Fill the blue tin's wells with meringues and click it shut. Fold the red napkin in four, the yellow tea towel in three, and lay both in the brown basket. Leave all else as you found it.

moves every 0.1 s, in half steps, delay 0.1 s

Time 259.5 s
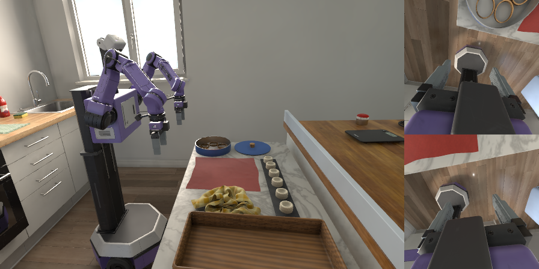C521 R449603485500600500490500401094e398511540 L464606592500600500490500401094e421516656

hold
B500500497
B500500490
B500500480
R498500499 B500500470
L500500497 B500500461
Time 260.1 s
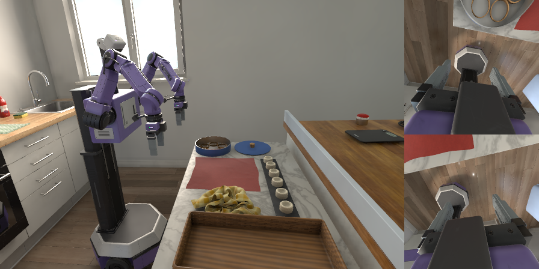C521 R444603480500600500484500401094e395511538 L464606587500600500484500401094e425516652

R497500497 B500500452
B500500445
B500500438
R498500499 L498500499 B500500432
B500500426
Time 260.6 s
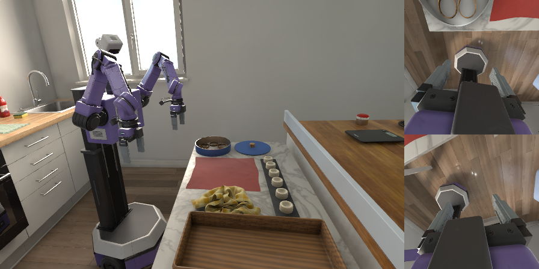C521 R415603463500600500461500408094e384511531 L460606561500600500461500408094e437516636

R498500499 B500500423
L498498499 B500500420
B500500419
B500500418
B500500419
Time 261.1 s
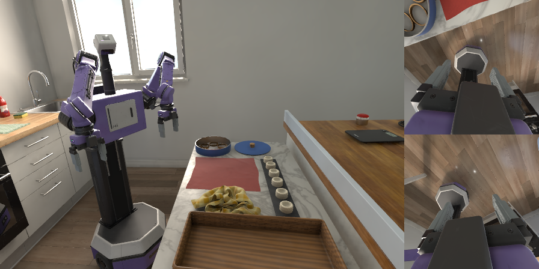C521 R379603452500600500438500422094e365511526 L449606534500600500438500422094e447516611

B500500421
L500500500 B500500425
B500500430
B500500436
B500500442
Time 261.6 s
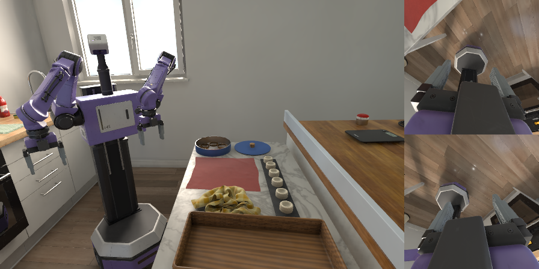C521 R341603451500600500419500441094e348511526 L431606511500600500419500441094e450516585

B500500449
L502500501 B500500458
B500500467
R503500500 B500500476
L503500503 B500500486
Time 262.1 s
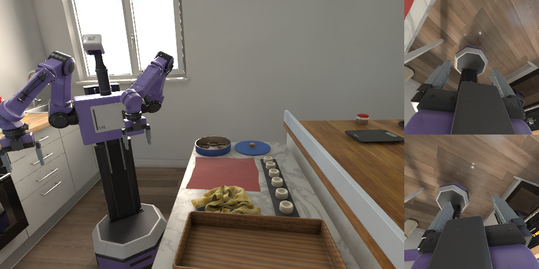C521 R321603455500600500411500454094e339511528 L419606502500600500411500454094e449516572

R506500500 B501500495
B506500500
B516500501
B526500501
B536500500
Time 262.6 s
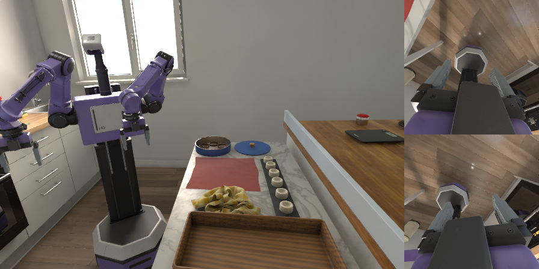C521 R323603451500600499411500455094e341511523 L421605497500600500411500455094e451516566

B544500500
B552500500
B558500500
B563500500
B566500501
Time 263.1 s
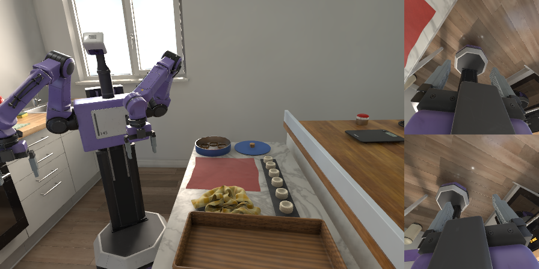C521 R336603425500600500411500455094e354511497 L434606471500600500411500455094e464516540

B568500501
B569500500
B568500500
B565500500
B561500500
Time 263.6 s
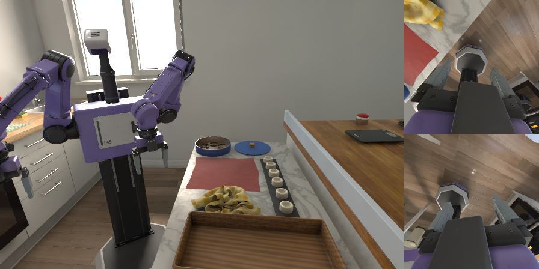C521 R354604389500600500411500455094e371511465 L452606435500600500411500455094e481516508

R497498503 B556500500
R497498503 B550500501
B542500501
B533500500
B523500500
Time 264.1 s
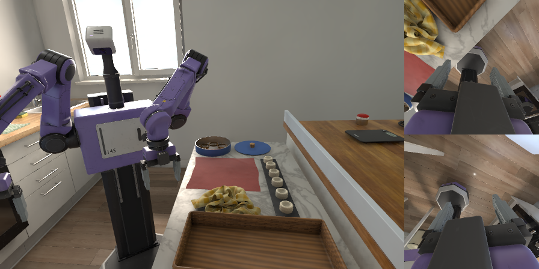C521 R364604369500600500411500455094e382511442 L462606415500600500411500455094e492516486

B513500500
hold
B500500504
B500500509
B500500516
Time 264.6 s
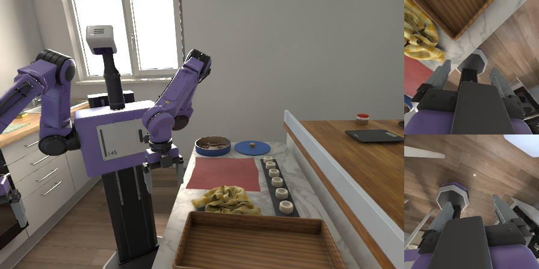C521 R367603366500600500411500454094e385511439 L464606414500600500411500454094e494516484

B500500521
L503500500 B500500526
R502498501 B500500531
B500500537
B500500542
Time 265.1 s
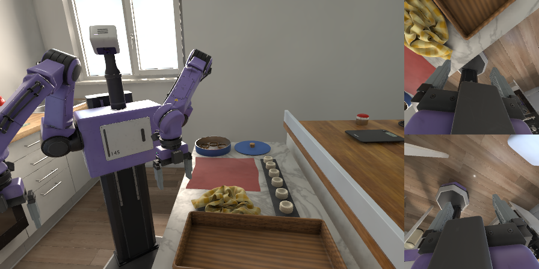C521 R381603363500600500417500445094e391511438 L473606420500600500417500445094e495516493

R503500500 B500500546
L502500501 B500500550
B500500555
B500500560
B500500564
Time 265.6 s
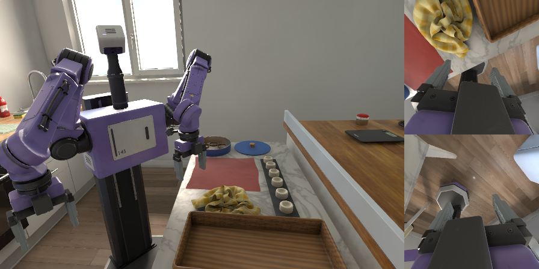C521 R409603361500600500429500429094e403511436 L487606436500600500429500429094e495516512

B500500567
R502500501 B500500570
B500500573
B500500576
B500500579
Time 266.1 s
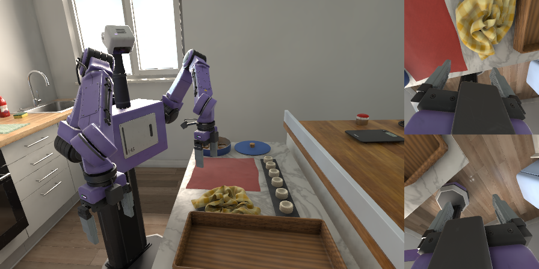C521 R445604368500600500450500413094e420511439 L501606460500600500450500413094e488516536

L500500503 B500500582
B500500583
B500500584
B500500586
B500500587
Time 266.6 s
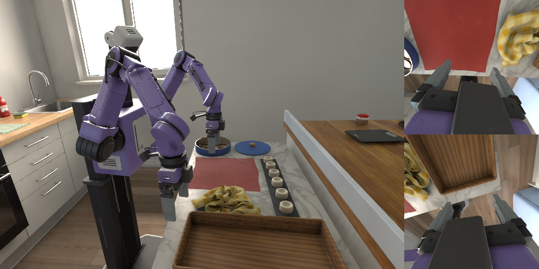C521 R487604390500600500483500401094e438511447 L509606496500600500483500401094e473516560

L500500500 B500500587
B500500587
B500500587
B500500587
B500500586
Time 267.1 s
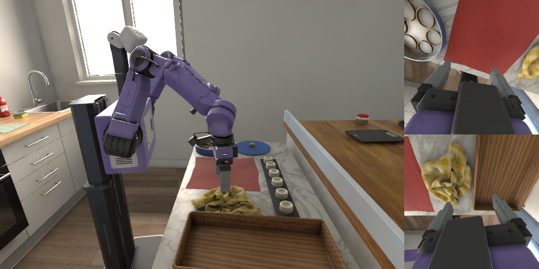C521 R515604419500600500512500401094e453511461 L505606527500600500512500401094e450516580

B500500584
B500500582
B500500580
B500500578
B500500575
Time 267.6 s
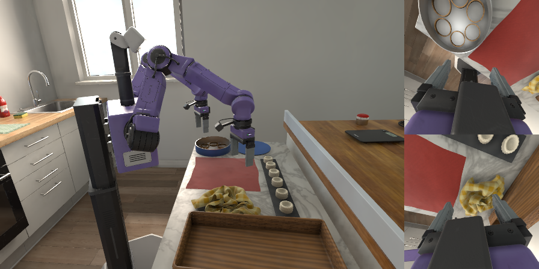C521 R534604457500600500541500409094e462511478 L492606557500600500541500409094e424516590

B500500572
B500500569
B500500566
B500500562
B500500557
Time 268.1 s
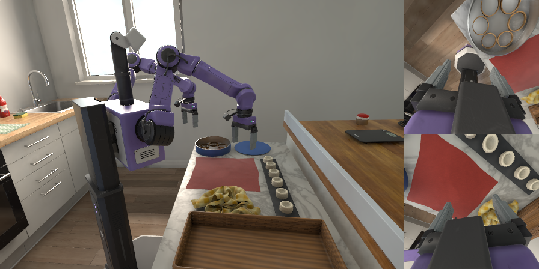C521 R541603495500600500565500424094e466511494 L473606579500600500565500424094e400516592

B500500553
L501500498 B500500548
R501500498 B500500544
B500500539
B500500534
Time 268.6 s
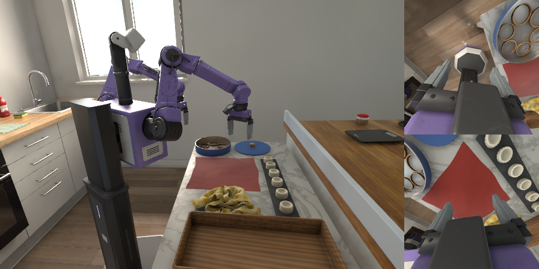C521 R540603518500600500577500436094e466511505 L459606590500600500577500436094e384516590

R500500497 B500500528
B500500523
L501500498 B500500518
R500500497 B500500512
B500500507
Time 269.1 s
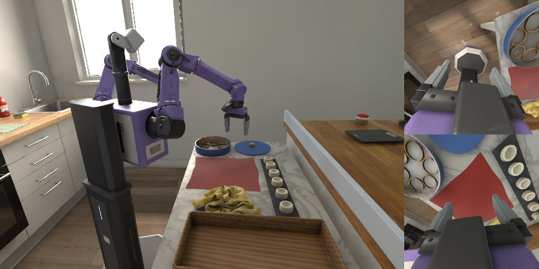C521 R538603527500600500581500441094e465511510 L452606593500600500581500441094e377516588

R501500498
hold
hold
R522510495500496500468
R547522490500492500500
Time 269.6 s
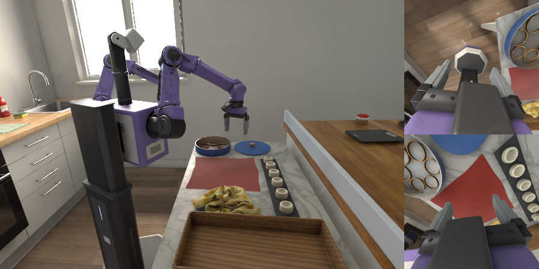C521 R539604527500600500581500442073e466511510 L452606593500600500581500442094e376516588

R585540485500488500500
R613554480500484500500
R634562477500482500500
R642568473500480500500e639556502
R641572472500480497500
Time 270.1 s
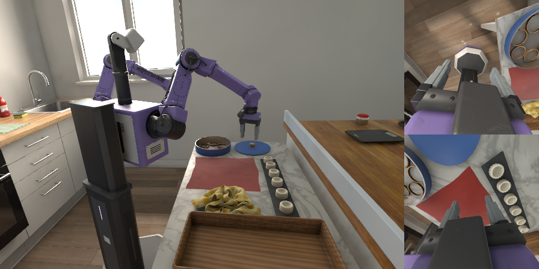C521 R561614524499600500587501451062e490517511 L452606593500600500581500442094e376516588

R628578474500480497500
R598576480
R561568486500490497500
R531546494
R511524499
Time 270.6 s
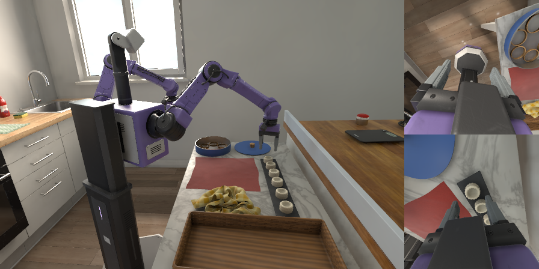C521 R579628520499600500591501460062e508529510 L453606593500600500581500442094e376516588

R503508503
hold
hold
hold
R498514499500500500497
R498528499500500500496
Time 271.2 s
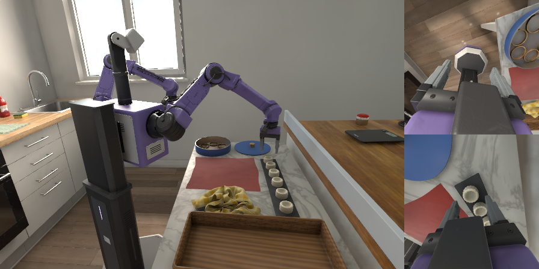C521 R579629520500600500592500460062e509530510 L452606593500600500581500442094e376516588

R498542499
R500548500
R500548500
R499542502
R499528502
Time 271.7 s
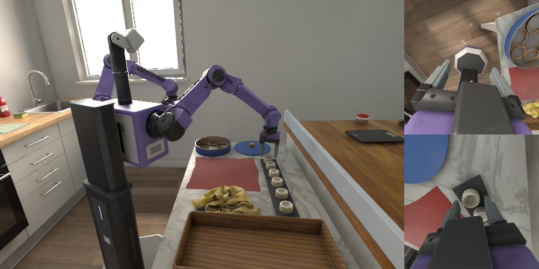C521 R579638520500600500592500460058e512534511 L452606593500600500581500442094e376516588

R499514502
hold
hold
R498500499500500500497
R500500500500500500496
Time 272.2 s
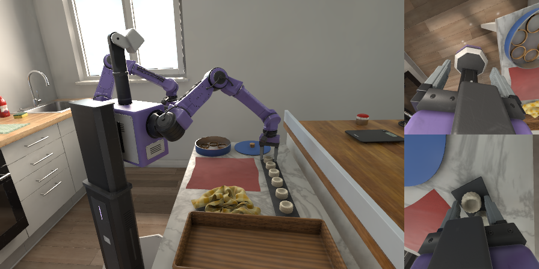C521 R579640520500600500592500460055e513535512 L452606593500600500581500442094e376516588

hold
R500500500500500500497
hold
R500500500500500500497
hold
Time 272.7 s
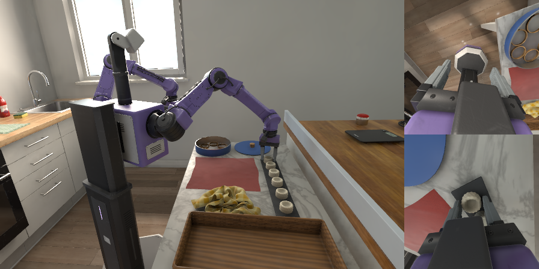C521 R579641520500600500592500460048e513535512 L452606593500600500581500442094e376516588

R500500500500500500497
hold
hold
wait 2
R500474500e489488501
R496444502e477474499
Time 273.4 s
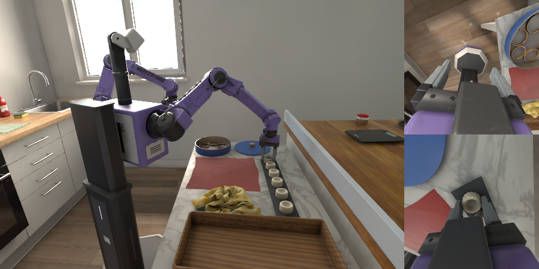C521 R579640520500600500592500460046e513534512 L452606593500600500581500442094e376516588

R483408514500502500500e455452501
R462392530500504500500e436440504
R430410556500506500500e419442518
R400444578500508500500e408452532
R380476593499510502500e402466543
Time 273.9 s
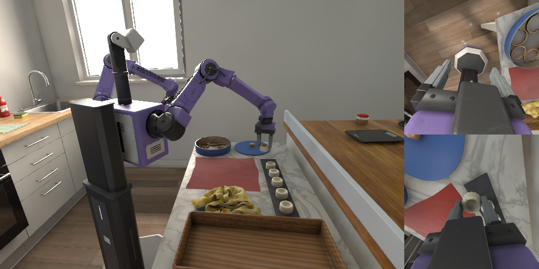C521 R570623528501600500591500457046e500524514 L452606593500600500581500442094e376515588

R373492602499510502500e400476544
R370498602500512503500e399484543
R369500604502512501500e407486529
R368502601502512501500e427480506
R367502603502510501500e448476488
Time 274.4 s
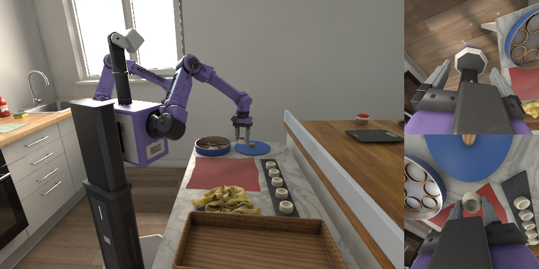C521 R544622548500600500587500450046e480520521 L452606593500600500581500442094e376516588

R369502604500510503500e468476479
R367500605502510501500e474482484
R369500607500510500500e482490490
R367500605500510500500e490496497
R369504607502510501500e502504504
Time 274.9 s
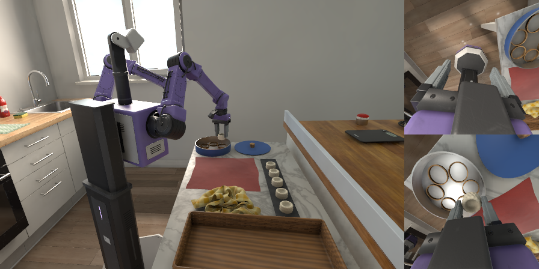C521 R518622569501600499583499444046e474516519 L452606593500600500581500442094e376516588

R377510600502510501500e510510513
R402524580502508501500e512518523
R431534554502506501500e514520524
R462530530
hold
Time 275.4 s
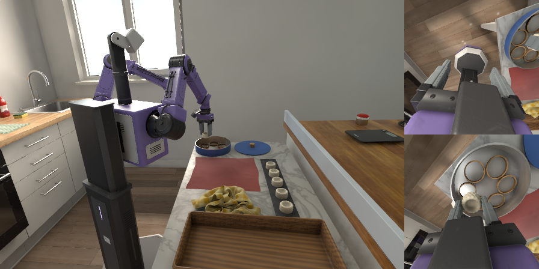C521 R499626584500600499580499440046e475520522 L452606594500600500581500442094e376516588

hold
hold
R500502500502500501500
R500502500
hold
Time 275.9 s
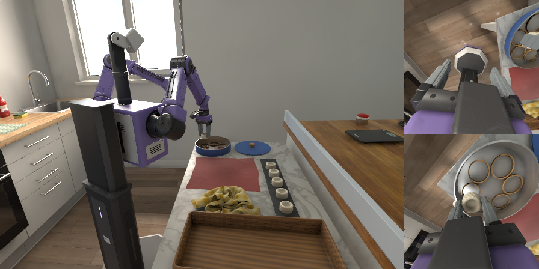C521 R499627584500600500580500440046e476520523 L452606593500600500581500442094e376516588

hold
R498516499
R498534499
R498552499
R500560500
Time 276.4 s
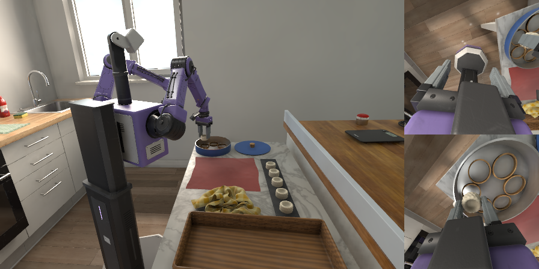C521 R498632584500600500580501440046e476522525 L452606593500600500581500442094e376516588

R501560498
R500552497
R498536499
R498518499500500500506
R500506500
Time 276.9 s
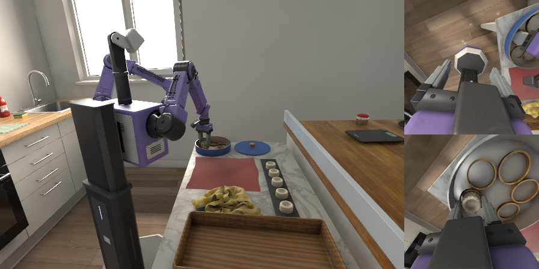C521 R498641584499600500580501440050e478526529 L452606593500600500581500442094e376516588

hold
hold
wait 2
R500474500
R503446497
R513410487
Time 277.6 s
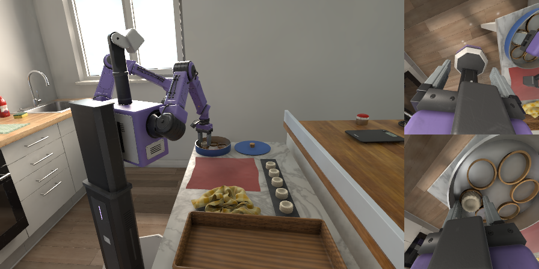C521 R499637584500600500580501440052e478525527 L452606594500600500581500442094e376516588

R529392469500498500500
R557408441500496500500
R583440413498492499510
R604472394498492499500
R611490387498490499500
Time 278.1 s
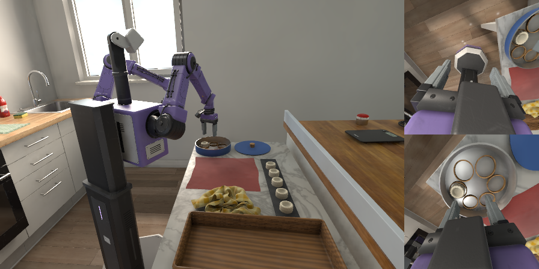C521 R510622572500600500582500442062e481515513 L452606593500600500581500442094e376516588

R613498384500490500500
R613500384500490500500
R615500382500490500500
R615500382498490499500
R616502380498490499500
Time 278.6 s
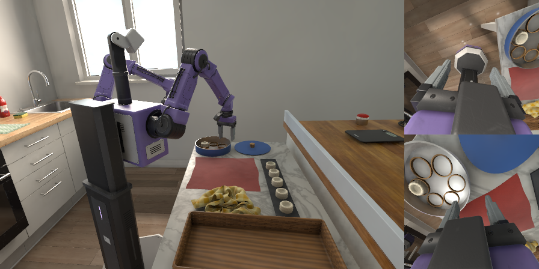C521 R534622549500600501586501448062e494513498 L452606593500600500581500442094e376516588

R615502382498490499500
R615502382498490499500
R615502382498490499500
R617500382498492499500
R617502382498492499500
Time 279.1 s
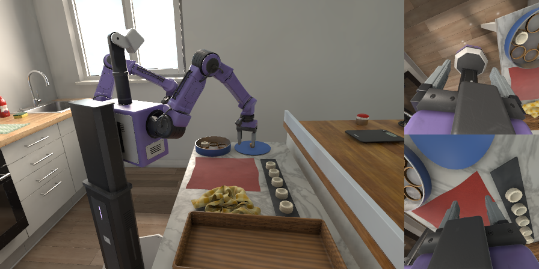C521 R557622525500600501589501454062e504516483 L452606593500600500581500442094e376516588

R616508383498492499500
R608518390498490499500
R585534414
R556544443
R530536470
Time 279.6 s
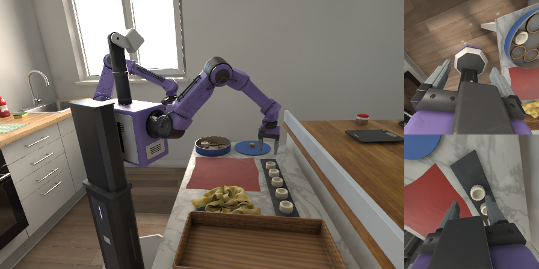C521 R576627506499600501591501459062e514524474 L452606593500600500581500442094e376516588

R513520487
hold
R500500500498500499500
hold
R500500500
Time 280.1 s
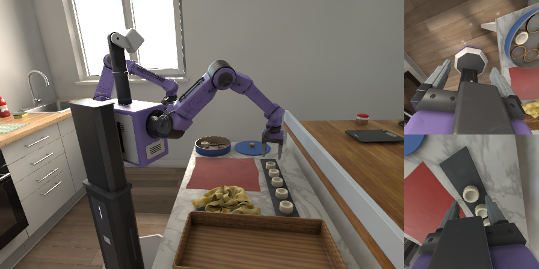C521 R578629504500600500591500459062e516526474 L452606593500600500581500442094e376516588

R500508500500500500497
R500520500500500500496
R499534502
R499544502
R500548500
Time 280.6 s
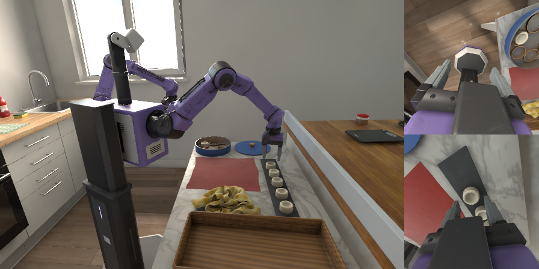C521 R578634504500600500591500459058e518528475 L452606593500600500581500442094e376516588

R500546500
R498536499
hold
hold
R499502502
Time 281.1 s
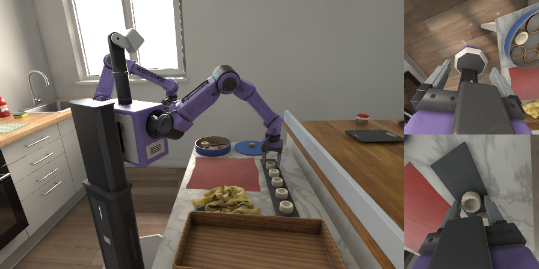C521 R578640504500600500591500459058e520531476 L452606593500600500581500442094e376516588

hold
R500500500500500500497
R500500500500500500496
hold
R500500500500500500497
hold
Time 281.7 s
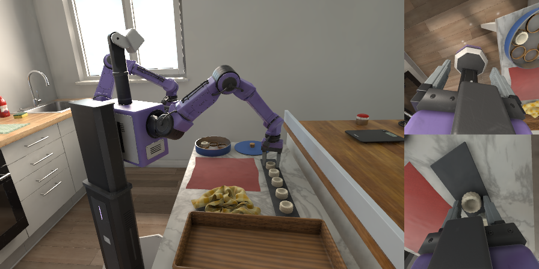C521 R578640504500600500591500459051e520531476 L452606593500600500581500442094e376516588

R500500500500500500497
hold
R500500500500500500497
hold
hold
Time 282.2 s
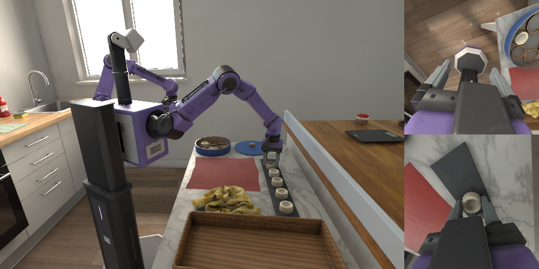C521 R578640504500600500591500459046e520531476 L452606593500600500581500442094e376516588

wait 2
R500476500e492490488
R499448502
R490414512500506500500
R476396529500512500500
R453410562500526500500
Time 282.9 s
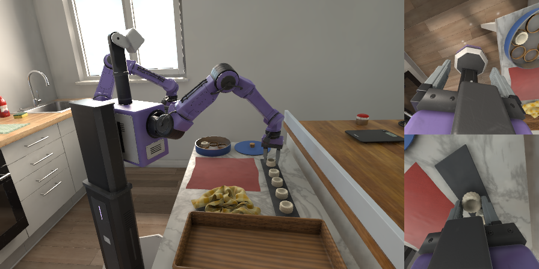C521 R576630506500600500590500457046e516525475 L452606593500600500581500442094e376515588

R431440591500538500500
R416470612500548500500
R409490622499552502500
R404498623499552502500
R404500623500552500500
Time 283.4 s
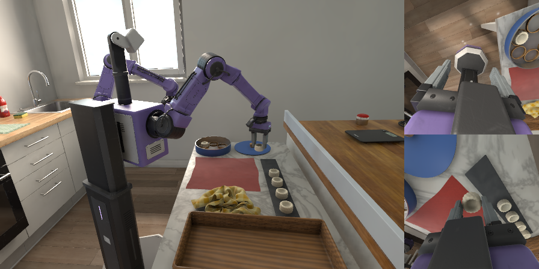C521 R563622525501600500575499434046e504517490 L452606593500600500581500442094e376515588

R404500623502552501500
R406502625502554501500
R405502626502554501500
R405502626502554501500
R405500626502552501500
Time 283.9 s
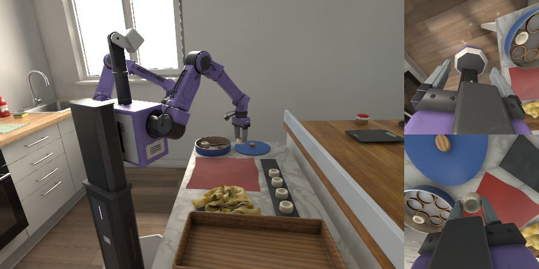C521 R542622552500600499542499409046e491516509 L452606593500600500581500442094e376515588

R406500625502552501500
R406500625500552500500
R406502625500552500500e447528563
R407506623500552500500e468530551
R411514616503550500500e489532541
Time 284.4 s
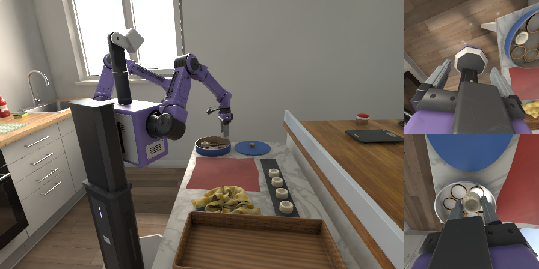C521 R524622575500600499511499401046e479521523 L452606593500600500581500442094e376516588

R431526591503540500500e504532532
R454534561503526500500
R477528533502514501500
hold
hold
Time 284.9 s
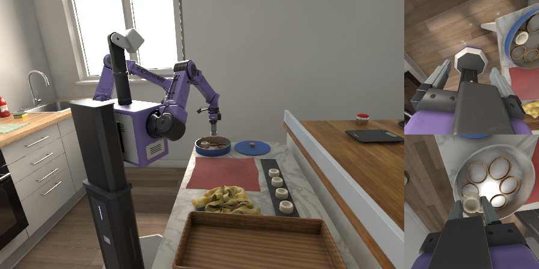C521 R513627590500600499488499401046e479526528 L452606594500600500581500442094e376516588

hold
hold
R500518500
R500536500e515512507
R500552500e525520511
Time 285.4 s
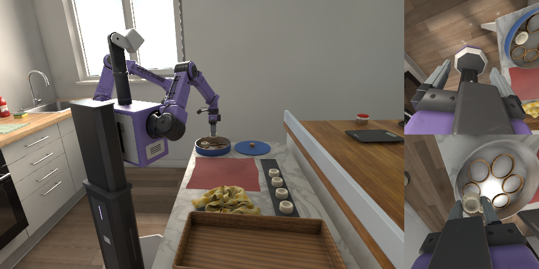C521 R513631590500600500488500401046e480527529 L452606593500600500581500442094e376516588

R500558500e525524513
R500558500e518526515
R498552499e513526516
R499536502
R498520499501500498506
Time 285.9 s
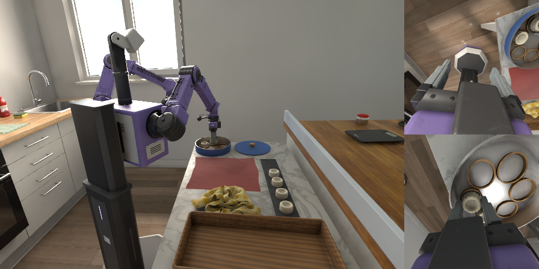C521 R513641590500600500488500401048e484532532 L452606593500600500581500442094e376516588

R500506500
R498502499500500500500
hold
R500500500
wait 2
R500474500
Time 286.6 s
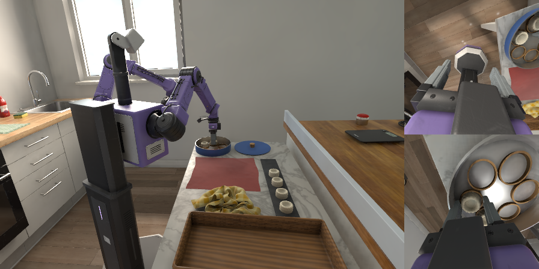C521 R513641590500600500488500401052e484533532 L452606593500600500581500442094e376516588

R501448498
R509412486500492500500
R520392467500482500500
R541406433500466500500
R561438400500450500510
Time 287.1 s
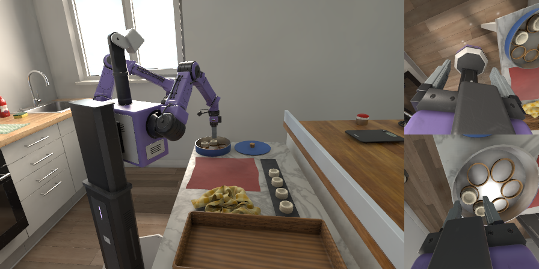C521 R515626586500600500496500400052e484524524 L452606594500600500581500442094e376516588

R573472376500438500500
R579490365499432502500
R580498364499430502500
R580500361499430502500
R580502364500428500500e565492385
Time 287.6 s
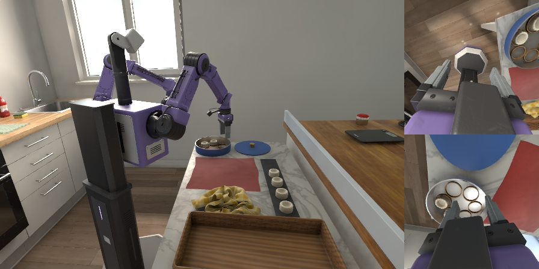C521 R533622557500600501545501411062e495516503 L452606593500600500581500442094e376516588

R582502362498428499500e562500380
R582502362498428499500
R581502359498430499500
R581502359498430499500
R581504359498430499500
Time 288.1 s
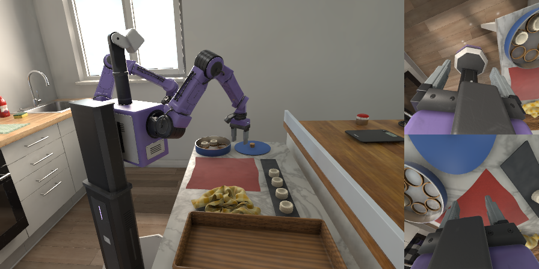C521 R548622533500600501579501439062e506517478 L452606593500600500581500442094e376516588

R583504361497430500500e514520412
R583504361497428500500e496504455
R583502361497428500500e489492488
R583500361498430499500e493494496
R582506362498432499500e506506490
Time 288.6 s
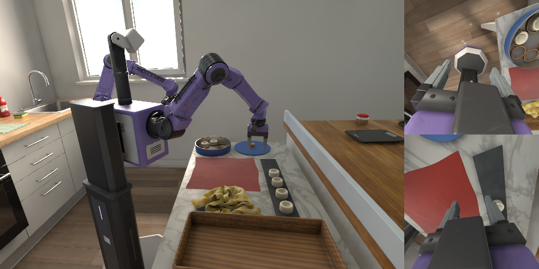C521 R564622505499600501599501484062e507519467 L452606593500600500581500442094e376516588

R578518370498436499500e518520481
R561534400498450499500e525524489
R541544433498466499500e526522503
R521536465
hold
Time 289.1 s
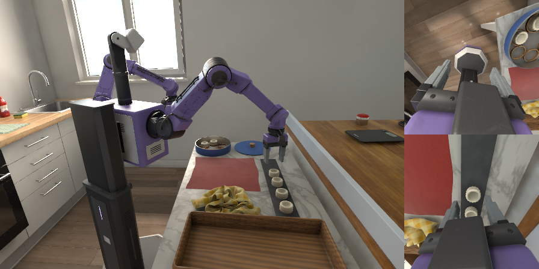C521 R576628486499600501599501517062e512523465 L452606593500600500581500442094e376516588

hold
hold
hold
hold
R500514500500500500497e504502514
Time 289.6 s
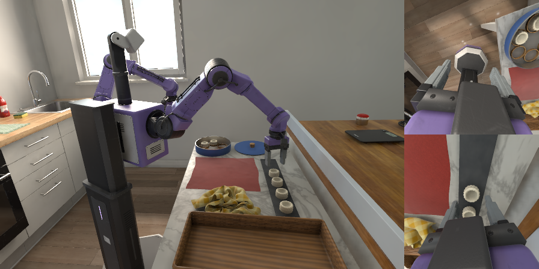C521 R576629486500600500598500518062e512524465 L452606593500600500581500442094e376516588

R500528500500500500496e511506525
R500542500e517510535
R502548501e520514535
R502548501e521516528
R502542501
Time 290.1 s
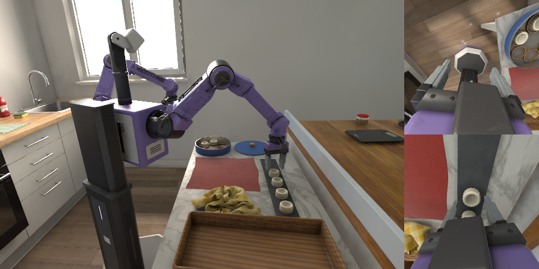C521 R576638486499600500598501518058e516526471 L452606593500600500581500442094e376516588

R500528500
hold
hold
R499502502
hold
R499500502500500500497
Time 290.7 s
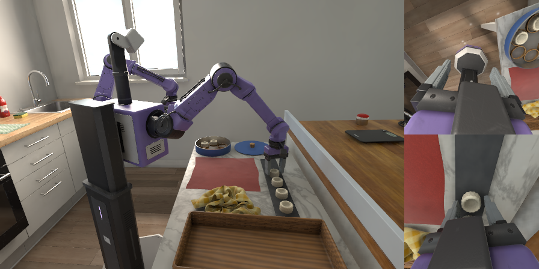C521 R576640486500600500598500518058e517528472 L452606593500600500581500442094e376516588

R500500500500500500496
hold
R500500500500500500497
hold
R500500500500500500497
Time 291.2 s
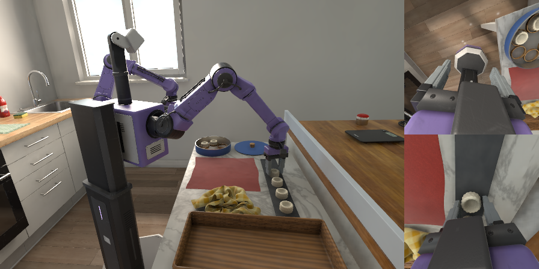C521 R576641486500600500598500518051e517528472 L452606593500600500581500442094e376516588

hold
R500498500500500500497
hold
hold
hold
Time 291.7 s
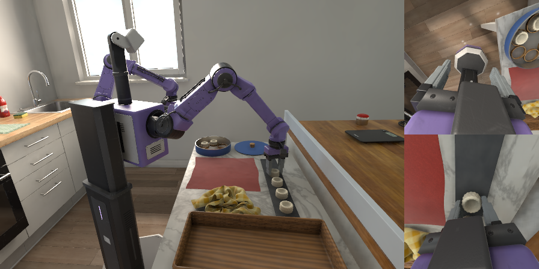C521 R576640486500600500598500518046e517528472 L452606593500600500581500442094e376516588

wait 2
R498474499
R496446502
R484410516e449448520
R466392534500498500500e429434550
R438410565500494500500e418434583
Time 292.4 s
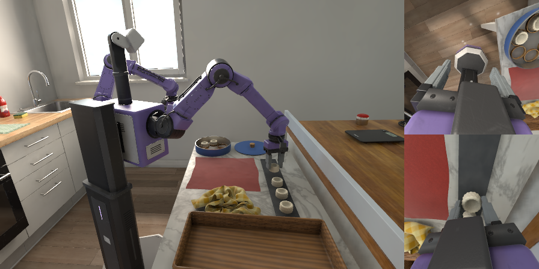C521 R573627489500600500598500518046e511521475 L452606593500600500581500442094e376516588

R413444591500492500500e417444584
R396476609500492500500
R388494615500492500500
R384500617500492500500
R384500617500490500500
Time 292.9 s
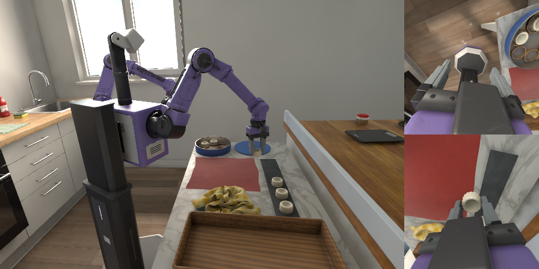C521 R555622508501600500597499523046e494511489 L452606593500600500581500442094e376516588

R383500618500490503500
R383502618500490503500
R384502620500490503500e434492551
R384502620502490501500
R383502621502490501500
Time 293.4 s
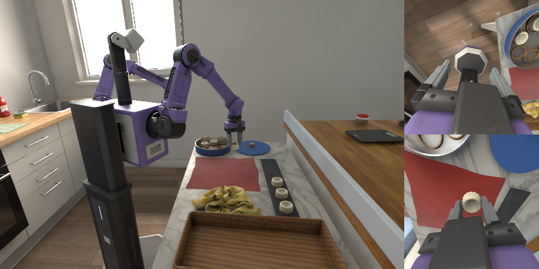C521 R532622532501600500595499530046e480509500 L452606593500600500581500442094e376516588

R381502620502492501500
R381500620502492501500
R384500620502490501500
R384506620502490501500e471512538
R389514613502490501500e497514534
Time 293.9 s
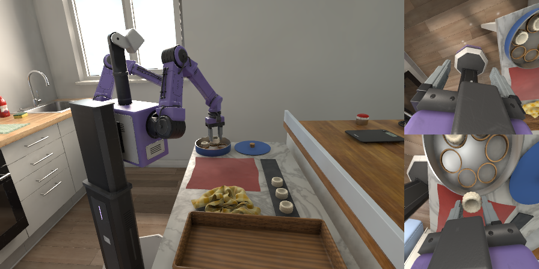C521 R507622558501600499593499536046e469510509 L452606593500600500581500442094e376516588

R411526590e513518534
R437536562e521520531
R465530536
R483518517502498501500
hold
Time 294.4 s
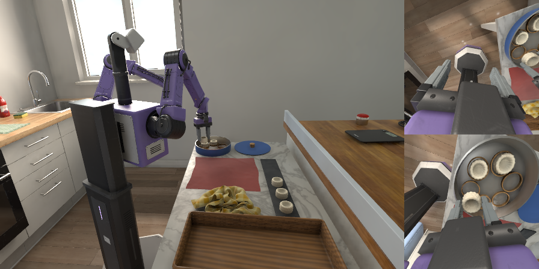C521 R496627569501600500592499539046e471513514 L452606594500600500581500442094e376516588

hold
hold
hold
R500516500
R500534500
R501552498
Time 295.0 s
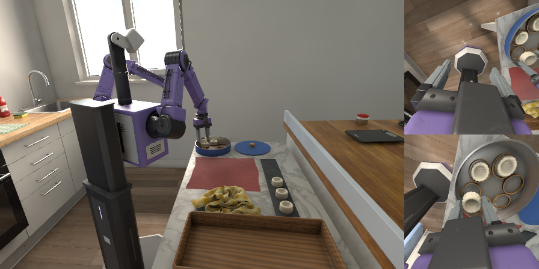C521 R496630569500600500592500539046e472514516 L452606593500600500581500442094e376516588

R502558501
R500558500
R500552500
R501536498
R500520500500500500506
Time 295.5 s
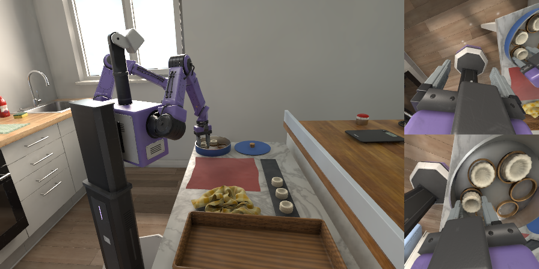C521 R496641569500600500592500539046e475519522 L452606593500600500581500442094e376516588

hold
hold
hold
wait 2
R500472500
R503444497
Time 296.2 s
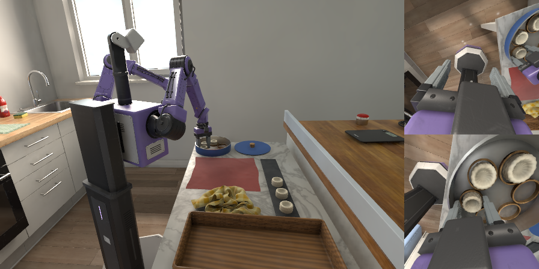C521 R496641569500600500592500539052e475519522 L452606593500600500581500442094e376516588

R513408485
R528390463500502500500
R555408434500506500500e501452412
R580440405500508500510e517462418
R596474385499508502500e533474426
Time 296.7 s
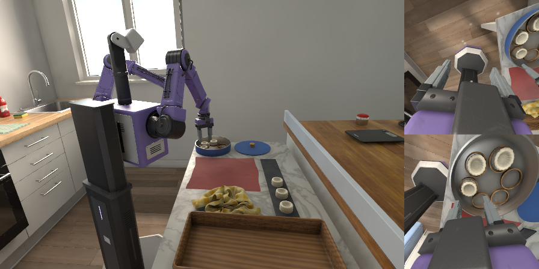C521 R504623560501600500593499537060e474510507 L452606593500600500581500442094e376516588

R604492376499508502500e542482431
R607500373499508502500e545490434
R606500370500508500500
R605500369500508500500
R603502367498508499500
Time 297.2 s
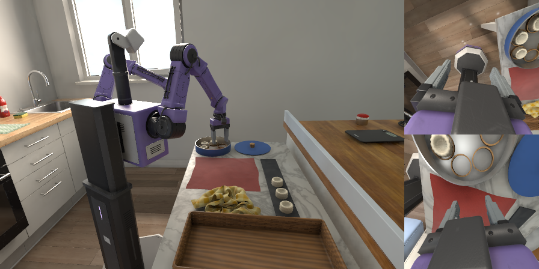C521 R525622535500600501595500532062e484508492 L452606593500600500581500442094e376516588

R602502366498508499500
R602502366498508499500
R600502365498508499500e537510450
R599502364498508499500e535512461
R596502361496508499500e532512480
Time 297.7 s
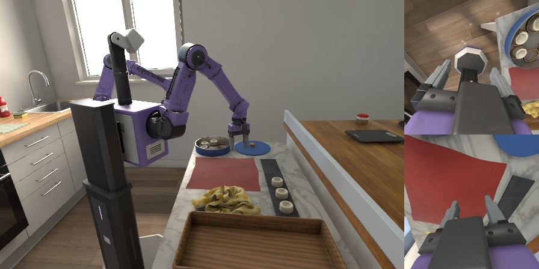C521 R544622511499600502596500527062e492509480 L452606593500600500581500442094e376516588

R594500360496508499500e533514499
R594500360498510499500e538520516
R593502358498510499500e546526526
R593508361498508499500e558536528
R588516367497508497500e566544511
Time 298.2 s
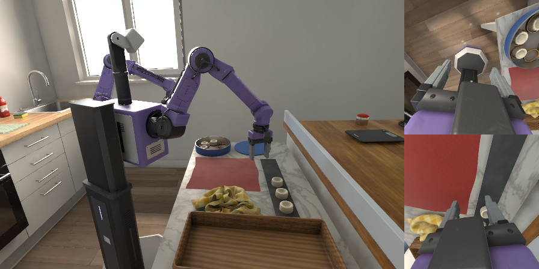C521 R562622484499600501598501521062e501514481 L452606593500600500581500442094e376516588

R569530396e562544495
R546542429e551538486
R524536462e535526490
hold
hold
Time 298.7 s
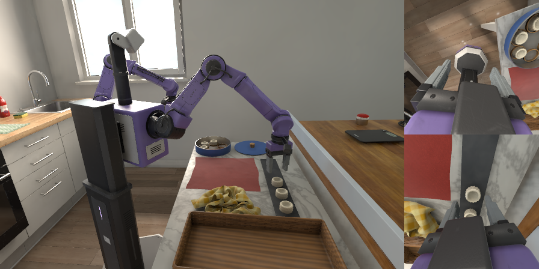C521 R574629467499600501598501518062e510520479 L452606593500600500581500442094e376516588

hold
hold
hold
R502514501500500500497
R502528501500500500496
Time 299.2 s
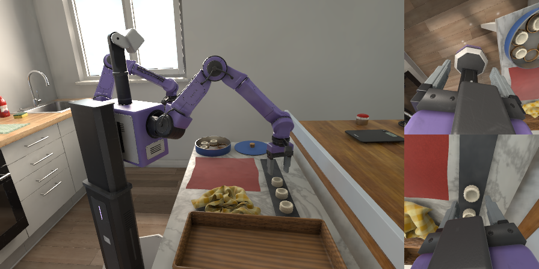C521 R574630467500600500598500518059e511521479 L452606593500600500581500442094e376516588

R502542501
R502548501
R499548502
R500542503
R499528502
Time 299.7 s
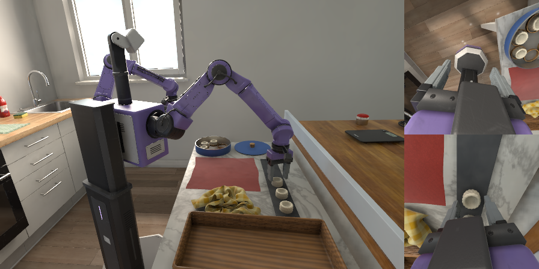C521 R574639467500600500598500518058e515525479 L452606593500600500581500442094e376516588

R500514500
hold
hold
hold
R500500500500500500497
R500500500500500500496
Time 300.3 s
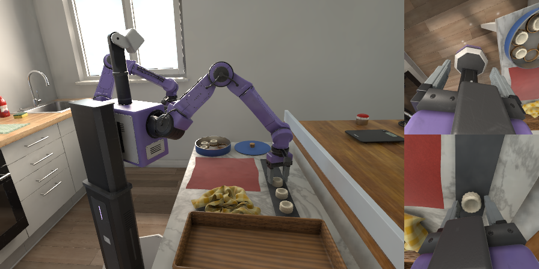C521 R574640467500600500598500518056e516526478 L452606593500600500581500442094e376516588

hold
R500500500500500500497
hold
R499500502500500500497
hold
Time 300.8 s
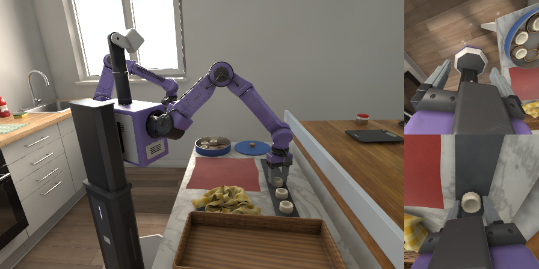C521 R574640467500600500598500518048e516526478 L452606593500600500581500442094e376516588

R500500500500500500497
hold
hold
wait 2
R499474502
R497446503
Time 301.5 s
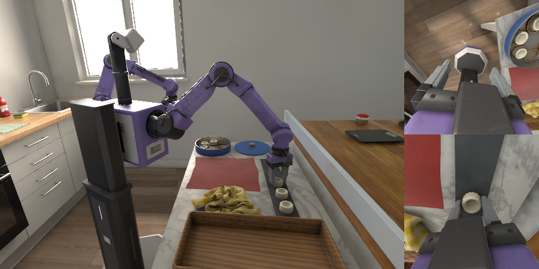C521 R574640467500600500598500518045e516526478 L452606593500600500581500442094e376516588

R493412518
R482394537500498500500e437448528
R465410575500496500500e432450547
R453442609500494500500e434458560
R442474634500492500500e442470566
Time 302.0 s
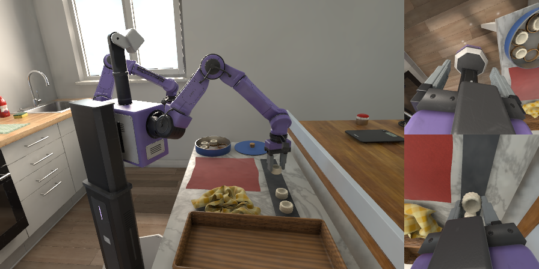C521 R571624475500600500598500519045e504516485 L452606593500600500581500442094e376516588

R440490643500492500500e446478567
R438498646502492501500e449486567
R435500646502492501500
R435502646502492501500
R435502646500492500500
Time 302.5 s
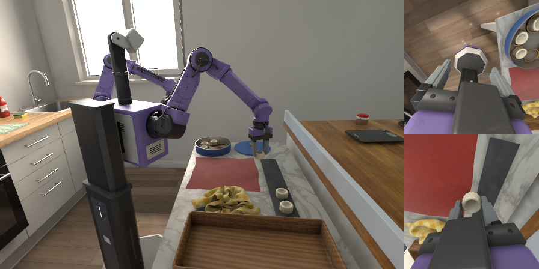C521 R559622503501600500597499524045e493513498 L452606593500600500581500442094e376516588

R436502648500492500500
R435502649502492501500e455508564
R435502649502490501500
R435502649502490501500
R437500650502490501500
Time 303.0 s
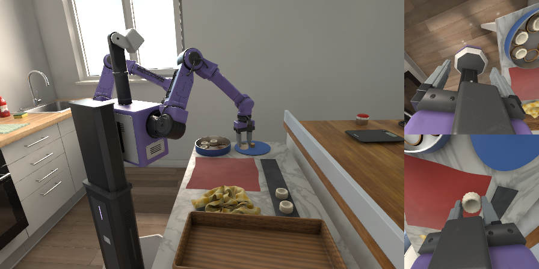C521 R546622533501600500595499530045e483514511 L452606593500600500581500442094e376516588

R437502650502492501500
R437500650502492501500
R435502649502492501500e486528545
R435506646502492501500e502530538
R440514637502492501500e516534534
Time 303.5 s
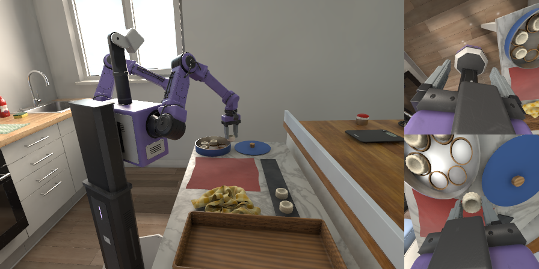C521 R533622563501600499593500536045e478520521 L452606593500600500581500442094e376516588

R453526609502494501500e524534531
R470534576e522530526
R484528541
hold
R498506506
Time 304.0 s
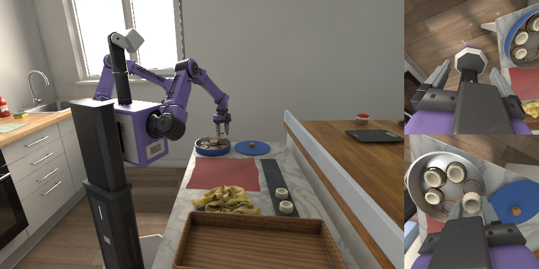C521 R525627581500600499592500539045e482525527 L452606594500600500581500442094e376516588

hold
hold
hold
R500518500
R501536498
R501552498
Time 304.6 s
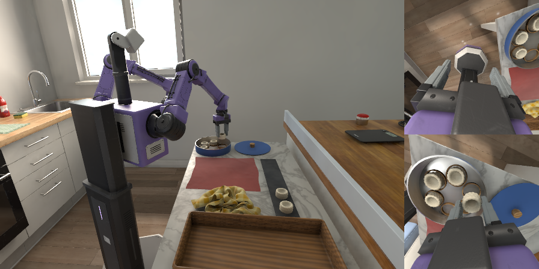C521 R525629581500600500592500539045e483526527 L452606593500600500581500442094e376516588

R501560498
R500560500
R500554500
R500536500
R501518498500500500506
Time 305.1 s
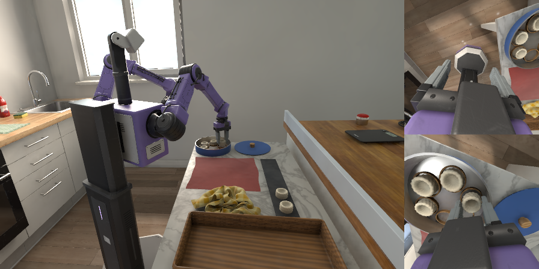C521 R525640581500600500592500539045e485531531 L452606593500600500581500442094e376516588

R500506500
hold
hold
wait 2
R500476500
R501448496
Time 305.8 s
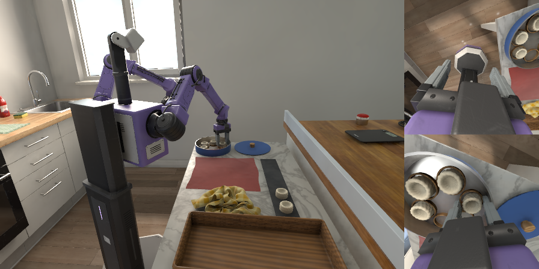C521 R525641581500600500592500539051e486531531 L452606593500600500581500442094e376516588

R504412485501502498500
R509394468500504500500
R522406433500512500500e479438441
R535436396500518500511e487444437
R544468370500522500500
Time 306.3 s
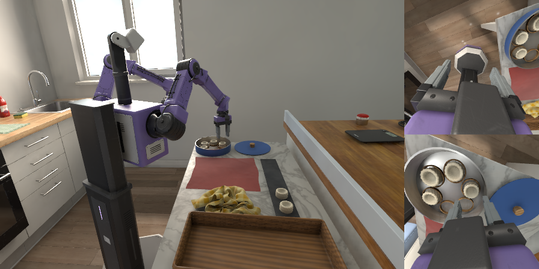C521 R527625575500600500594500535054e482520521 L452606593500600500581500442094e376516588

R549486358500524500500
R550496354499526502500
R548500352499526502500
R548500352499526502500
R548500352497526500500e515480445
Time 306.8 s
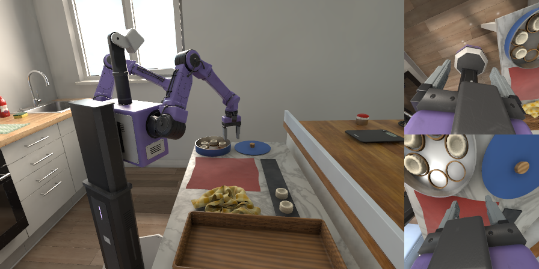C521 R537622546500600501598500519062e485513507 L452606593500600500581500442094e376516588

R548502352498526499500e515484448
R549502351498526499500
R549502351498528499500
R549500351497528500500
R551500349497526500500
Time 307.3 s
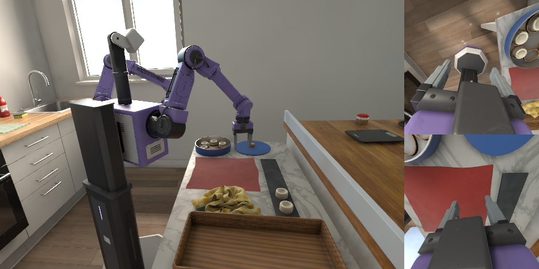C521 R547622516500600501600500500062e489510495 L452606593500600500581500442094e376516588

R551500349497526500500e529504459
R551500349498526499500e529510478
R549500351498526499500e533514489
R549500351498526499500e541520495
R551500349498526499500e547522484
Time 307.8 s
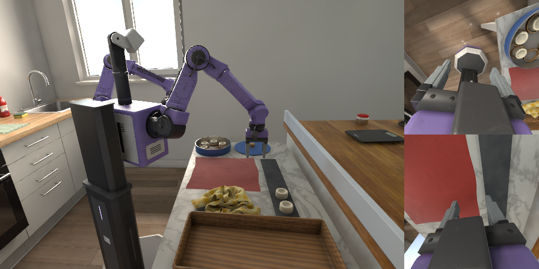C521 R558622484500600501598501480062e496512489 L452606593500600500581500442094e376516588

R552500348498526499500e551526470
R552500351498526499500e557532469
R550508354497526500500e562538463
R547518362497524500500e563542456
R536532395496518499500
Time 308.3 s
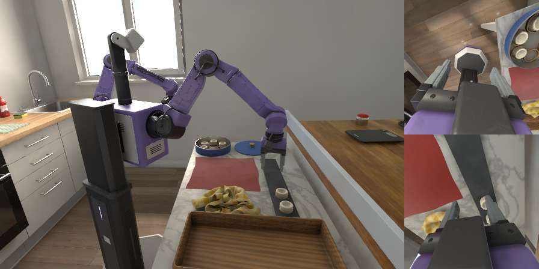C521 R568623457500600501593501464062e507518482 L452606593500600500581500442094e376516588

R524542431497512497500
R512534463
hold
hold
hold
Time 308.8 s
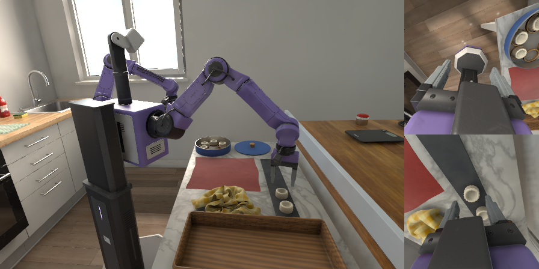C521 R572629445500600500591500458062e513523477 L452606593500600500581500442094e376515588

R500500500500500500500
hold
R500508500500500500497
R500520503
R500534503500500500497
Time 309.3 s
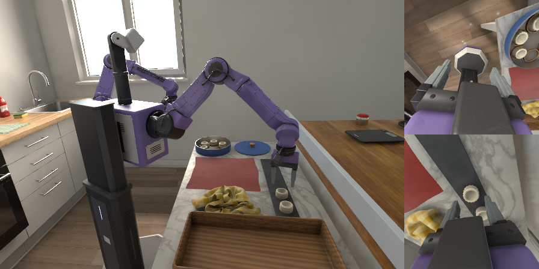C521 R572631446500600500591500458056e513523477 L452606593500600500581500442094e376515588

R500546503
R500550503
R500548503
R500536503
hold
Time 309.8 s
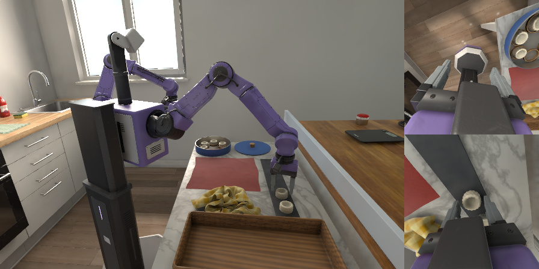C521 R572639446500600500591500458056e517527475 L452606593500600500581500442094e376515588

hold
R500502500
hold
R500500500500500500497
R500500500500500500496
hold
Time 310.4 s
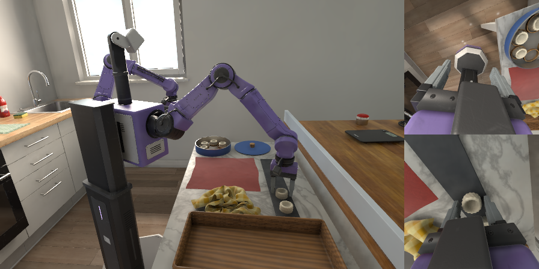C521 R572641446500600500591500458052e518528475 L452606593500600500581500442094e376515588

R500500500500500500497
hold
R500500500500500500497
hold
R500500500500500500497
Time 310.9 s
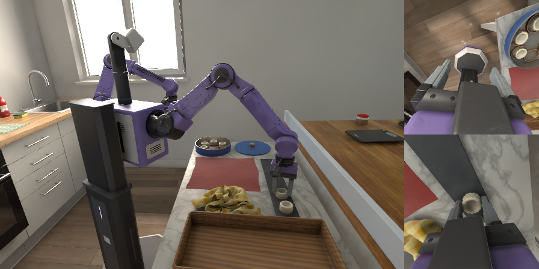C521 R572641446500600500591500458046e518528475 L452606593500600500581500442094e376515588

hold
hold
R498500499500500500496
R498500499500500500509
R500500500500500500497
R500500500500500500509
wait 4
R499474502
R497444503500502500500
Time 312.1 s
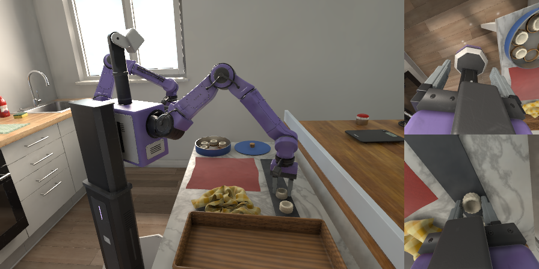C521 R572639446500600500591500458044e518528475 L452606593500600500581500442094e376515588

R490408521500506500500
R478392545500514500500e439446554
R462410583500526500500e432448578
R446444617502536501500e430458596
R437476640502542501500
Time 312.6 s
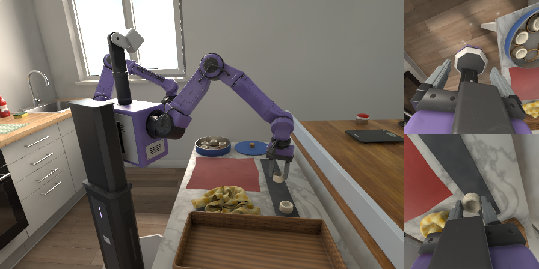C521 R567623457501600500585499447044e506518486 L452606593500600500581500442094e376516588

R432492649500546503500
R428500651500546503500
R425502651502546501500
R424502650502546501500e413500591
R422502649502548501500e407506589
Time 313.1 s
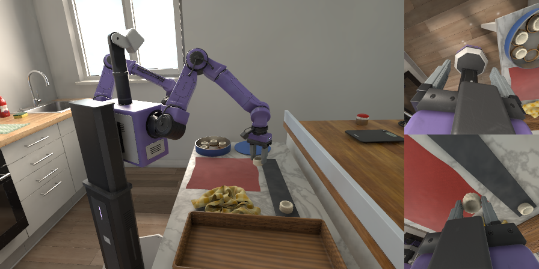C521 R553622487501600499564499423044e490514507 L452606593500600500581500442094e376516588

R421502648502548501500e402512582
R418504648502548501500e402508558
R415504645502546501500e411496525
R413502644502546501500e426486495
R410500641502546501500e440480478
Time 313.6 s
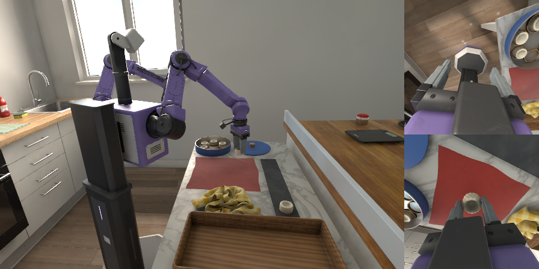C521 R537622517501600499536499407044e470515517 L452606594500600500581500442094e376516588

R410500641502546501500e454482474
R410500641502546501500e468484476
R409500643503546500500e480490480
R407504642503544500500e493494489
R411510634503542500500e506500500
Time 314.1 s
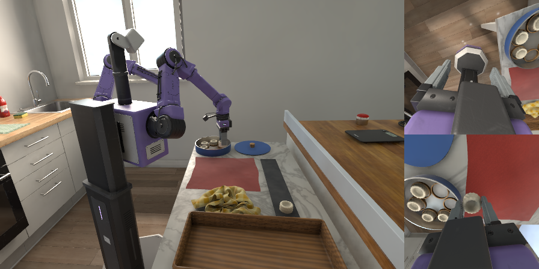C521 R519622544501600499505499400044e463513514 L452606593500600500581500442094e376516588

R429524607503534503500e519506511
R450534575503524503500e528510516
R472530542503514503500e525508513
R488518521e516504506
hold
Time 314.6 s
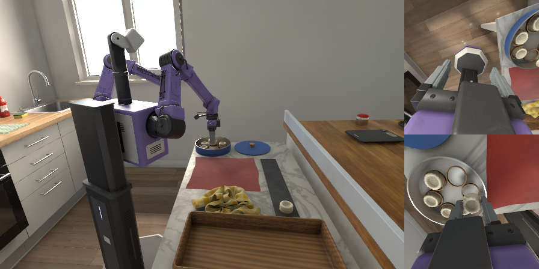C521 R509627559500600500488500401044e466514516 L452606594500600500581500442094e376516588

hold
hold
hold
R500518500e515504504
R500536500e532508509
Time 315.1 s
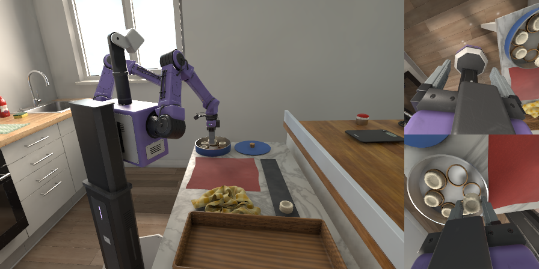C521 R509629560500600500488500401044e467514516 L452606593500600500581500442094e376516588

R498552499e545514512
R500560500e550518515
R500560500e543522520
R500552500e530522523
R498536499e517516517
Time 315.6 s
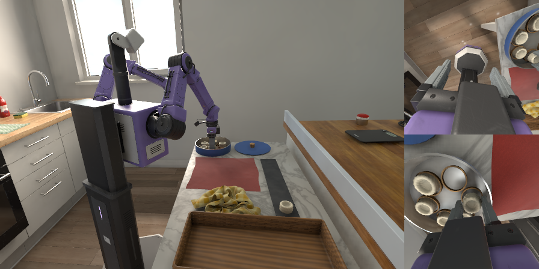C521 R509639560500600500488500401044e476518520 L452606593500600500581500442094e376516588

R498518499501500498510e508508509
R498508499500500500508
hold
R500500500500500500500
hold
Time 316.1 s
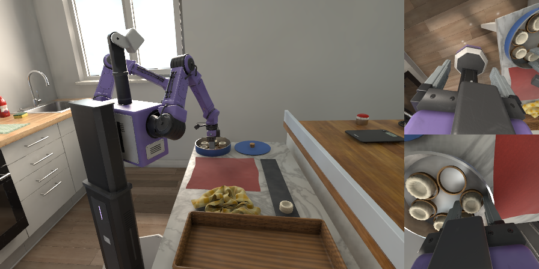C521 R509642560500600500488500401052e477519521 L452606593500600500581500442094e376516588

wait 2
R500474500
R501448498
R509412486500496500500
R518392466500492500500
R539406431500482500500
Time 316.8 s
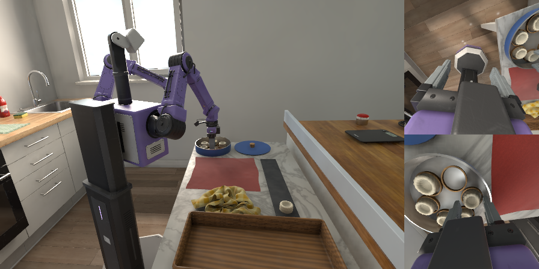C521 R510630558500600500490500401052e473513514 L452606594500600500581500442094e376516588

R558438400500474500510
R572470377499466502500
R578490367499464502500
R580498361497462500500
R578502360498462499500
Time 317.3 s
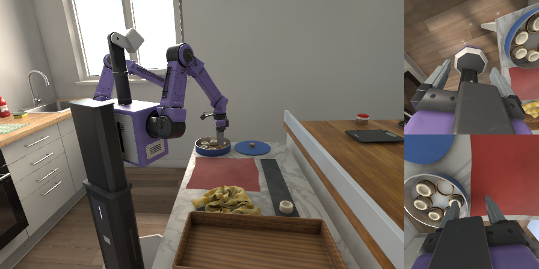C521 R522622538500600501508501400062e480507495 L452606593500600500581500442094e376516588

R577502358498462499500e530496436
R577502358498462499500e518500460
R575502357498462499500e512502476
R572502354498460499500e518504479
R569500352498460499500e523506475
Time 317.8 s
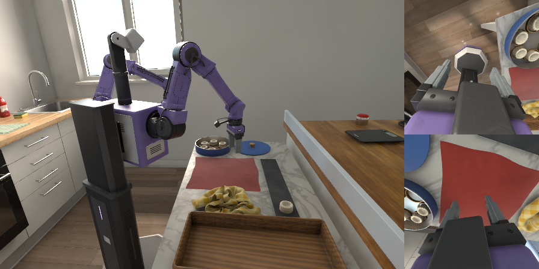C521 R539622507500600501537501407062e485507485 L452606593500600500581500442094e376516588

R568500351498460499500e529508472
R563500350498460499500e534510469
R562500348498460499500e537514466
R557500347497460497500e539516462
R554500345497460497500e542520459
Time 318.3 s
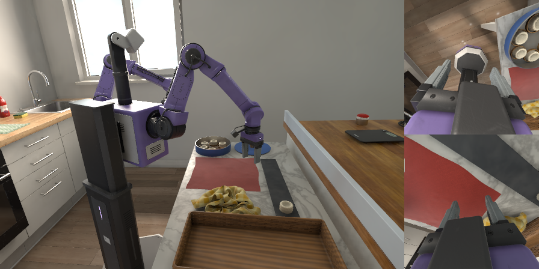C521 R551622480500600502559502419062e492509477 L452606593500600500581500442094e376516588

R550500344496460499500e543522458
R549500342497460500500e546528455
R547500341497460500500e549532457
R546502343498460499500e555538465
R544510344498462499500e561546470
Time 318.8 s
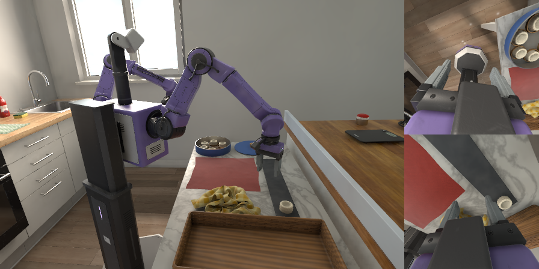C521 R561622449499600501579501439062e501515468 L452606593500600500581500442094e376516588

R541520354497464497500e566554471
R533532386497472497500e562554479
R522542424497480497500e552546488
R511534459e535532498
hold
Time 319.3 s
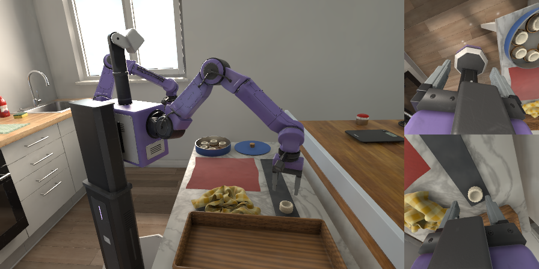C521 R568628426500600501590501456062e512524463 L452606593500600500581500442094e376516588

hold
hold
hold
hold
R502514501500500500497e510508506
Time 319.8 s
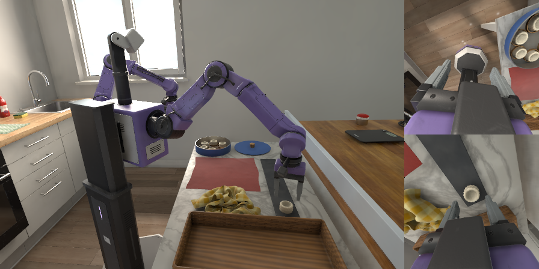C521 R568629424500600500591500458062e513525464 L452606593500600500581500442094e376516588

R502528501500500500496e521518512
R502542501e530526517
R502550501500500500497e531530516
R503548503e526528509
R500542503
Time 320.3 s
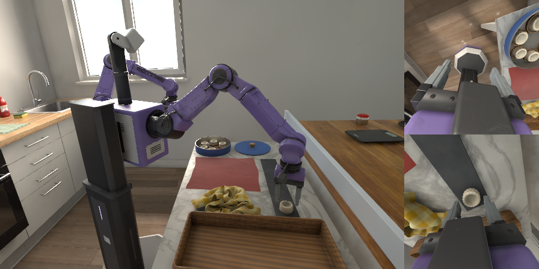C521 R569637425500600500591500458055e518530466 L452606593500600500581500442094e376516588

R500528503
hold
hold
hold
R500500500500500500497
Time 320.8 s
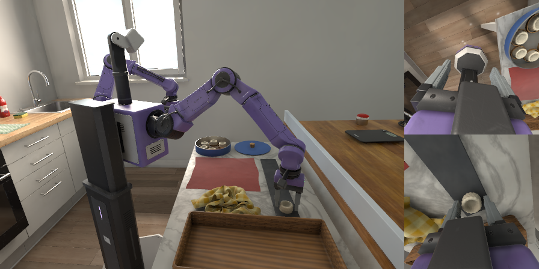C521 R569640425500600500591500458055e520531466 L452606593500600500581500442094e376516588

R500500500500500500496
hold
R500500500500500500497
hold
R500500500500500500497
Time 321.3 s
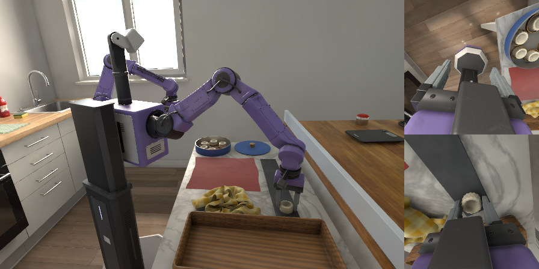C521 R569641425500600500591500458048e520531466 L452606593500600500581500442094e376516588

hold
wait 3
R498474499
R497448503
R494412516e471458541
R486394538500502500500e462450567
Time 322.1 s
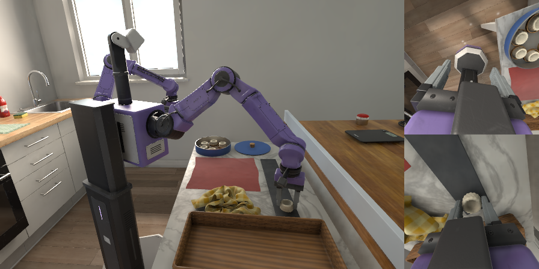C521 R569636425500600500591500458046e517528468 L452606593500600500581500442094e376516588

R475410576500504500500e455448588
R466440612500506500500
R458472637
R455490647500506503500
R454498652500506503500
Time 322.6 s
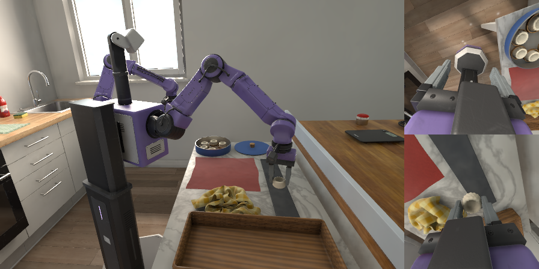C521 R563622443501600500589499455046e507518487 L452606593500600500581500442094e376516588

R452500653502506501500e437482594
R452502653502506501500
R451502652502506501500
R451502652502506501500
R451502652502506501500e423500576
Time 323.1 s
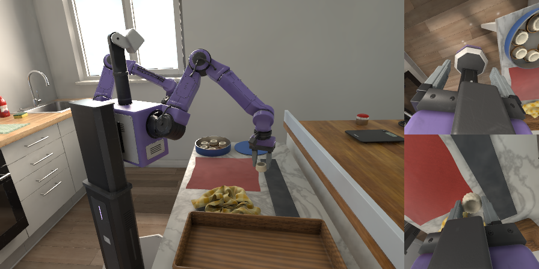C521 R554622474501600500587499451046e493515505 L452606593500600500581500442094e376516588

R449502651502506501500e422502568
R449502651502506501500e423504558
R449500651500508500500e424506551
R448500652e431504536
R448502652502506501500e446494512
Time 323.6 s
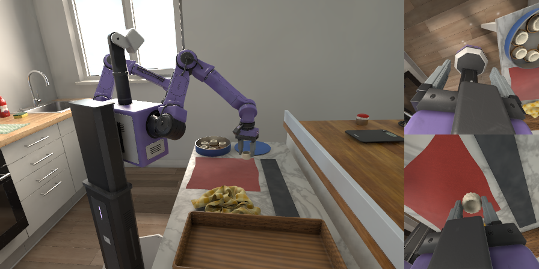C521 R544622504501600499585499447046e477516517 L452606593500600500581500442094e376515588

R448502652502506501500e466486487
R448500652502506501500e482484477
R448498652502506501500e491488482
R448498652502506501500e503494490
R448500655503506500500e510502501
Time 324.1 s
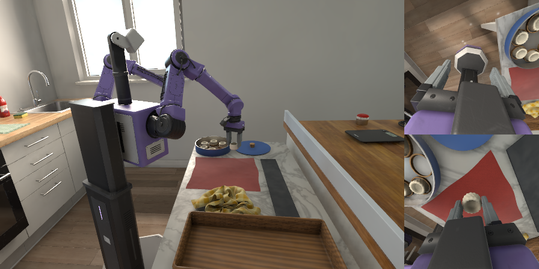C521 R534622535500600499583499444046e472514516 L452606593500600500581500442094e376516588

R448504652503506500500e521510510
R452512645503506500500e522518521
R460524613503506500500e529522524
R474534578e532522521
R485528542e527514512
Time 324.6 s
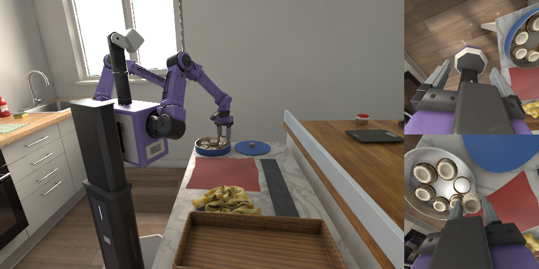C521 R525624562500600499580499440046e475517520 L452606594500600500581500442094e376516588

Re517508504
R496506507
R499502502502500501500
R499500502
hold
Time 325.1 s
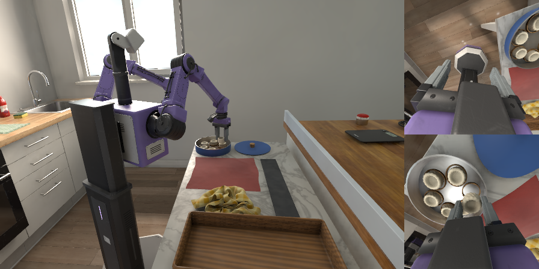C521 R523627565500600500580500440046e478518520 L452606593500600500581500442094e376516588

R502508501
R500526500
R500544500
R500556500
R500560500
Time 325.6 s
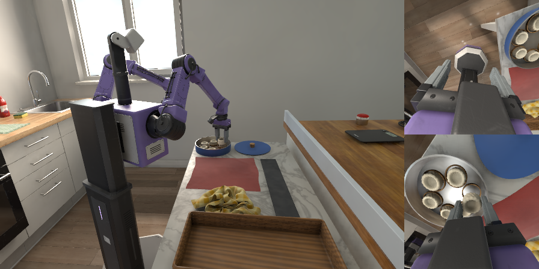C521 R523632566500600500580500440046e480521522 L452606593500600500581500442094e376516588

R500556500
R500544500
R500526500
R500512500500500500506
hold
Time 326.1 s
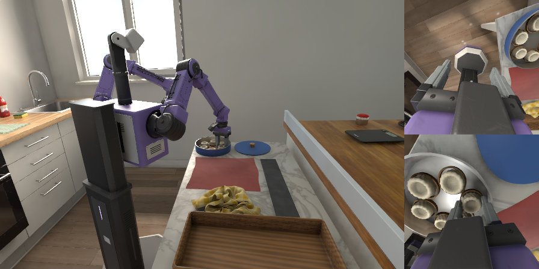C521 R523641566500600500580500440050e483525526 L452606593500600500581500442094e376516588

hold
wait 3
R500480500
R502456501
R509422502501502498500
R523402501501504498500
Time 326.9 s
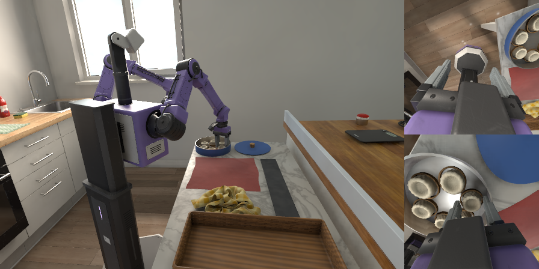C521 R524638566500600500580500440052e481522523 L452606594500600500581500442094e376516588

R556408505500508500500
R593432507500512500500e532504493
R622462511500516500500
R637484513500518500504
R640496513500518500500
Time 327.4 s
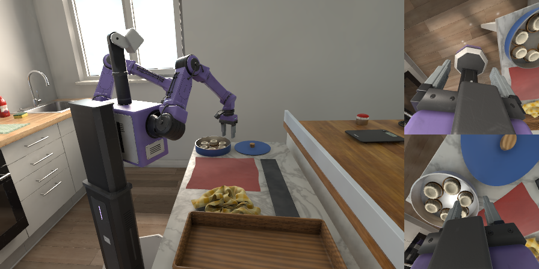C521 R539623567500600500575500434052e488523521 L452606593500600500581500442094e376515588

R642502512498518499500
R634518511498518499500
R620534509500516497500
R586548507501512498500
R550552506
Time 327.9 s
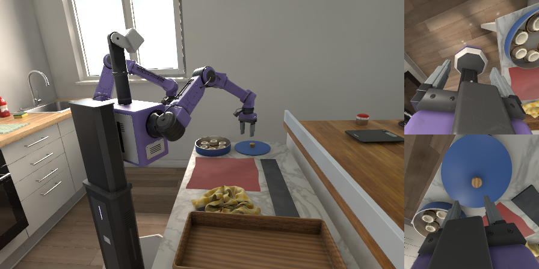C521 R567626570500600500566500425056e505538524 L452606593500600500581500442094e376515588

R522538502
hold
hold
hold
hold
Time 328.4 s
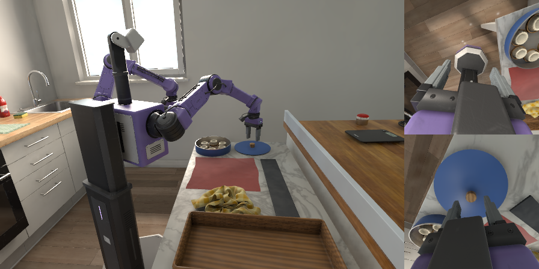C521 R570631570500600500565500424056e508542525 L452606593500600500581500442094e376515588

hold
hold
R499500502
hold
R499500502
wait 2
R499514502500500500490
R499530502
R499548502
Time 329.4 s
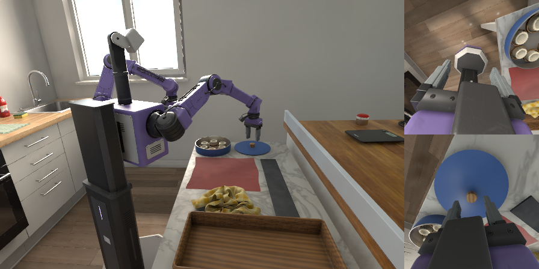C521 R569632571500600500565500424046e508543525 L452606593500600500581500442094e376515588

R499556502
R500554503
R499548502
R499530502
R500516500
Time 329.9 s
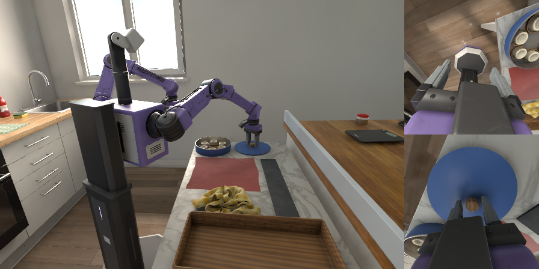C521 R569643571500600500565500424046e509549527 L452606593500600500581500442094e376515588

hold
hold
hold
R500502500500500500460
R500502500500500500460
R500502500500500500462
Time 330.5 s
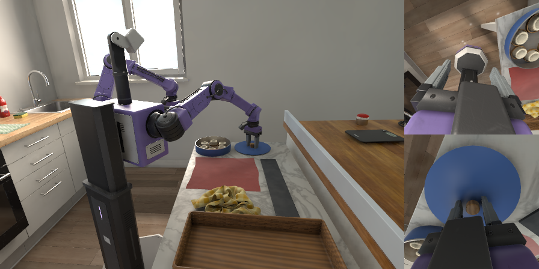C521 R569644571500600500565500424029e510549527 L452606593500600500581500442094e376515588

hold
hold
R499502502
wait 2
R499476502
R497446503
R493408502
R480388502
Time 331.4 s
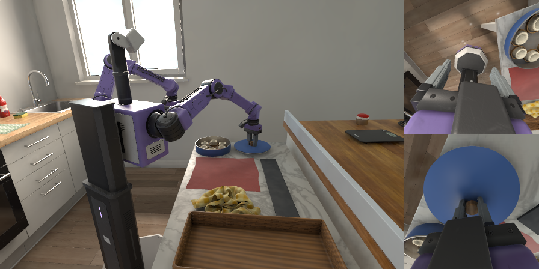C521 R569635572500600500565500424028e508545526 L452606594500600500581500442094e376515588

R442406504e444424492
R401440506
R369472507
R353488510
R346496509
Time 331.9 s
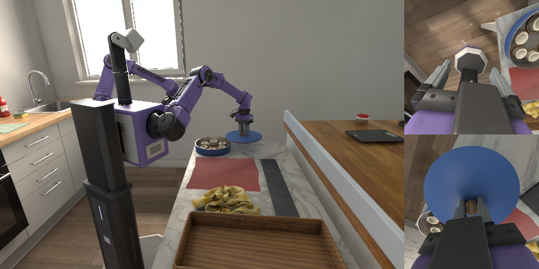C521 R547625573501600501565500424028e493530525 L452606594500600500581500442094e376516588

R346498507
R346500507e415454486
R349504509e437458476
R365516509e464468475
R387528507e479482485
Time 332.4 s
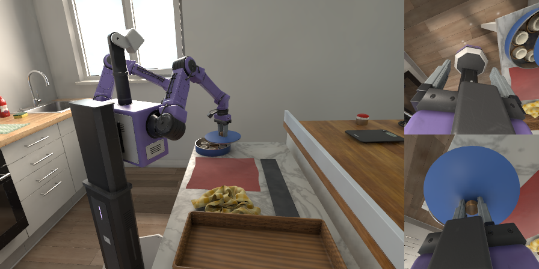C521 R518626575501600500565500424028e477520522 L452606593500600500581500442094e376516588

R425536505
R461538503
R485536503
R496530502
R497520500
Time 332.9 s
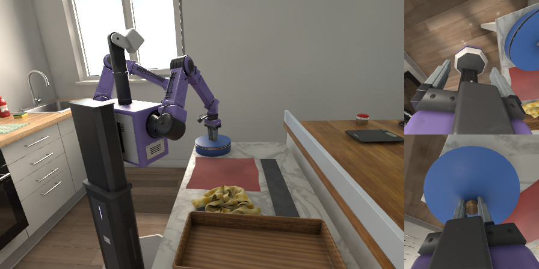C521 R511633575500600500565500424028e477521524 L452606593500600500581500442094e376516588

hold
hold
hold
R500510500
R500518500
R500526500
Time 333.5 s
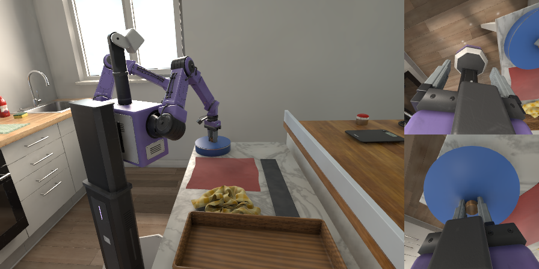C521 R511634575500600500565500424028e477521524 L452606593500600500581500442094e376516588

R500532500
hold
hold
hold
R498522499 L512508520500500500460
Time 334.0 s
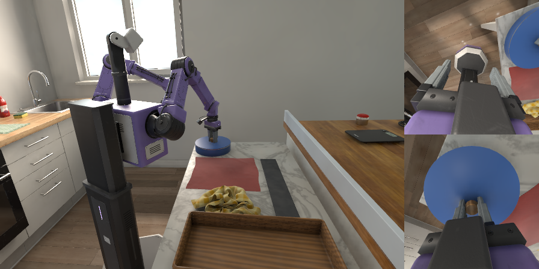C521 R511634575501600501565500424028e477522525 L452606593500600500581500442094e376516588

R498514499 L523516541500500500460
R498506499 L537528571499500502460
R498500499499500502533 L549536591499500502484
R498498499 L556540604e558556546
L558544611e560564547
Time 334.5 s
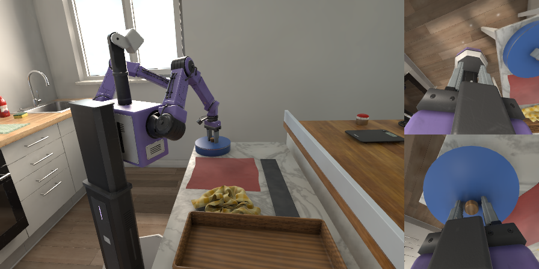C521 R511634575500600500565500424061e477521524 L459611606499600499581500442038e384522594

L558544611e559570544
R500494500 L557544610e559574539
R500474500 L555542606
R500450500 L551540601
R492426501 L544534584
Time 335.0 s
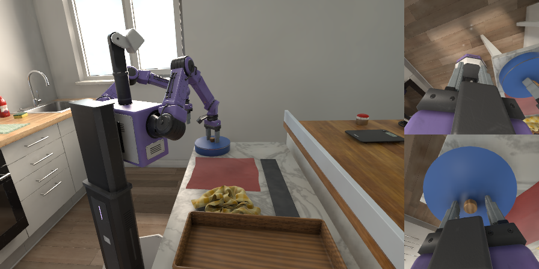C521 R511629575500600500565500424061e476520522 L471620630499600499581500442038e396537602

R474414499500498500500e483462452 L534526565
R433434502500494500500e480464452 L522516539
R394464502500490500476e477470459
R364490503500488500500e480478468
R350502505500488500500e486484476 L500500503
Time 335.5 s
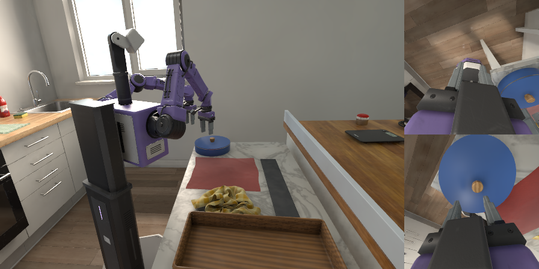C521 R497619576500600500569500427037e471513514 L475623637499600499581500442038e402545603

R344506505500488500500e490490484
R344508505499486502500e495496493
R350508505499486502500e502502501
R354508506499488502500e507508511
R357508506500488500500e510512519
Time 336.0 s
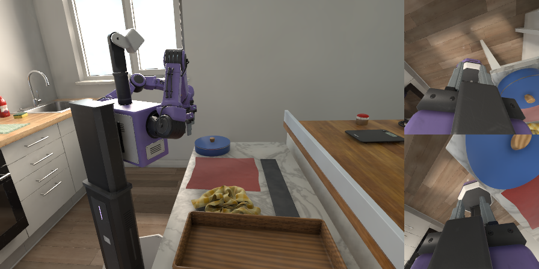C521 R466621577501600500575499434037e470512512 L475623637500600500581500442038e402545603

R360508505502488501500e505516528
R361506504502488501500e496518533
R366506505500490503500e493524539
R384506505500490503500e495526537
R409506502e497524534
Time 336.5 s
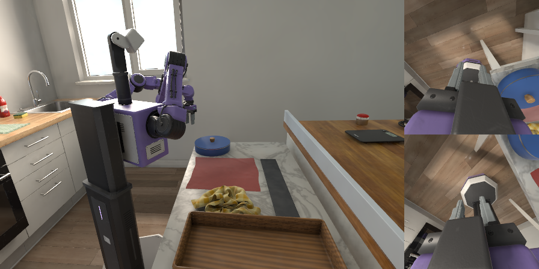C521 R436622578501600500580499440037e469516519 L475623637500600500581500442038e402545603

R443504502e500516521
R472502500e503508513
R490500499500498500500
hold
hold
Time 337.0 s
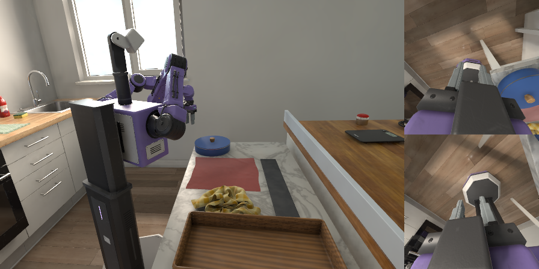C521 R431623578500600500581500441037e469518522 L475623637500600500581500442038e402545603

hold
hold
hold
R501500498
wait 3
B500500498
B500500492
B500500483
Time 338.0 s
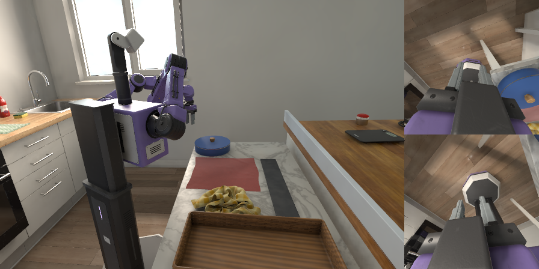C521 R432623577500600500581500441037e469518521 L476623636500600500581500441038e402545603

B500500472
L503500497 B500500463
B500500455
R501500498 L503500497 B500500448
R501500498 B500500440
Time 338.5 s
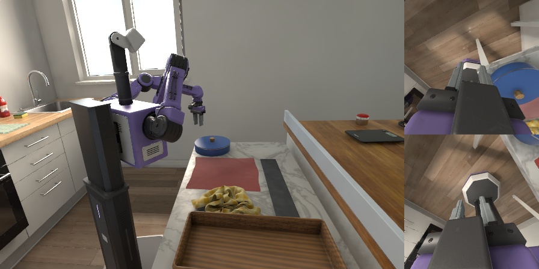C521 R443623573500600500571500430037e472518511 L495623624500600500571500430038e417545602

L501498498500502500500 B500500434
B500500429
R501498498 L501500498 B500500425
L501500498 B500500422
R501498498500502500500 B500500419
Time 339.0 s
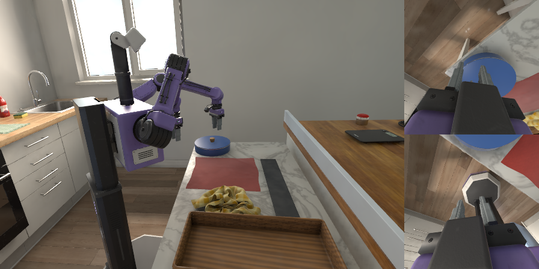C521 R461623559500600500550500413037e472518492 L525623595500600500549500413038e444545594

B500500418
B500500417
B500500419
B500500421
B500500424
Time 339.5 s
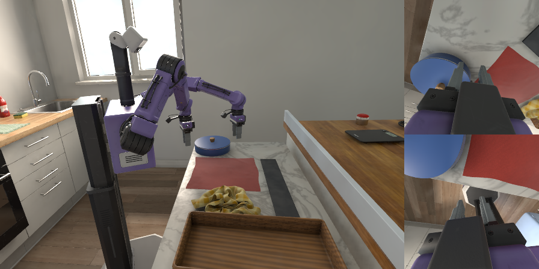C521 R476622539500600500521500402037e467518472 L548623554499600500521500402038e471545577

R499500502 B500500428
B500500434
B500500440
B500500447
R499500502 B500500455
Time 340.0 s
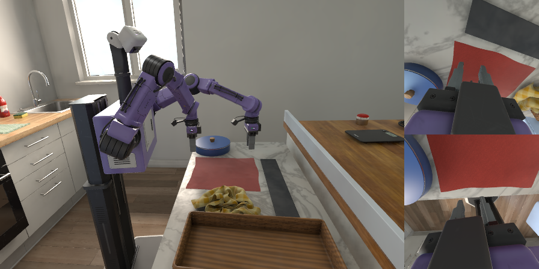C521 R484622519500600500495500400037e459518457 L557623515500600500495500400038e488545559

L499500502 B500500463
B500500472
L499500504 B500500481
R499500502500498500500 B500500490
L500498506500498500500
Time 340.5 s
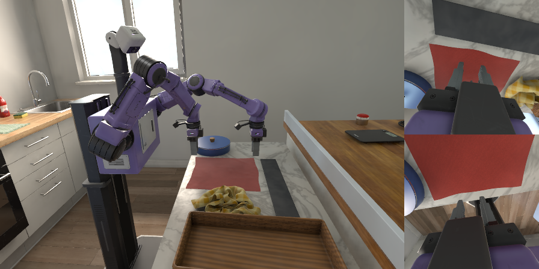C521 R485623512500600500487500401037e454518452 L558623503500600500487500401038e493545551

L500498503
hold
hold
R500502500 L498502499
R500516497 L500516494
R501534493500502500500 L499534489500502500500
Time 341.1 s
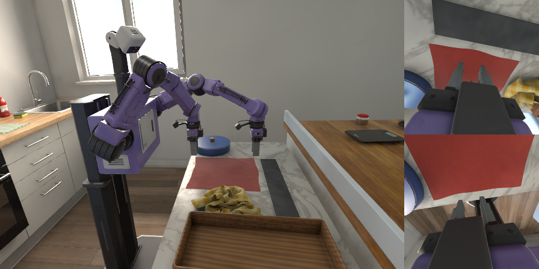C521 R485623512500600500488500401037e454518452 L558623503500600500488500401038e493545551

R500560487500504500500 L497558482500504500500
R501578483e528528516 L496576476500506500500
R501586483500504500500e544540510 L496586476
R500584487501504498500e551546501 L495586481498504499500
R500572494e549546497 L497574487
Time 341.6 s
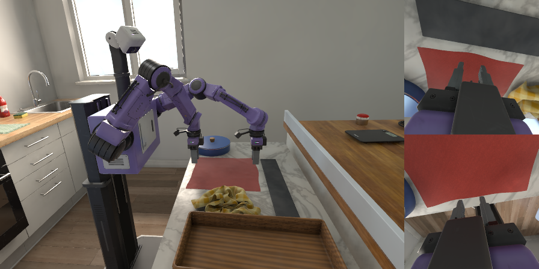C521 R485636510500600500486500401037e461524455 L557636499499600500486500401038e495552547

R498558499e541542498 L500558494
R500536500 L500534497
R500518500 L500518500
R500506500500500500500
hold
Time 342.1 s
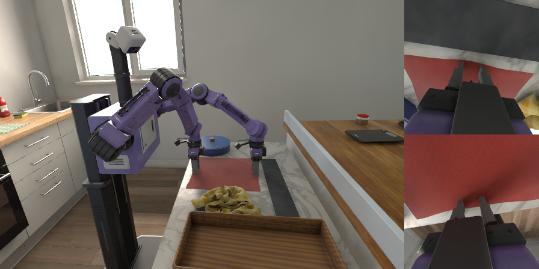C521 R485645509500600500485500401037e466529455 L557645498500600500485500401038e496556546

hold
hold
R498502499 L500502500
R498504499 L500504500
R498506499 L500506500
R500506500 L500508500
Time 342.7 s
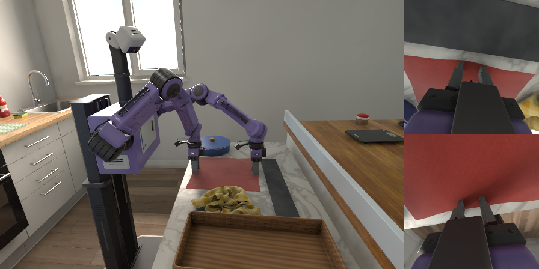C521 R485646509500600500485500401037e466530455 L557646498500600500485500401038e496557546

R500506500 L500508500
hold
hold
R500506500500500500497 L500508500500500500497
hold
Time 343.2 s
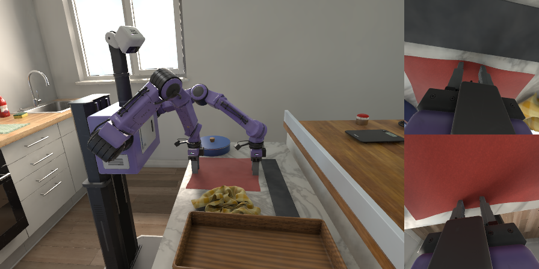C521 R485646509500600500485500401035e466530455 L557646498501600500485500401035e496557545

R500506500500500500497 L500506500500500500497
hold
R500504500500500500497 L500506500502500501497
hold
R500504500500500500497 L500506500499500502497
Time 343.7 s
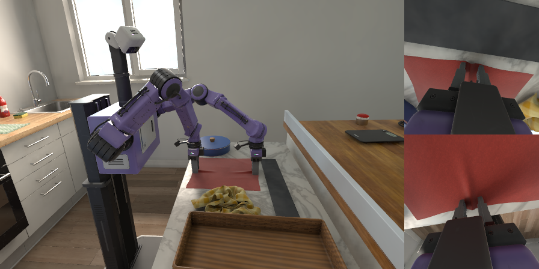C521 R485646509501600500485500401029e466530455 L557646498501600500485500401029e496557545

hold
R500506500500500500497 L499508502500500500497
hold
R500504500502500501497 L500506500502500501497
hold
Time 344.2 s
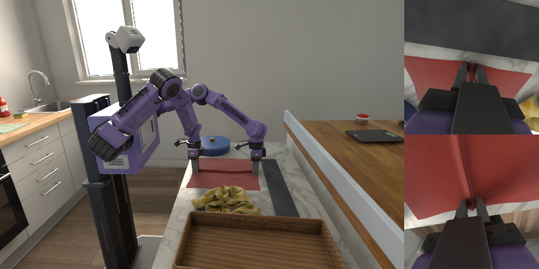C521 R485646509501600500485500401021e466530455 L557646498501600500485500401021e496557545

R500506500499500502497 L500508500499500502497
hold
R502504501500500500497 L499508502500500500497
L500506500
R501506498500500500497 L500506500502500501497
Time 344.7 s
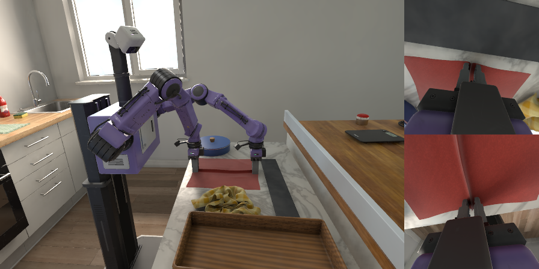C521 R485646509500600500485500401015e466530455 L557646498501600500485500401015e496557545

hold
R500504500500500500497 L500508500500500500497
hold
R500506500500500500497 L500508500500500500497
hold
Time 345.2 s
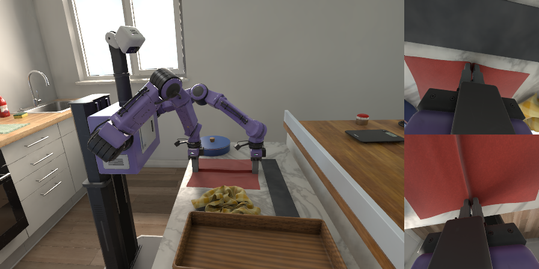C521 R485646509500600500485500401002e466530455 L557646498501600500485500401003e496557545

R501504498500500500497 L500508500499500502497
L500506500
hold
R500506500500500500507 L500506500502500501507
hold
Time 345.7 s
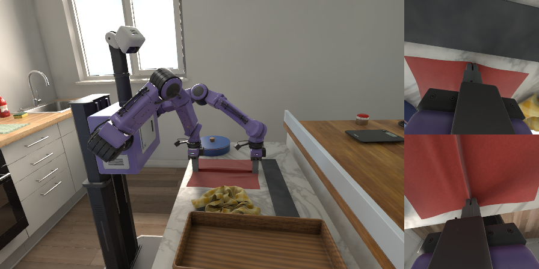C521 R485646509500600500485500401002e466530455 L557646498500600500485500401002e496557545

hold
hold
hold
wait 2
R501506498499500502490 L500508500500500500490e504508508
L498508499e509520523
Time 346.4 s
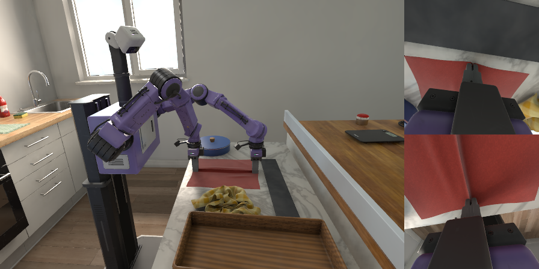C521 R485646509501600500485500401002e466530455 L557646498500600500485500401002e496557545

Le515534536
R501506498500500500500 Le515544544
Le515550541
Le513556540
Le511558533
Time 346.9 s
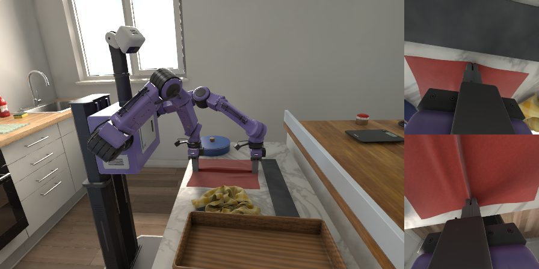C521 R485646509500600500485500401002e466530455 L557646498501600500485500401002e499564553

Le510562529
Re502502501 L502506501e505566528
Re502502501 Le504570524
Le500570518
R502498501 L503500503e497558516
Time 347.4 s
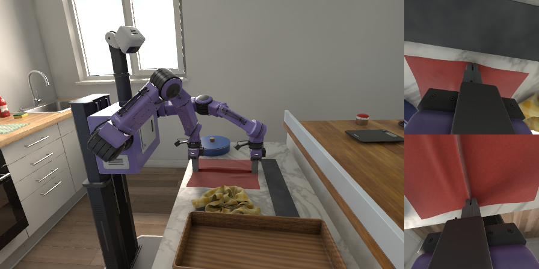C521 R485646509500600500485500401002e466530455 L557646498500600500485500401002e500577559

R502478507 L504480508
R503452513 L504454517
R502418523 L505418525
R501396530 L503394531
R503384539e479466482 L505382538e497446531
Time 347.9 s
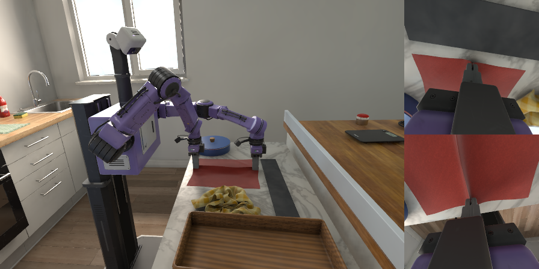C521 R486635512500600500485500401002e463526452 L557636501501600500485500401002e500576563

R506382546 L506382546e495448535
R509384555 L509384555e493448533
R508388562 L510388563e492452535
R509392567502500501500 L510390569502500501500
R508408556506500500500 L508408556507500501500
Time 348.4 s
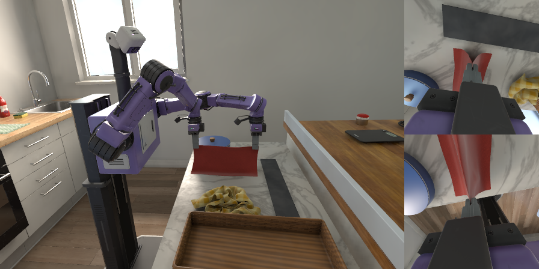C521 R487614522500600500485500401002e459521452 L559614511500600500485500401002e498565570

R501456511520500498500 L501456511521500497500
R494506461534500494500 L494506461534500494500
R489542420542500493500 L487542419542500491500e507500389
R486558402545500493500 L486558402543502486500e504512373
R484564401542500493500 L485566399541504482500e494526373
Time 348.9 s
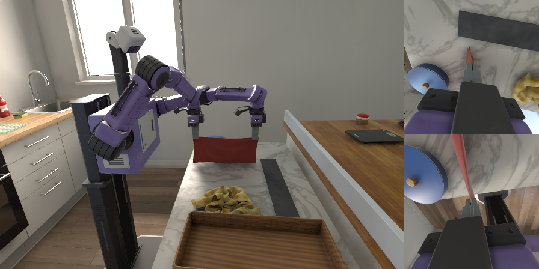C521 R487610519503598517485518403002e458518437 L558610509503598517485518403002e499562557

R482568406539500494500 L485568406538506477500e489530373
R482572409538498495500 L485572409534510471500e483540384
R482576412538498495500 L484576411533512467500
R483582415538500495500 L485582412532516462500
R483582423535500495500 L487584419528520461500e471556413
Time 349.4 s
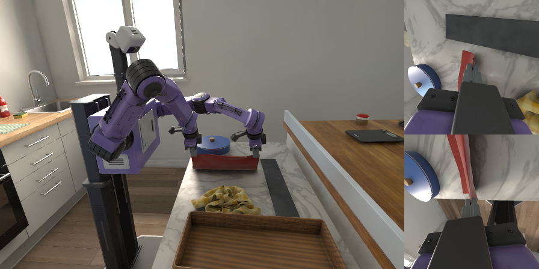C521 R484626498507588547487547413002e457523412 L555626488524587544487548413002e495569533

R483578436527500496500 L488580433520520464500
R487572447517500499500 L491572445512516471500
R491564458 L492564457505512478500
R494552466503500500514 L494552466502510486514
R497534479 L497534479
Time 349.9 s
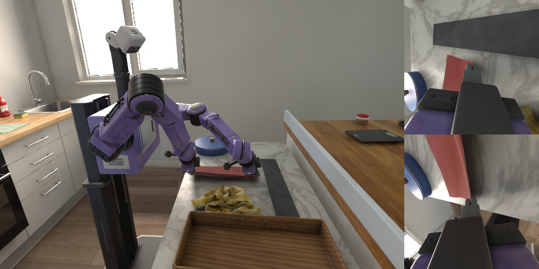C521 R482640487508581558488558420010e461531405 L553641476545575548488558420002e490578522

hold
hold
hold
hold
hold
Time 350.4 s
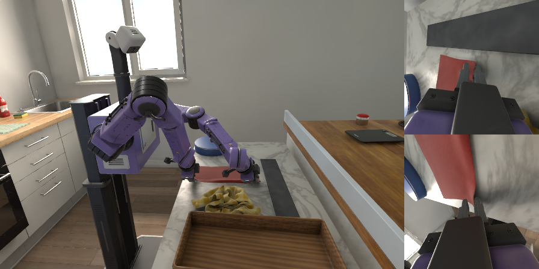C521 R481642486509581557488558420016e462531406 L553642475547575547488558420016e489580521

hold
R497484485485500506500 L499486483488498505500
R496464471470498508500e465486470 L494468469476498514500
R495438465463484500500e449484458 L495442465472510524500
R500424469465466489500e449488455 L491426474477528533500
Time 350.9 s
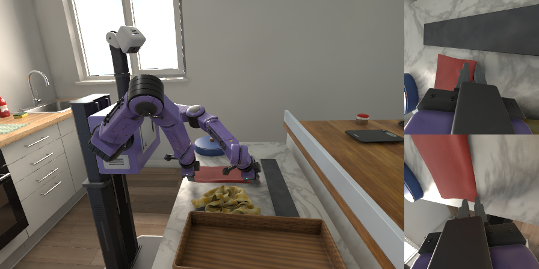C521 R481638483505588548488548413016e457529402 L553639472542582540484550415016e490577522

R521434481472444477500e472506461 L479434503485550540500e542458590
R545454490479428469500e500524472 L462454533490566544500e550468628
R567478498480418468500e528540485 L447476560491578542500e549482656
R578490500480414471540 L436488574492582540540e536494666
R582498501481414473540 L426494582492586538540e523514663
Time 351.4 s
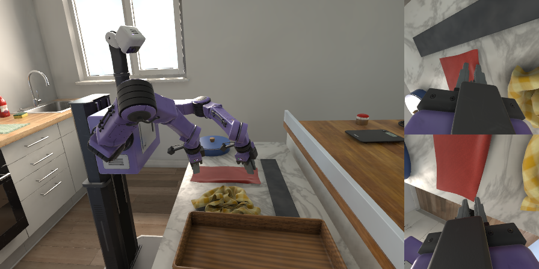C521 R490629480504594534539530413017e457534397 L545630477529594517437532429018e499570546

R584498500481414473540 L422498584490588536540e508526655
R584500500482412475500 L421500585486588532500e495536652
R585500501481412476500 L422502586484588528500e482544646
R585500501481412479500 L424502585481588526500e471544637
R581500500481416482500 L426502582481584523500e462544627
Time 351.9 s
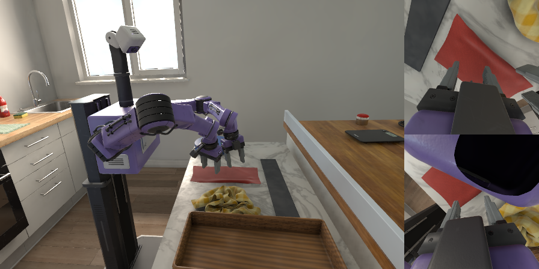C521 R507629480502597523586510450057e467542401 L530629494511599494403510478058e498577577

R568500500486428486500 L438502571483572517500e462536601
R551500498489446488500 L451502553486556514500e468528572
R531500500494466492500 L469502531492534509500e481520539
L484502516e490512518
Le496502507
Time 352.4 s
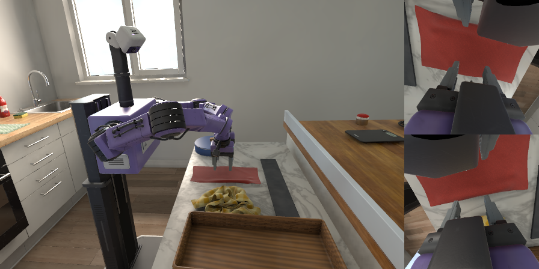C521 R517629480502599517599500485057e472547405 L520629504498599483401501514058e492583591

hold
hold
hold
R502516510 L503516513
R506534518500498500500 L506534524
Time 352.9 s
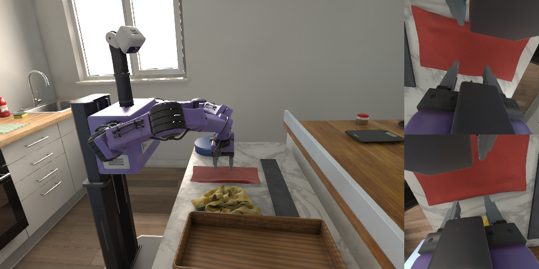C521 R517629481502599517599500485057e472548405 L521630504498599483401500515058e492583592

R508558525 L509556533500498500500
R509570526 L509570536e482536521
R507572519 L507570526e483540517
R502562510 L501562514
R500542503 L500540506
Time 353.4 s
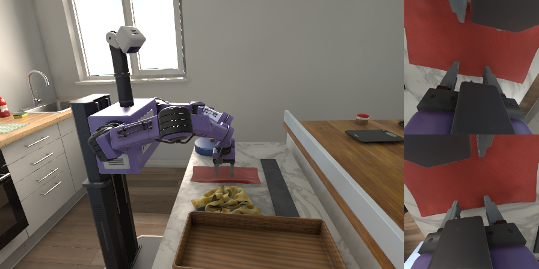C521 R519642485502599516599500486057e477553410 L522642510498599483401500514058e489589596

hold
R500506500
L500502500
hold
hold
hold
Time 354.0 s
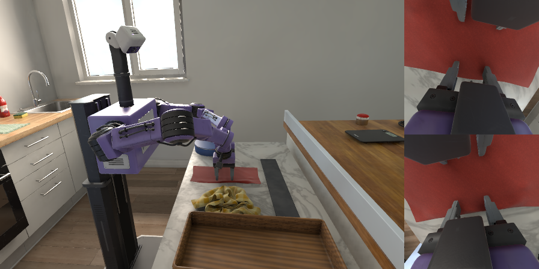C521 R519645485502599517599500486057e478555411 L522645510498599483401500514058e488590596

R500500500
R500502500 L498502499
R500506500 L498506499
R499510502 L498510499
R500510503 L500512497
R500512500
hold
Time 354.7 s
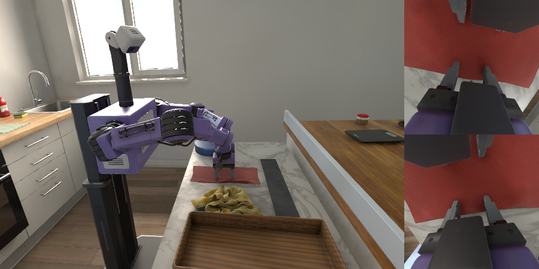C521 R519645485503599517599500486057e478555411 L522645510498599483401501514058e488590596

R500510500 L500510500
R500510500500498500495 L500508500499498502495
hold
R500510500500500500495 L500510500
L501510498500500500495
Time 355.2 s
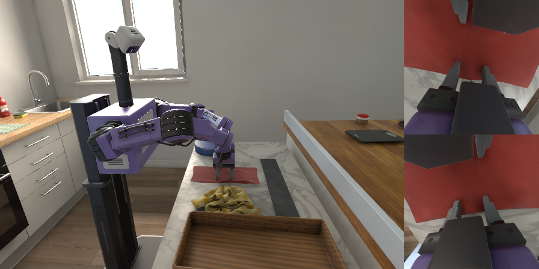C521 R518645485502599517599500487049e478555411 L522645510498599483401500513053e488590596

R501508498500500500495
L503508500500500500495
R503508500500500500495
R503510500 L503510500500500500495
R503510500500500500495
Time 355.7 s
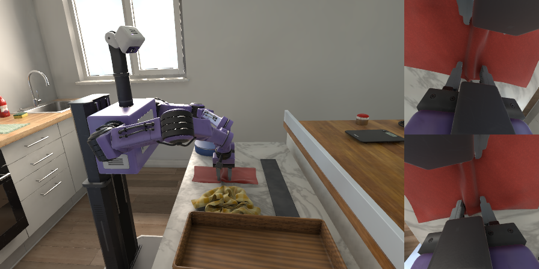C521 R518645485502599517599500486039e478555412 L522645510498599483401500513039e489590595

L502510501500500500495
R501508498500500500495
L502510501500500500495
R501510498500500500495
L502510501500500500495
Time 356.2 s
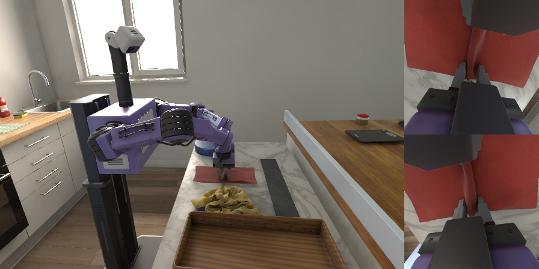C521 R518645485503599517599500486025e478555412 L522645510498599483401500513029e489590595

R501510498500500500495
L503510500500500500495
R503510500500500500495
L503510500500500500495
R503510500500500500495
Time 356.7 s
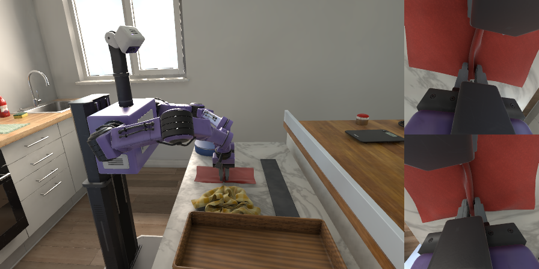C521 R518645485503599517599500486016e478555412 L521645510498599483401500513015e489590595

L503510500500500500495
R501510498500500500496
L503510500499500502497
hold
L502510501499500502497
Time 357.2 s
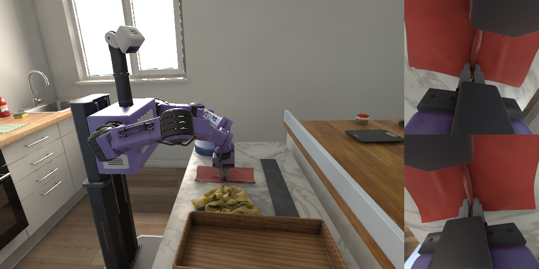C521 R518645485503599517599499486011e478555412 L521645510498599483401500514011e489590595

R501510498502498501497
L502510501
hold
R503510500499500502500
hold
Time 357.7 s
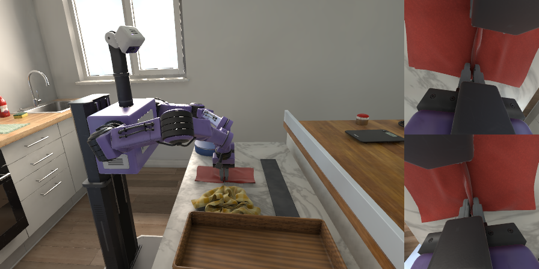C521 R518645485502598517599500487011e478555411 L521645510498598483401500514010e488590596

hold
R501510498500500500500
hold
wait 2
R501484498500500500495 L502484501500500500495
R501456498 L502456501501500498500
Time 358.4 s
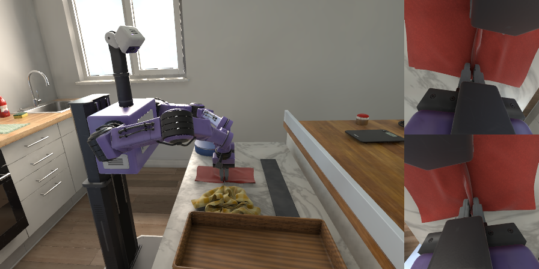C521 R518644485502599517599500486003e478554411 L522644510498598483401500514009e488590596

R501416498500500497495 L502416501e506462502
R498384499 L497384500500500497500
R497364500500500494500e466440485 L497366500500500497500
R498360499498498496500e465442486 L500358500500498494500
R509360495498498493500e465448486 L509360495501498493500
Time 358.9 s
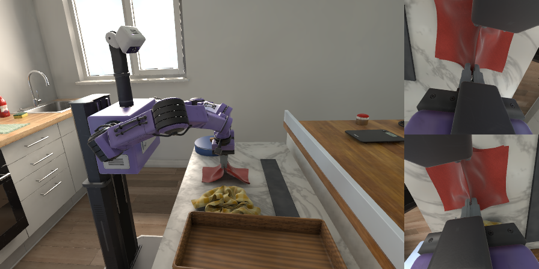C521 R518623485505598517599497486003e472544409 L522623510500599483401502513009e490579596

R523364488501496490500 L520364485502496488500
R552380473501490483500 L546380470503492481500
R581400456502486473500 L568402456502486473500e523448444
R611430442503480466500 L593432442503482466500e529470428
R630456432504478461500 L609458432502478463500
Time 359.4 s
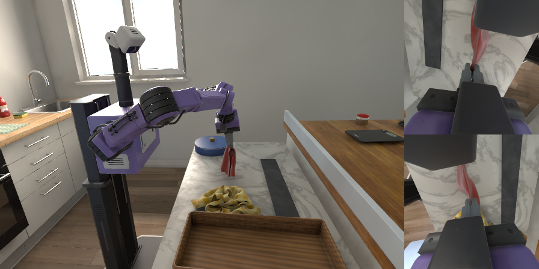C521 R530600479517597518598484494003e467538405 L531600504514598485401516507009e493567588

R638476428504478461500 L618474427503476459500
R643484426503478459500e513550472 L620484426502476457500e526492407
R644486428505476457500e516556477 L621484424503476456500e523498401
R644486425503476456500e518560481 L620486426503476456500e516500396
R645486426503476456500e522560490 L621486424503476456500e508500387
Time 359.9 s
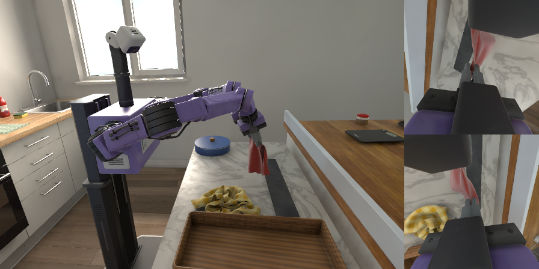C521 R558595465539588526590457509003e470548400 L555596489543590492410542492009e499564568

R643486426503476456500e526562501 L621486427503476456500e505500385
R641486428505476457500 L618486427503476456500e495500376
R636488431503478459500 L613486430503478456500e486502371
R615490440504482464500 L597488440502482463500e479506378
R588494454503486471500 L575490454502486470500
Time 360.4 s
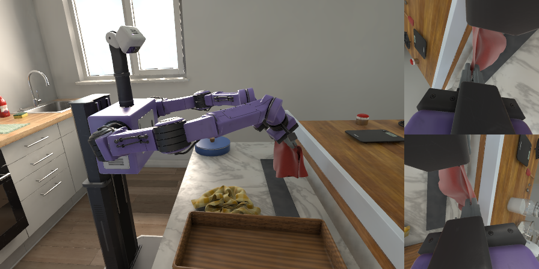C521 R586592451557574536572434521003e476560403 L579593475566575504427565479009e497564543

R554496472501492480500 L546494473501492480500
hold
hold
hold
hold
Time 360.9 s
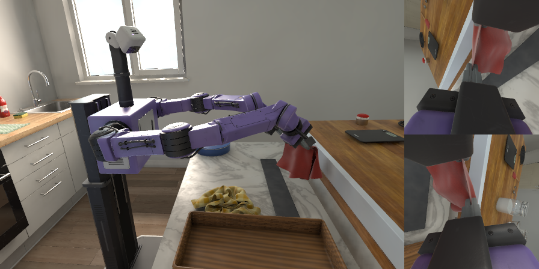C521 R593592448561569539566428523003e478563406 L585592471572569506434571477003e495565535

hold
L500500500
hold
hold
B500500499
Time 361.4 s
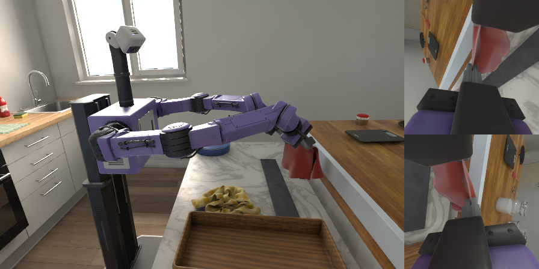C521 R593592448562569539566428523003e478563406 L585592471572569506434571477003e495565535

B500500492
B500500478
R498500496 L500500497 B500500462
R498498493 B500500449
R496498492 L498500493 B500500439
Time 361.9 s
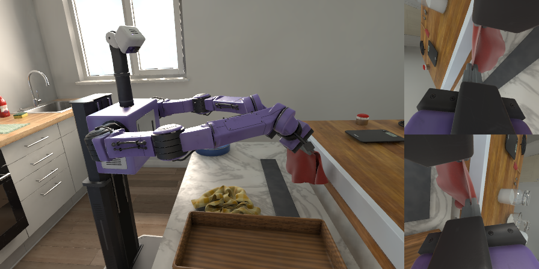C521 R587592429565569532568428516003e468563399 L581592453572569499432571484003e498565525

B500500432
R498498496 L497498497 B500500428
B500500428
R498500499 B500500432
B500500439
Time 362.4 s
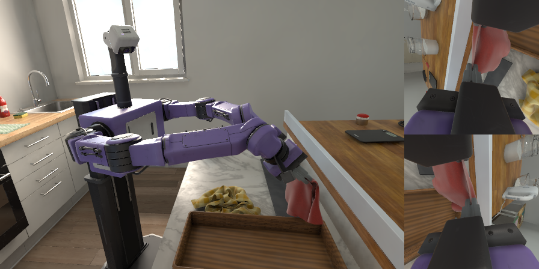C521 R562592383571568515569428498003e440563385 L563592408570569480430571502003e501565499

L502500504 B500500449
R502500504 B500500461
L503500505 B500500476
R505500504 L503500505 B500500490
R506500505 L505500507
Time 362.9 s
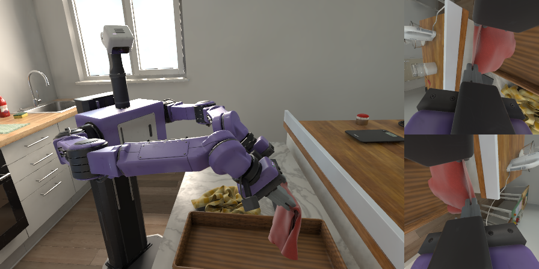C521 R546592364573568506569428489003e425563381 L550592389567569472431572511003e500565487

hold
hold
hold
hold
hold
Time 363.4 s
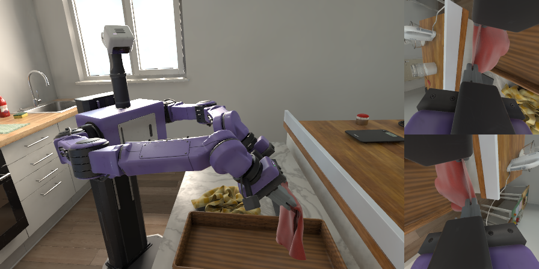C521 R547592365573568506569428489003e426563382 L550592389567569472431572511003e501565487

hold
hold
hold
hold
hold
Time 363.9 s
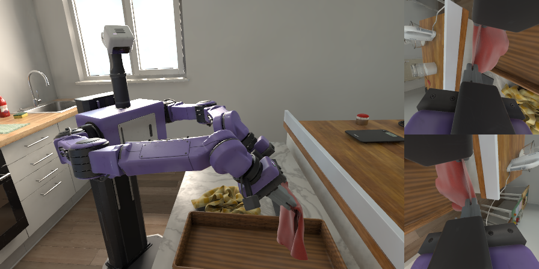C521 R547592365573569506569428489003e426563382 L550592390567569472431571511003e501565487

hold
hold
hold
hold
hold
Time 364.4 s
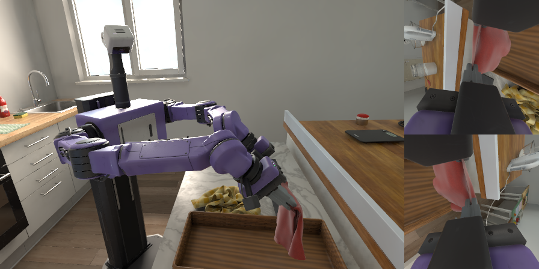C521 R547592365573569506569428489003e426563382 L550592390567569472431571511003e501565487

hold
hold
hold
hold
hold
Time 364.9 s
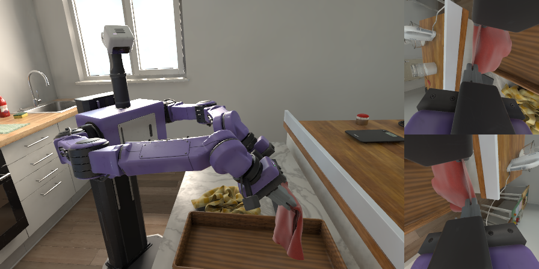C521 R547592365573569506569428489003e426563382 L550592390567569472431571511003e501565487

hold
hold
hold
hold
hold
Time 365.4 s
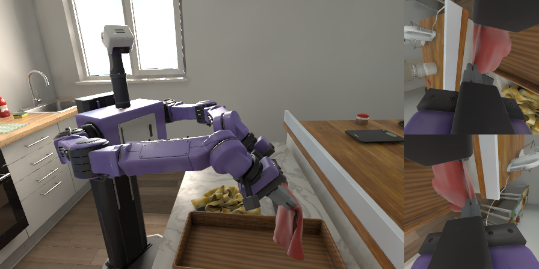C521 R547592365573569506569428489003e426563382 L550592390567569472431571511003e501565487

R497524497500500503500 L498524499500500503500
R491554495500502506500 L493552496500500506500
R480590493503502515500 L481588495503500515500
R463610495504502527500 L464610496505502525500e501542493
R432608503506502539500 L434610504509500539500e504544498
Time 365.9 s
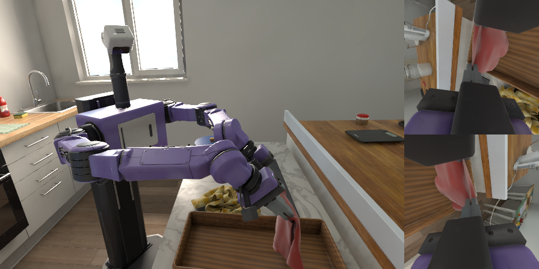C521 R544603364568573506573433488003e425566381 L548603389562574473426567512003e501569487

R400594513509502549500e471504478 L402596514510500547500e509540505
R375570521509500549500e445496467 L377570522509500549500e513528513
R360554524508500543500 L362554525507500542500e517524514
R361546522506500531500 L363546523506500531500e519520518
R367550522 L369552523
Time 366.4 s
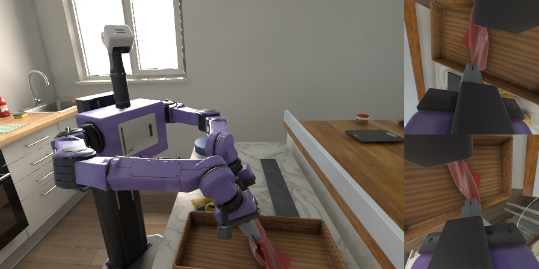C521 R521619367544589510589458485003e414566374 L525619392538589476410542514003e504575489

R381560520500500503500 L383560522503500503500
R395568519498500493500 L397568520499500492500
R412570518499500489500 L414572519497500487500e498532499
R427570515499498489500 L427572515497500487500
R443566512499498489500 L443566512499500492500
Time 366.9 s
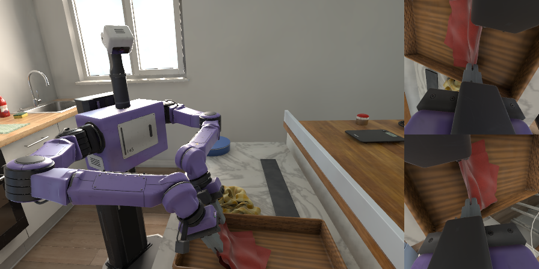C521 R499634371546588509588455485003e393569367 L503633396541588476412545514003e504580490

R454558508499498492517 L455558510499500492518
R469538506 L472538505
R483520504500500497500 L485520503
hold
L499502502
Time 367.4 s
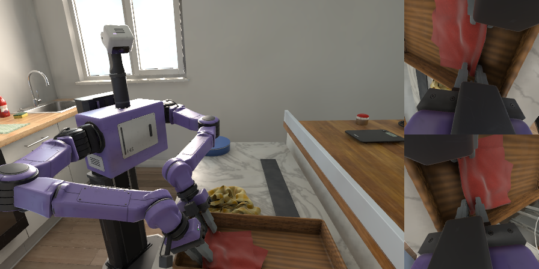C521 R494640372549586509587452486020e386572366 L499640397544586476414548514021e503582488

hold
R500498500
hold
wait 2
R493478502502500504500 L493476502500500506500
R485454503502500510500 L485452503502502510500e506484505
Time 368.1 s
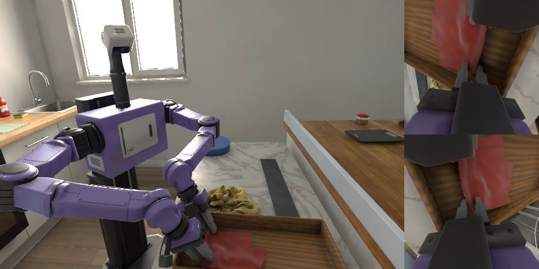C521 R494639372549587509587452485020e386571366 L498639397543587476413547514021e503582489

R476426504504506517500 L478424505507508514500e504474501
R472414505508514522500e495466503 L475412505511516515500
R470420514514534527500e499464504 L482422503521536510500
R464440524520554529500e500462506 L490444499527558505500
R446464546521572531500e489460507 L497466495531576500500
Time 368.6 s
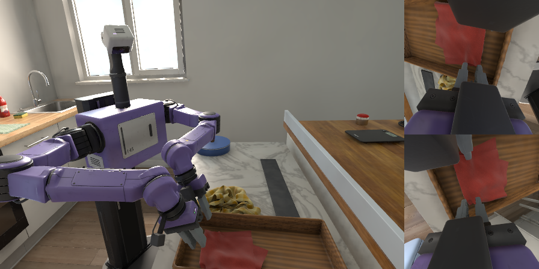C521 R489625374537592509589467469020e385565367 L494624397533592478414538533021e503577489

R426482563521582531518e478460508 L498482493531584497516
R409494578518586531500e468466507 L498494493532588496500
R401498584516588531500e468472507 L498498493532588496500
R400500586514588530500 L499498492531590497500
R400502586511590530500 L502500491528590498500
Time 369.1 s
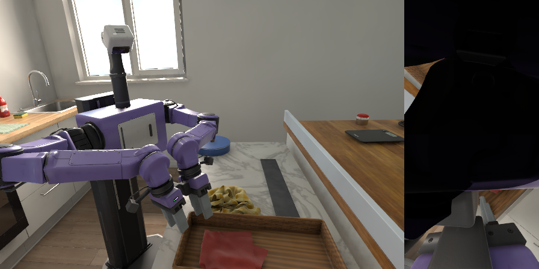C521 R472622388521598504560490421038e379558368 L494622396522596483451526583037e501578486

R401502587510590529500 L502500491527592499500e479510482
R400502588507590529500 L502500491524592499500e477512481
R400502588505588528500 L499500492523592501500e476510482
R404502584502586528500 L499500492522592502500
R418500570501572524500 L499500492520590504500
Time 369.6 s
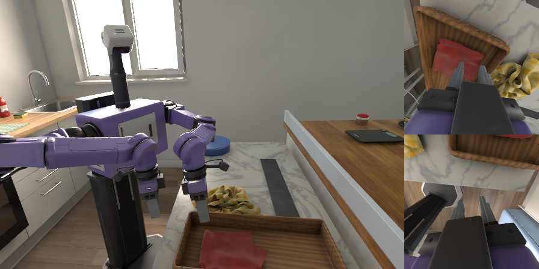C521 R452622405504600501504501400038e375551371 L494622394513599489512509599037e496580482

R437500554500556518500 L499500492519588505500e465502479
R460500535501536511500 L502500494515574504500
L501500496512558502500
R492500506 L500500497507536501500
hold
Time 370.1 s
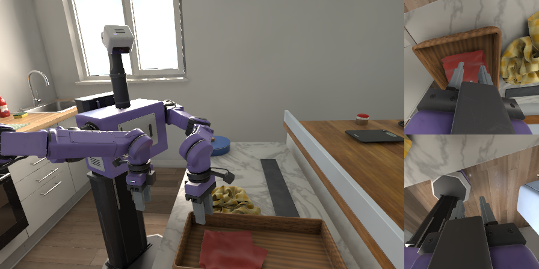C521 R444622412496600501478500402038e375547373 L494622393506600496558500581037e490579478

L500500500
hold
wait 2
B500500503
B500500513
B500500528
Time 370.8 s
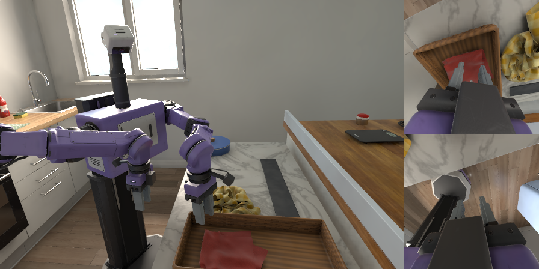C521 R444622413496600501479500402038e376547372 L496622394506600496558500581037e490579479

L503500503 B500500543
R503500503 L505500504 B500500555
R503500503499498502500 B500500564
B500500570
L500500503 B500500573
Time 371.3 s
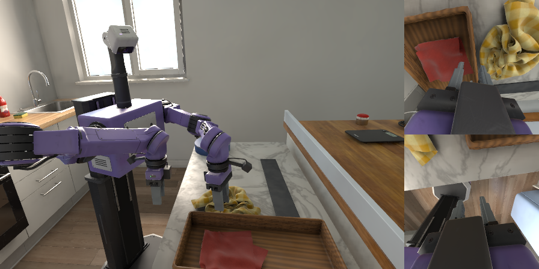C521 R460622422495600500498500400038e404547370 L514622412507600497542500591037e493579498

B500500573
B500500570
B500500563
B500500554
B500500542
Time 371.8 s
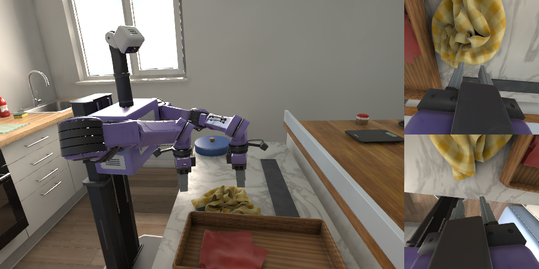C521 R479622441495600498525500403038e436547374 L533622446508600499516500599037e491579521

L498498496 B500500529
R498500499 B500500514
R497500497500502500500 L497498495
L498500496
hold
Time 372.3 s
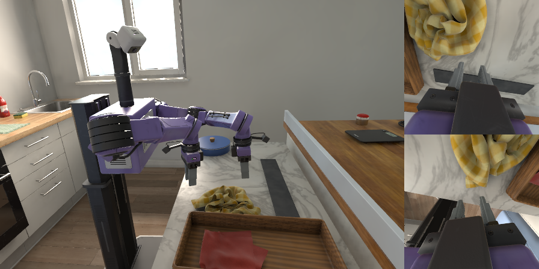C521 R482622445495600498530499405038e443547376 L536622453508600499511500599037e489579525

hold
hold
R514500483498504499470
R532500462500510497500
R557500433500518494500
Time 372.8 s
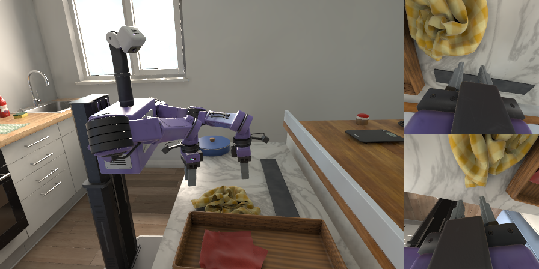C521 R483622443495600498529499404014e442547375 L536622453508600499511500599037e489579525

R577500411501524493500
R589500394499528492500
R595500387499530492500e480534480
R598500383498532490500e487526487
R599500382498532490500e498520493
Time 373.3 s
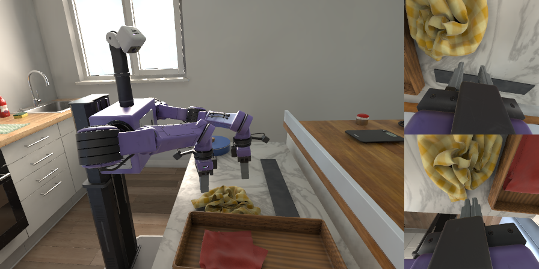C521 R499622425500600499512499401005e436554371 L536622453508600499511500599037e489579525

R599500382498532490500e507514498
R599500382498530490500
R599500382498530490500
R599500382499532489500
R600504383501532490500
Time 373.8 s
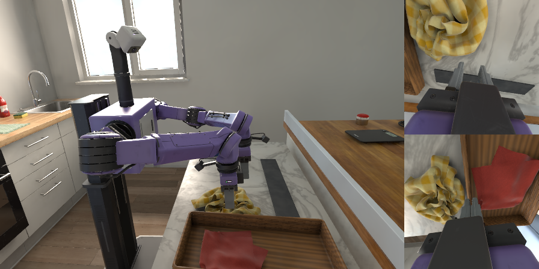C521 R521623399506600498487498401005e440555371 L536622453508600499511500599037e489579525

R598510386501530490500
R585532402501526490500e550514518
R567554423499520492500e545524514
R544578451498514493500e536532510
R525592474
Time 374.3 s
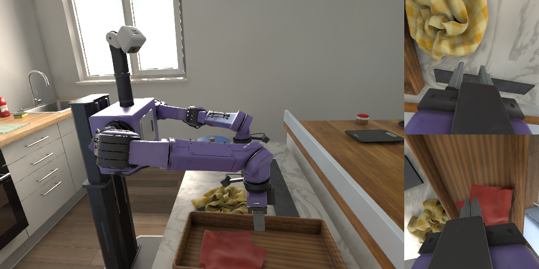C521 R536628381510599497471500404005e449558375 L536622453508600499511500599037e489579525

R512588489
R504576498
R502548501
R500526503
hold
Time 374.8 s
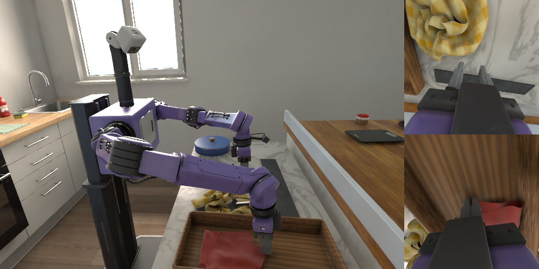C521 R538644378511599496469500405005e453562376 L536622453508600499511500599037e489579525

hold
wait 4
R499502502
R497502513500494500500
R494504523500488500500
R490504534500484500500
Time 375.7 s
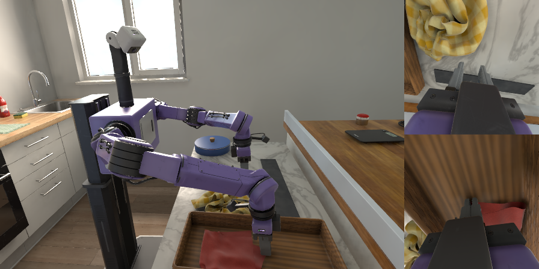C521 R538644380512599496472500404005e452562376 L536622453508600499511500599037e489579525

R489504538502482501500
R489504541502482501500
R489504541500480500500
R489506541500480500500
R489506538500482500500
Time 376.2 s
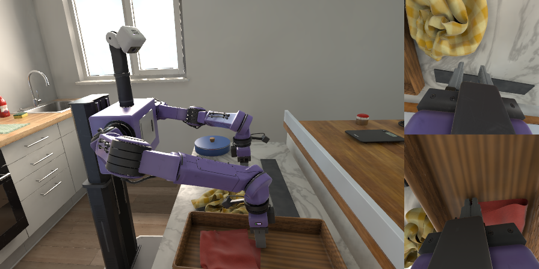C521 R535644388512599498484500401005e451561375 L536622453508600499511500599037e489579525

R491506526
hold
hold
hold
hold
R500480500500498500500 L500500500
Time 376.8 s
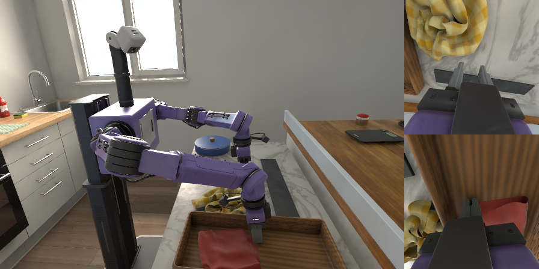C521 R534644391512599499489500401005e451560375 L536622453508600499511500599037e489579525

R499456502500496503500
R499418504500492503500
R488394514499490504500
R465394536498486506500e467468493
R437414562498482509500e459472489
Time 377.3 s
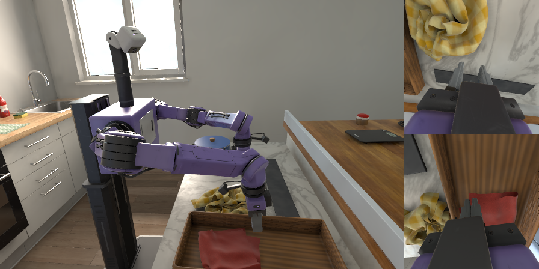C521 R533629393510599499494500400005e448555375 L536622453508600499511500599037e489579525

R415448586499480510500e458484485
R401474600499480510533e459488487
R394492604499482510500e463494488
R392498608499482510500e471496491
R394500604499482510500e483496496
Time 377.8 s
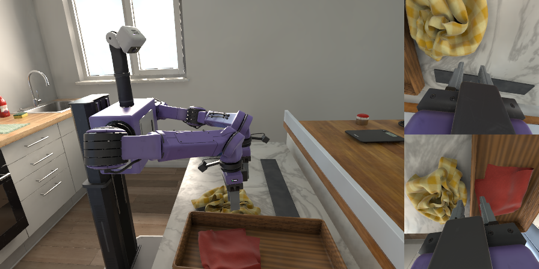C521 R514622412505600499508499400038e439553372 L536622453508600499511500599037e489579525

R397502601499482510500
R401502600499482510500
R401502600499482510500
R402500598501484508500
R403500594501484508500e514474517
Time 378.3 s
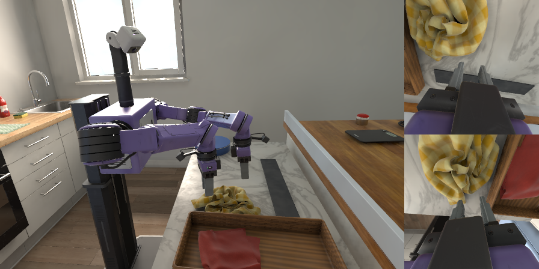C521 R492622434498600498521499402038e438549373 L536622453508600499511500599037e489579525

R418500580502486507500e516476518
R436502561502490507500e517482517
R461502538500494506500e512488510
R480502520e509494505
Re504498501
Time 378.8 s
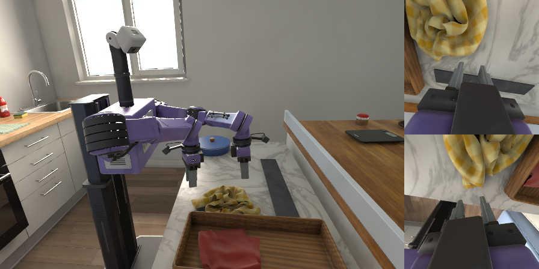C521 R482623443495600498527500404038e441546376 L536622453508600499511500599037e489579525

hold
hold
hold
R499518502 L500518500
R499538502 L500538500500502500500
R500560500 L500560497500504500500
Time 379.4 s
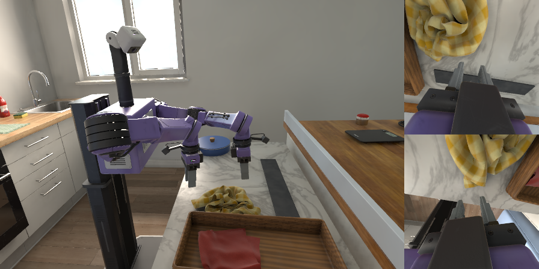C521 R482625444495600498527500404038e442546376 L536625453508600499511500599037e489580525

R500572500502502501500 L500574497500506500500
R500578500501502498500 L500580497
R499580502503502497500e527532499 L498582499500506500500e493542499
R499572502e526532501 L498574499
R499560502e523528501 L498562499
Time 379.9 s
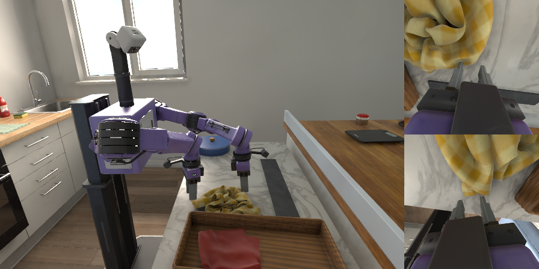C521 R482640444495600499526500403038e448551377 L535640452507600499515500599037e488587524

R500538500 L500540497500502500500
R500520500
L500506500
hold
hold
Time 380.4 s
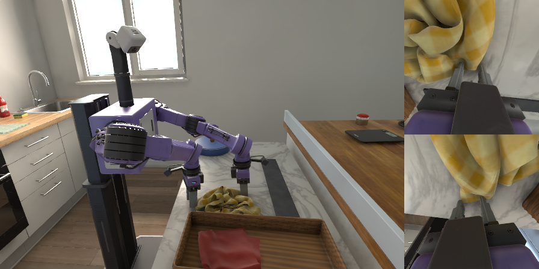C521 R482645444496600499526501403038e450553377 L535645452507600499516500599037e487589524

hold
L500502500
R500502500 L500504500
R500504500
R500506500
R500508500 L500504500
R500506500500502500500 L500506500
hold
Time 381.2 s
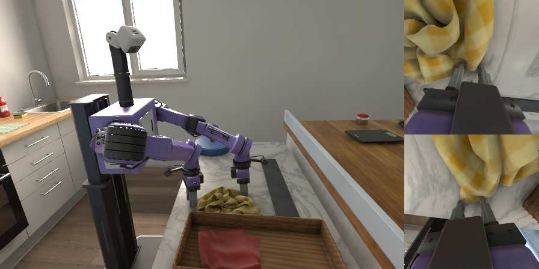C521 R482646444496600499526500403038e450553377 L535645452507600499516500599037e487589524

L500506500500500500500
R500504500502500501497 L500506500500500500497
hold
R500504500502500501497 L502506501500500500497
hold
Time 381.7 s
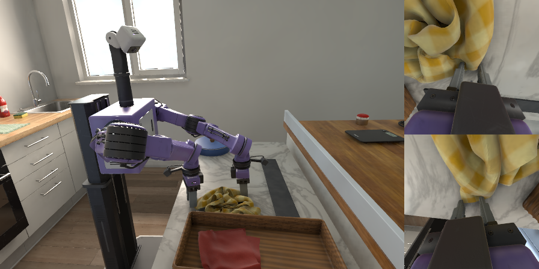C521 R482646444497600499525500403033e450553377 L535645452508600498516501599031e487589524

R499506502502500501497 L502506504502500501497
hold
R499504502502500501497 L502506501503500500497
hold
R499504502502500501497 L503506503501500498497
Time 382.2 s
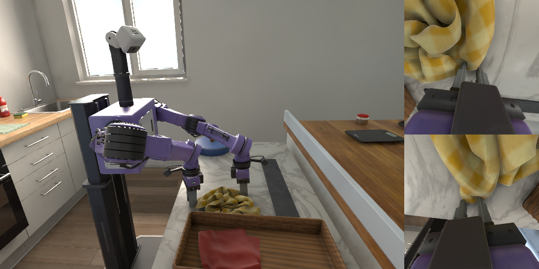C521 R482646444497600499525500403027e450553377 L535645452507600498516500599026e487589524

R500506500
R500506500502500501497 L502506504500500500497
hold
R499504502500500503497 L503506503502500501497
hold
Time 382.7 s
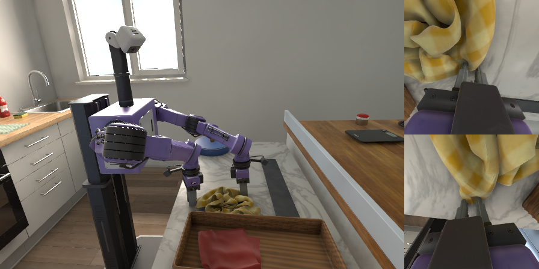C521 R482646444497600499526500403019e450553377 L535645452507600498516501599018e487589524

R499504502502500501497 L503506503503500500497
R499506502 L503506503501500498500
R500506500502500501497 L502506504501500498497
hold
R499504502500502503497 L503506503500500500497
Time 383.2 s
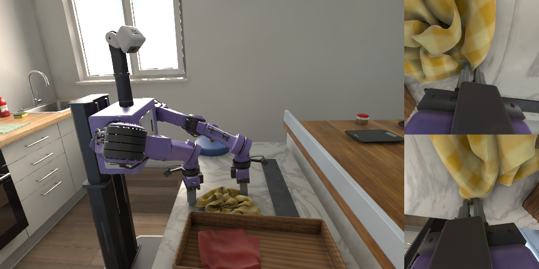C521 R482646444497600499526500403013e450553377 L535645452508600498516500599014e487589524

hold
R499506502502500501497 L503508503502500501497
R500506500502500501500
R500506500502500501497
L502506501
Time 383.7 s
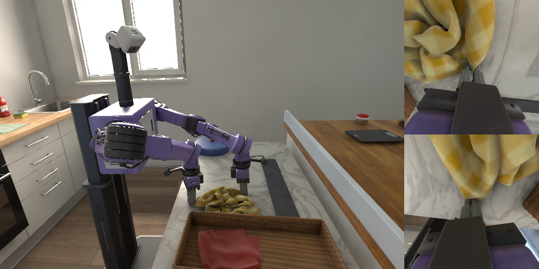C521 R481646444497600499525500403002e450553377 L535645452507600498516501599011e487589524

hold
L502506501501500498497
hold
R500506500502500501507
hold
hold
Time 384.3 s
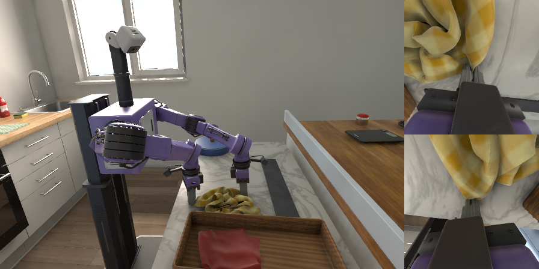C521 R481646444497600499525500403002e450553377 L535645452508600499516500599010e487589524

hold
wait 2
R498482499502502504490 L504488498498500499495
R497456497505504504500 L504468493495500496495
R495418493508508506500e446486478 L505436488490498494500
R492386491509510508500e429488472 L503410481486498491500
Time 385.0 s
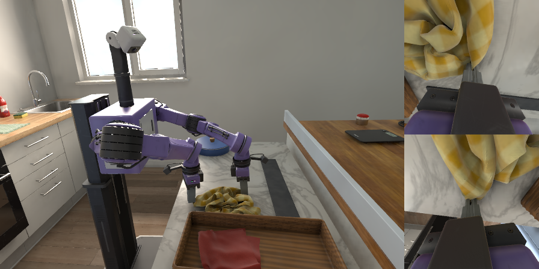C521 R481640443495600502523503403002e446552375 L536641451509600496516502599003e488588526

R488364490510512506500 L502390478483498489500
R486352491512512502500 L501382477483500489500e513460516
R488350490514512496500e417506475 L502378476483500489500e510458513
R488348490515514489500e425528474 L503378474482500487500e508456509
R488350490515514482500e433550470 L505378473480500486500e505454507
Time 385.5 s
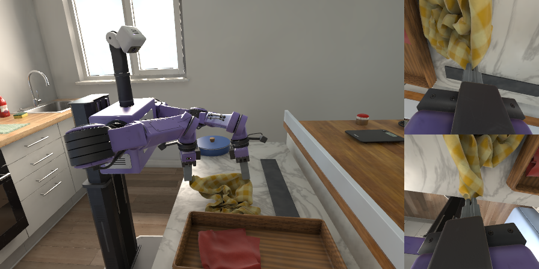C521 R479611441496599511515511402002e429552369 L536617446517597485516512598003e491579529

R487348487516514474500e445558475 L504378470479500485500e505452504
R484350484519514474500e456552481 L504378467477500484500e497454503
R484348482519514477500e471536488 L504380464476500482500e496456502
R483348480523514482500e480520493 L505378460471500481500e496458499
R481346479524514486500e486506498 L506378455468500479500e497460503
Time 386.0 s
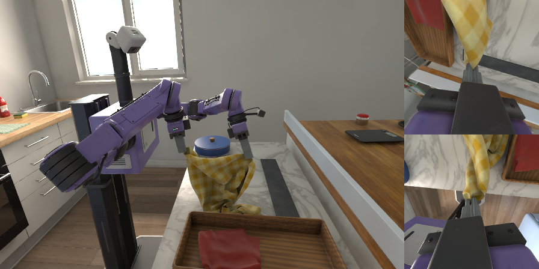C521 R476580438514596523508522403002e420561366 L537593439528591470518526595003e491570529

R478346476527512489500e489498501 L509378452465500476500e498454506
R477346475529512488500e492492501 L508378450465502473500e494450508
R475350474530512489500e496488502 L508380447463502472500e492454506
R477354475530512489500e500482503 L508384447462502471500e493464502
R477356475530512489500e500476506 L508386447462502471500
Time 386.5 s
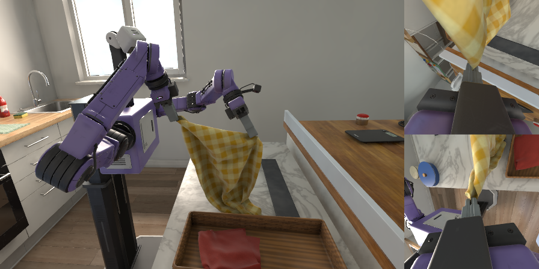C521 R472547432525587541502542409002e419560366 L539566428544572447526546585003e490561530

R477356475530512489500e504470508 L508386447461500472500e490462499
R477358475529512488500e508466509 L507386448461500472500
R478364476529510488500e511464512 L507388451463500472500
R481386479525508489500 L505406460468502476500
R487410484519508493500 L504428470476502482500
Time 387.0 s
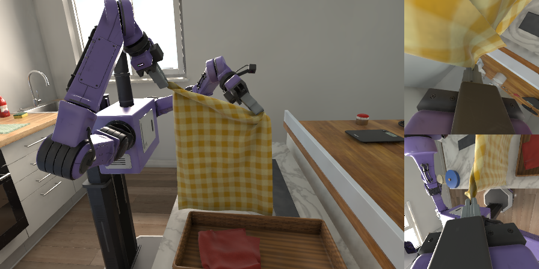C521 R468522428535577554500558418002e420553368 L540546419555550433535559573003e487554528

R492444491 L504458483
R495472496507502498500 L504480493492500494500
hold
L503498500
R499498502
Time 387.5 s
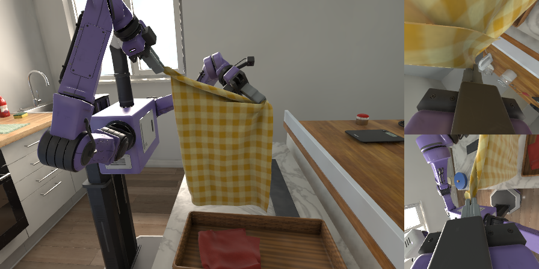C521 R467515426537573557499562421002e421551369 L541540416556543429539562569003e486553527

hold
hold
hold
hold
hold
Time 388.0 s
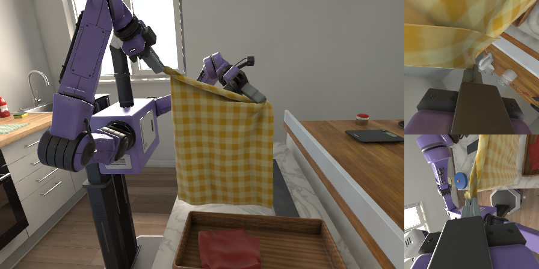C521 R467515427537573557499562421002e421551369 L541540416556543429539562568003e486553527

R499524502499500502500 L503526500505500504500
R499550502497500503500 L502552501511500509500
R499580502495500503500 L503584503517498514500
R500598506493500505500 L504602508523498516500e507528495
R504602529492500506500 L505604525529498519500e509530502
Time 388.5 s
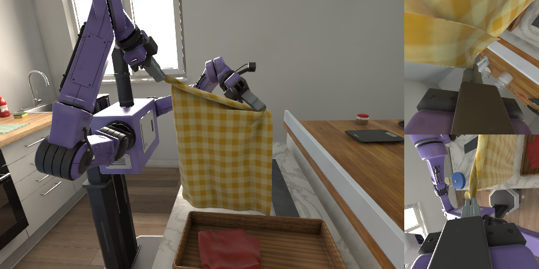C521 R467526427537575555498560420002e418557367 L541550416554551433535559573003e487555527

R508592562491500508500 L508594546532498521500e512524505
R513576594487500510500 L512574570535498521500
R516560618487500510500 L515558588536498522500
R517550629485498508500 L514548598536498522500
R516548631487498510500e556432526 L515546601536496522500e512502529
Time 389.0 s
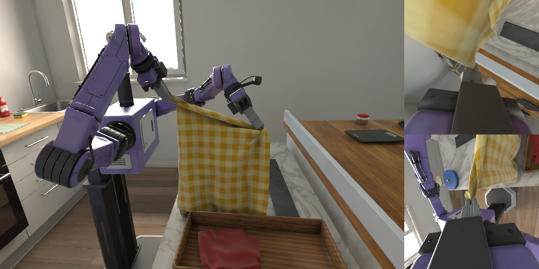C521 R469541444532581549495553415002e421555367 L543565429546572448526545585003e489557530

R516554628487500510500e563430534 L513550600536496522500
R515560625487500510500e567430541 L513556600535498524500
R518568622487500510500e570430548 L514560598535498524500
R516574621487500510500e573432556 L514564598532498524500
R515578617487500510500 L514570598532498524500
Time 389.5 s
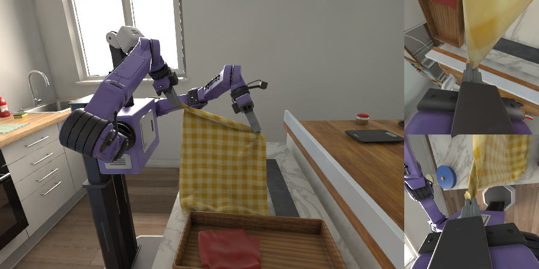C521 R473555471525589539491542410002e434541376 L546577451532589469518527595003e492559537

R514582614487500510500 L513574597531500526500
R514586611487498510500 L513576594529500524500
R515588609487498510500e581450594 L512578591526500525500
R514592605487500510500e581458599 L512580588523500522500
R512596604488500508500e580468606 L510580584522500521500
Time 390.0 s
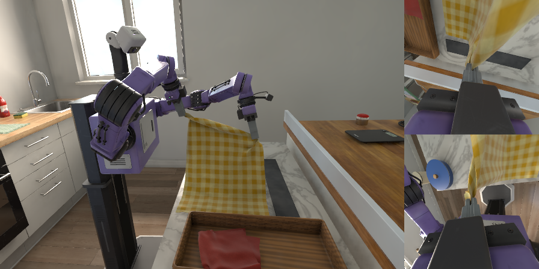C521 R476572493519594530489532406002e450529393 L548593469517597485515512598003e495564543

R513600600488500508500e576476608 L510580579519500518500
R511604596489500507500e572486610 L508582575516500516500
R509608591489500507500e567496613 L511584571514500514500e510546537
R511608590489500507500e564506616 L509586567511500515500e509548536
R509610589489500507500e560514618 L509586567510500513500e507548535
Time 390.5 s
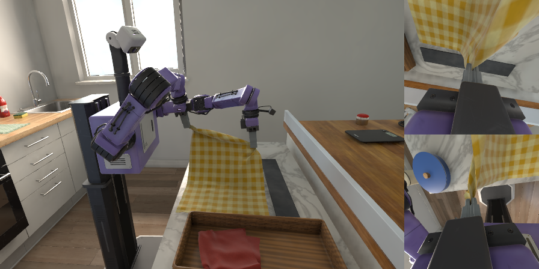C521 R479591510515596522487524404002e464526415 L550607482507600494514505599003e497571551

R509610586491500508500e554524619 L509586565508500512500
R508610577492498506500e547530609 L507582558508500509500
R508606569493498505500e540536596 L507576550506500508500
R507602558e533538585 L505570544
R506598549496500502500e530542577 L503566537
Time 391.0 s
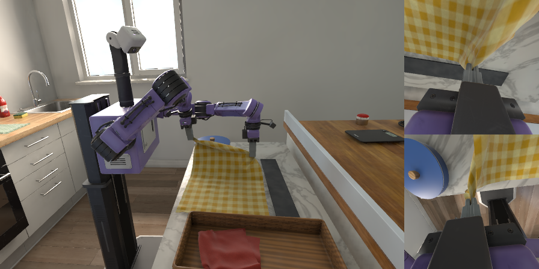C521 R481614527510598516487517402002e473532437 L552625494500600499514501599003e498580558

R502598544497500503500e526544572 L505562535
R502598541497500503500e523548569 L504562532502500501500
R502600541497500503500e520550566 L506562531
R503598539e519554565 L505562528
R503588537497500500500e514552558 L504556527
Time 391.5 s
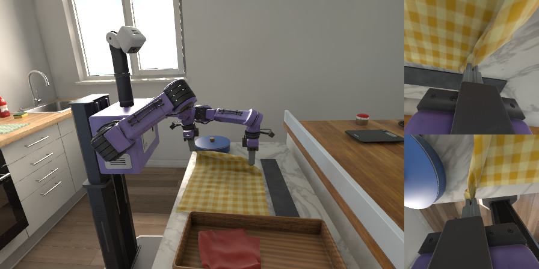C521 R482632534509599514486515402002e478541451 L553636500500600500514500599003e497587563

R501574530497500500524e509544549 L503546521500500500523
R499550520499500502500 L501530514
hold
hold
hold
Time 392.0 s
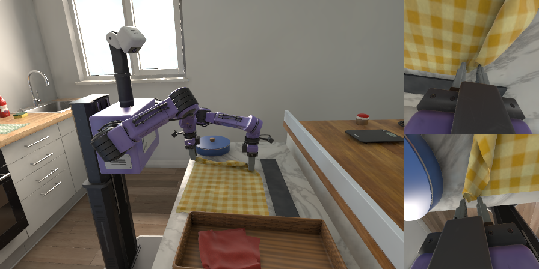C521 R482641538508599513486514402026e479547457 L553642503500600500514500599026e496590565

hold
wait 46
R500478500499500502500 L500478500500500497500
R500454497 L500454497
R496426476496500505500 L500424479499500492500
R491416448495500506500e495458438 L496410452499500489500
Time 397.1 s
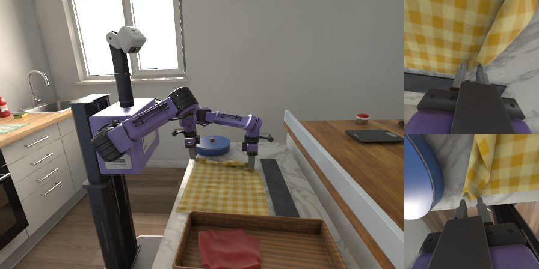C521 R482637538508599512486513402026e478544455 L553638503501600500514500599026e497587565

R488434409494500510500e498462409 L492426413497500485500e505464447
R483462377494498510519e500470388 L490456382499500483519e504478420
R482486357494498510500e495478376 L491484365499500483500e495490400
R480496350492500509500e487484369 L492496360499500483500e489490389
R477500350492500509500e480490371 L491498362497500482500e481490385
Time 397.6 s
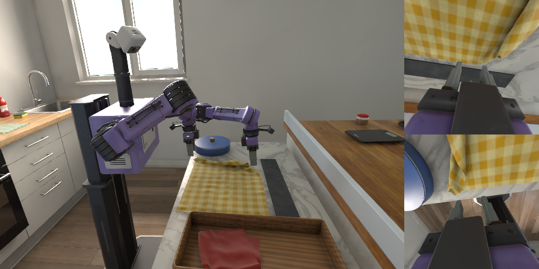C521 R480627517502600509486509401045e477538433 L552627483511599499514500599045e497582550

R477500356492500509500e472496372 L490498369497500482500e473488386
R478502359492500509500e465500374 L492498389497500485500e471488400
R478502361492500509500e457506377 L494500414497500487500e472490419
R478502364492500509500e448510378 L497500448
R479502370492498509500e441514383
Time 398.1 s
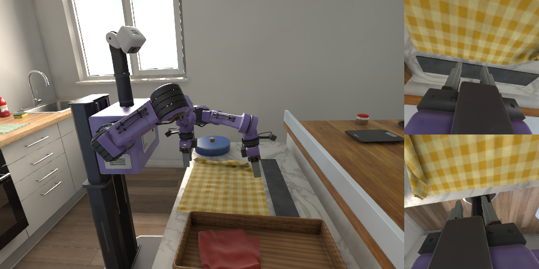C521 R476627489496600505486504401045e470538407 L550627460521598497514500599045e492579530

R482502391494500508500e443516403
R485500415495500506500e451516425
R490500447496500505500e469510456
hold
R498502490
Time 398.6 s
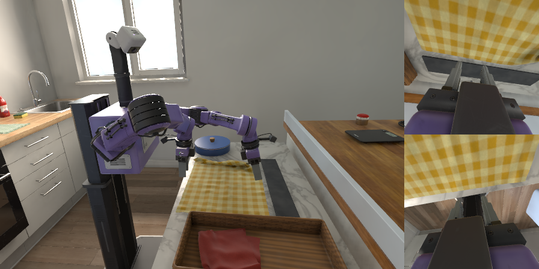C521 R473627470492600502486501401045e461541393 L550627458522597497514500599045e491579530

hold
hold
hold
R508518496498500496500 L505518497500502494500
R515540494496500492500 L512538495499502489500
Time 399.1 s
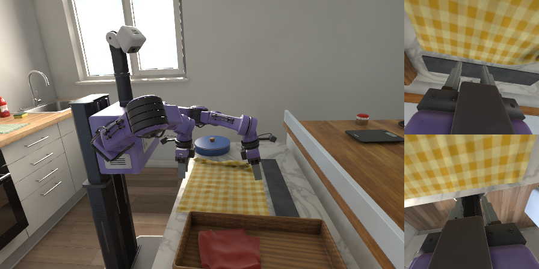C521 R473628469492600501486500401045e462541393 L550627458523597497514500599045e491579530

R521566494497500487500 L518564491499502486500
R522582492497500487500e534530515 L521578491497500485500
R515582494499500489500e534536513 L514580493
R508570496 L507568495498500493500
R503544500 L501544498
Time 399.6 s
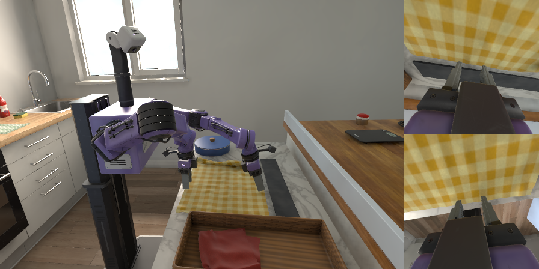C521 R477643468499600499486499401045e468546396 L554642457531595496514500599045e491585529

hold
hold
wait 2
R500502500 L500502500
R500504500
R500506500 L502504501
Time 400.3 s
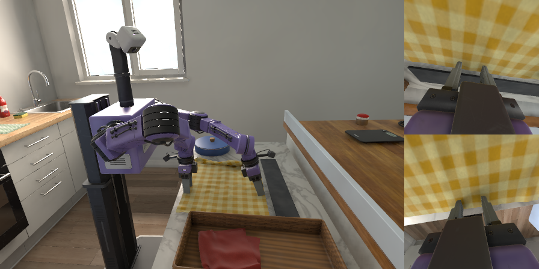C521 R477645468500600500486500401045e469547397 L554644457532595495515500599045e491587529

R500506500 L503506500
R500506500 L503508500
L503508500
hold
R500504500
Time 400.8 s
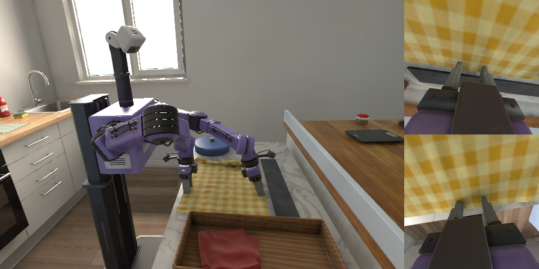C521 R477646468500600500486500401045e469547397 L554645457532595495515500599045e490587529

R500504500500500500497 L503506500500500500497
hold
R500504500500500500497 L503506500500500500497
hold
R500506500500500500497 L501506498500500500497
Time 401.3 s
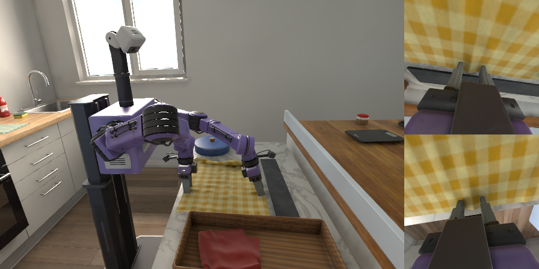C521 R477646468500600500486500401036e469547397 L554645457532595495515500599037e490587529

hold
R500504500500500500497 L500506500500500500497
hold
R501504498499500502497 L502506501500500500497
hold
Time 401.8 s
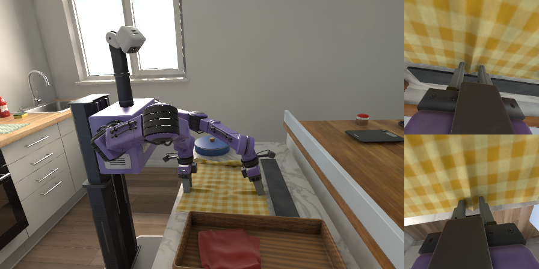C521 R477646468500600500486500401031e469547397 L554645457532595495515500599032e490587529

R501504498500500500497 L503506500500500500497
hold
R501506498500500500497 L503506500500500500497
hold
R500504500499500502497 L502506501500500500497
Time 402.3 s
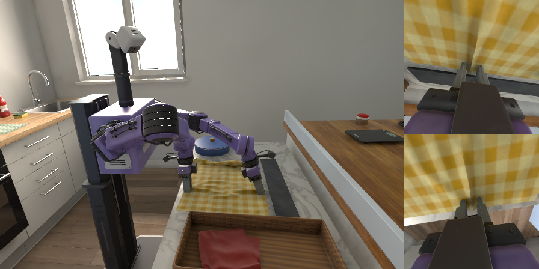C521 R477646468500600500486500401025e469547397 L554645457532595495515500599026e490587529

hold
R500504500500500500497 L502506501500500500497
hold
R501506498500500500497 L503508500499500502497
hold
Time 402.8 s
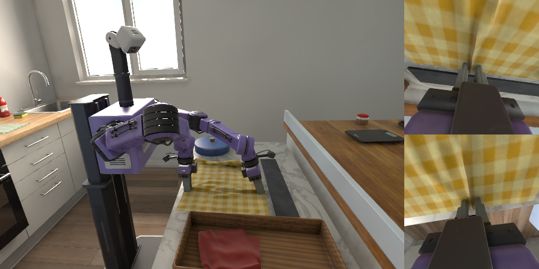C521 R477646468500600500485500401017e469547397 L554645457532595495515500599018e490587529

R501504498500500500497 L501506498500500500497
hold
R501506498500500500497 L501506498502500501497
hold
R501504498500500500497 L501508498499500502497
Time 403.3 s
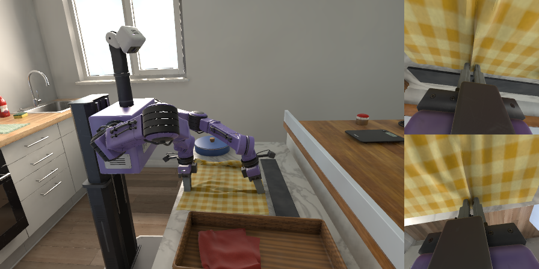C521 R477646468500600500485500401012e469547397 L554645457532595496515500599012e490587529

hold
R501506498500500500497 L502506501500500500497
hold
L502506501500500500497
R500504500 L502508501
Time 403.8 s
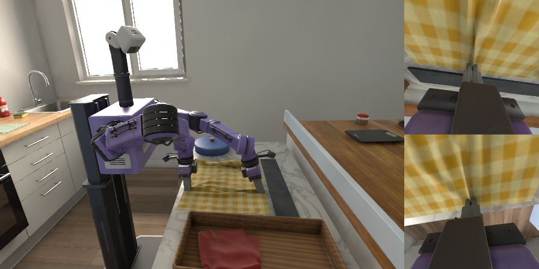C521 R477646468500600500485500401003e469547397 L554645456532595495515500599002e490587529

R500504500499500502497
L502508501500498500507
hold
R501504498500500500507
L503508500502500501500
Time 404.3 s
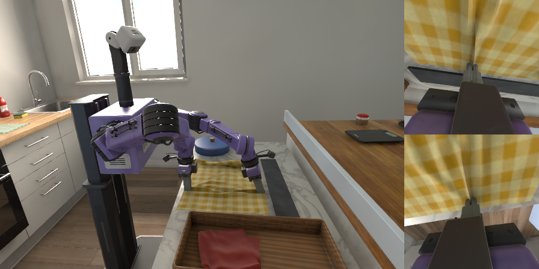C521 R477646468500600500485500401003e469547397 L554645457532595495515500599003e490587529

hold
hold
hold
hold
R505482507500500500490 L506486508497500500490
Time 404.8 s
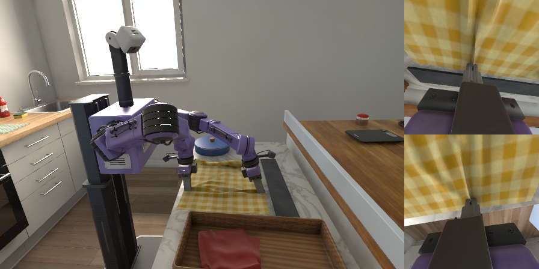C521 R477646468500600500485500401003e469547397 L554645456532595495515500599003e490586528

R510456513 L510460516
R515416526e479460506 L517420527493500502500
R519386534e472450508 L517386535492502501500
R521366541e470444511 L521366541490502502500
R524358543e469442518 L522358542490502502500e519446549
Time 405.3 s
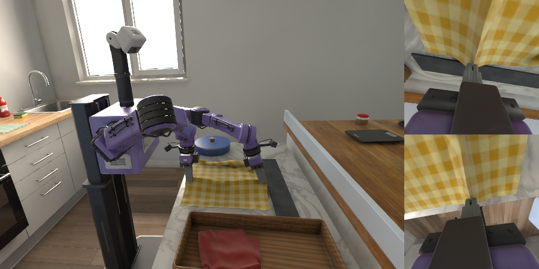C521 R480630473501600500485500401002e465539398 L557629462531595491516504599002e494580537

R525354545e471442522 L525358545490500502500e514446543
R530354546500496500500e474446528 L525358547489500501500e509446542
R535356548500492497500e479452535 L525364557489496501500e507446545
R544360550501486496500e487458541 L527370570488492498500e506448552
R550374550501480493500e494466542 L532380587488486495500e506454565
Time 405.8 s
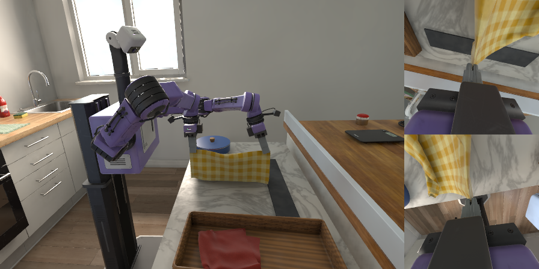C521 R486601482502600500489500401002e460529404 L562601472531594485514512598002e496569546

R554390548502476491500e502474541 L536388600490480494500e504458574
R556406545502472488500e508484540 L539402616489474491500e502466585
R561416543500470487500e513490540 L538412629489470491500e498472592
R563424543502466486500 L539422637489466488500e493478599
R568428544500464484500 L540426643489462488500e488480595
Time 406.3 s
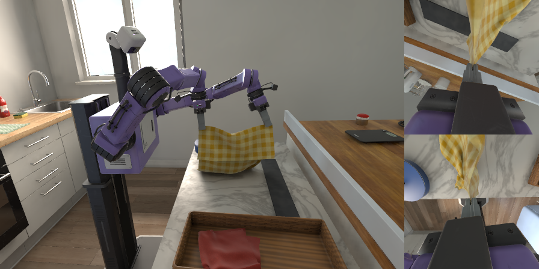C521 R499579492510600502510501401002e461525412 L570579498541590484495520598002e497562563

R569430545501462483500 L541430644490462487500e485480587
R571430543501462483500 L540430646490462487500e483482577
R571430543501460483500 L538430644490462487500e481482570
R572430545501460483500 L538430644489462488500e480482561
R572430545503460481500 L538430644489460488500e479480553
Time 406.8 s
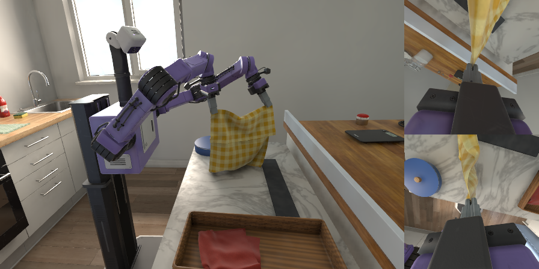C521 R512566500519598506535500406002e466526422 L578566525551585489474528593002e493558579

R571432546503460481500 L540430646490460487500e478478545
R571430546503460481500 L540432646490462487500e479478537
R571432543501460483500 L538430644490462487500e481476529
R569432542503462484500 L537432643490462487500e485476518
R566436542503464484500 L535434636490464487500e487474510
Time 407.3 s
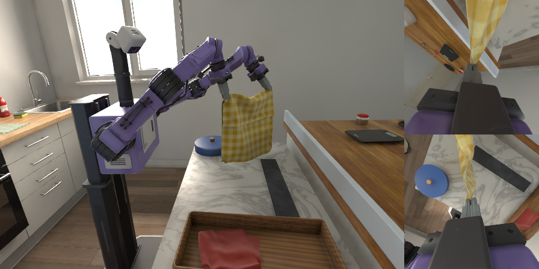C521 R527552509527595514559496419002e471529434 L586552554560580498454537580002e489554587

R554446535502470486500 L529446615493470489500e490476502
R541458526502478488500 L522458586496476492500
R524476515501486493500 L513474550497486495500
hold
R504494501
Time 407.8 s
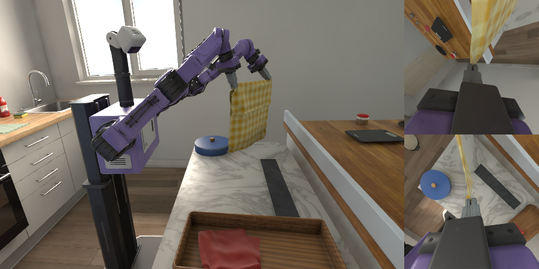C521 R535544514530593520570492429002e472530444 L590544571564577504444543571002e488550586

L500498503
hold
L499500502
hold
hold
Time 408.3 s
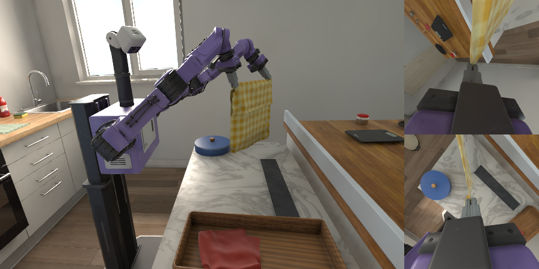C521 R535544515531593520570492429002e472530445 L590544571564577504444543571002e487550587

B500500498
B500500491
B500500481
R500500497 L501500496 B500500470
R500500494 B500500460
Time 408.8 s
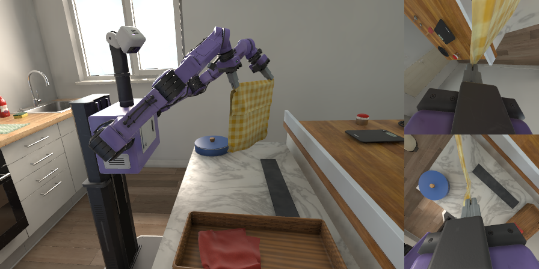C521 R536544508532593518567492426002e469530442 L593544562564577501448543573002e492550582

R500500494 L501498493 B500500451
R500500494 B500500444
L500498497 B500500437
L500500497 B500500431
B500500426
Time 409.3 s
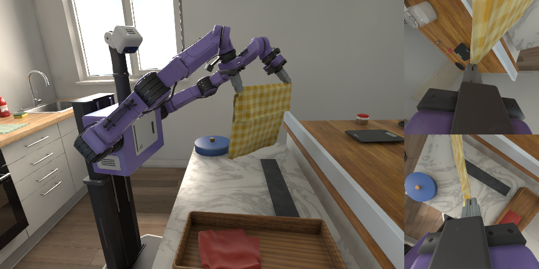C521 R534544479535593511549492413002e455530428 L602544519563577487465543583002e507550561

L498500496501500498500 B500500422
L500498497 B500500419
R497498497 L498498499 B500500418
B500500419
B500500421
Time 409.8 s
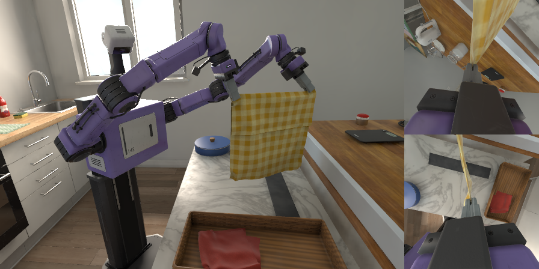C521 R520544437536593499519492402002e431530416 L597544453556576468494543590002e521550527

B500500423
B500500427
B500500432
B500500439
R500500503 B500500447
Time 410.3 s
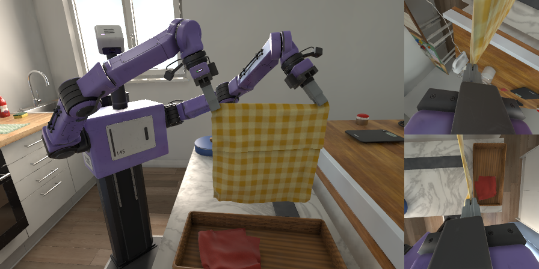C521 R502544411535593491495492400002e408530411 L581544408547576455515543589002e524550495

L502498504 B500500455
R502500504 B500500464
B500500473
L503500503 B500500483
R502498504 L503500505
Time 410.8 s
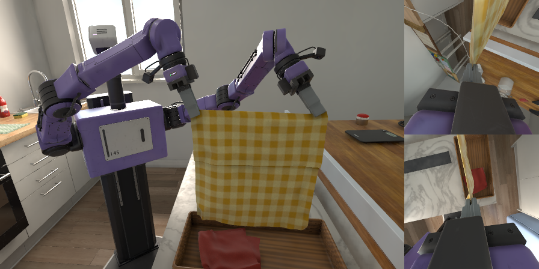C521 R491544399534593486483492402002e397530411 L568544387541576450526543587002e522550480

hold
hold
hold
hold
hold
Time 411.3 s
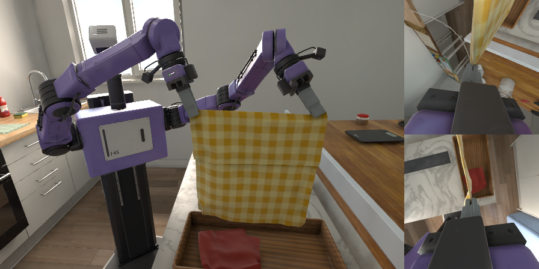C521 R491544400534593486483492402002e397530412 L569544388540576450526543586002e523550480

hold
hold
hold
hold
hold
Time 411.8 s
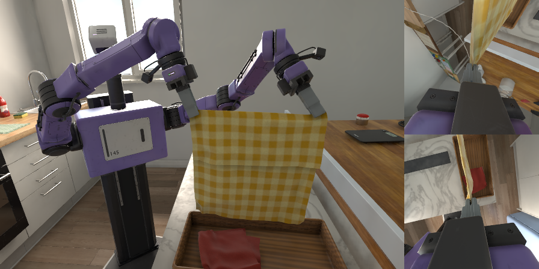C521 R491544400534593486483492402002e397530412 L569544388541576450526543586002e523550480

hold
hold
hold
hold
hold
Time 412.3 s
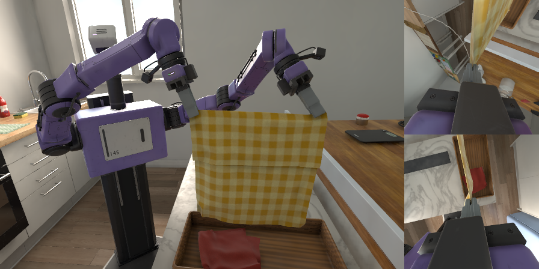C521 R491544400534593486483492402002e397530412 L569544388541576450526543586002e523550480

hold
hold
hold
hold
hold
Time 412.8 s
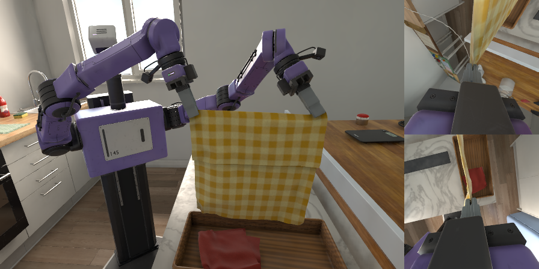C521 R491544400534593486483492402002e397530412 L569544388541576450526543586002e523550480

hold
hold
hold
hold
hold
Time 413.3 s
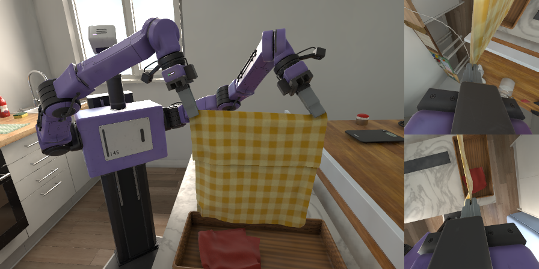C521 R491544400534593486483492402002e397530412 L569544388541576450526543586002e523550480

hold
hold
hold
R497524497504500508500 L495524496505500504500
R494552492507500516500 L492552488508500506500
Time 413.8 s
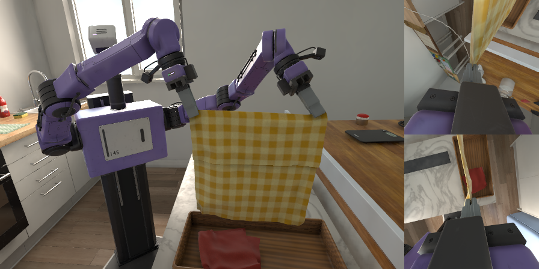C521 R491545400533593487483492402002e397530412 L568545388540577450526543587002e523550480

R491584474509502523500 L489584470508502509500
R489604454508502525500 L489604451505502509500
R487614434506502521500e507550461 L486614433499502507500e501550474
R483616423503500515500e497556451 L485616422492502501500e502558476
R483614415 L483612415484504497500e505564481
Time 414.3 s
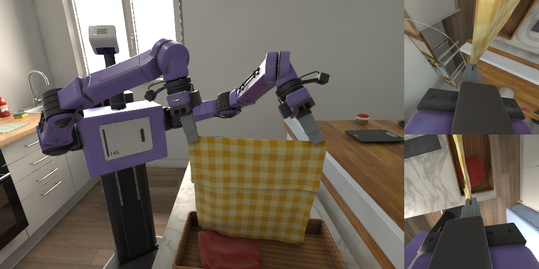C521 R489564391519598491483494402002e400538406 L566565378536580452524542587002e523558476

R484612413500500506500 L484610413480504493500
R484610413499502504500 L484610413475504492500
R484608413 L484610413474504491500
R484608413497500503500 L484610413472504490500
R485606415497500503500e493560471 L483604415474504491500e485560474
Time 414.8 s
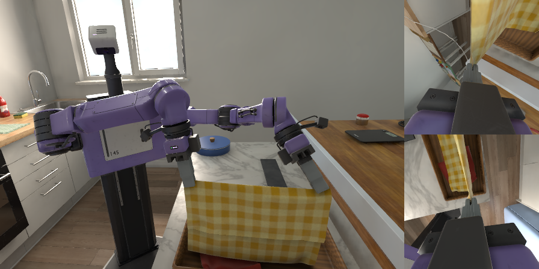C521 R486587373516598491483494402002e397549398 L563587360539570439528554579002e523569473

R486592426 L484590426477504494500
R491574445 L489572444483502496500
R495556481496502505500 L495554481493502502500
R501546517495502509500 L501544517505502509500
R508546553491502514500 L509548552517502520500
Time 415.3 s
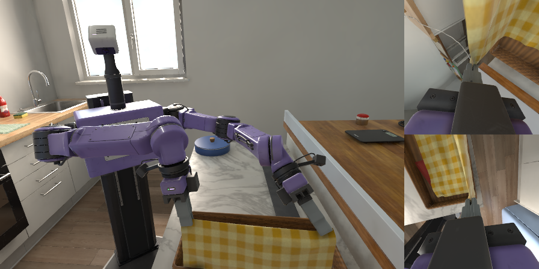C521 R484603364513599489483491402002e397557395 L561603351538563433530560574002e521577470

R514554574490502518500 L515556573527502527500
R516562584489502519500e530510520 L516564584531502531500
R515568585489502519500 L515568585531504531500
R512572583486500517500 L512570583528504532500e517524530
R511572577484500513500 L513572578525506529500
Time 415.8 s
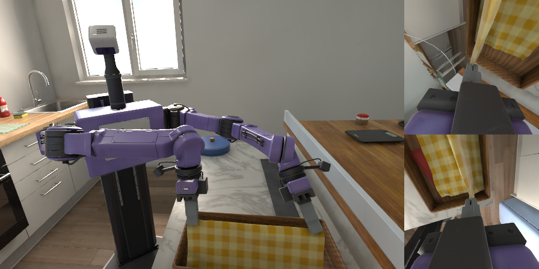C521 R487615380500598481484482403002e403559398 L564615367523581446520550584002e525579476

R512576573484500510500 L511574574519506527500
R510576569484500507500 L510576569516506524500
R511578564481500505500e531518526 L510580566513506522500
R508576562482500503500e532524524 L510578560510506522500
R508568553483500501500 L509568555509506518500
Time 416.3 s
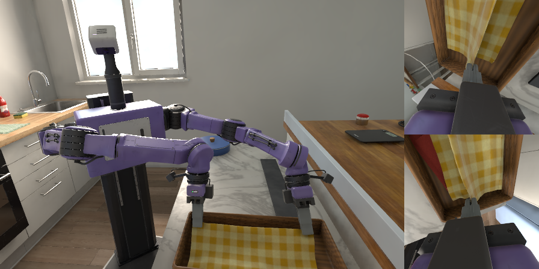C521 R489631393495595469485469406002e410562404 L566631381506589455516544588002e529585482

R507554542486500501513 L508554543507504516513
R505534528 L505532528
R501516514 L501516514503502505500
hold
hold
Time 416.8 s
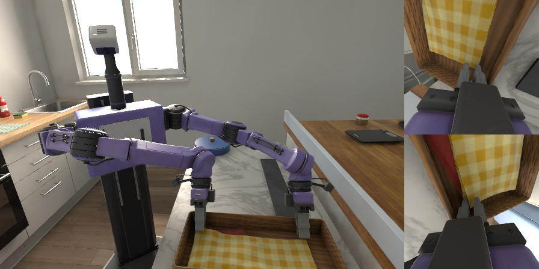C521 R490638399494593463485463408015e413564407 L568638386499591458515542590015e529588484

hold
R500500500
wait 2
R500480503506500500500 L499480502504500498500
R500456506510500498500 L499456504507498495500
R501428508515500497500e483472489 L501428508511498493500e501470496
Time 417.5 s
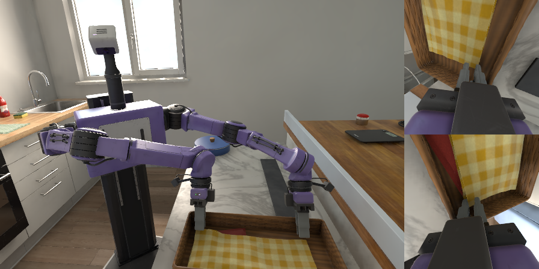C521 R490636400495594465485465408015e413563406 L567636387499591459515540590015e529586484

R499412510518500497500e479468488 L500410513512498492500e504462493
R494402513522500495500e472462484 L497400516515498492500e498456490
R487400515524500494500e469458481 L491398524519498493500e498452490
R471398520525500492500e449452470 L480400533525500492500
R453400525525500489500e431452461 L467400545528500495500
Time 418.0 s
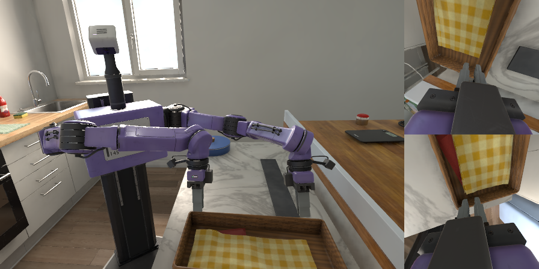C521 R488615403499598481484481403015e406555403 L566615391505596472516527595015e530578483

R437404528524500486500 L457404555531500497500
R429410529524498484540 L451410561533500499540
R434426526520498485540 L457426555530502499540
R446444520515500489530 L466444544523502498524
R467468514509500495500 L480466527
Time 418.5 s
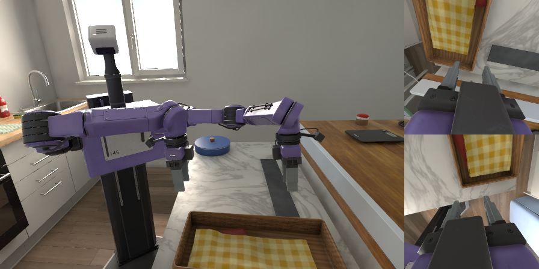C521 R476600407509599494484496401060e389546394 L558599401507599489517510598060e530568484

R485484508 L492484516507500501500
L498496506
hold
hold
hold
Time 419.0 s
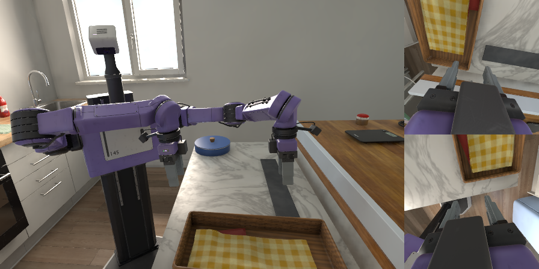C521 R474598408509600496484498401060e387545394 L557598403507599492517507598060e530567484

hold
hold
hold
hold
hold
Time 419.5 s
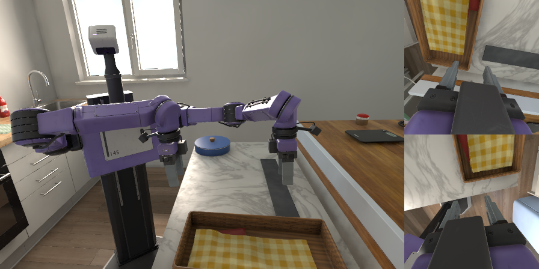C521 R474598408509600496484498401060e387545394 L557598403506599492517507598060e530567484

hold
hold
hold
hold
hold
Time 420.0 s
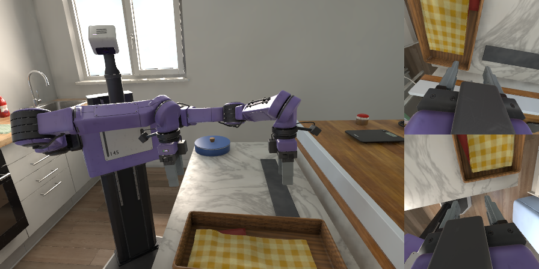C521 R474598408509600496484498401060e387545394 L557598403507599492517507598060e530567484

done
